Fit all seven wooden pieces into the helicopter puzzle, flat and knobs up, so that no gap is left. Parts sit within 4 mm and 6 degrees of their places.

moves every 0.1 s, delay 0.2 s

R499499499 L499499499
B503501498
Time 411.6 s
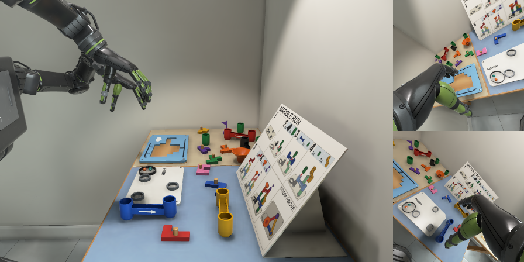C518 R449534436500600500597499525096t515488623i521606624m504606625r487607622l472604602e421472353 L431557506499600500403499475096t515512623i521394624m504394625r487393622l472396602e363538555

B512504492
B524508485
B535511478
B544514472
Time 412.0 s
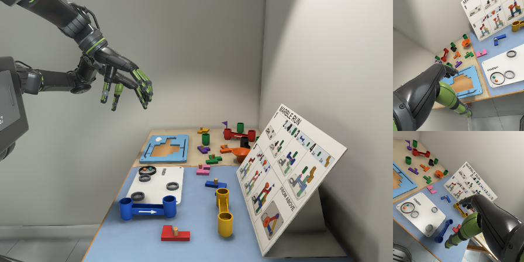C518 R450533436501600501597499523096t515488623i521606624m504606625r487607622l472604602e422472354 L434556506500600501403500477096t515512623i521394624m504394625r487393622l472396602e366538556

B551516468
B555517465
B555517465
L499498498 B554517466
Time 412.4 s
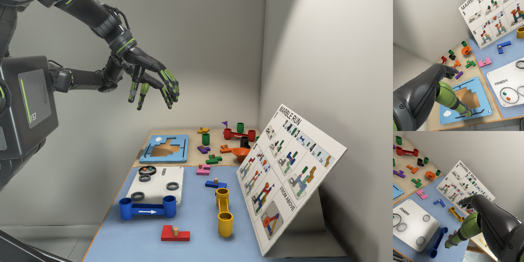C518 R468534438500600500599499516096t515488623i521606624m504606625r487607622l472604602e433472358 L456557509499600500401499484096t515512623i521394624m504394625r487393622l472396602e393538563

B549515469
B542513473
B533510479
B522507486
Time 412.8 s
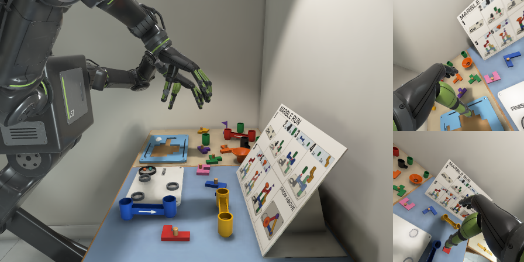C518 R492534437500600500600500505096t515488623i521606624m504606625r487607622l472604602e446472361 L489557509499600500400499495096t515512623i521394624m504394625r487393622l472396602e429538570

B509503494
hold
hold
hold
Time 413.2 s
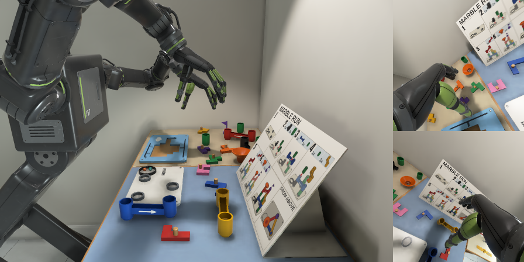C518 R499534436500600500600500501096t515488623i521606624m504606625r487607622l472604602e452472361 L499557508499600500400499499096t515512623i521394624m504394625r487393622l472396602e444538571

hold
hold
hold
hold
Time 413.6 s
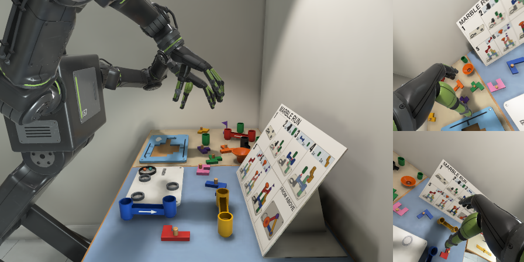C518 R499534436500600500600500501096t515488623i521606624m504606625r487607622l472604602e452472362 L498557508499600500400499499096t515512623i521394624m504394625r487393622l472396602e444538571

hold
hold
L500499499i499500500m500513500r500505501
Li497500500m500539491r500528499l501515506
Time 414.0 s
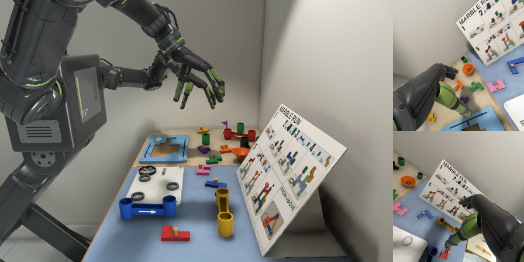C518 R499534436500600500600500501096t515488623i521606624m504606625r487607622l472604602e452472362 L498557508499600500400499499096t515512623i521394624m504394625r487393622l472396602e444538571

Li495500500m501556468r501560478l505546502
Li495500500m502545454r502557452l507562477
R499499499 Lm502521461r504532448l506545454
Lr502507468l503516461
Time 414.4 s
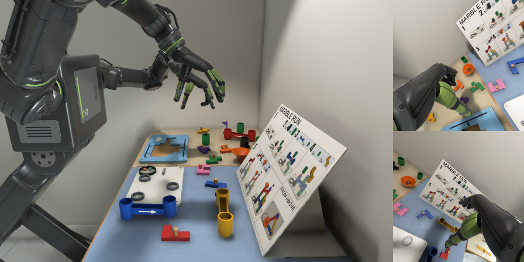C518 R499534436500600500600500501096t515488623i521606624m504606625r487607622l472604602e452472362 L499557508499600500400499499077t515512623i517395624m505445604r486443610l474431608e444538571

Lr500500489l500501479
Ll501499494
Ll501500497
hold
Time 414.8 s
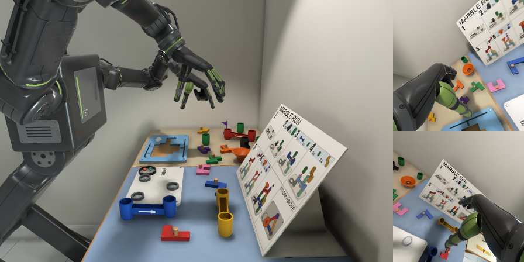C518 R499534436500600500600500501096t515488623i521606624m504606625r487607622l472604602e452472362 L499557508499600500400499499072t515512623i515395624m506456575r490460567l478461562e444538571

Ll500500499
L499499499t500496502i500508502
L500503494500501500500t500488502i500517502
L502509487500503500500t500487501i500516501
L506518475500506500500t500488501i500511500
L510527464500509500500t500493500i500510500
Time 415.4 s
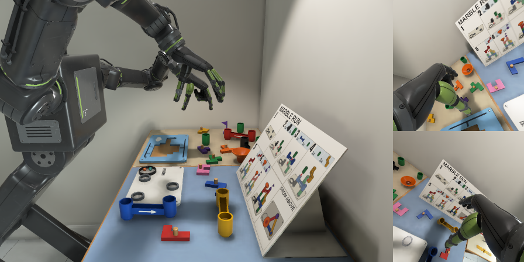C518 R499534436500600500600500501096t515488623i521606624m504606625r487607622l472604602e452472362 L499558506499600500400499500059t515506624i515408626m506456575r490460566l479461560e445539571

L512534455500510500500i500512500
L512537451500511499500t500498498i500511500
L513539449500512499500t500492499i500512500
L513539449499512499500t500490500i500506500
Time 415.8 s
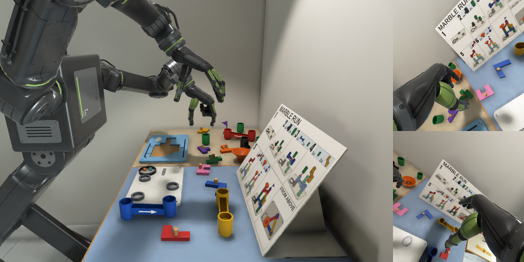C518 R499534436500600500600500501096t515488623i521606624m504606625r487607622l472604602e452472362 L504572490499600501401499514041t515496625i515422626m506456575r490460566l479461560e453546563

L512537451499512499500t500489500i500506500
L512535454499511499500t500489500e513517469
L510531461500509499500t500489500e510513474
L508526470500507499500t500498500i500504499
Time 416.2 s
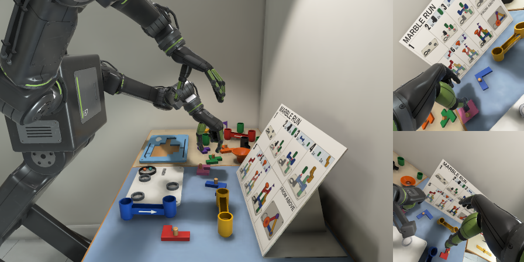C518 R499534436500600500600500501096t515488623i521606624m504606625r487607622l472604602e452472362 L510589469499600500405499532025t515484625i515431626m506457575r490460566l479461560e461557548

L504520482499505499500t501490498i502513497m500500498r500499498l500500498
L501515493t500498499i500502499m499500500r500500499l500500499
L500508499t500490498i501506498m500500498r500500498l500500499
Lt499501501i499492502m500500501r500500501l500500501
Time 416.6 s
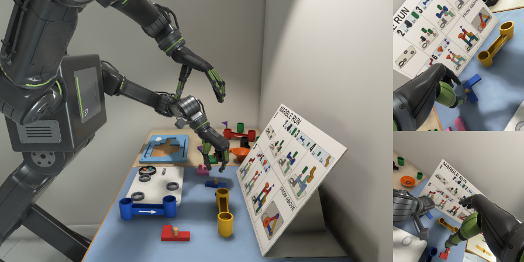C518 R499534435500600500600500501096t515488623i521606624m504606625r487607622l472604602e452472362 L513600457500600500409499540011t516474624i516440624m506457573r490460565l478461559e464562538

Lt499501501
hold
Li499498500
hold
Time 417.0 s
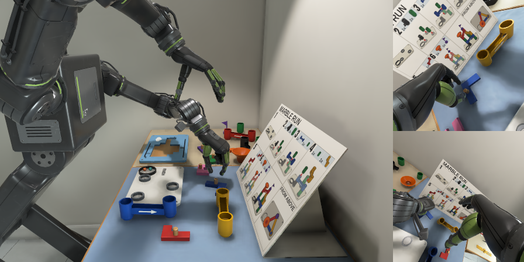C518 R499534436500600500600500501096t515488623i521606624m504606625r487607622l472604602e452472362 L513601457500600500409500540013t515473624i516434626m506457574r490460566l478461559e463563538

L499498501
hold
L499498500
hold
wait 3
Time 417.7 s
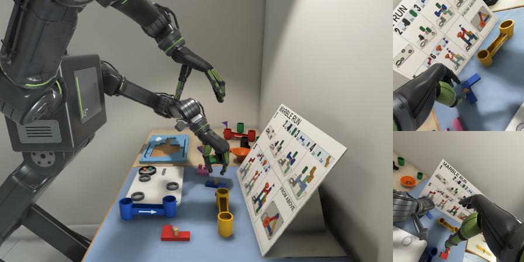C518 R499534436500600500600500501096t515488623i521606624m504606625r487607622l472604602e452472362 L513601457500600500409500540014t515474624i515433625m506456574r490460566l478461560e463563538

hold
L499502500
L499506500
L498512500
L498516501
L499514500
L499508500
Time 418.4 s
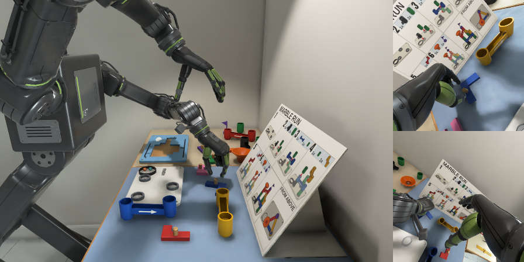C518 R499534436500600500600500501096t515488623i521606624m504606625r487607622l472604602e452472362 L513604457500600500409500540014t515474624i515433625m506456574r490460566l478461560e463565538

L499503500
hold
hold
hold
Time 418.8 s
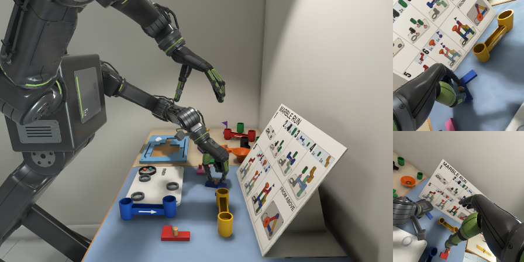C518 R499534436500600500600500501096t515488623i521606624m504606625r487607622l472604602e452472362 L513609457500600500409500540014t515474624i515433625m506456574r490460566l478461560e461567538

Lt500495500i500505500
hold
Lt500495500i500506500
Lt500496500i501506500
Lt500496500i501506500
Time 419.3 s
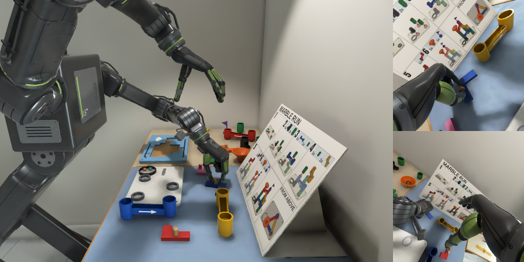C518 R499534436500600500600500501096t515488623i521606624m504606625r487607622l472604602e452472362 L513609457500600500409500540008t515469624i515437626m506457574r490460566l478461560e461567538

Lt500496500i501506500
Lt500499499i500502499
Lt501495498i501506497m500500498r500500499l501500499
Lt501494498i501507497m500500497r500500497l501500497
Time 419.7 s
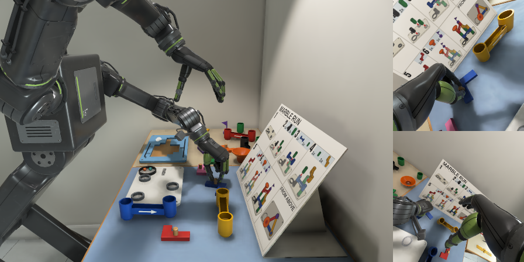C518 R499534436500600500600500501096t515488623i521606624m504606625r487607622l472604602e452472362 L513609457500600500409500540003t515467625i516442626m506457574r490460566l478461560e461567538

Lm500500497
Lm500500497r500500497l501500497
Lm500500497r500500497
Li501505499m500500497l500500498
Lt500493498m500500497r500499497l500499498
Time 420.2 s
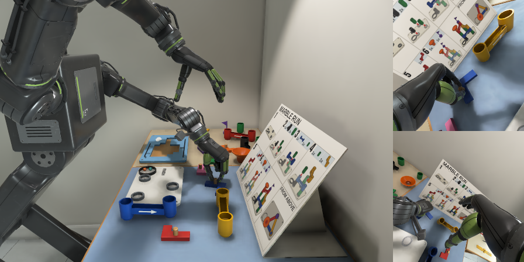C518 R499534436500600500600500501096t515488623i521606624m504606625r487607622l472604602e452472362 L513609457500600500409500540002t515467624i516443625m506456571r490460563l479461557e461567538

hold
L499495500i501506498m500500497l500499499
L499488500
L498480502501503500500t501494499r500499499l500499499
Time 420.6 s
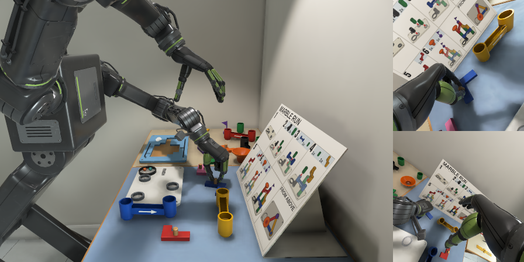C518 R499534436500600500600500501096t515488623i521606624m504606625r487607622l472604602e452472362 L513609457500600500409500540002t515466624i516442626m506456567r490459559l479460554e461567538

L494473506501508500500
L487470513500517500500
L479469520500527500500e491475537
L475469526500533500500e486470542
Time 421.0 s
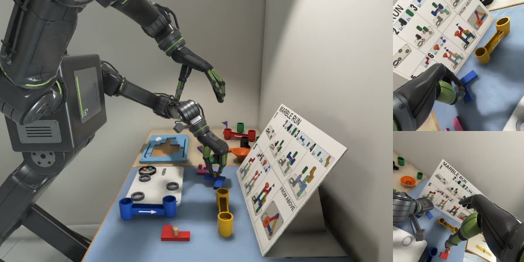C518 R499534435500600500600500501096t515488623i521606624m504606625r487607622l472604602e452472362 L512603458500600501410500544002t515466624i516443626m507456565r490458559l478459553e462563540

L473470528500536500500e483472538
R499499500 L473475528500538500500
L473484528500538501500
L472491529500539501500
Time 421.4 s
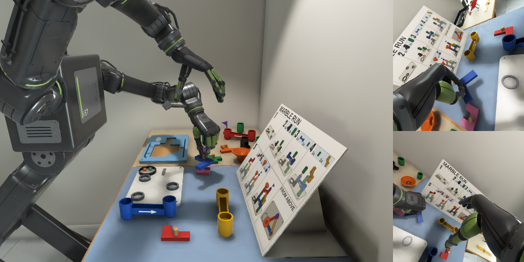C518 R499534436500600500600500501096t515488623i521606624m504606625r487607622l472604602e452472362 L502588469501600501441500580002t515466624i516442626m507456565r490458558l478459553e457552556

L471496530500540501500
L470499530500541501500
L470500530500541501500
L471500530500541501500
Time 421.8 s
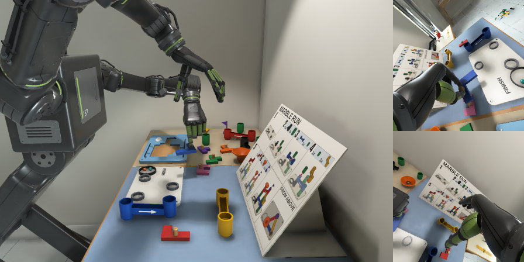C518 R499534436500600500600500501096t515488623i521606624m504606625r487607622l472604602e452472362 L490583482501600501495499600002t515466624i516442626m507456565r490458558l478459553e449546566

L471500530500541501500
L470501530501541501500
L470503530501541500500
L471509529501540500500
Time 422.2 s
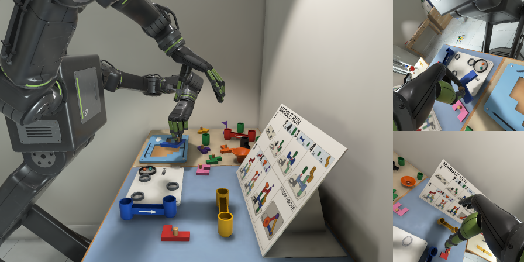C518 R499534436500600500600500501096t515488623i521606624m504606625r487607622l472604602e452472362 L478583495501600499554500584002t515466624i516442626m507456565r490458558l478459553e445546569

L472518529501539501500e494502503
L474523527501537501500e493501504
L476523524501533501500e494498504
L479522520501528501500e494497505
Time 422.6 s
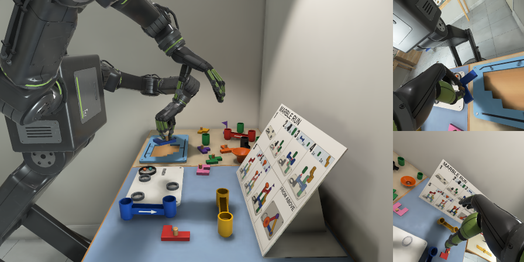C518 R499534436500600500600500501096t515488623i521606624m504606625r487607622l472604602e452472362 L465588508501600499592499539002t515466624i516442626m507456565r490458558l478459553e442546570

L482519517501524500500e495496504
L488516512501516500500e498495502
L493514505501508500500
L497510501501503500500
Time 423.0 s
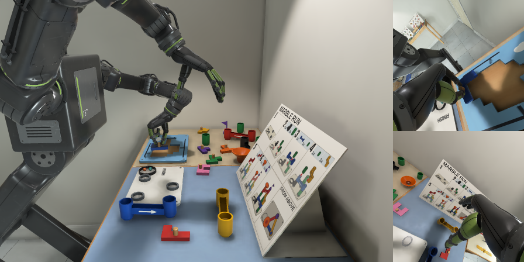C518 R499534436500600500600500501096t515488623i521606624m504606625r487607622l472604602e452472362 L456598517500600499600500496002t515466624i516442626m507456565r490458558l478459553e439545573

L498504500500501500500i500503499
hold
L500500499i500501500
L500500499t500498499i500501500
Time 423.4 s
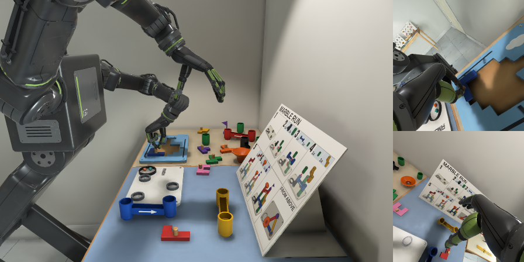C518 R499534436500600500600500501096t515488623i521606624m504606625r487607622l472604602e453472362 L454602519500600499599500488000t516461623i517449624m507456565r490458558l478459553e439544573

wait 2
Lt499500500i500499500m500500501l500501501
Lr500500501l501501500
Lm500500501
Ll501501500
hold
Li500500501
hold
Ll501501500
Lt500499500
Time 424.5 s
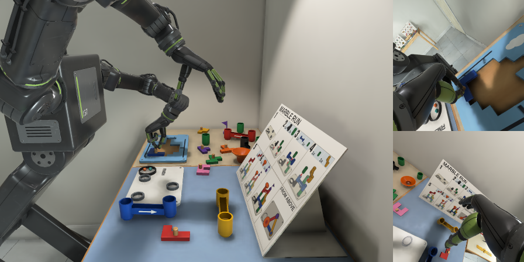C518 R499534436500600500600500501096t515488623i521606624m504606625r487607622l472604602e452472362 L454602519500600499599500488000t515462623i517449624m507456566r490458559l479460553e439544573

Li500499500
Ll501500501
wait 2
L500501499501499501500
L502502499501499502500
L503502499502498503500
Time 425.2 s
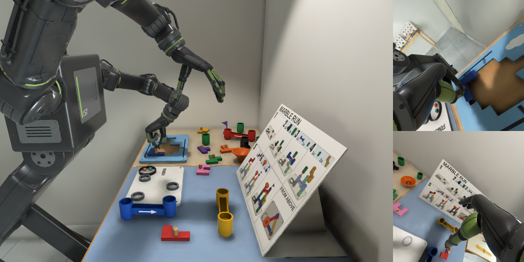C518 R499534436500600500600500501096t515488623i521606624m504606625r487607622l472604602e452472362 L454602519500600499599500488000t515462623i517449624m507456566r490458560l480461554e439544573

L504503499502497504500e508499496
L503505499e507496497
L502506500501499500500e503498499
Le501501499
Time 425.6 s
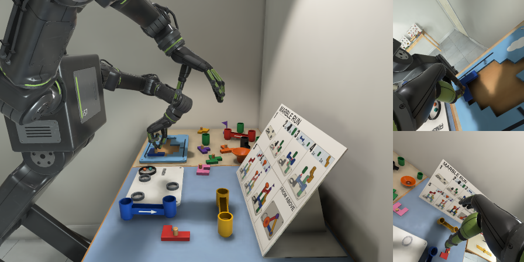C518 R499534436500600500600500501096t515488623i521606624m504606625r487607622l472604602e452472362 L455602519494600502599506491000t515462623i517447624m507456566r490458560l480461554e442545571

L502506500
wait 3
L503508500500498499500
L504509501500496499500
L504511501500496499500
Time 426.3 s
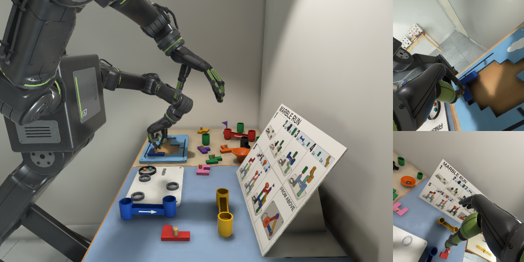C518 R499534436501600500600499501096t515488623i521606624m504606625r487607622l472604602e452472362 L455602519494600503599507491000t515462623i517447624m507456566r490458560l480461554e443544571

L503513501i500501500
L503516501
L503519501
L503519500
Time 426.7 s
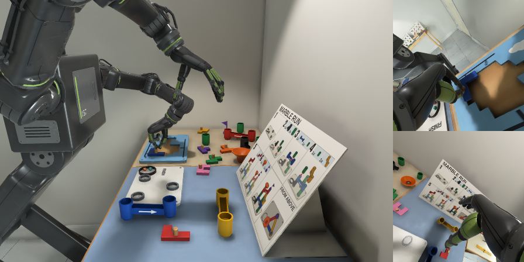C518 R498534435501600500600499501096t515488623i521606624m504606625r487607622l472604602e452472362 L455602519493600503600507495000t515461623i517448624m507456566r490458560l480461554e442544571

hold
L501503500
hold
Lt500502501
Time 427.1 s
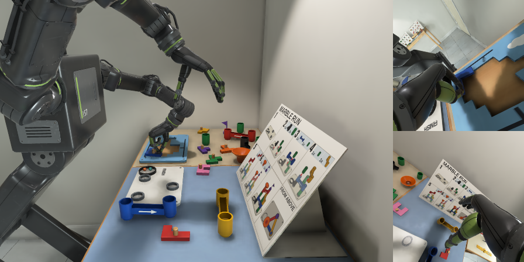C518 R499534436500600500600500501096t515488623i521606624m504606625r487607622l472604602e452472362 L456606519494600503600506495000t515460623i517448624m507456566r490458560l480461554e442545571

hold
hold
L499499500
L499495500
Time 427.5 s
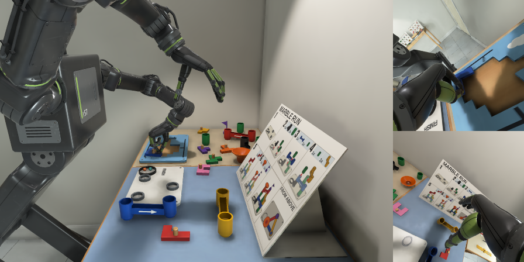C518 R499534436500600500600500501096t515488623i521606624m504606625r487607622l472604602e452472362 L456606519494600503600506495000t515460623i517448624m507456566r490458560l480461554e442545571

L500491499
L500489499
hold
hold
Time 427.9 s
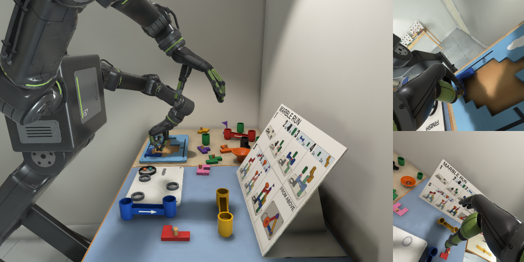C518 R499534436500600500600500501096t515488623i521606624m504606625r487607622l472604602e452472362 L456605519494600503600506495000t515462624i517447624m507456566r490458560l480461554e442545571

hold
L499499499
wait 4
L499499499
L499499498
hold
hold
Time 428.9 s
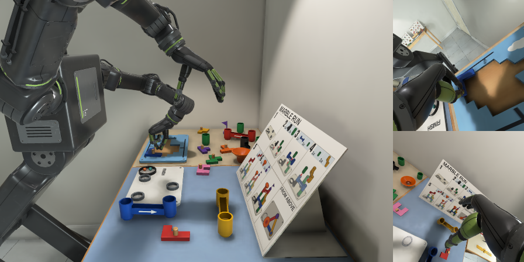C518 R499534436500600500600500501096t515488623i521606624m504606625r487607622l472604602e452472362 L456603519494600503600506495000t515462624i517447624m507456566r490458560l480461554e442544571

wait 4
L499496500t500512501i498485501m500500505r500501505l499500503
L499492500
L497490499500501499500r500501505
L494490498499502499500m500500502l500500502
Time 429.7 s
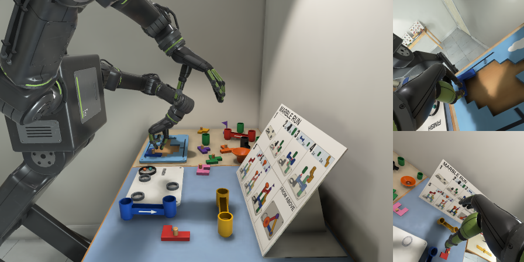C518 R499534436500600500600500501096t515488623i521606624m504606625r487607622l472604602e452472362 L456602519494600503600506495005t515468624i516440625m507456569r491459562l479461556e442544571

L488492497498505498500m500500502
L484496497498507496500
L486498497499506497500m500500502l500500501
L491499498499504498500
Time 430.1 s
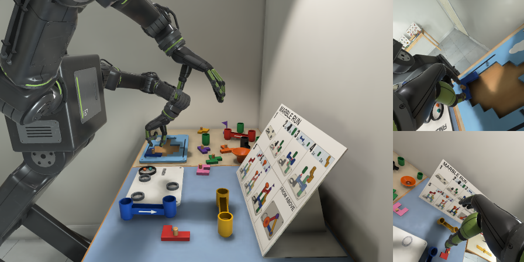C518 R499534436500600500600500501096t515488623i521606624m504606625r487607622l472604602e452472362 L453599518497600501599503490014t515474625i515433625m507456573r491460566l479462558e441542572

hold
L498499499500501500500
hold
hold
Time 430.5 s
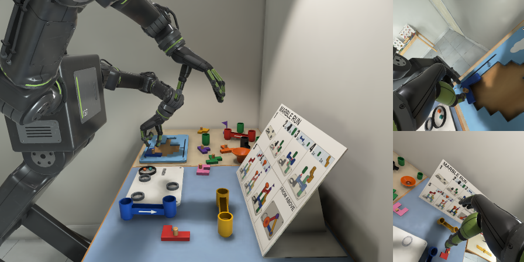C518 R499534436500600500600500501096t515488623i521606624m504606625r487607622l472604602e452472362 L450599518500600500599500485015t515474625i515432625m507456574r491460566l479462559e439542573

hold
L499502499
L499505499
L500509500
L500512500501500499500
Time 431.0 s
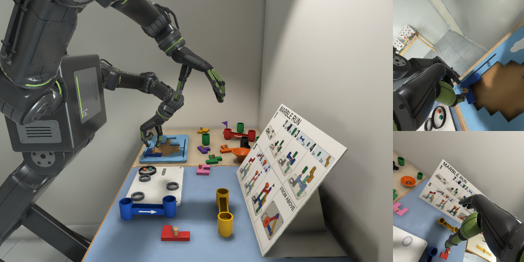C518 R499534436500600500600500501096t515488623i521606624m504606625r487607622l472604602e452472362 L450600518500600500599500484015t515474625i515432625m507456574r491460566l479462559e439542573

L499510499
L499507499
hold
hold
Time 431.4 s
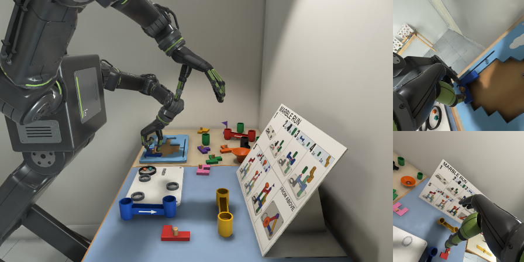C518 R499534436500600500600500501096t515488623i521606624m504606625r487607622l472604602e452472362 L450604518500600501599500484015t515474625i515432625m507456574r491460566l479462559e439544573

hold
Lt500494500i500505500
hold
Lt500494500i500505500
Lt500495500i501505500
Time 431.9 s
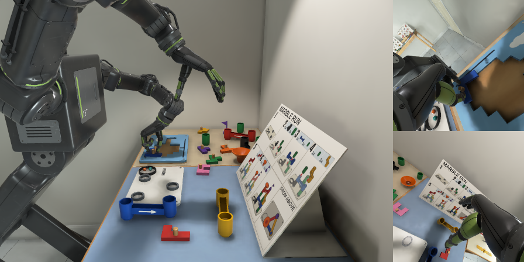C518 R499534436500600500600500501096t515488623i521606624m504606625r487607622l472604602e452472362 L450605518500600501599500484011t515471625i515435626m507456574r491460566l479462559e439545573

Lt500495500i501505500
Lt500494500i501505500
Lt500498499i500502499
Lt501494498i501506498m500500499r499500499l500499499
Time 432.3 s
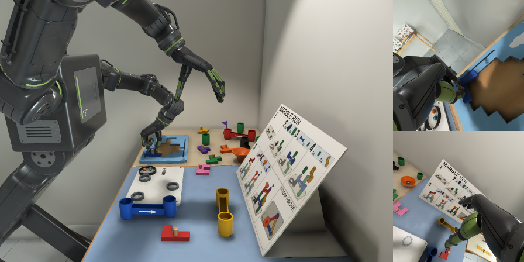C518 R499534436500600500600500501096t515488623i521606624m504606625r487607622l472604602e452472362 L450605518500600501599500484003t515466625i516440626m507456574r491460566l479462559e439545573

Lt501493497i501507497m500500497r499500497l501499498
Lt501492498i501507498l501499497
Lm500500497r500500497
Lm500500497r500500497l500500498
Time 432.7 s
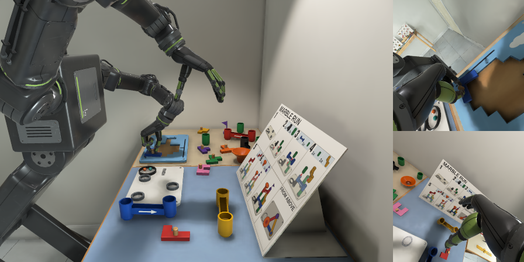C518 R499534436500600500600500501096t515488623i521606624m504606625r487607622l472604602e452472362 L450605518500600501599500484001t515465624i516441625m507456572r490460564l479461558e439545573

Lm500500497l500500498
Lm500500497r500500497l500499498
hold
L499498499m500500497r500499498l500499499
L499495499
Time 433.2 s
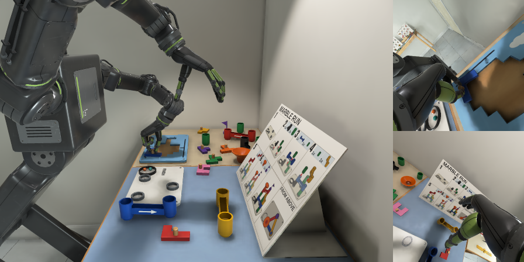C518 R499534436500600500600500501096t515488623i521606624m504606625r487607622l472604602e452472362 L450605518500600501599500484001t515464625i516440625m507456568r490460560l478460554e439545573

L501493500500498500500
L504493501500496500500
L507495501499494500500e500492502
L511497502499491500500e499494502
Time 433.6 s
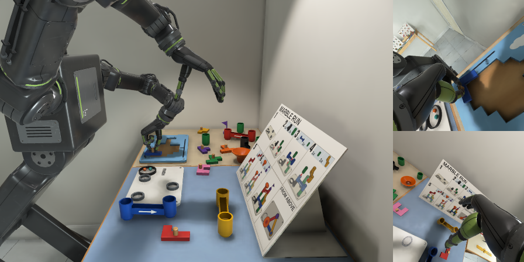C518 R499534436500600500600500501096t515488623i521606624m504606625r487607622l472604602e452472362 L451603518500600500599500486001t515464625i516440626m507456565r490459559l478459553e439544573

L510498502500491500500
L507499501500494500500
L504499500500497500500
hold
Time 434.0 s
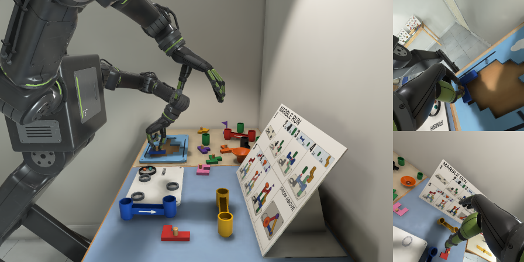C518 R499534436500600500600500501096t515488623i521606624m504606625r487607622l472604602e452472362 L455603519500600500600500498001t515464625i516440626m507456565r490459559l478459553e439542573

L499499499
hold
hold
Lt500494498r500499499l501501500
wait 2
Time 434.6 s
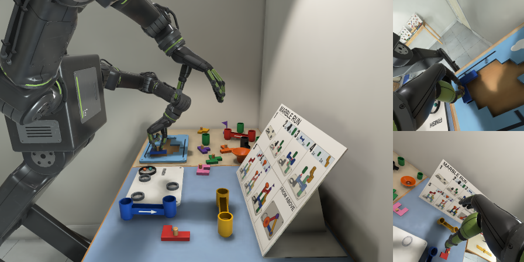C518 R499534436500600500600500501096t515488623i521606624m504606625r487607622l472604602e452472362 L456603519500600500600500499001t515464625i516440626m507456565r490459559l478459553e439542573

hold
Lt501493498l501501500
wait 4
L499500500500499500500
L499501501
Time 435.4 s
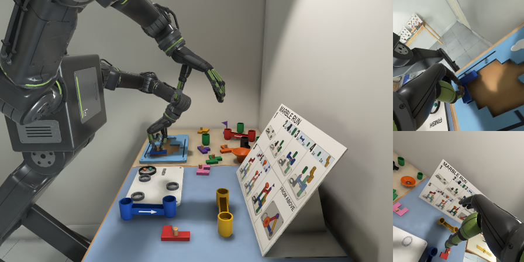C518 R499534436500600500600500501096t515488623i521606624m504606625r487607622l472604602e452472362 L456603519500600500600500499001t515464624i516441625m507456565r490458558l479461553e439542573

L499501501
L500502500
L500504499
L499505499
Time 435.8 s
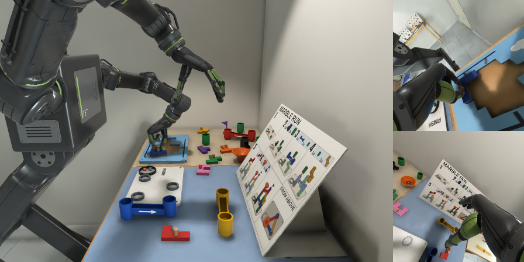C518 R499534436500600500600500501096t515488623i521606624m504606625r487607622l472604602e452472362 L456603520500600500600500500001t515464624i516441625m507456565r490458558l479461553e438542574

L498503499
hold
L499499499
hold
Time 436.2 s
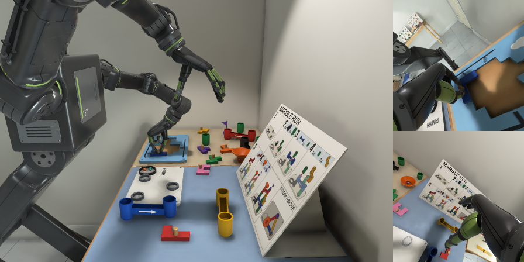C518 R499534436500600500600500501096t515488623i521606624m504606625r487607622l472604602e452472362 L456606520500600500600500500001t515464624i516441625m507456565r490458558l479461553e438543573

hold
L500500499
L499502499501500500500
L499503498
L499502497
L498501498
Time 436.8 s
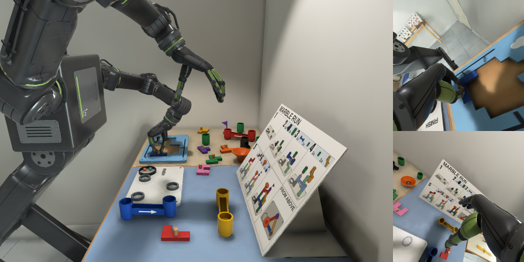C518 R499534436500600500600500501096t515488623i521606624m504606625r487607622l472604602e452472362 L456606520500600500600500500001t515464624i516441625m507456565r490458558l479461553e439543573

L498500498
hold
hold
hold
hold
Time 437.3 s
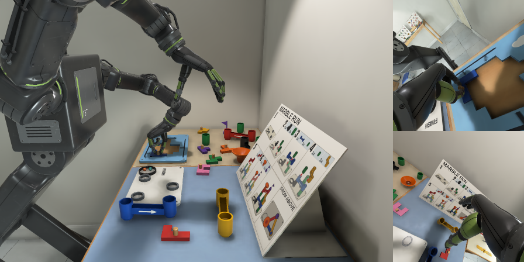C518 R499534436500600500600500501096t515488623i521606624m504606625r487607622l472604602e452472362 L455607519500600500600500500001t515464624i516441625m507456565r490458558l479461553e439544573

hold
Lt500497499i500503499
Lt499500500i500501500
L499498499t500502500i500498500
L499497499t500504500i500496500
Lt501509500i500492500m500500502r500500502l500500502
L499497499i499494500m500502504r500502503
Lt500505500m500502504r500503504l500500504
Lt500501500m500501504r500502503
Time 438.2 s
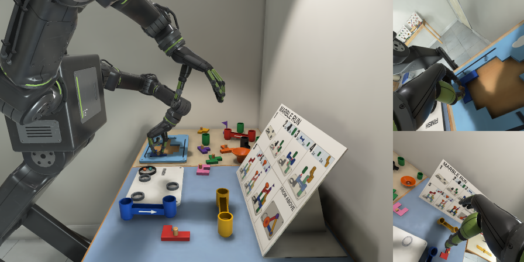C518 R499534436500600500600500501096t515488623i521606624m504606625r487607622l472604602e452472362 L455607519500600500600500500009t515469625i516436626m507456566r490458558l479461554e439544573

Lr500500502l500500503
Lm499500502r500500502
L500498500m499500502r500500502l500500502
L500493500r500500502
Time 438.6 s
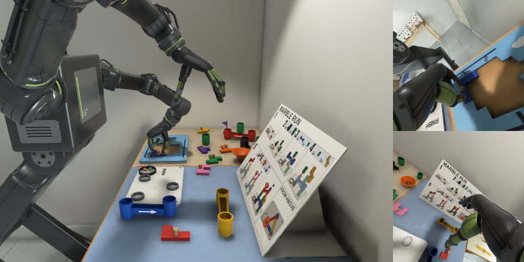C518 R499534436500600500600500501096t515488623i521606624m504606625r487607622l472604602e452472362 L455606519500600500600500500014t515474625i515432626m507458571r490460563l479461558e439544573

L500486499m500499502
L504479495r500499501
L512475489
L524474480500501500500m500499501e527495485
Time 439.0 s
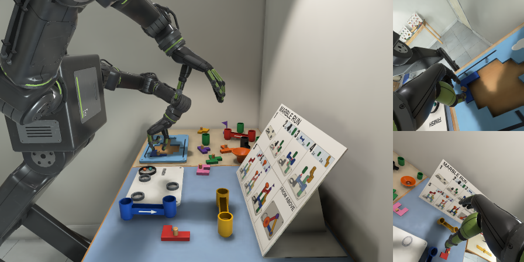C518 R499534436500600500600500501096t515488623i521606624m504606625r487607622l472604602e452472362 L456602519500600500600500500014t515474625i515432626m506458573r490460565l478461560e439543573

L534475473e538487477
L538478470500502500500e541481472
L538484470e539478469
L539494469500501500500e535485467
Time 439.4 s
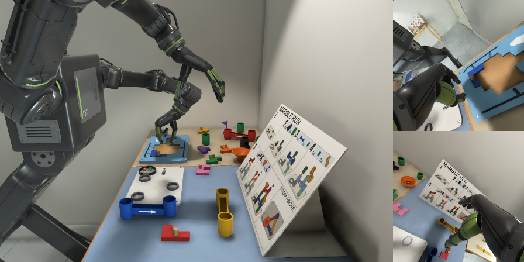C518 R499534436500600500600500501096t515488623i521606624m504606625r487607622l472604602e452472362 L468592510500600500600500499015t515474625i515432626m506457574r490460566l478461560e450540567

L540503469500502499500e532498462
L539512469e528505460
L536518472500501499500e523508461
L530520477500501499500
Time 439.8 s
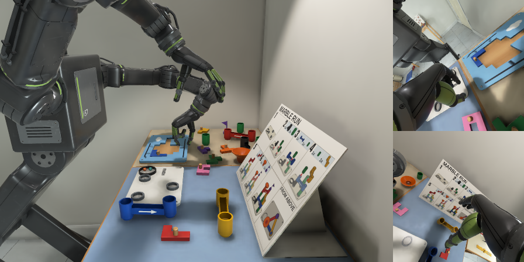C518 R499534436500600500600500501096t515488623i521606624m504606625r487607622l472604602e452472362 L486591496499600500600501496015t515474625i515432626m506457574r490460566l478461560e466534552

L522518483
L512516490499501499500
L504512496
L500506500
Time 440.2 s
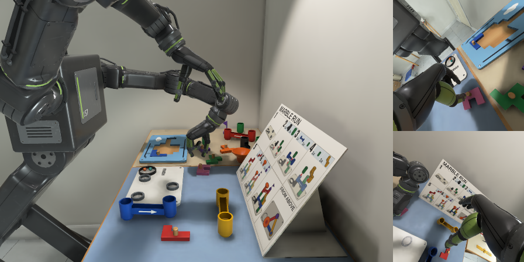C518 R499534436500600500600500501096t515488623i521606624m504606625r487607622l472604602e452472362 L498599487499600500600501495015t515474625i515432626m506457574r490460566l478461560e475538536

L499502501
hold
L499499500
hold
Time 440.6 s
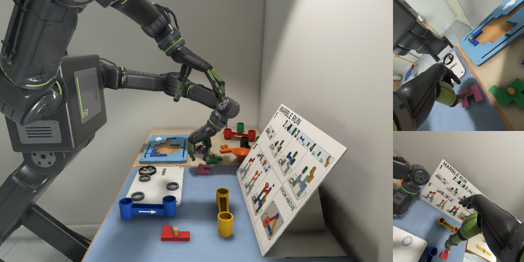C518 R499534436500600500600500501096t515488623i521606624m504606625r487607622l472604602e452472362 L499602487500600500600500495015t515474625i515432626m506457574r490460566l478461560e475540534

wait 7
L500502501
L501505502501500500500
L501509502
L502512501
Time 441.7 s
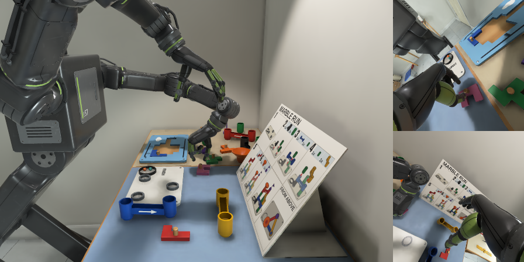C518 R499534436500600500600500501096t515488623i521606624m504606625r487607622l472604602e452472362 L499603487500600500600500495015t515474625i515432626m506457574r490460566l478461560e475540534

L501511500
L499508500
L499503500
hold
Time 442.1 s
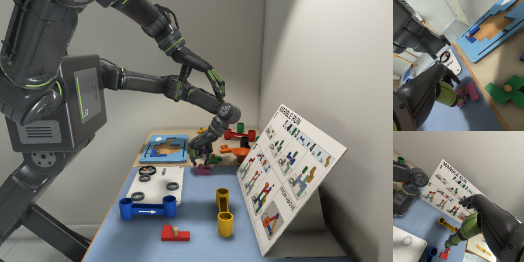C518 R499534436500600500600500501096t515488623i521606624m504606625r487607622l472604602e452472362 L500608487500600500600500495015t515474625i515432626m506457574r490460566l478461560e475542533

hold
L499499500t500494500i500506500
hold
Lt500494500i501506500
Lt500495500i501506500
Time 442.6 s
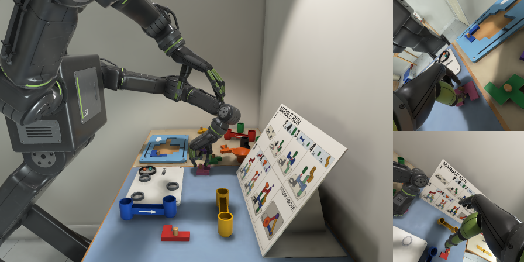C518 R499534436500600500600500501096t515488623i521606624m504606625r487607622l472604602e452472362 L500608487500600500600500495013t515473625i515433626m506457574r490460566l478461560e475543533

Lt500495500i501506500
Lt500494500i501506500
Lt500497499i500504499
Lt501493497i501508497m500500497r500500498l501500498
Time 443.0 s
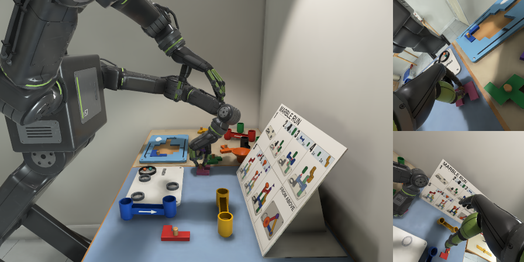C518 R499534436500600500600500501096t515488623i521606624m504606625r487607622l472604602e452472362 L500608488500600500600500495002t515466625i516441626m506456574r490460566l478461560e475543533

Lr500500497
Lt500490497i501509497m500500497l501500497
Li501508498m500500497r500500497
Lm500500497r500500497l500500498
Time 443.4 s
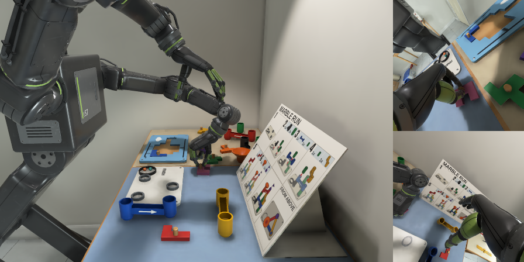C518 R499534436500600500600500501096t515488623i521606624m504606625r487607622l472604602e452472362 L500608488500600500600500495001t515466624i516442626m506456572r490460564l479461558e475543533

Lt501491498m500500497r500500497l500500498
L499498500
L499493500m500500497r500499498l500499498
L499485501500499500500
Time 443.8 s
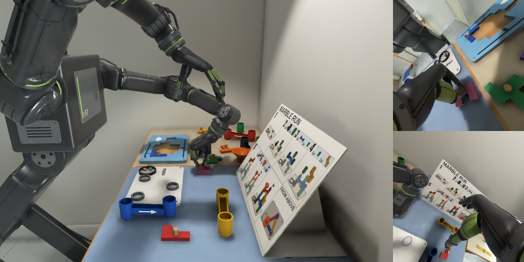C518 R499534436500600500600500501096t515488623i521606624m504606625r487607622l472604602e452472362 L500608488500600500600500495001t515465625i516442626m506456568r491460560l479461555e475543533

L496477503500496500500e499488509
L491472507500490500500r499499499l500499499e495485519
L484471515500481500500e486487534
L478471522500473500500e477488545
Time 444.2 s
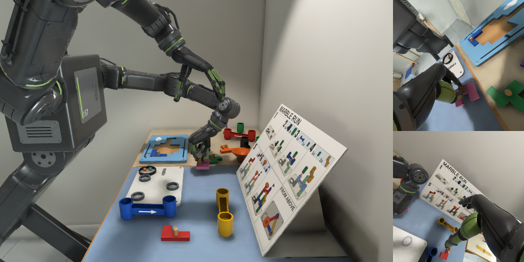C518 R499534436500600500600500501096t515488623i521606624m504606625r487607622l472604602e452472362 L499601488500600501600500499001t515465625i516442626m506456566r491459559l479460553e475540535

L474470526500469500500
L473471526499467500500
L473480526499466501500
L472489526499466501500
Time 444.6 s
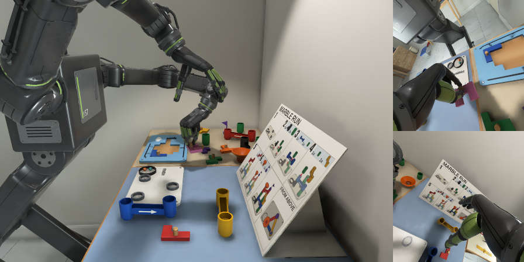C518 R499534436500600500600500501096t515488623i521606624m504606625r487607622l472604602e452472362 L489588498501600501592499540001t515465625i516442626m506456566r490458558l478459553e465534553

L472501527500465501500
L471511528500464501500
L471515527499465500500
L472516526499465500500
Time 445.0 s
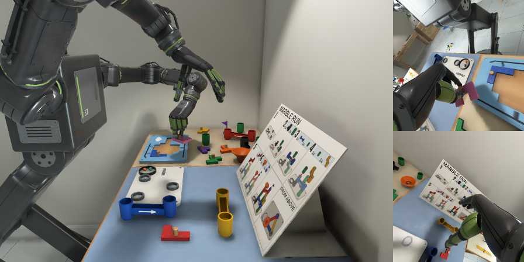C518 R499534436500600500600500501096t515488623i521606624m504606625r487607622l472604602e452472362 L477586510500600501559500581001t515465625i516442626m506456566r490458558l478459553e443532573

L474515524500468500500
L477513521500472500500
L483515515500479500500
L489518510500487500500
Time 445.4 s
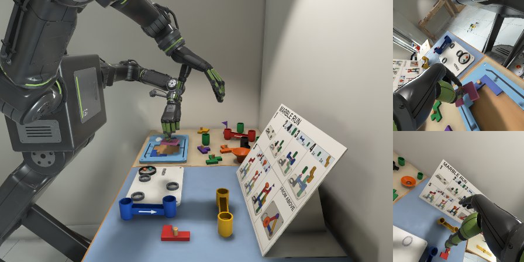C518 R499534436500600500600500501096t515488623i521606624m504606625r487607622l472604602e452472362 L466593521500600500512500599001t515465625i516442626m506456566r490458558l478459553e415529583

L495516505500494500500
L498512501500498500500
L499506499
L500501499
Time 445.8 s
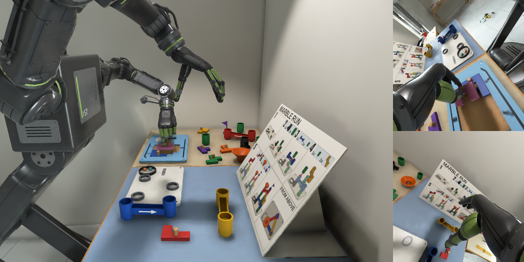C518 R499534436500600500600500501096t515488623i521606624m504606625r487607622l472604602e452472362 L462600525500600500494500600001t515465625i516442626m506456566r490458558l478459553e404526584

hold
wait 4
L500499498
hold
hold
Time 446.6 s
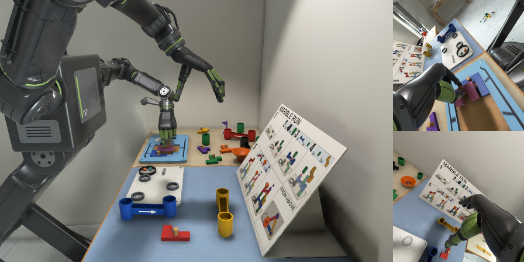C518 R499534436500600500600500501096t515488623i521606624m504606625r487607622l472604602e452472362 L462602525500600500494500600001t515465625i516442626m506456566r490458558l478459553e404526584

hold
Lt501493498l501501500
hold
hold
Li501508498
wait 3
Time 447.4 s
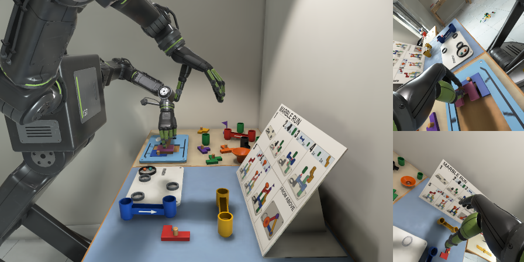C518 R499534436500600500600500501096t515488623i521606624m504606625r487607622l472604602e452472362 L462602525500600500494500600001t515465625i516442626m506456566r490458558l479460553e404526584

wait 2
L498500499
L497502499
L498503499
L499503499
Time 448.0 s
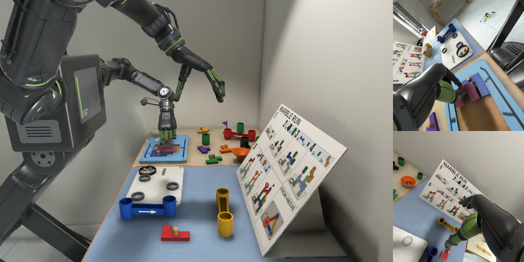C518 R499534436500600500600500501096t515488623i521606624m504606625r487607622l472604602e452472362 L461602525500600500494500600001t515465625i516442626m506456566r490458558l479460553e404526584

L499503499
L499503499
L499504499
L500504499
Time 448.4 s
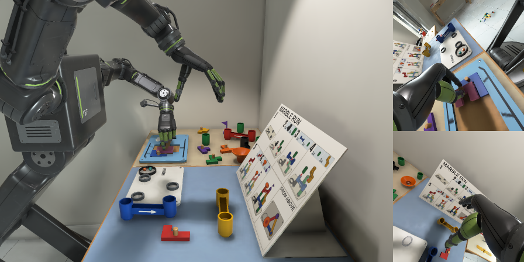C518 R499534436500600500600500501096t515488623i521606624m504606625r487607622l472604602e452472362 L461604525500600500494500600001t515465625i516442626m506456566r490458558l479460553e405526584

hold
hold
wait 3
L499501500
L499503500
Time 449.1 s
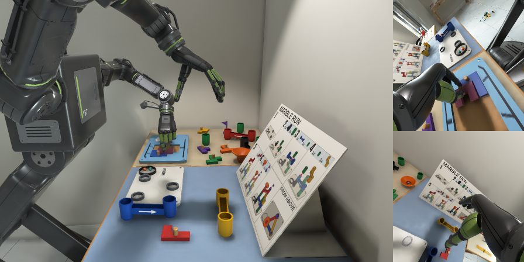C518 R499534436500600500600500501096t515488623i521606624m504606625r487607622l472604602e452472362 L461605525500600500494500600001t515465625i516442626m506456566r490458558l479460553e405527584

L499503499
L500502498
L500501497
hold
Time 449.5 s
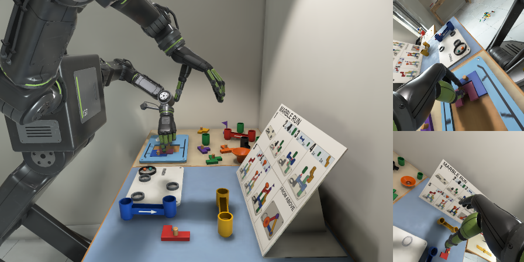C518 R499534436500600500600500501096t515488623i521606624m504606625r487607622l472604602e452472362 L461607525500600500494500600001t515465625i516442626m506456566r490458558l479460553e406527584

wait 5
Lt501496499i501504499
Lt501500500i500501500
L499499499t500502500i500498500
Lt500504500i499496500
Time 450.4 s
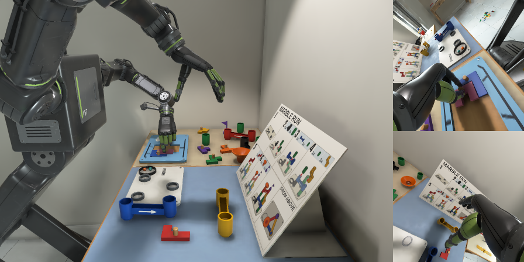C518 R499534436500600500600500501096t515488623i521606624m504606625r487607622l472604602e452472362 L461607525500600500494500600002t515466625i516443626m506456566r490458558l479460553e406527584

L500498499t500509499i499488499m500500502r500500502l500500502
L500497499i499490499r500501504l500501504
Lt500503499i500494499m500500502r500501504
Li500499500m500500502r500501505l500501504
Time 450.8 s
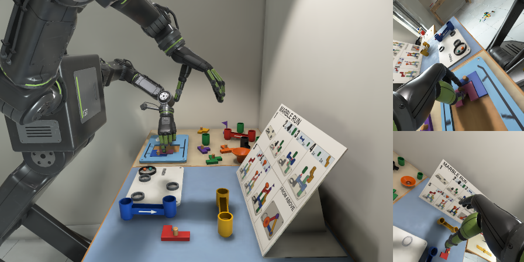C518 R499534436500600500600500501096t515488623i521606624m504606625r487607622l472604602e452472362 L461607525500600500494500600009t515471625i515438626m506456566r490459559l479460553e406527584

Lt500499500i500501500m500500502r500501503l500500502
Lm500500502r500500502l501500502
R499500498 L499498499m500500502r500500502
R498502493500499500500 L499492499m500500502
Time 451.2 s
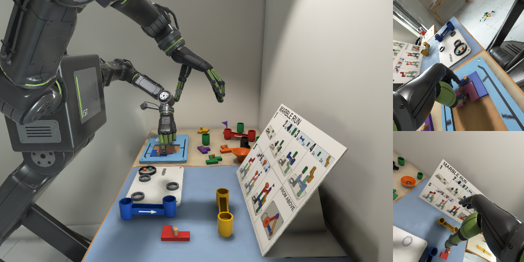C518 R499534436500600500600500501096t515488623i521606624m504606625r487607622l472604602e452472362 L461606524500600500494500600015t515474624i515432626m507456569r490460565l478461558e406527584

R495505484500498500500 L500484498m500500502r500500501
R491510471500497500500 L501478490501498500500m500500502
R489515458500495500500 L503475479501495500500m500500502
R486519448501494500500e473528449 L505473463500492500500m500500502
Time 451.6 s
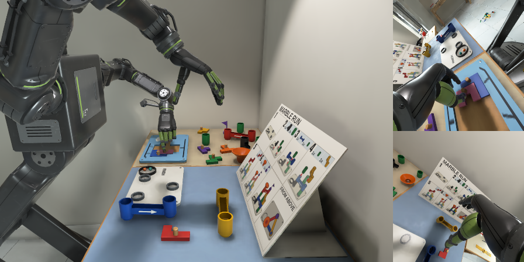C518 R498536431500600500600500503096t515488623i521606624m504606625r487607622l472604602e451473358 L461602524500600500494500600015t515474624i515432626m507457571r490460566l479461559e405526584

R484522443500494500500 L507473451500490500500
R484522443500493500500 L508479446500488500500e536509496
R485522443500493501500 L509485445500487500500e545508493
R484522443500493501500 L510492442499486500500
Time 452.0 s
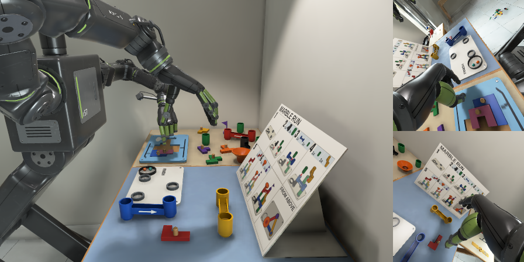C518 R492545409501600500599499512096t515488623i521606624m504606625r487607622l472604602e440486337 L464591507500600501481499598015t515474624i515432625m507457573r490460566l479461559e410528584

R484522443499493501500 L510497438499486500500
R485522443499494500500 L509499436499485501500
R485522443500494500500 L510499435499484500500
R485521446500493501500 L511499436500485500500
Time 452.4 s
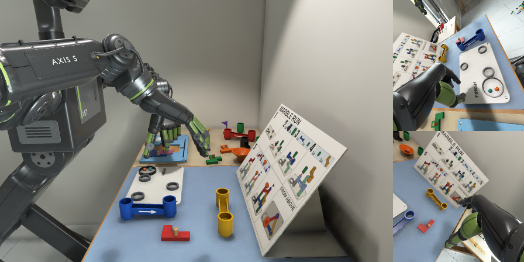C518 R485555383500600500597500523096t515488623i521606624m504606625r487607622l472604602e418513318 L469589481500600501462499592015t515474624i515432625m507457573r490460566l479461559e435533577

R485520449499493501500 L511499436500485500500
R488516458499495500500 L510500438500485500500
R491512468499496500500 L510500438499484500500e538515425
R494508478499497500500 L511500438500484500500e530509424
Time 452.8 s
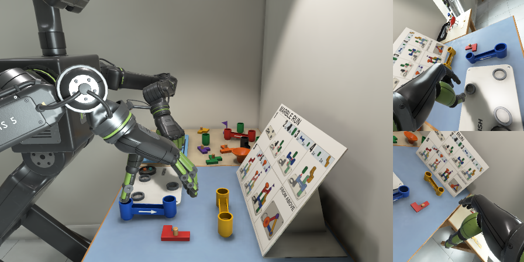C518 R479564360500600501595500532096t515488623i521606624m504606625r487607622l472604602e395539318 L474588452499600501442499582015t515474624i515432625m507457573r490460566l479461559e464543553

R496505487 L511500438500485500500e521507423
R497502494 L510502439500486499500e512506427
L509505442500486499500e504505431
L509512445500487500500
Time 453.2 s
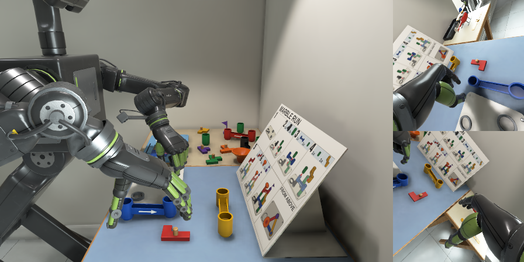C518 R477568351500600500594500535096t515488623i521606624m504606625r487607622l472604602e388546320 L479589424499600501425499567015t515474624i515432625m507457574r490460566l479461559e477547520

L509519449500488500500
L507520459500490500500
L505518469499492500500
L504516483499495500500
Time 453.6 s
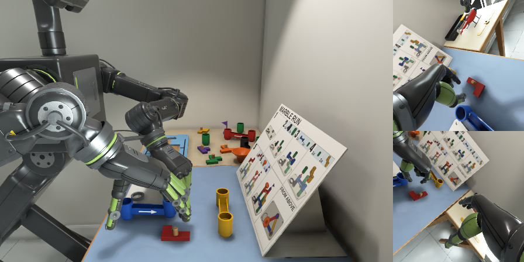C518 R477568351500600500594500535096t515488623i521606624m504606625r487607622l472604602e387546320 L482593403499600501415499553015t515474624i515432625m507457574r490460566l479461559e477550491

L502514494
L501509500500499499500
hold
hold
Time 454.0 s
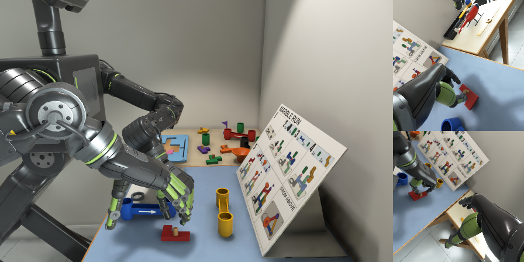C518 R477568351500600500594500535096t515488623i521606624m504606625r487607622l472604602e388546320 L484601393499600501411499546015t515474624i515432625m507457574r490460566l479461559e473554481

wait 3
R500498502 L499500503
hold
hold
R499498501 L500499501
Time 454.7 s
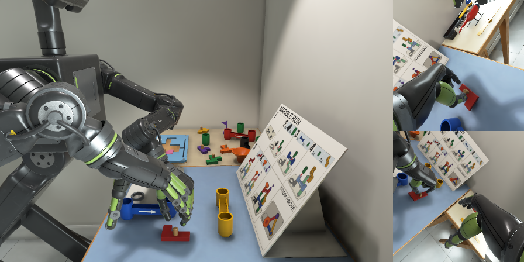C518 R477568351500600500594500535096t515488623i521606624m504606625r487607622l472604602e388546320 L484601393500600500411500546015t515474624i515432625m507457574r490460566l479461559e473554482

hold
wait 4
L499502502
L499506502
L499511502
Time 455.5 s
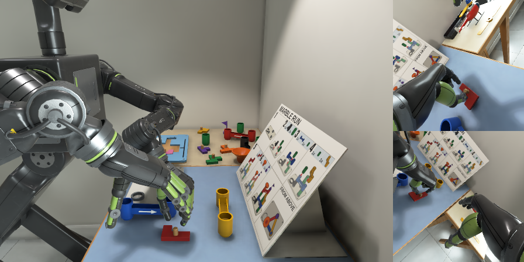C518 R477567351500600500594500535096t515488623i521606624m504606625r487607622l472604602e388546320 L484602394500600500411500546015t515474624i515432625m507457574r490460566l479461559e473554482

L499514501e492516499
L499512501
L500508502
hold
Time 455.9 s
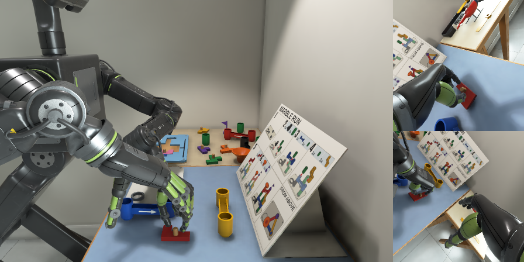C518 R477567351500600500594500535096t515488623i521606624m504606625r487607622l472604602e388546320 L483607394500600501411499546015t515474624i515432625m507457574r490460566l479461559e471558482

L500500501
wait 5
L499499500
hold
hold
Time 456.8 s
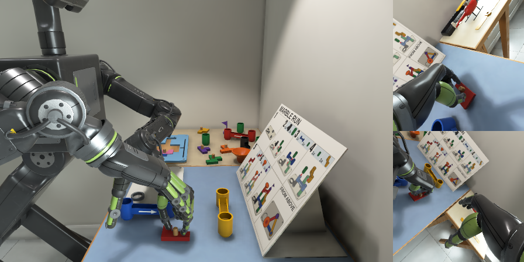C518 R477567351500600500594500535096t515488623i521606624m504606625r487607622l472604602e388546320 L484608394500600501411500546015t515474624i515432625m507457574r490460566l479461559e470560482

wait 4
Lt500496500i500505500
hold
Lt500496500i500506500
Lt500496500i501506500
Li501506500
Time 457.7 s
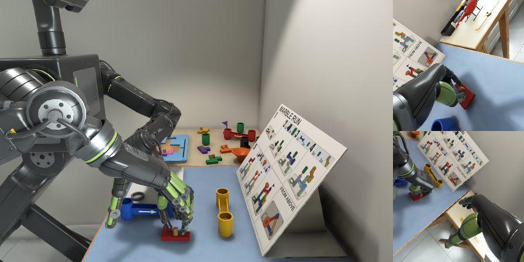C518 R477567351500600500594500535096t515488623i521606624m504606625r487607622l472604602e388546320 L484609394500600501411500546012t515472624i515435626m507457574r490460566l479461559e470560482

Lt500497500i501506500
Lt500496500i501506500
Lt500499500i500503499
Lt500495498i501506497m500500499r500500498l500500499
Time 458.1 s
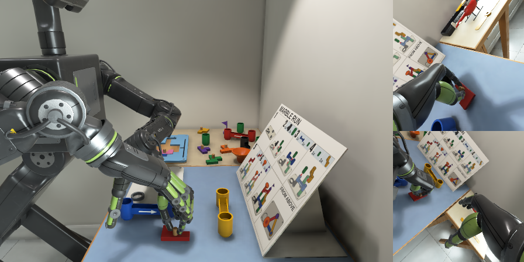C518 R477567351500600500594500535096t515488623i521606624m504606625r487607622l472604602e388546320 L484609394500600501411500546004t515468624i516442626m507457574r490460566l479461559e470560482

Lt500494498i501506497m500500497r500500497l500500497
Lt500492498i501507498r500500497
Lm500500497r500500497l501500497
Lm500500497r500500497
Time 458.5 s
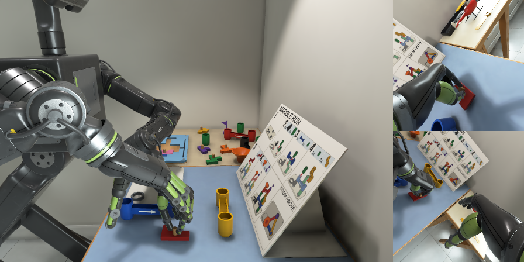C518 R477567351500600500594500535096t515488623i521606624m504606625r487607622l472604602e388546320 L484609394500600501411500546003t515468624i516444625m507456572r490460564l479461558e470560482

Li501508498m500500497r500500497l501499498
hold
L500494501t501493498m500500497r500499498l500499499
L500487501
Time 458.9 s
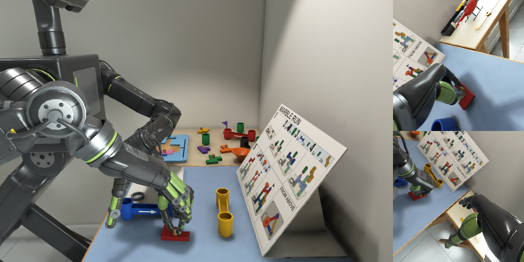C518 R477567351500600500594500535096t515488623i521606624m504606625r487607622l472604602e388546320 L484609394500600501411500546002t515467624i516444626m507456568r490460561l479461555e470560482

L499476505500501500500
L498464511500502500500t502493498m500499499r500499499l500499499
L497459522500505500500e514481519
L495462533500508500500e519471533
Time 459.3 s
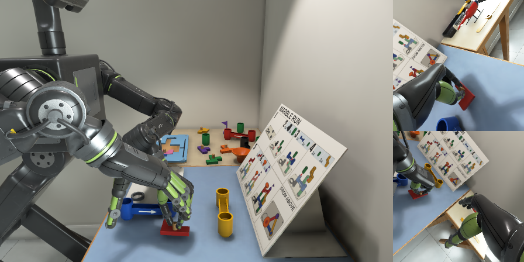C518 R477567351500600500594500535096t515488623i521606624m504606625r487607622l472604602e388546320 L484605394500600501411500546002t515467624i516444626m507456566r490459559l479460554e471558483

L494470543500511501500e517473545
L494477551500513501500e510483553
L493485557500514501500
L492493562500515500500e493503568
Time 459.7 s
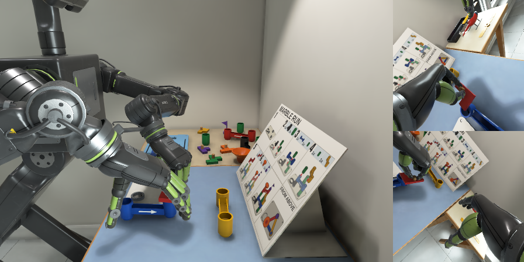C518 R477567351500600500594500535096t515488623i521606624m504606625r487607622l472604602e388546320 L482587407500600500417500556003t516467624i516444626m507455565r490459558l479459553e478548497

L491499564500516500500
L491500566501516501500
L491500567501517501500
L491500566500517501500
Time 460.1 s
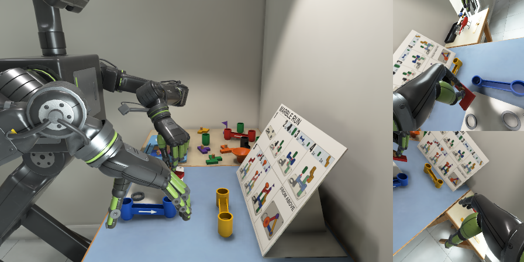C518 R477567351500600500594500535096t515488623i521606624m504606625r487607622l472604602e388546320 L479583433500600500432501573003t516467624i516444626m507455565r490459558l479459553e476548527

L491500566500516501500
L491500566500516500500
L491500565500517500500
L492500565500517501500
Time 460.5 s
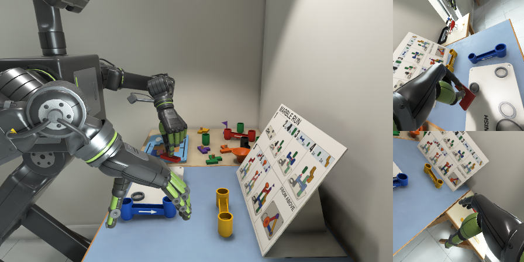C518 R477567351500600500594500535096t515488623i521606624m504606625r487607622l472604602e388546320 L475583462500600500452500588003t516467624i516444626m507455565r490459558l479459553e458543559

L493501566500516501500
L492501566500516501500
L493503566500516501500
L493508565500516501500
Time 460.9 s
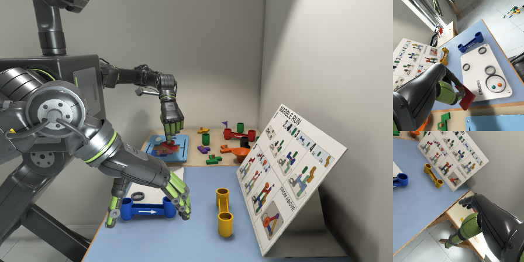C518 R476567351500600500594500535096t515488623i521606624m504606625r487607622l472604602e387546320 L471584491500600500475500597003t516467624i516444626m507455565r490459558l479459553e430534579

L493512565500516500500
L493515565501516500500
L493516565501516501500
L492516564501516501500
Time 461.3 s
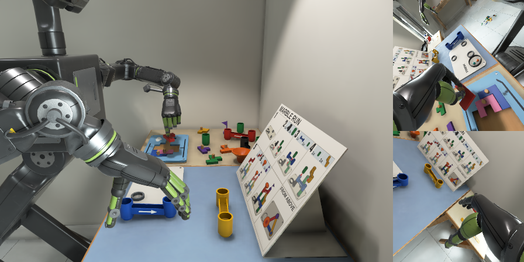C518 R476567351500600500594500535096t515488623i521606624m504606625r487607622l472604602e387546320 L467586519500600500499500600003t516467624i516444626m507455565r490459558l479459553e410527584

L493516563501516501500
L493515560501515501500
L494514553501514501500
L495514543501511501500
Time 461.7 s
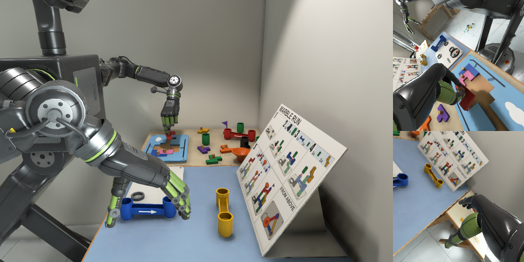C518 R476567351500600500594500535096t515488623i521606624m504606625r487607622l472604602e388546320 L464593546500600500523500597003t516467624i516444626m507455565r490459558l479459553e404525584

L496514530501507501500
L497514516501504501500
L499510506501502500500
L501504502
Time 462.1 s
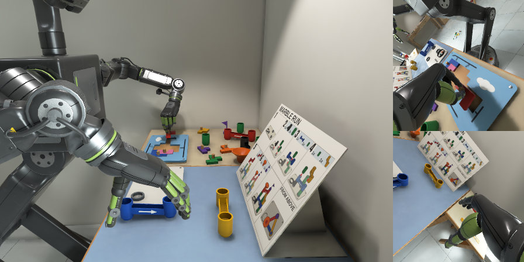C518 R476567351500600500594500535096t515488623i521606624m504606625r487607622l472604602e388546320 L461598564500600500537500593003t516467624i516444626m507455565r490459558l479459553e406526584

hold
hold
hold
hold
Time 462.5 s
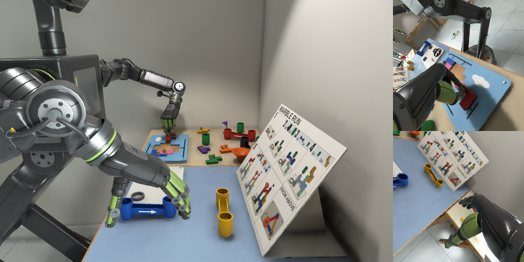C518 R476567351500600500594500535096t515488623i521606624m504606625r487607622l472604602e388546320 L461601567499600500540500592003t516467624i516444626m507455565r490459558l479459553e407527584

Lt500493498
L501500499
hold
L501500499
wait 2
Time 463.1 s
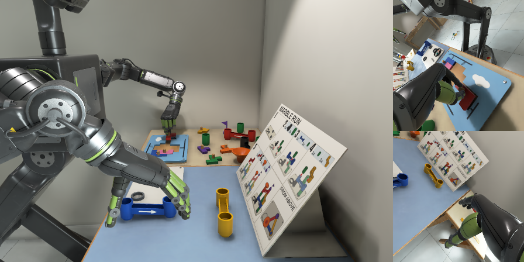C518 R476567351500600500594500535096t515488623i521606624m504606625r487607622l472604602e388546320 L461602567500600500540500592003t515467624i516444626m507455565r490459558l479459553e407527584

Ll501501500
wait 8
L499501499500501500500
L499503499
L499505500500501500500
L500506500
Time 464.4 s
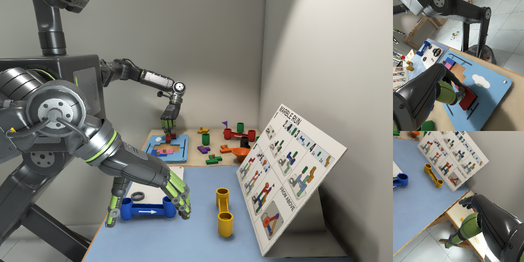C518 R476567351500600500594500535096t515488623i521606624m504606625r487607622l472604602e388546320 L461602566499600500541500591003t515467624i516444626m507455565r490459558l479460553e407527584

L500505499
L500504499
L500502500
hold
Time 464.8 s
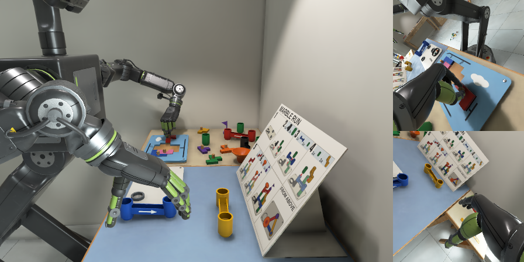C518 R476567351500600500594500535096t515488623i521606624m504606625r487607622l472604602e388546320 L461605566500600500541500591003t515467624i516444626m507455565r490459558l479460553e408528584

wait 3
L500502499
L500504499
L501504500500501500500
L501502501
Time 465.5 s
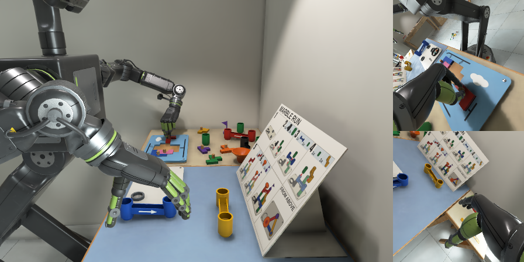C518 R476567351500600500594500535096t515488623i521606624m504606625r487607622l472604602e388546320 L461606566500600500541500591003t515467624i516444626m507455565r490459558l479460553e408528584

L500501501
L500501500
L500501500
hold
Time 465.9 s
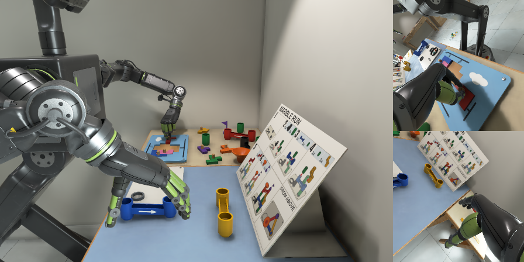C518 R476567351500600500594500535096t515488623i521606624m504606625r487607622l472604602e388546320 L461607566500600500542500591003t515467624i516444626m507455565r490459558l479460553e409529584

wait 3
L500500500t500496499i500504499
L500499500t501500500i500501500
Lt500502500i500498500
L500499500t500504500i499496500
L500498500t500509500i499487499m500500502r500500502l500500502
Lt500507500i499489499r500502503l500501504
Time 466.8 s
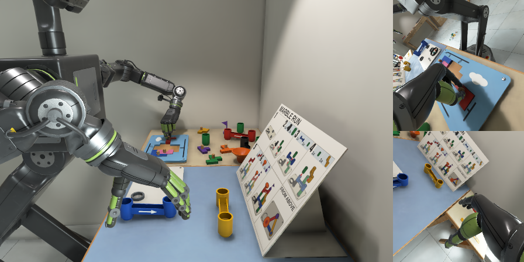C518 R476567351500600500594500535096t515488623i521606624m504606625r487607622l472604602e388546320 L461607566500600500542500591005t515469624i516443626m507455565r490459558l479460553e409529584

L501498500t500501500i499493499m500502505r500502503
Li500499500r500502503l500501504
Lm499500502r500500502l500500502
Lm499500502r500500502l500500502
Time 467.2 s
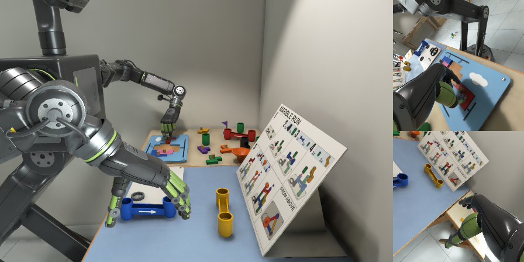C518 R476567351500600500594500535096t515488623i521606624m504606625r487607622l472604602e388546320 L461606567500600500542500591016t515475624i515432625m507457569r491461562l479461557e408528584

L500499500m500500502r500500502
L500493499m500500502r500500502l500500501
L501486499500499500500m500500502
L506481496500497500500m500500502r500499501
L514479491500494500500
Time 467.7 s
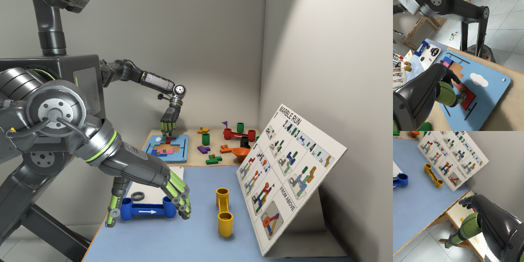C518 R476567351500600500594500535096t515488623i521606624m504606625r487607622l472604602e388546320 L461604566500600500542500591014t515474624i515432625m506457572r491461565l479461559e408528584

L527479483500488500500m500499501
R501500500 L537481476500483500500m500499501
L543481473500481500500
L544482473500481500500
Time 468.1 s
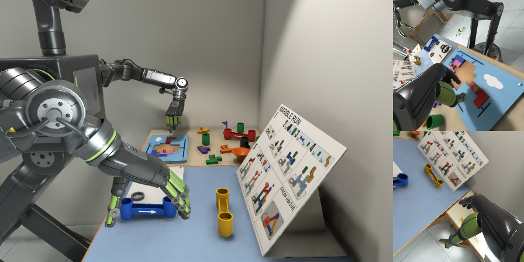C518 R476567351500600500594500535096t515488623i521606624m504606625r487607622l472604602e388546320 L469596561500600500529500596014t515474624i515432625m506457574r491460566l479461559e409528584

L540489474500482500500
L536499477500483500500
L535509478500484499500
L536517477500484499500
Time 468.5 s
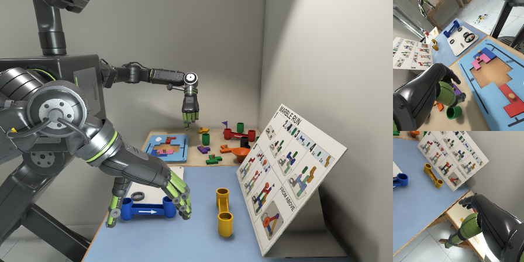C518 R477567351500600500594500535096t515488623i521606624m504606625r487607622l472604602e388546320 L488590550499600501501499600014t515474624i515432625m506456574r491460566l479461559e419532582

L531519480499486500500e521510492
L523518485499489499500
L513515492500493499500
L504512497
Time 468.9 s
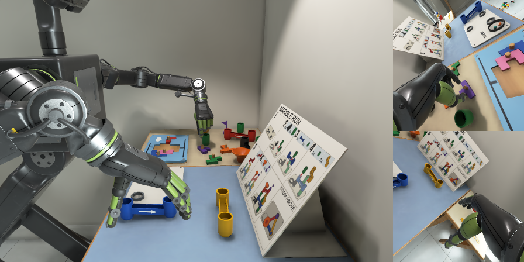C518 R477567351500600500594500535096t515488623i521606624m504606625r487607622l472604602e388546320 L502597541499600500479500598014t515474624i515432625m506456574r491460566l479461559e429537579

L501506499
L499502500
hold
hold
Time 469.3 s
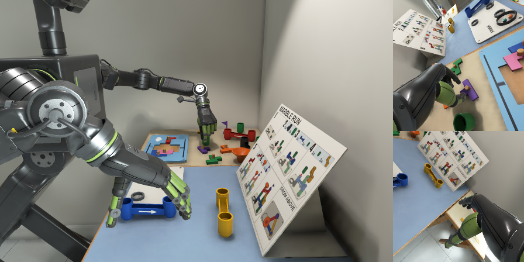C518 R477567351500600500594500535096t515488623i521606624m504606625r487607622l472604602e388546320 L505602539499600500475500597014t515474624i515432625m506456574r491460566l479461559e431539578

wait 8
L498503499
L497506498
L496510497501500499500
L496512497
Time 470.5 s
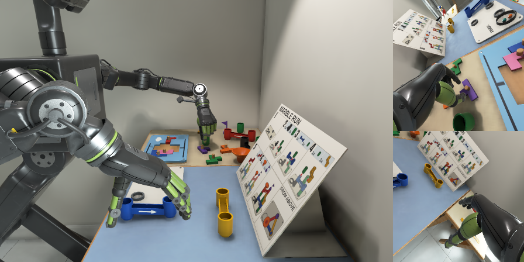C518 R477567351500600500594500535096t515488623i521606624m504606625r487607622l472604602e388546320 L504602539499600500475500597014t515474624i515432625m506456574r491460566l479461559e431539578

L497512498
L499509499
L500504500
L500501500
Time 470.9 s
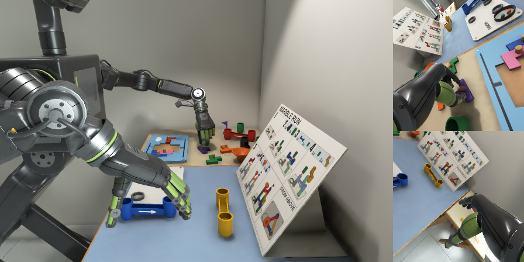C518 R477567351500600500594500535096t515488623i521606624m504606625r487607622l472604602e388546320 L503607538500600501475499597014t515474624i515432625m506456574r491460566l479461559e430541578

hold
hold
Lt500495500i500505500
hold
Lt500495500i500505500
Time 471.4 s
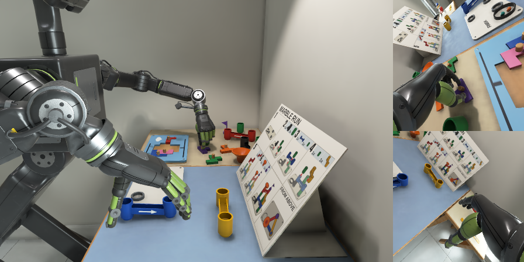C518 R477567351500600500594500535096t515488623i521606624m504606625r487607622l472604602e388546320 L503609538500600501475499597014t515474624i515432625m506456574r491460566l479461559e430541578

Lt500496500i500505500
Lt500496500i500505500
Lt500496500i501506500
Lt500496500i501506500
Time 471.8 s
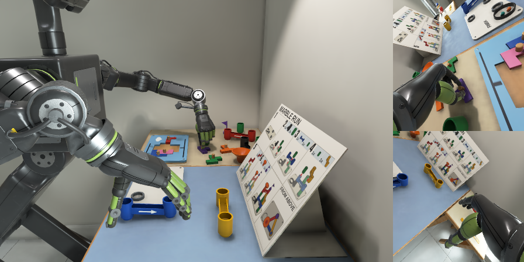C518 R477567351500600500594500535096t515488623i521606624m504606625r487607622l472604602e388546320 L503609538500600501475499597005t515467624i515439626m506456574r491460566l479461559e430541578

Lt500497499i500504499
Lt501493498i501507497m500500497r499500498l500500498
Lr500500497l501500497
Lt501491498i502508498m500500497r500500497
Li501508498m500500497r500500497l501499498
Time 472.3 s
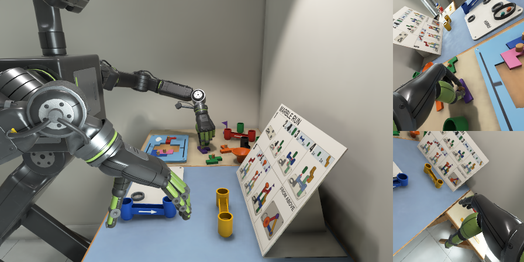C518 R477567351500600500594500535096t515488623i521606624m504606625r487607622l472604602e388546320 L503608538500600501475499597002t515466625i516442626m506456573r490460565l478461559e430541578

Lm500500497r500500497l500500498
hold
Lm500500497r500499498l500500498
L500498500
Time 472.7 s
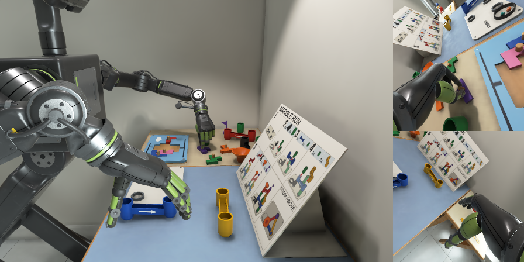C518 R477567351500600500594500535096t515488623i521606624m504606625r487607622l472604602e388546320 L503608538500600501475499597001t515465625i516442626m507456569r490460561l479460556e430541578

L500492500
L499485500500499500500m500500498r499499499l500499499
L497481500500493500500
L494482500499485500500
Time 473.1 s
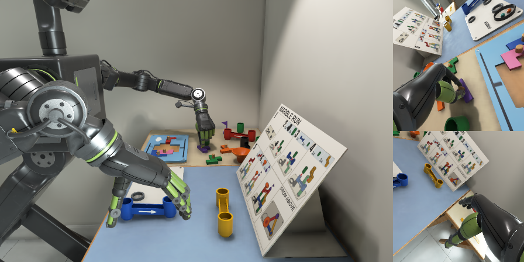C518 R477567351500600500594500535096t515488623i521606624m504606625r487607622l472604602e388546320 L503606538500600501475499597001t515465625i516442626m507456566r490459559l479460554e430541578

L490487500499474500500
L486494501500465500500
L485498500500464500500
L487499499499467500500
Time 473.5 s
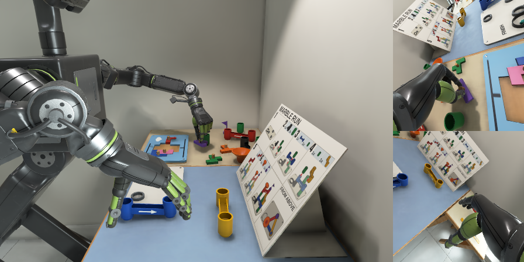C518 R477567351500600500594500535096t515488623i521606624m504606625r487607622l472604602e388546320 L500600538500600501447499585001t515465625i516442626m507456565r490459559l478459553e422536581

L489498499499469500500
L489498500499469500500
L489499500500469500500
L489499500500469500500
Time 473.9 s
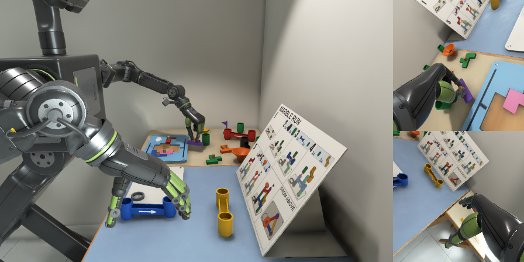C518 R477567351500600500594500535096t515488623i521606624m504606625r487607622l472604602e388546320 L494600538500600501413500549001t515465625i516442626m507456565r490459559l478459553e411530584

L488499500500467500500
L488498500500464500500
L487498500500461500500
L486498501500458500500
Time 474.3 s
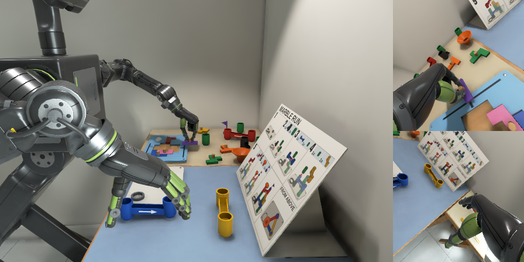C518 R476567351500600500594500535096t515488623i521606624m504606625r487607622l472604602e388546320 L488599538500600501400500503001t515465625i516442626m507456565r490459559l478459553e407528584

L485498501500456500500
L485499500500457500500e530519494
L486499500500461501500e532518491
L488499501500464501500e530516490
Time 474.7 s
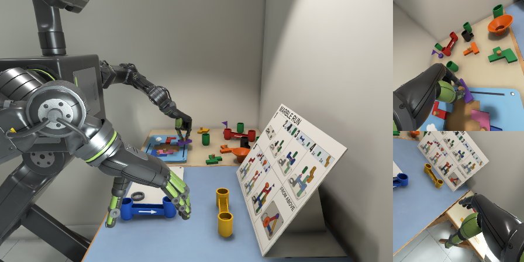C518 R476567351500600500594500535096t515488623i521606624m504606625r487607622l472604602e388546320 L482599538501600500418501443001t515465625i516442626m507456565r490459559l478459553e413533583

L488500500500467501500
L489500500500471501500
L491501501500474502500
L492502500500477502500e518504493
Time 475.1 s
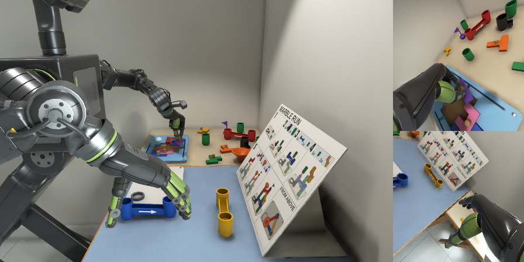C518 R477567351500600500594500535096t515488623i521606624m504606625r487607622l472604602e388546320 L476598537502600500457501410001t515465625i516442626m507456565r490459559l478459553e425539580

L494505500500483501500e515497495
L497508501500490501500
L498508500500495501500
hold
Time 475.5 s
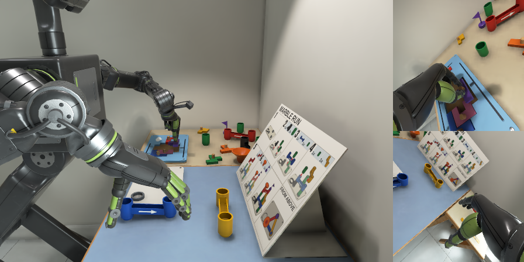C518 R477567351500600500594500535096t515488623i521606624m504606625r487607622l472604602e388546320 L473600538501600500486501401001t515465625i516442626m507456565r490459559l478459553e432541577

hold
Lr500499499l501501500
Lt500493498i501507498
hold
hold
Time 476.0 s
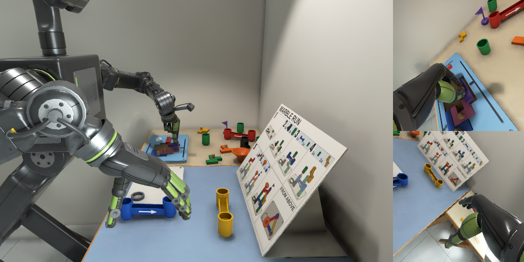C518 R477567351500600500594500535096t515488623i521606624m504606625r487607622l472604602e388546320 L473601538500600501489501401001t515465625i516442626m507456565r490458558l479460553e433542576

hold
Lt501493498
hold
hold
hold
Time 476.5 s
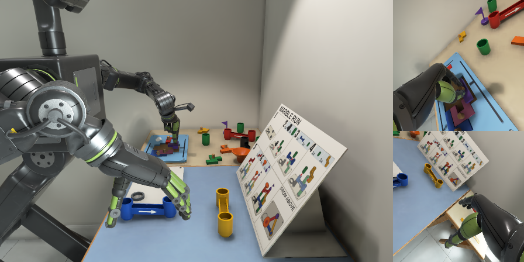C518 R477567351500600500594500535096t515488623i521606624m504606625r487607622l472604602e388546320 L473601538500600500489500401001t515465625i516442626m507456565r490458558l479460553e433542576

hold
L501501500
L501503500
L501504500
L501504500
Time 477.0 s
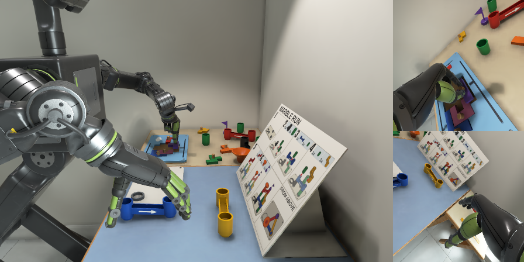C518 R477567351500600500594500535096t515488623i521606624m504606625r487607622l472604602e388546320 L473602537500600500489500401001t515465625i516442626m507456565r490458558l479460553e433542576

L501504501
L500504501
L500504500
L500504500
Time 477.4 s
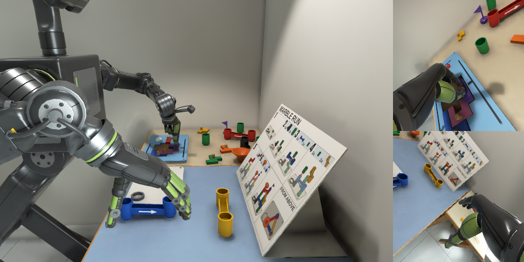C518 R477567351500600500594500535096t515488623i521606624m504606625r487607622l472604602e388546320 L473604537500600500489500401001t515465625i516442626m507456565r490458558l479460553e433543576

hold
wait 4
L499500501
L497499501
L497499501
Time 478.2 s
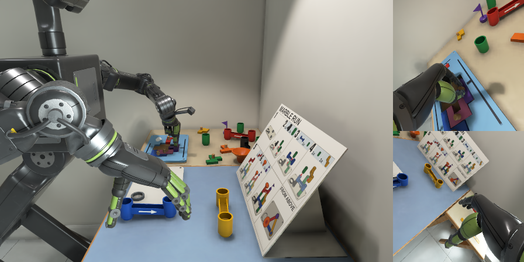C518 R477567351500600500594500535096t515488623i521606624m504606625r487607622l472604602e388546320 L473605538500600501489501401001t515465625i516442626m507456565r490458558l479460553e433544576

L497500501500501501500
L498502500
L499503500500500500500
L500503500
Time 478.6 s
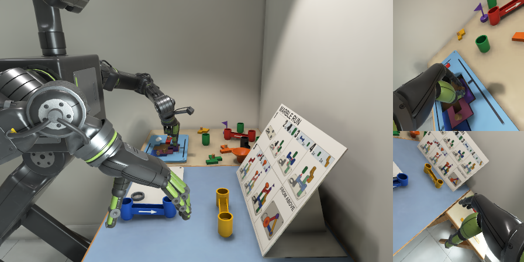C518 R477567351500600500594500535096t515488623i521606624m504606625r487607622l472604602e388546320 L472605538500600501488500401001t516465625i516442626m507456565r490458558l479460553e432544576

hold
hold
hold
hold
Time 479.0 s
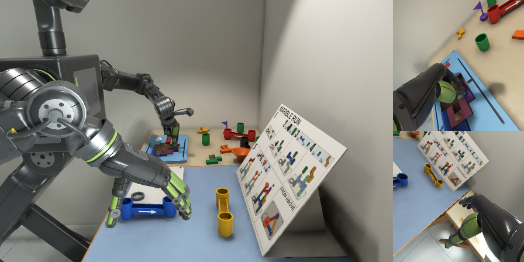C518 R477567351500600500594500535096t515488623i521606624m504606625r487607622l472604602e388546320 L472606538500600501488501401001t516465625i516442626m507456565r490458558l479460553e432544576

L500496501
L500492501
L500490500
L500491500
L500494501
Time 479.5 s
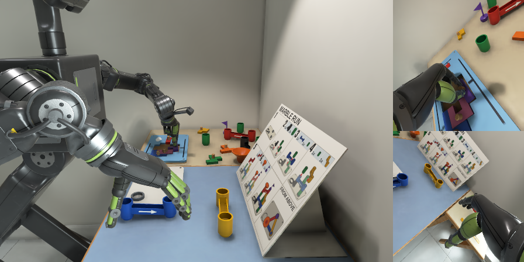C518 R477567351500600500594500535096t515488623i521606624m504606625r487607622l472604602e388546320 L472605538500600501488501401001t516465625i516442626m507456565r490458558l479460553e432543576

hold
hold
hold
hold
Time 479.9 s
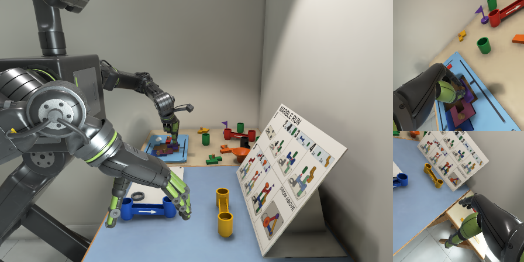C518 R477567351500600500594500535096t515488623i521606624m504606625r487607622l472604602e388546320 L472602538500600501488501401001t516465625i516442626m507456565r490458558l479460553e432543577

L501501500500503500500
L503503500500505500500
L502504500500504500500
L501504500
L501503501
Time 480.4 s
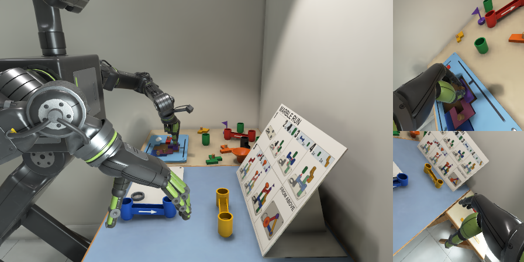C518 R477567351500600500594500535096t515488623i521606624m504606625r487607622l472604602e388546320 L473603538500600501483501401001t516465625i516442626m507456565r490458558l479460553e432543577

L500503501
L500504500
L500504500
L500503500
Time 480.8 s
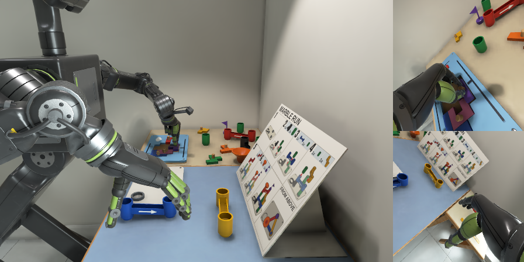C518 R477567351500600500594500535096t515488623i521606624m504606625r487607622l472604602e388546320 L473605538500600501483500402001t516465625i516442626m507456565r490458558l479460553e432543577

hold
hold
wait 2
L499499501500501500500
L499498502
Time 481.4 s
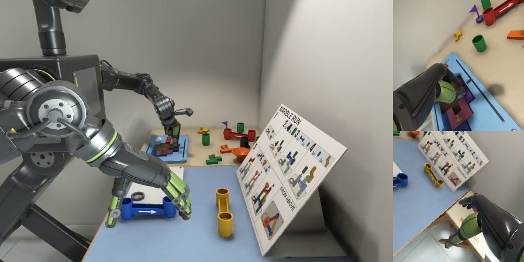C518 R477567351500600500594500535096t515488623i521606624m504606625r487607622l472604602e388546320 L473606538500600501483501402001t516465625i516442626m507456565r490458558l479460553e432544576

L498499503500501500500
hold
L498501501
L499502501
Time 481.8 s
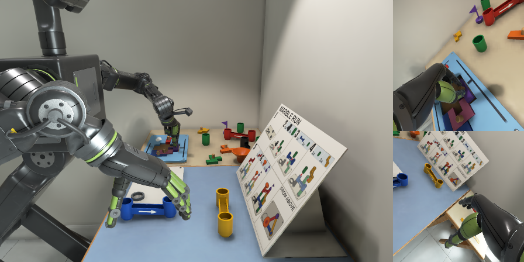C518 R477567351500600500594500535096t515488623i521606624m504606625r487607622l472604602e388546320 L472606538500600501481501402001t516465625i516442626m507456565r490458558l479460553e431543577

hold
hold
hold
hold
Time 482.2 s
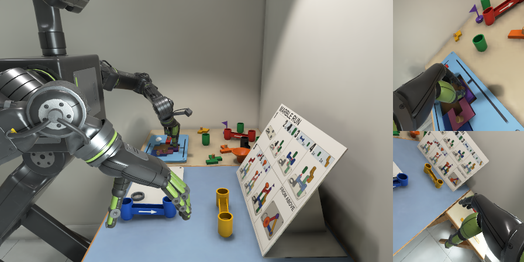C518 R477567351500600500594500535096t515488623i521606624m504606625r487607622l472604602e388546320 L472606539500600501481501402001t517465625i516442626m507456565r490458558l479460553e430543577

hold
L499500500
L498500500500501500500
L498501500
L498502500
L499502500
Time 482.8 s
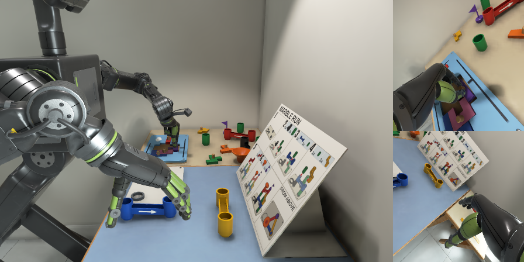C518 R477567351500600500594500535096t515488623i521606624m504606625r487607622l472604602e388546320 L472606539500600501481501402001t517465625i516441626m507456565r490458558l479460553e430543577

hold
hold
hold
hold
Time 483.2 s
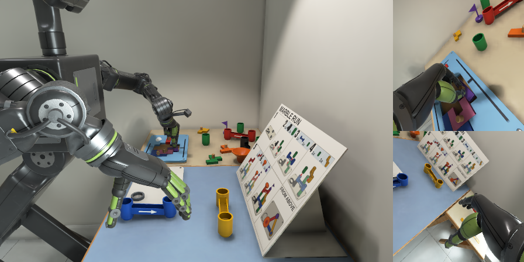C518 R477567351500600500594500535096t515488623i521606624m504606625r487607622l472604602e388546320 L471607539500600501481501402001t517465625i516441626m507456565r490458558l479460553e430543577

L501501500500505501500
L503502499500510501500
L503503499500509500500
L502503500500507500500
hold
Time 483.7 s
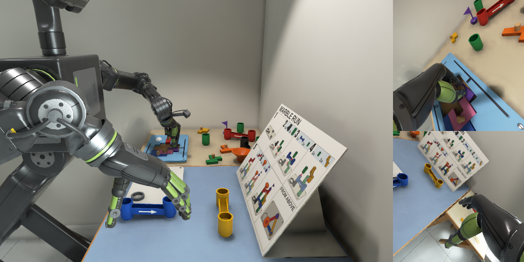C518 R476567351500600500594500535096t515488623i521606624m504606625r487607622l472604602e388546320 L472607538499600501472501404001t517465625i516441626m507456565r490458558l479460553e429543577

L501501501
hold
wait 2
L502499500500503499500
L503498499500506499500
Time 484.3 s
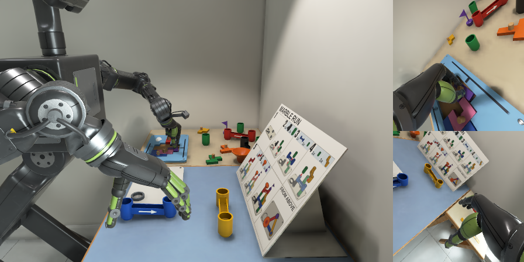C518 R476567351500600500594500535096t515488623i521606624m504606625r487607622l472604602e388546320 L472608538499600501468501405001t516465625i516441626m507456565r490458558l479460553e429543578

L504498498500509500500
L504499497500511500500
L502501498500508500500
L500502500
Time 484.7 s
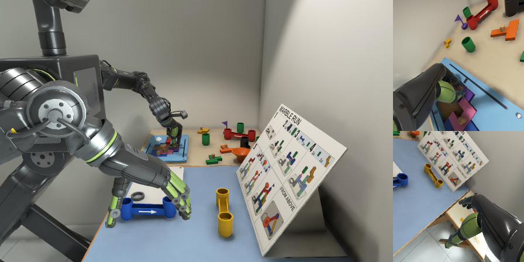C518 R477567351500600500594500535096t515488623i521606624m504606625r487607622l472604602e388546320 L473608538499600501460501408001t516465625i516441626m507456565r490458558l479460553e428542578

hold
L501501501
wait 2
Lt500495499i501505499
L500500501t500498500i500502500
L500499501t500501500i500499500
Lt500503500i500497500
L500499500t500505499i499495499
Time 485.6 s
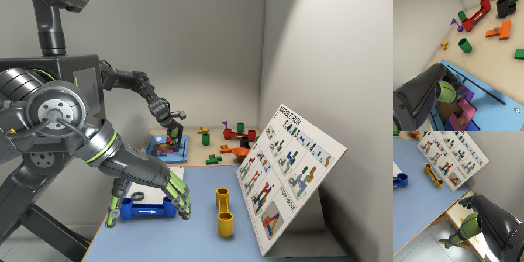C518 R477567351500600500594500535096t515488623i521606624m504606625r487607622l472604602e388546320 L474608537499600501453501411002t516466625i516441627m507456565r490458558l479460553e427542579

L500498500t500509499i499490499m500500502r500500502l500500502
Lt499506499i499493499r500500504l500502503
Lm500501507l500501505
Lr500500502
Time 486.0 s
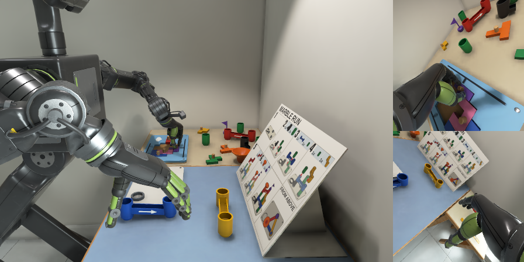C518 R477567351500600500594500535096t515488623i521606624m504606625r487607622l472604602e388546320 L474607537499600501454501411013t516472624i515434625m507456566r490458559l479460554e427542579

Li500501500m499500505r500500502l500499503
L501498500r500500502
L501493500t500500501m500499502
L500486501r500501501e500492501
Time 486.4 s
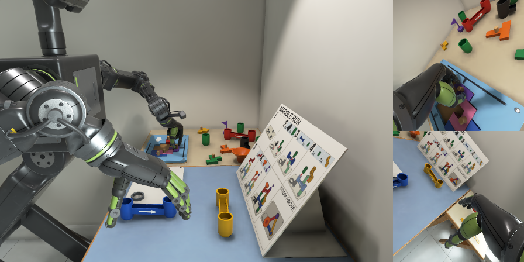C518 R477567351500600500594500535096t515488623i521606624m504606625r487607622l472604602e388546320 L474607537499600501454501411015t515474624i515432625m506457572r490458563l478461559e427542579

L502481506500498500500r500501501e497489503
L505478513500494500500e495487504
L510480526500488500500r500501501
L516482538500483499500
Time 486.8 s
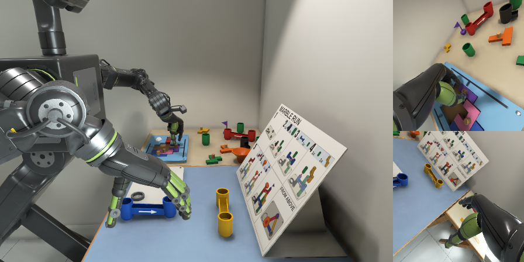C518 R477567351500600500594500535096t515488623i521606624m504606625r487607622l472604602e388546320 L475601539499600501456501410015t515474625i515432625m507456574r490459565l478461559e426539579

L519483546500479499500r500501501
L521482550500477500500
L521484551500476500500
L521487551500476500500
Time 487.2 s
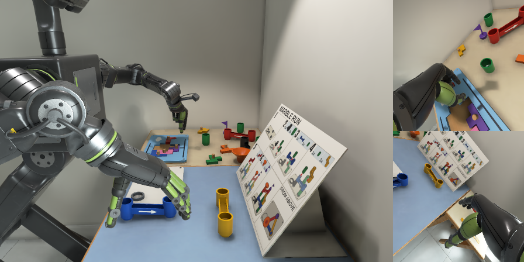C518 R477567351500600500594500535096t515488623i521606624m504606625r487607622l472604602e388546320 L482593556500600501482501402015t515474625i515433625m507456574r490460566l478461559e422533581

L522493552500476499500
L522498553501475499500
L521504552501476500500
L520508550501477500500e526505490
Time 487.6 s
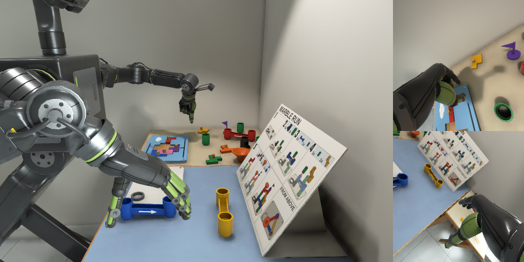C518 R477567351500600500594500535096t515488623i521606624m504606625r487607622l472604602e388546320 L491589579500600500519500402015t515474625i515433625m507456574r490460566l478461559e424533581

L519514546501479499500
L518517541501481499500
L514519534501484500500
L511517526501488500500
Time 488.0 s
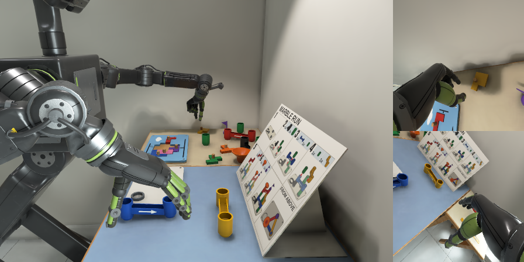C518 R477567351500600500594500535096t515488623i521606624m504606625r487607622l472604602e388546320 L499593600500600499551500414015t515474625i515433625m507456574r490460566l478461559e435535577

L506515515501493499500
L503512506
L500506501502500500500
L499501500
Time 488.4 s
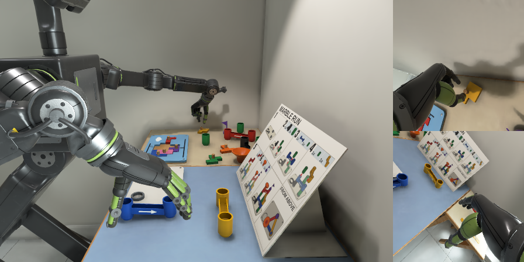C518 R477567351500600500594500535096t515488623i521606624m504606625r487607622l472604602e388546320 L503601610500600499564499423015t515474625i515433625m507456574r490460566l478461559e447539570

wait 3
L500499500
hold
hold
L499502498
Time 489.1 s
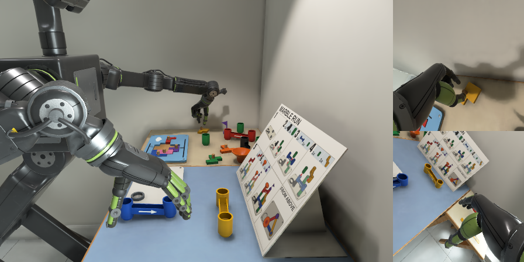C518 R477567351500600500594500535096t515488623i521606624m504606625r487607622l472604602e388546320 L503602610500600501564501423015t515474625i515433625m507456574r490460566l478461559e447540569

L499506497
L498510497499500500500
L498512497
L499511498
L500508499
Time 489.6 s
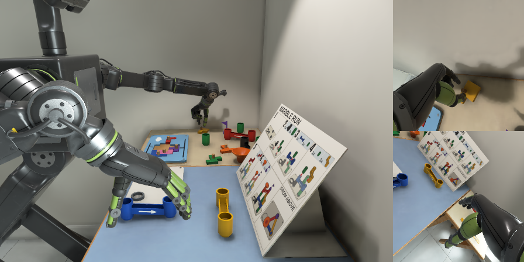C518 R477567351500600500594500535096t515488623i521606624m504606625r487607622l472604602e388546320 L503604609500600500564500423015t515474625i515433625m507456574r490460566l478461559e447541569

L500504499
hold
L499499500
hold
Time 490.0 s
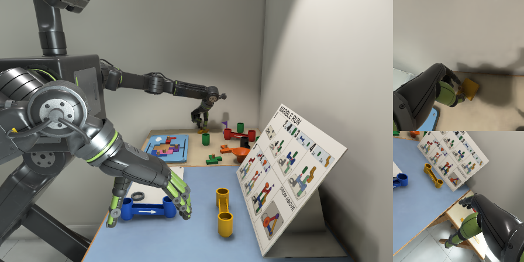C518 R477567351500600500594500535096t515488623i521606624m504606625r487607622l472604602e388546320 L503608608500600500564500423015t515474625i515433625m507456574r490460566l478461559e448543568

Lt500494500i500505500
hold
Lt500494500i500505500
Lt500494500i501505500
Lt500495500i501505500
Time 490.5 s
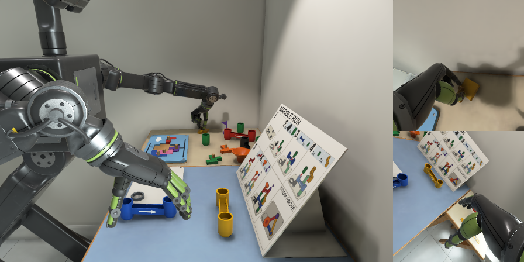C518 R477567351500600500594500535096t515488623i521606624m504606625r487607622l472604602e388546320 L503608608500600500564500423008t515469625i515437625m507456574r490460566l478461559e447543568

Lt500494500i501505500
Lt500497499i500502499
Lt501493498i501506498m500500498r500499498l501500499
Lt501493497m500500497r500500497l501500497
Lt501492498i501507498m500500497r500500497
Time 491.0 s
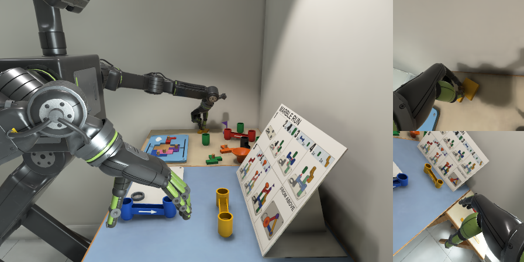C518 R477567351500600500594500535096t515488623i521606624m504606625r487607622l472604602e388546320 L503608608500600500564500423002t515465625i516440626m507456574r490460566l478461559e447543568

Li501508498m500500497r500500497l500500497
Lm500500497r500500497
Li501507498m500500497r500500497l500499498
L499498500
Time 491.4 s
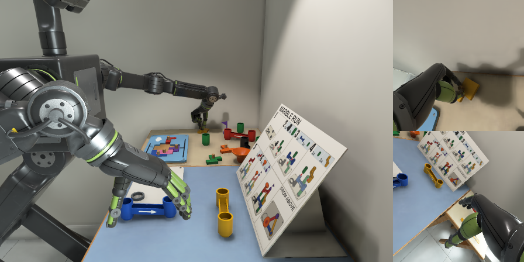C518 R477567351500600500594500535096t515488623i521606624m504606625r487607622l472604602e388546320 L503608608500600500564500423001t515464625i516440625m507456571r490460563l479461557e447543568

L500492500m500500497r500499498l500499498
L499485499
L497477496500505499500
L493472492500511499500r500499499
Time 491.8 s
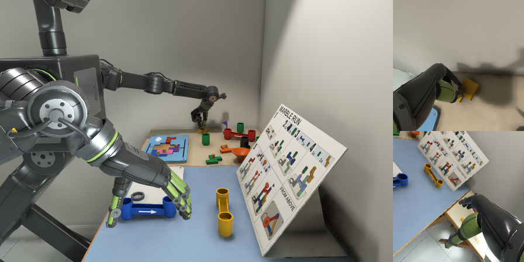C518 R477567351500600500594500535096t515488623i521606624m504606625r487607622l472604602e388546320 L503607609500600500564500423001t515464625i516441626m507456567r490460559l478459554e447543568

L488472486500520500500e467483522
L483474480500527500500e459481523
L480473475500532500500
L478473473500536500500
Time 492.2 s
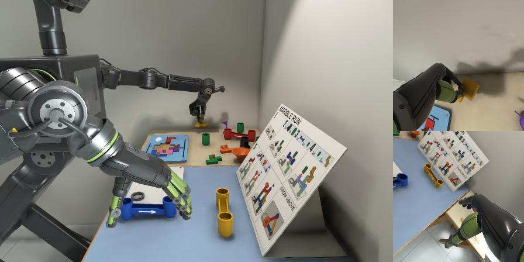C518 R477567351500600500594500535096t515488623i521606624m504606625r487607622l472604602e388546320 L500597605500600500550500413001t515464625i516441626m507456566r490458558l478459553e437537575

L478477472499538500500
L478485472499538501500
L478494471500538500500
L477502470500539500500
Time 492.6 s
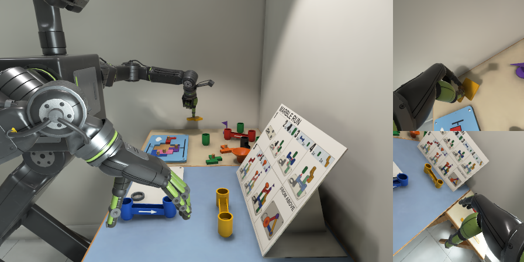C518 R477567351500600500594500535096t515488623i521606624m504606625r487607622l472604602e388546320 L491586594501600500499500400001t515464625i516441626m507456566r490458558l478459553e416529583

L477507471499540500500e454484498
L478509471499540500500
L478509470499539500500
L478510471499539500500
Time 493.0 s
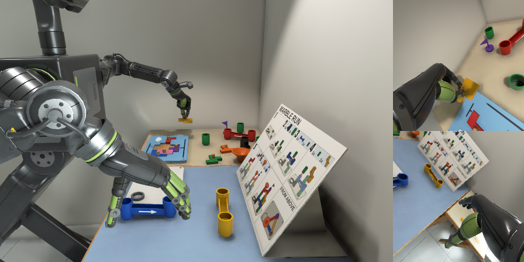C518 R476567351500600500594500535096t515488623i521606624m504606625r487607622l472604602e388546320 L481586581500600501444500417001t515464625i516441626m507456566r490458558l478459553e396521584

L478510471499540500500
L478510471500540500500
L478510471500539500500e486480492
L479510473499538500500e495477494
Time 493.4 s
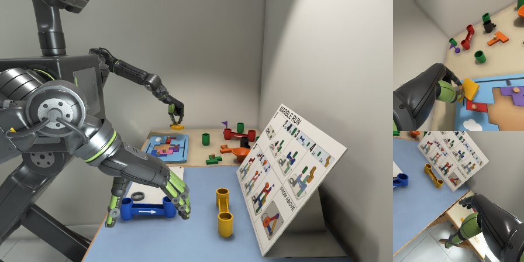C518 R476567351500600500594500535096t515488623i521606624m504606625r487607622l472604602e388546320 L471590568499600500407499463001t515464625i516441626m507456566r490458558l478459553e381513580

L483508478499533500500e505475496
L488507483499525499500e513478497
L490507485500521499500e510489499
L491510487500519500500e504503502
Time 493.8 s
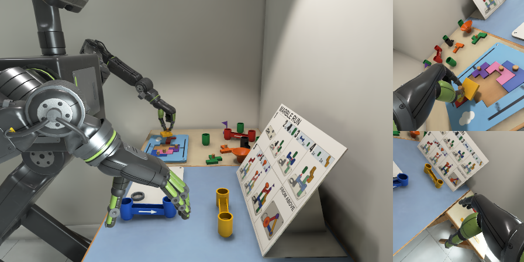C518 R476567351500600500594500535096t515488623i521606624m504606625r487607622l472604602e388546320 L461594556499600500402499518001t515464625i516441626m507456566r490458558l478459553e378504577

L492512488500518500500
L495513491500512500500
L498512496500506500500
L499507499
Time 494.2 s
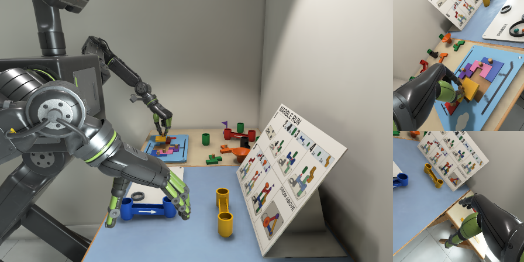C518 R476567351500600500594500535096t515488623i521606624m504606625r487607622l472604602e388546320 L457598550500600500411500546001t515464625i516441626m507456566r490458558l478459553e380503578

hold
hold
L501500500
Ll501501500
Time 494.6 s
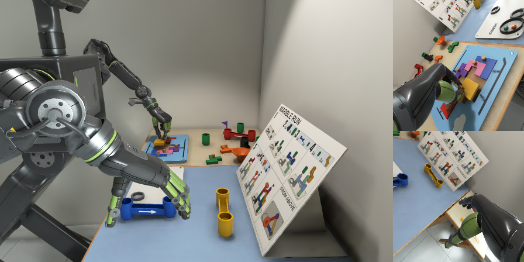C518 R476567351500600500594500535096t515488623i521606624m504606625r487607622l472604602e388546320 L456601549500600500414500550001t515464625i516441626m507456566r490458558l478459553e381505579

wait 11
L502500500
hold
hold
hold
L500502500
L500504499
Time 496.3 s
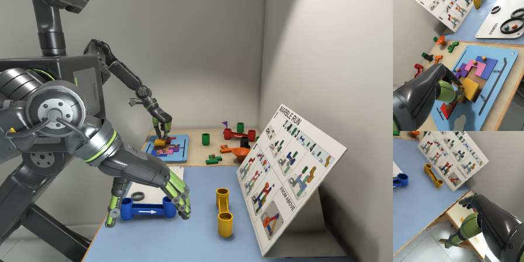C518 R476567351500600500594500535096t515488623i521606624m504606625r487607622l472604602e388546320 L456602549500600500414500550001t515464625i516441626m507456566r490458558l479460553e382505579

L500506499500501500500
L500506500
L501505500
L501504500
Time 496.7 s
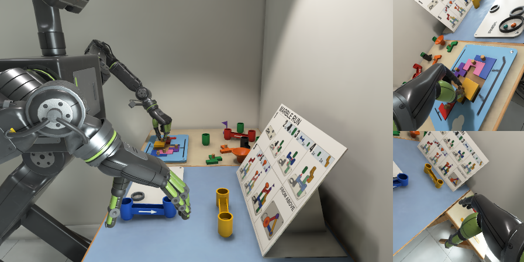C518 R476567351500600500594500535096t515488623i521606624m504606625r487607622l472604602e388546320 L456604548500600500414500551001t515464625i516441626m507456566r490458558l479460553e383506579

L501505500
L500505501
L500504501
L499503502
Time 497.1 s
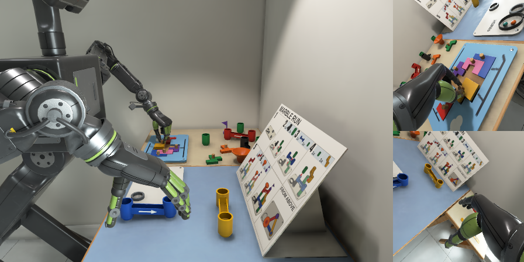C518 R476567351500600500594500535096t515488623i521606624m504606625r487607622l472604602e388546320 L456606548500600500414500551001t515464625i516441626m507456566r490458558l479460553e384507580

L499502502
L500501502
hold
hold
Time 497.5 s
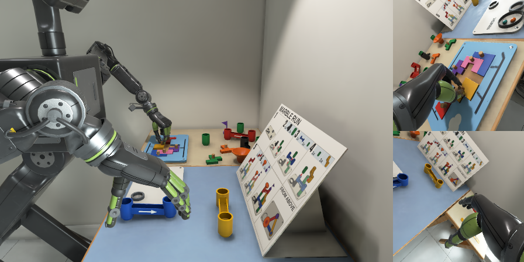C518 R476567351500600500594500535096t515488623i521606624m504606625r487607622l472604602e388546320 L455607549500600500414500551001t515464625i516441626m507456566r490458558l479460553e384508580

L500500500
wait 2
L500499500
L500498501
L500498501
L500499501
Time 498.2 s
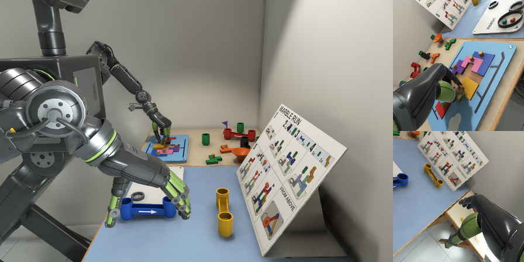C518 R476567351500600500594500535096t515488623i521606624m504606625r487607622l472604602e388546320 L455607549500600500414500551001t515464625i516441626m507456566r490458558l479460553e384508580

L500501501
L500502501
hold
hold
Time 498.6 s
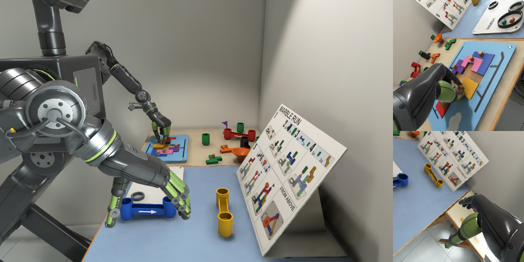C518 R476567351500600500594500535096t515488623i521606624m504606625r487607622l472604602e388546320 L455607550500600500414500551001t515464625i516440626m507456566r490458558l479460553e383508580

Lt501495499i501506499
Lt500498500i500502500
L500499500t500501500i500499500
L501499500t500504500i500497500
L501499500t500506499i500496499
L501498500t500510500i499492499m500500502r500501503l500500503
Lt500507500i499496500r500503503l500501504
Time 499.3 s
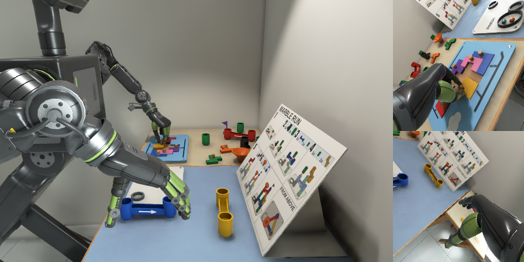C518 R476567351500600500594500535096t515488623i521606624m504606625r487607622l472604602e388546320 L454607550500600500414500551002t515464625i516438626m507456566r490458558l479460553e383508580

Li499498500m500502505r500501506
Li500501500l500501503
Lm500501504r500499503
L501498500r500500502
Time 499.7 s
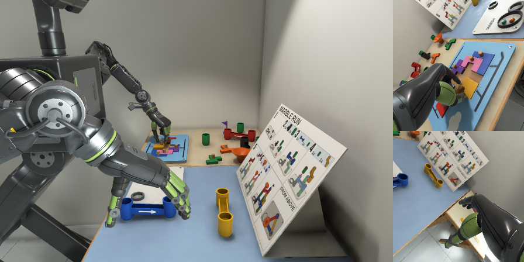C518 R476567351500600500594500535096t515488623i521606624m504606625r487607622l472604602e388546320 L455607550500600500414500551014t515473625i515432626m507457568r490461562l479461556e383508580

L501492500m500500502l500500501
L502485499500499500500m499499502
L507481495500495500500
L513481490500492501500l501499501
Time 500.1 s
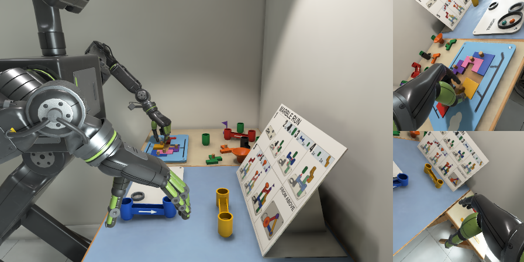C518 R476567351500600500594500535096t515488623i521606624m504606625r487607622l472604602e388546320 L455605550500600500414500551014t515474625i515432626m507458572r490460565l478462559e382507580

L516486488499490501500m500499501
L517492488499489500500
L517494489500489500500
L517493490500489500500
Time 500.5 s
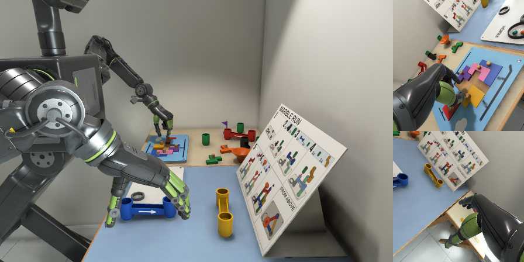C518 R476567351500600500594500535096t515488623i521606624m504606625r487607622l472604602e388546320 L459598546499600500409499542014t515474625i515432626m506457574r490460566l479461560e385502579

L517494490500489500500
L525492483500484500500
L538487475500476500500
L546485471500471500500
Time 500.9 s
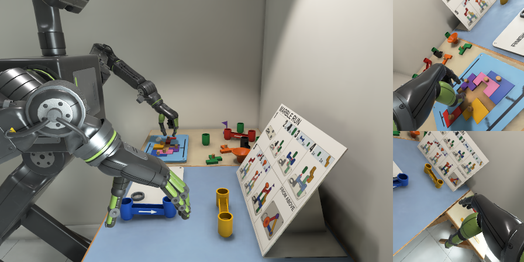C518 R476567351500600500594500535096t515488623i521606624m504606625r487607622l472604602e388546320 L466596542500600500404499526014t515474625i515432626m506456574r490460566l479461560e386511581

L548485468500469500500
L549491468500469500500
L547499468500469500500e589537473
L544509469500470500500
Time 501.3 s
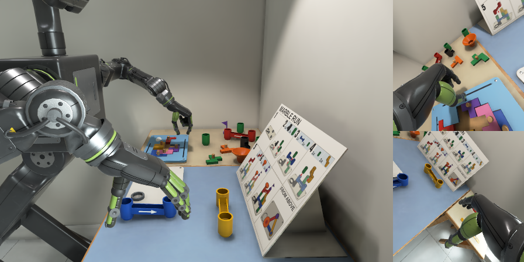C518 R476567351500600500594500535096t515488623i521606624m504606625r487607622l472604602e388546320 L482590531500600500400500492014t515474625i515432626m506456574r490460566l479461560e411529584

L542516471500473500500
L535520474500477501500
L527520479500481501500
L517518487500487500500
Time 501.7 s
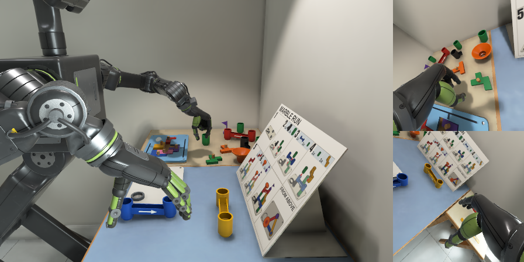C518 R477567351500600500594500535096t515488623i521606624m504606625r487607622l472604602e388546320 L505592517501600499417500445014t515474625i515432626m506456574r490460566l479461560e445544570

L508515494501493500500
L502509499
L500504500
hold
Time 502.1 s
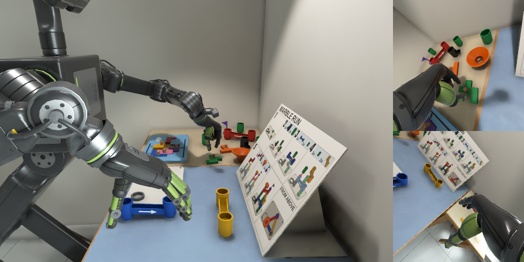C518 R477567351500600500594500535096t515488623i521606624m504606625r487607622l472604602e388546320 L513600510500600500430500429014t515474625i515432626m506456574r490460566l479461560e456551558

L499500501
hold
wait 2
L498499502
hold
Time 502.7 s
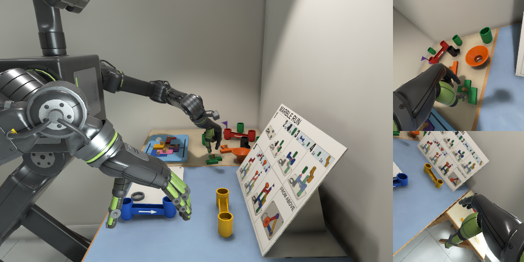C518 R477567351500600500594500535096t515488623i521606624m504606625r487607622l472604602e388546320 L514601510500600500430500429014t515474625i515432626m506456574r490460566l479461560e456551557

hold
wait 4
L500502501
L501506502
L501512504499500500500
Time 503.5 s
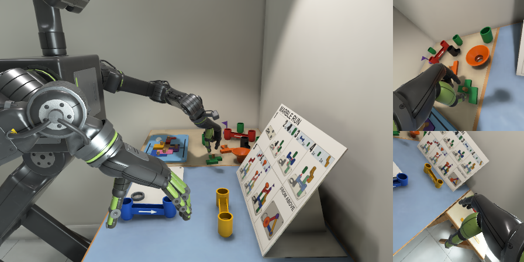C518 R477567351500600500594500535096t515488623i521606624m504606625r487607622l472604602e388546320 L513601510500600500430500429014t515474625i515432626m506456574r490460566l479461560e456551558

L501514504
L501512503
L500508501
L499504500
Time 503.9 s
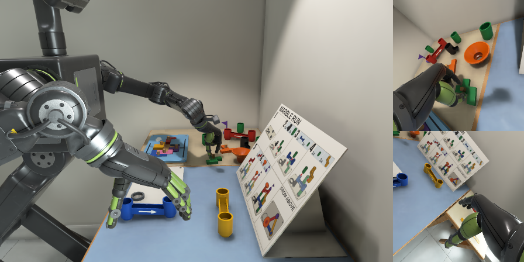C518 R477567351500600500594500535096t515488623i521606624m504606625r487607622l472604602e388546320 L514606511499600500430499429014t515474625i515432626m506456574r490460566l479461560e455553558

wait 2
L500499501
Lt500494500i500506500
hold
Lt500494500i500506500
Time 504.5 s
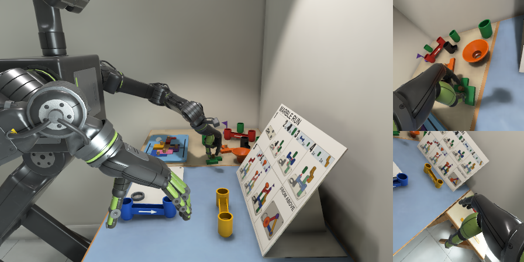C518 R477567351500600500594500535096t515488623i521606624m504606625r487607622l472604602e388546320 L514609511500600500430500429014t515474625i515432626m506456574r490460566l479461560e455554558

Lt500494500i501506500
Lt500495500i501506500
Lt500494500i501507500
Lt500496498i500505498m500500499
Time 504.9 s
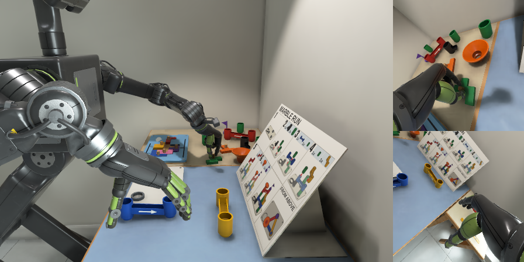C518 R477567351500600500594500535096t515488623i521606624m504606625r487607622l472604602e388546320 L514609511500600500430500429004t515467625i516439626m506456574r490460566l479461560e455554558

Lt501493497i501508497m500500497r500500498l500500497
Li501507497r500500497
Lt500490498i501509498m500500497
Lm500500497r500500497l500500498
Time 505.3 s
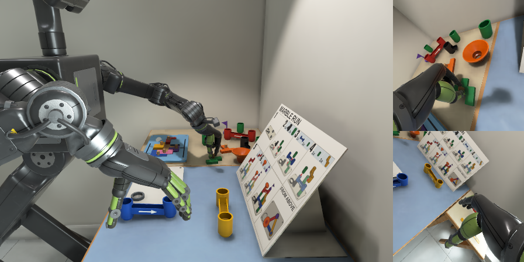C518 R477567351500600500594500535096t515488623i521606624m504606625r487607622l472604602e388546320 L514608511500600500430500429002t515466625i516442626m506456573r490460565l479461559e455554558

hold
Lm500500497r500500497l500499498
L499499501
L499493501t501491497m500500497r499499498l500499498e501494502
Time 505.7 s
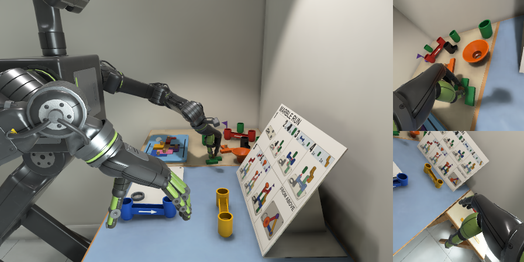C518 R477567351500600500594500535096t515488623i521606624m504606625r487607622l472604602e388546320 L514608511500600500430500429001t515465625i516442626m506456569r491460562l479461556e455554558

L499485502500501499500
L495476504500505499500
L489471508500511500500m500500499r500498499
L481468516500520500500
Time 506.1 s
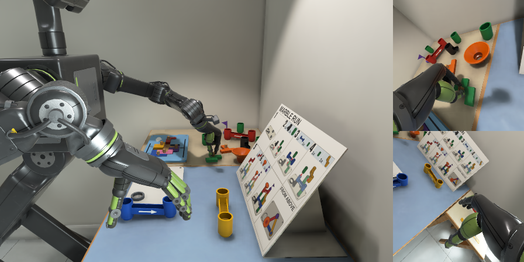C518 R477567351500600500594500535096t515488623i521606624m504606625r487607622l472604602e388546320 L514605512500600500430500429001t515465625i516442627m506456566r490460559l478459554e455552559

L473470522500528500500
L469469526500533500500
L469471526500534500500
L468480526500535500500
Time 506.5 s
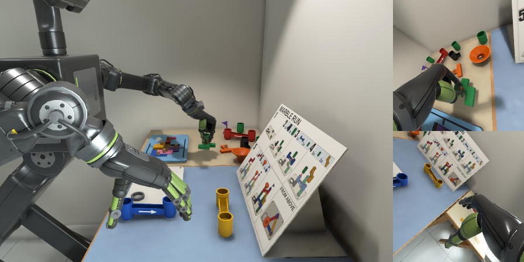C518 R477568351500600500594500535096t515488623i521606624m504606625r487607622l472604602e388546320 L506593517500600500412500452001t515465625i516442627m506456566r490458558l478459553e443543571

L468491526500535501500
L470499524499533501500
L473504523499531500500
L475508522499529500500
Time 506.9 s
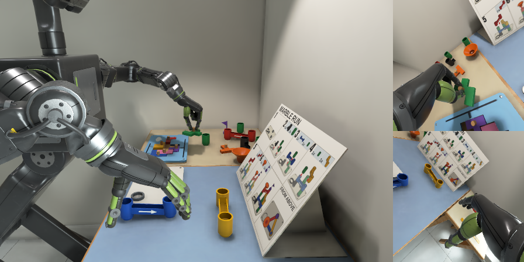C518 R476567351500600500594500535096t515488623i521606624m504606625r487607622l472604602e388546320 L492584529500600501400500502001t515465625i516442627m506456566r490458558l478459553e414529583

L477511521499527500500
L478514520500525500500e476491498
L478515520500525500500
L478515520500526500500
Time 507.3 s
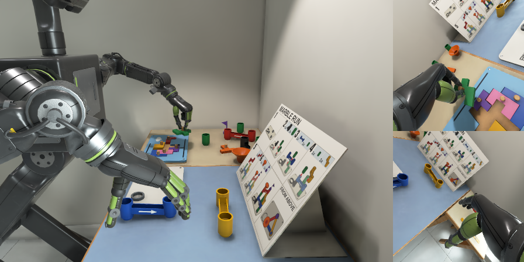C518 R476567351500600500594500535096t515488623i521606624m504606625r487607622l472604602e388546320 L481586537499600500409500541001t515465625i516442627m506456566r490458558l478459553e395520584

L479516518500525500500
L484518513500520499500
L490519509500513500500
L495517505500507501500
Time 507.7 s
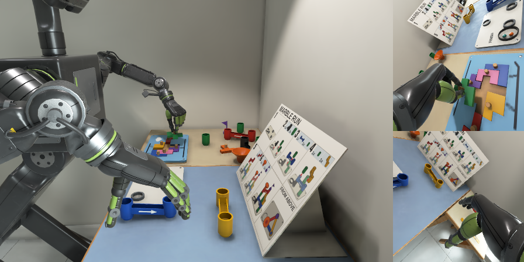C518 R476567351500600500594500535096t515488623i521606624m504606625r487607622l472604602e388546320 L470594546500600500434500575001t515465625i516442627m506456566r490458558l478459553e389518583

L499513502
L500506500
hold
hold
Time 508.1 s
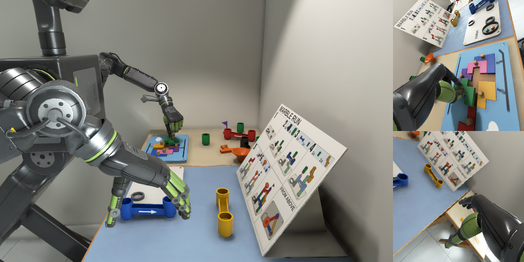C518 R476567351500600500594500535096t515488623i521606624m504606625r487607622l472604602e388546320 L467601549500600499444500583001t515465625i516442627m506456566r490458558l478459553e391520583

hold
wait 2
L502500499
hold
hold
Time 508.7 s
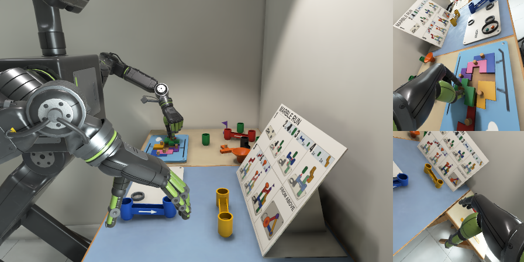C518 R476567351500600500594500535096t515488623i521606624m504606625r487607622l472604602e388546320 L467602549500600500444500583001t515465625i516442627m506456566r490458558l478459553e391520583

hold
Lt502493498i502507497l501501500
hold
Li501507498
Ll501501500
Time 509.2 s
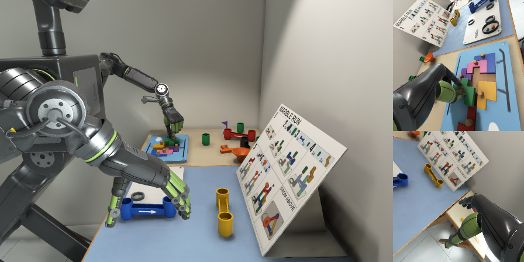C518 R476567351500600500594500535096t515488623i521606624m504606625r487607622l472604602e388546320 L467602549500600500444500583001t515465625i516442626m506456566r490458558l478459553e392520583

Lt500493498
hold
hold
hold
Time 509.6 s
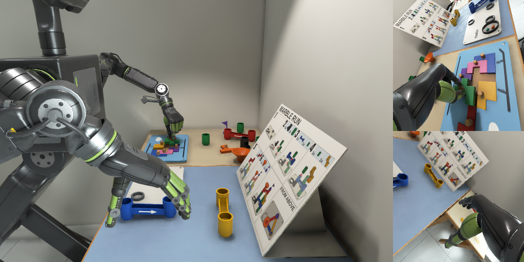C518 R476567351500600500594500535096t515488623i521606624m504606625r487607622l472604602e388546320 L467602549500600500444500583001t516465625i516441626m506456565r490458558l479461553e392520583

hold
L500501500500501500500
L500502500500503500500
L500503500
L500503500500501500500
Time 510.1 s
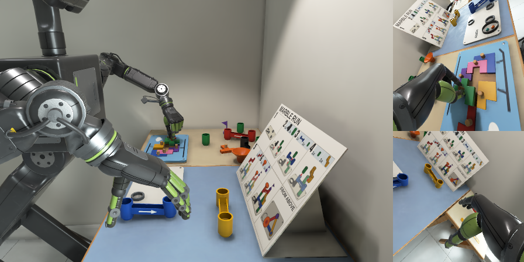C518 R476567351500600500594500535096t515488623i521606624m504606625r487607622l472604602e388546320 L467602549500600500444500583001t515465625i516441626m506456565r490458558l479461553e392520583

L500503500
L501504499
L501505499
L500504500
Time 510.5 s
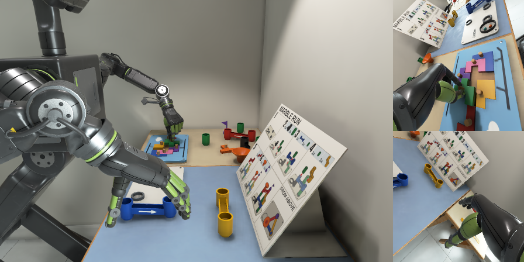C518 R476567351500600500594500535096t515488623i521606624m504606625r487607622l472604602e388546320 L467603549500600500446500584001t515465625i516441626m506456565r490458558l479461553e393520584

L500502500
hold
hold
hold
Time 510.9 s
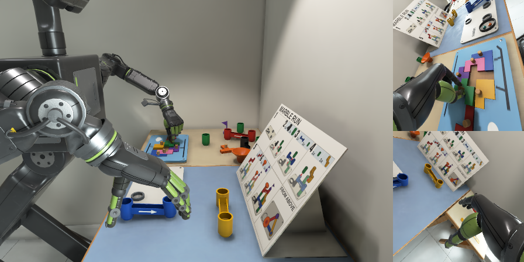C518 R476567351500600500594500535096t515488623i521606624m504606625r487607622l472604602e388546320 L467605549500600500446500584001t515465625i516441626m506456565r490458558l479461553e394521584

hold
L501501500
L501503501
L501504501
L501503501
L501502501501500500500
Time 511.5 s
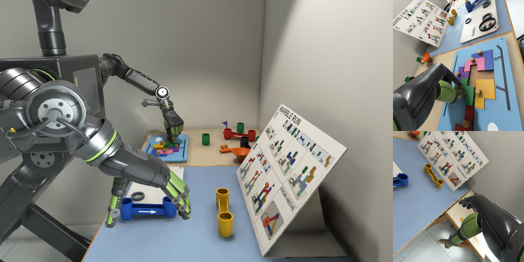C518 R476567351500600500594500535096t515488623i521606624m504606625r487607622l472604602e388546320 L467606549500600500446500584001t515465625i516441626m506456565r490458558l479461553e394521584

L501501501
hold
hold
hold
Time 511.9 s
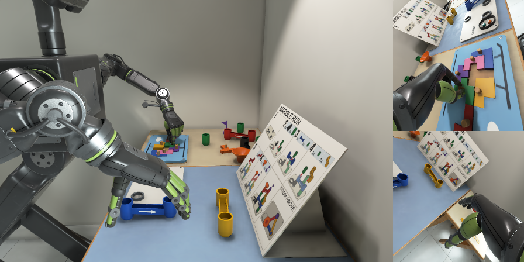C518 R476567351500600500594500535096t515488623i521606624m504606625r487607622l472604602e388546320 L467607549500600500446500584001t516465625i516442626m506456565r490458558l479461553e395521584

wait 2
Lt500496499i500504499
L501499500t500499500i500501500
Lt500502500i500498500
L501498500t500504500i500496500
Lt500510499i499489499m500500502r500500502l500500502
L500498500i499491499m500502504r500501505
Lt500504499i500495499m500502504
Li500500499m500501504r500501504l500500502
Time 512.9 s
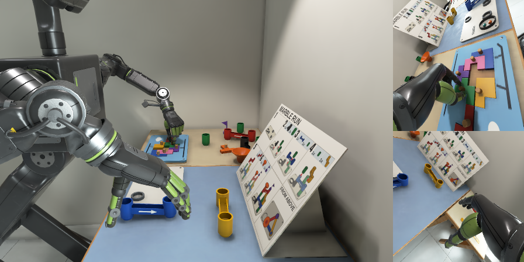C518 R476567351500600500594500535096t515488623i521606624m504606625r487607622l472604602e388546320 L468607549500600500446500584012t516472625i515434626m506456567r490458560l479461554e394521584

Li500501500r500501503
Lm500500502r500500502l500500502
L500499500m500500502r500500502l500500502
L500493500i500501500
L502486500500499500500m500499502l500500502
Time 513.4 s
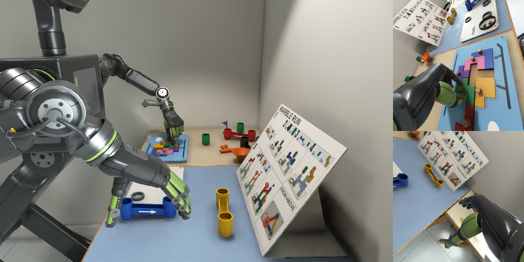C518 R476567351500600500594500535096t515488623i521606624m504606625r487607622l472604602e388546320 L468606549500600500446500584015t516474624i515432626m506458571r490460565l479461557e394521584

L507481499500493500500
L512479497499486500500
L518481497499479500500m500499501
L522485497500473500500
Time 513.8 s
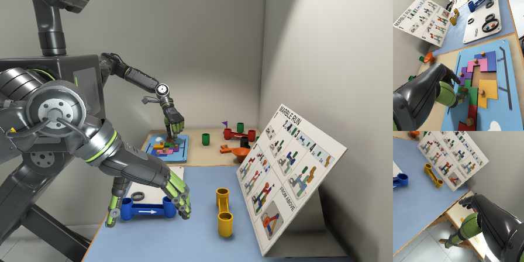C518 R476567351500600500594500535096t515488623i521606624m504606625r487607622l472604602e388546320 L469601549500600501442500582014t516474624i515432626m506457573r490459566l478461559e392520584

L524487496500471500500
L524487495500472500500
L524487495500472500500
L525489496500470500500
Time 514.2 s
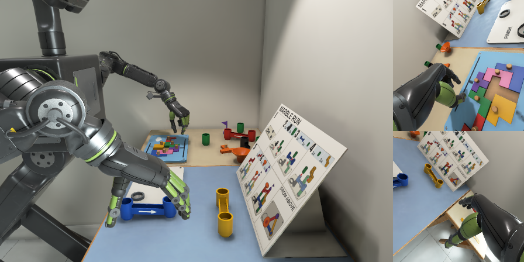C518 R476567351500600500594500535096t515488623i521606624m504606625r487607622l472604602e388546320 L477594548500600500417500555015t516474624i515432626m507457574r490459566l478461560e392518583

L527491496500468500500
L528493496500467499500
L531496496500463499500
L534498496500460499500
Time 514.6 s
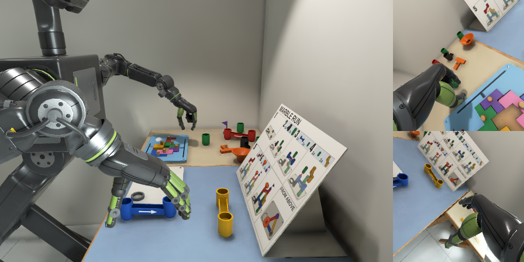C518 R476567351500600500594500535096t515488623i521606624m504606625r487607622l472604602e388546320 L488590546499600500401499514015t516474624i515432626m507457574r490459566l478461560e400522584

L535499495500459500500
L534501495500458500500
L533505495500458501500e562524475
L533509495500459501500e561518469
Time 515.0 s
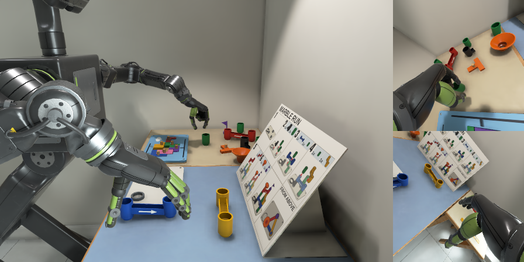C518 R476567351500600500594500535096t515488623i521606624m504606625r487607622l472604602e388546320 L502589544501600500410500457015t516474624i515432626m507457574r490459566l478461560e420533582

L532512495501461501500
L529514495501464501500
L527513495500467500500
L523512497500471500500
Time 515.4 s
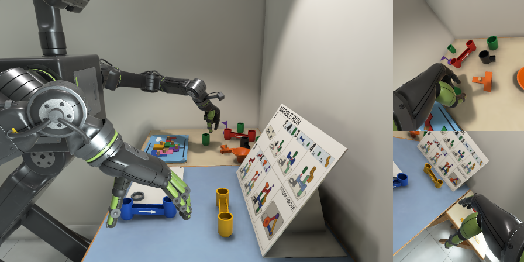C518 R477567351500600500594500535096t515488623i521606624m504606625r487607622l472604602e388546320 L517592542500600500451500413015t516474624i515432626m507457574r490459566l478461560e445543569

L518512498500476500500
L513512498500482500500
L507511499500490500500
L503509500500496500500
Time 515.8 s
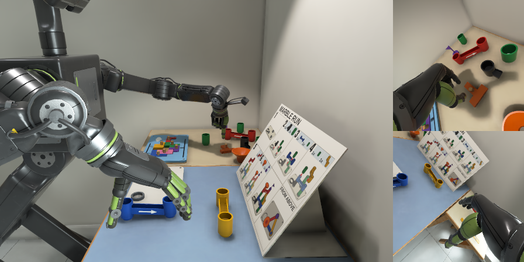C518 R477567351500600500594500535096t515488623i521606624m504606625r487607622l472604602e388546320 L528598540500600500493500400015t516474624i515432626m507457574r490459566l478461560e460548554

L500505501
hold
hold
hold
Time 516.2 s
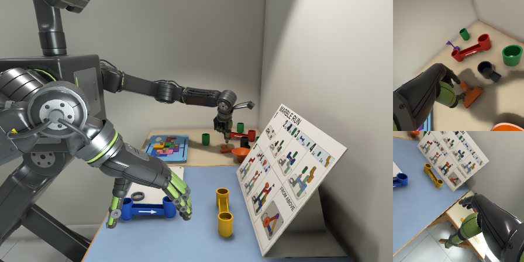C518 R477567351500600500594500535096t515488623i521606624m504606625r487607622l472604602e388546320 L530602540500600500503500400015t516474624i515432626m507457574r490459566l478461560e463550550

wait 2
L498499501
hold
L499499501
hold
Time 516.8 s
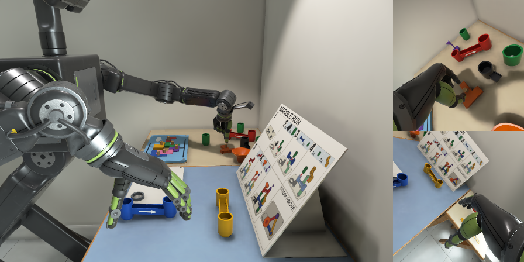C518 R477567351500600500594500535096t515488623i521606624m504606625r487607622l472604602e388546320 L530602540500600500503500400015t516474624i515432626m507457574r490459566l478461560e463550550

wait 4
L499502500
L499505500
L500511501
L500514501
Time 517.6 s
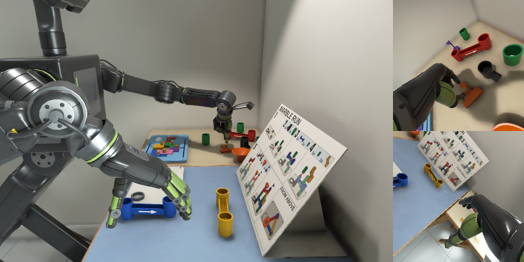C518 R477567351500600500594500535096t515488623i521606624m504606625r487607622l472604602e388546320 L530603540500600500503500400015t516474624i515432626m507457574r490459566l478461560e463551550

L499512501e501502498
L499507501
hold
L499500500
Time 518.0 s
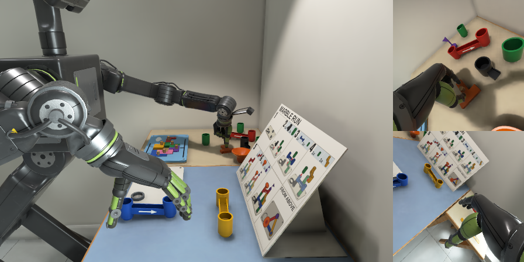C518 R477567351500600500594500535096t515488623i521606624m504606625r487607622l472604602e388546320 L530608540500600500503500400015t516474624i515432626m507457574r490459566l478461560e463552549

hold
hold
Lt499497501i500505500
hold
Lt500496500i500506500
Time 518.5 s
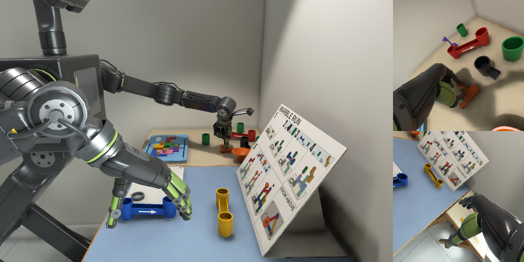C518 R477567351500600500594500535096t515488623i521606624m504606625r487607622l472604602e388546320 L530608540500600500503500400015t516474624i515433626m507457574r490459566l478461560e463552549

Lt500495500i500506500
Lt500495500i501506500
Lt500495500i501506500
Lt500495500i501506500
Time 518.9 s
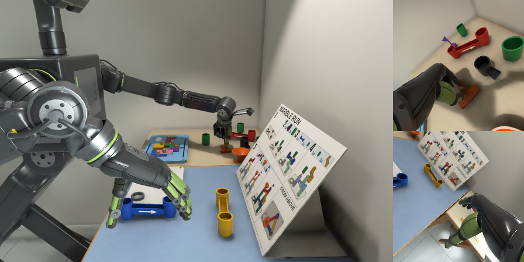C518 R477567351500600500594500535096t515488623i521606624m504606625r487607622l472604602e388546320 L530608540500600500503500400006t515469625i515440626m507456574r490459566l478461560e463552549

Lt500497499i500504499
Lt500493498i501508497m500500497r500500497l501499498
hold
Lt501490497i501509497m500500497r500500497l501500497
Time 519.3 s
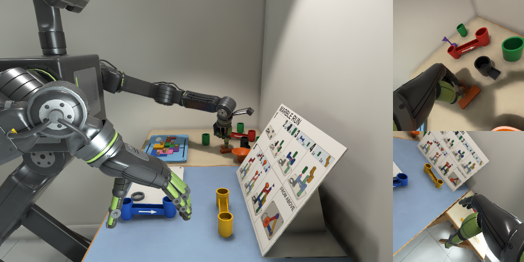C518 R477567351500600500594500535096t515488623i521606624m504606625r487607622l472604602e388546320 L530608540500600500503500400003t515467625i516443626m507456574r490459566l478461560e463552549

Lm500500497r500500497l500500498
hold
Lt501491498m500500497r500500497l500500498
hold
L500498501m500500497r500499498l500499498
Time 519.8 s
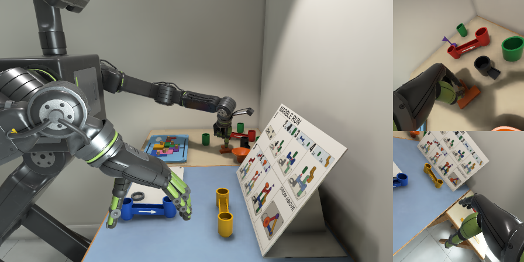C518 R477567351500600500594500535096t515488623i521606624m504606625r487607622l472604602e388546320 L530608540500600500503500400002t515466625i516443626m507456569r490459561l479460556e463552549

L499492501
L498484501500501500500
L495477501500507500500r499499499l500500499
L490474500500516500500
L484476500500528500500
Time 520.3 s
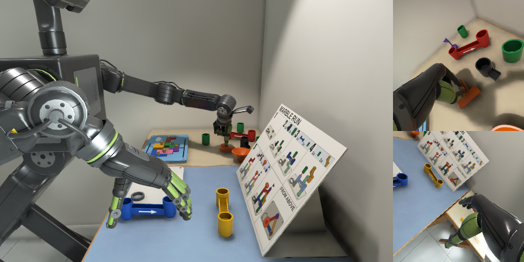C518 R477567351500600500594500535096t515488623i521606624m504606625r487607622l472604602e388546320 L530605540500600500502500400002t515466625i516443626m507456566r490459559l478459554e463551550

L479479500500538500500e467485539
L476481500500543500500e460481541
L476480500500544500500e456480538
L476480500499544500500e453478534
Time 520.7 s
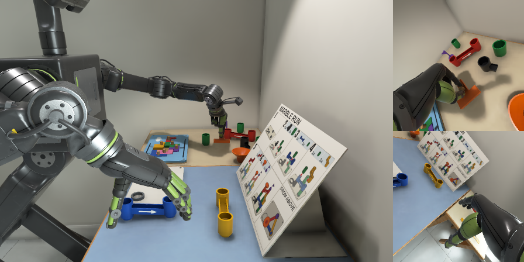C518 R477567351500600500594500535096t515488623i521606624m504606625r487607622l472604602e388546320 L525596540500600501471501404002t515466625i516443626m507456566r490458558l478459553e453546563

L476481499499544500500
L475484499499545500500
L476488499499545500500
L477493500499544500500
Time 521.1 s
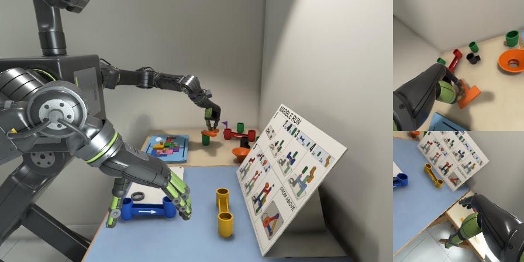C518 R477567351500600500594500535096t515488623i521606624m504606625r487607622l472604602e388546320 L513587539500600501413500450002t515466625i516443626m507456566r490458558l478459553e433537577

L478497500499543500500
L479499500499541500500
L481500500499539500500
L482499500499538500500
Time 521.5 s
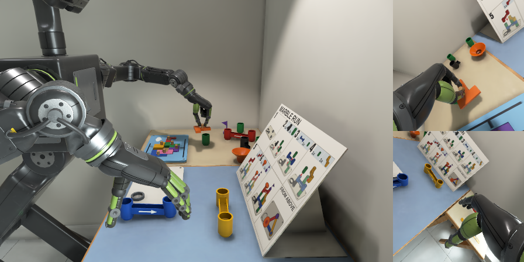C518 R476567351500600500594500535096t515488623i521606624m504606625r487607622l472604602e388546320 L502584539499600501401499515002t515466625i516443626m507456566r490458558l478459553e415529583

L482499500499539500500
L480500500499540500500
L478501500499543500500
L478502499500545501500
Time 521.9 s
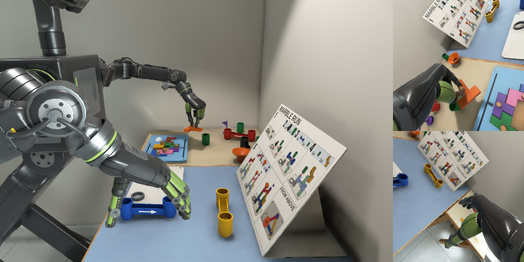C518 R477567351500600500594500535096t515488623i521606624m504606625r487607622l472604602e388546320 L494584539500600501426500568002t515466625i516443626m507456566r490458558l478459553e409527584

L478504499500545501500
L477506499499546501500
L476508499500546501500t502491498
L477509499500545501500e521507496
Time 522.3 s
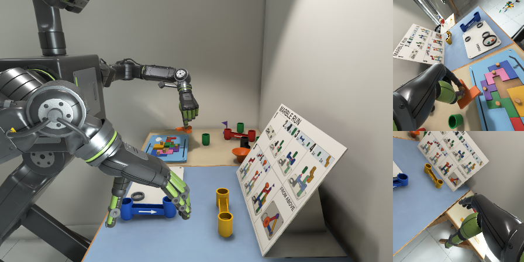C518 R477567351500600500594500535096t515488623i521606624m504606625r487607622l472604602e388546320 L484585538501600501483500599002t515466625i516443626m507456566r490458558l478459553e413529584

L477509499500545501500
L477508499501545501500
L476509499501545501500
L477509500501545501500
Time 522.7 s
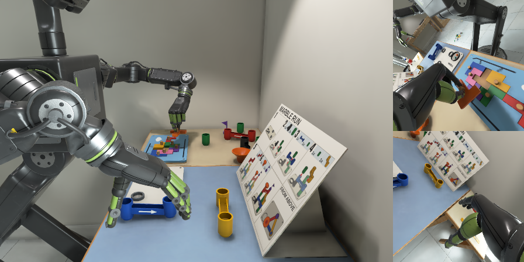C518 R477567351500600500594500535096t515488623i521606624m504606625r487607622l472604602e388546320 L474588538501600499543500591002t515466625i516443626m507456566r490458558l478459553e420532582

L478509500501544501500
L479508499501541501500
L481507499501537501500
L484508499501531501500
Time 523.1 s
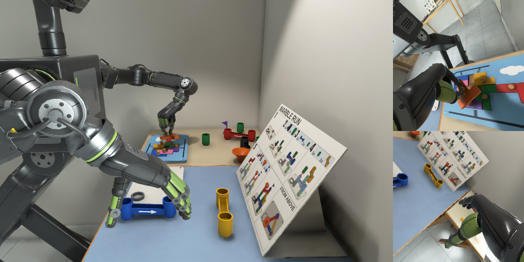C518 R477567351500600500594500535096t515488623i521606624m504606625r487607622l472604602e388546320 L463592537501600500593500536002t515466625i516443626m507456566r490458558l478459553e426535580

L486512500501525501500e505502498
L490514500500519500500
L496514500500510500500
L498512500
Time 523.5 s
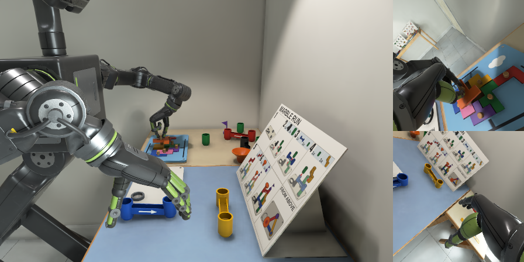C518 R477567351500600500594500535096t515488623i521606624m504606625r487607622l472604602e388546320 L455597537500600500599500488002t515466625i516443626m507456566r490458558l478459553e428537579

L500507500
hold
hold
hold
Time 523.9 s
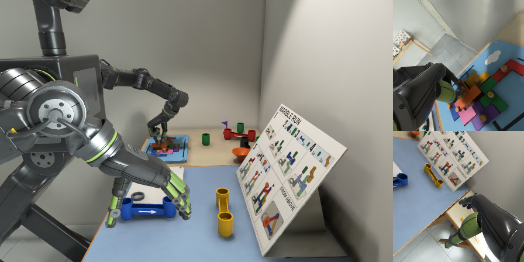C518 R477567351500600500594500535096t515488623i521606624m504606625r487607622l472604602e388546320 L454602537500600500598501479002t515466625i516443626m507456566r490458558l478459553e429539579

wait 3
L501499500
hold
hold
L500500500t502491497l501501500
Lt501493498i501507498
hold
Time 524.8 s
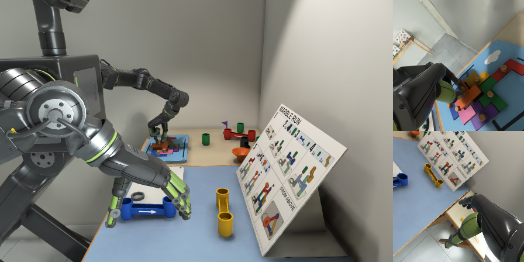C518 R477567351500600500594500535096t515488623i521606624m504606625r487607622l472604602e388546320 L454601537500600501598501479002t515466625i516443626m507456566r490458558l478459553e429539579

hold
hold
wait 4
L501501501500502500500
L502502502500503500500
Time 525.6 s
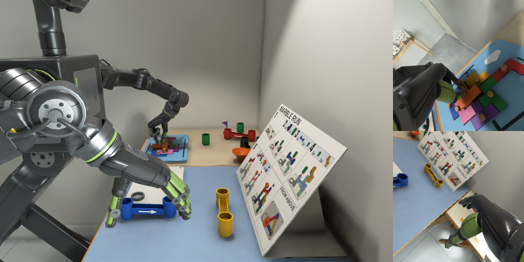C518 R477567351500600500594500535096t515488623i521606624m504606625r487607622l472604602e388546320 L454602537500600500598501479002t515466625i516443626m507456566r490458558l479460553e429539579

L502503501
L501503500500501500500
L500504500
L500504500
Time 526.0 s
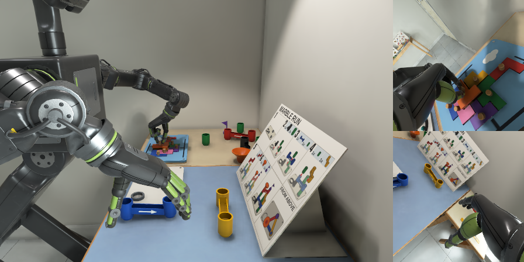C518 R477567351500600500594500535096t515488623i521606624m504606625r487607622l472604602e388546320 L455603537500600501597501477002t515466625i516443626m507456566r490458558l479460553e429539578

L500504500
L500504501
hold
L500500500
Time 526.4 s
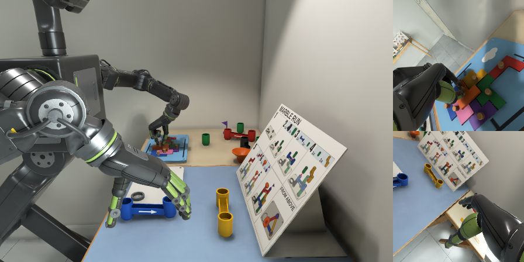C518 R477567351500600500594500535096t515488623i521606624m504606625r487607622l472604602e388546320 L455605537500600501597501476002t515466625i516443626m507456566r490458558l479460553e430540578

hold
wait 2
L500501500
L500503500
L500504500
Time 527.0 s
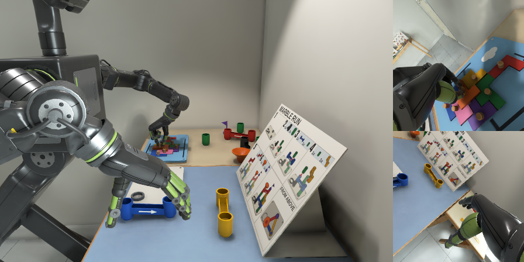C518 R477567351500600500594500535096t515488623i521606624m504606625r487607622l472604602e388546320 L455605537500600501597501476002t515466625i516443626m507456566r490458558l479460553e430540578

L500504500
hold
hold
hold
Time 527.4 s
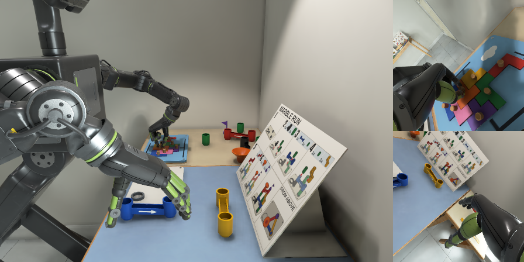C518 R477567351500600500594500535096t515488623i521606624m504606625r487607622l472604602e388546320 L455607537500600501597501476002t515466625i516443626m507456566r490458558l479460553e430541578

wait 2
Lt501496499i501504499
L500499500t501500500i500501500
L500498500t500502500i500498500
Lt500504500i499496500
L500498500t500510499i499488499m500500502r500500502l500500502
Lt500507499i499490499m500499503r500502503l500501504
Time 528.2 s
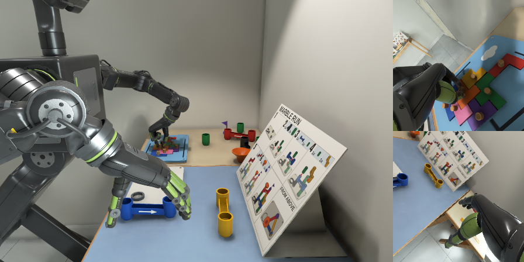C518 R477567351500600500594500535096t515488623i521606624m504606625r487607622l472604602e388546320 L455607537500600501597501476005t515468625i516441626m507456566r490458558l479460553e430541578

Lt500503499i500494499m500499504r500502504
L500499501t500499500i500499500m499499503r500502503l501500504
Li500501500r500501503l501500502
Lm500500502
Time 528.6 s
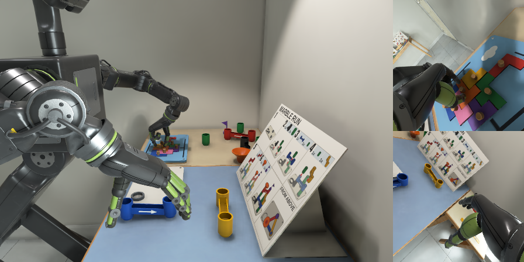C518 R477567351500600500594500535096t515488623i521606624m504606625r487607622l472604602e388546320 L455606537500600501597501476017t515475624i515432625m507455570r490460562l478461557e430541578

L500499500m500500502r500500502l500500501
L500493500m500500502
L500485501r500499501
L500473507m500500501r500499501
L500464514m500501501
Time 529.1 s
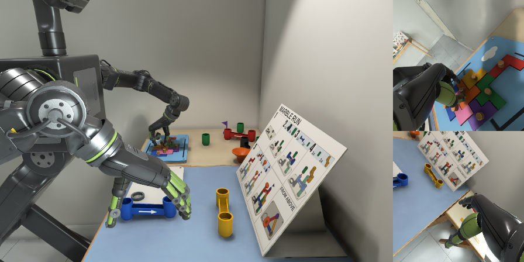C518 R477567351500600500594500535096t515488623i521606624m504606625r487607622l472604602e388546320 L455605537500600501597500476015t515474624i515432625m506455572r490461565l479461559e430540578

L499467516
L499475514m500501501e490480506
L500479513m500500501e494477504
Re500499500 L501479513e493476503
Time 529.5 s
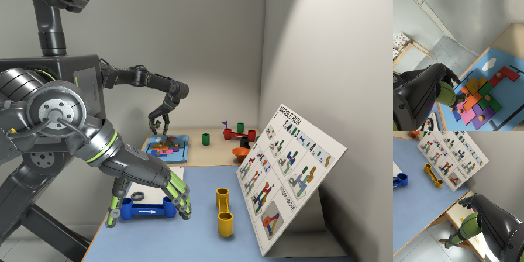C518 R477567351500600500594500535096t515488623i521606624m504606625r487607622l472604602e388546320 L455592542500600500597500476015t515474624i515432625m506456573r490460566l479461559e425535580

Re500500500 L500480513500500500500e492478503
Re500500500 L500482511e493479502
L500483510e494481500
L501484510e494482500
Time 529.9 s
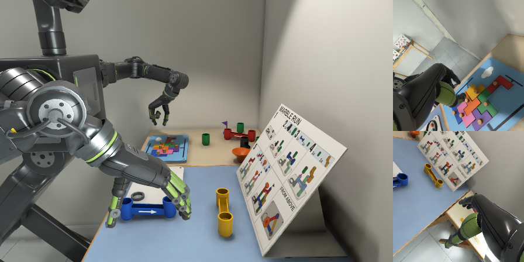C518 R477567351500600500594500535096t515488623i521606624m504606625r487607622l472604602e388546320 L455583547500600500597500476015t515474624i515432625m506456574r490460566l479461559e422525582

L501486509e496484499
L501489506e496488500
L500494503e498494500
hold
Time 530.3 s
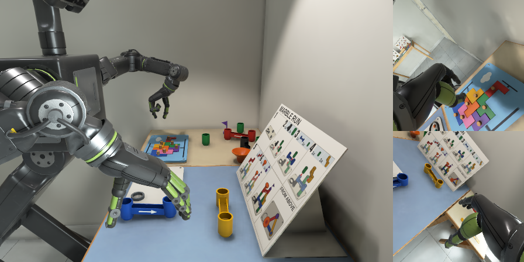C518 R477567351500600500594500535096t515488623i521606624m504606625r487607622l472604602e388546320 L455576551500600500597500476015t515474624i515432625m506456574r490460566l479461559e419517582

hold
hold
hold
hold
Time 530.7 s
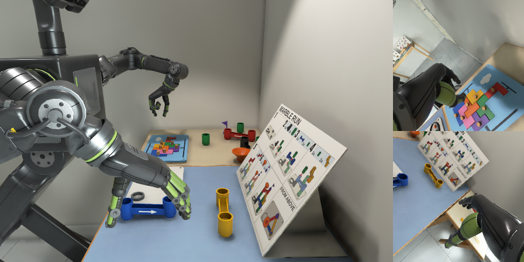C518 R477567351500600500594500535096t515488623i521606624m504606625r487607622l472604602e388546320 L455575552500600500597500476015t515474624i515432625m506456574r490460566l479461559e419515582

hold
hold
L500500500
hold
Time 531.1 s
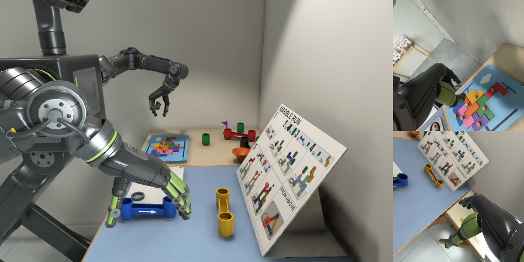C518 R477567351500600500594500535096t515488623i521606624m504606625r487607622l472604602e388546320 L455575552500600500597500476015t515474624i515432625m506456574r490460566l479461559e419515582

hold
hold
hold
hold
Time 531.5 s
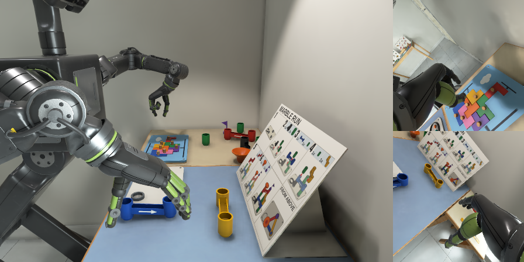C518 R477567351500600500594500535096t515488623i521606624m504606625r487607622l472604602e388546320 L455575552500600500597500476015t515474624i515432625m506456574r490460566l479461559e419515582

done
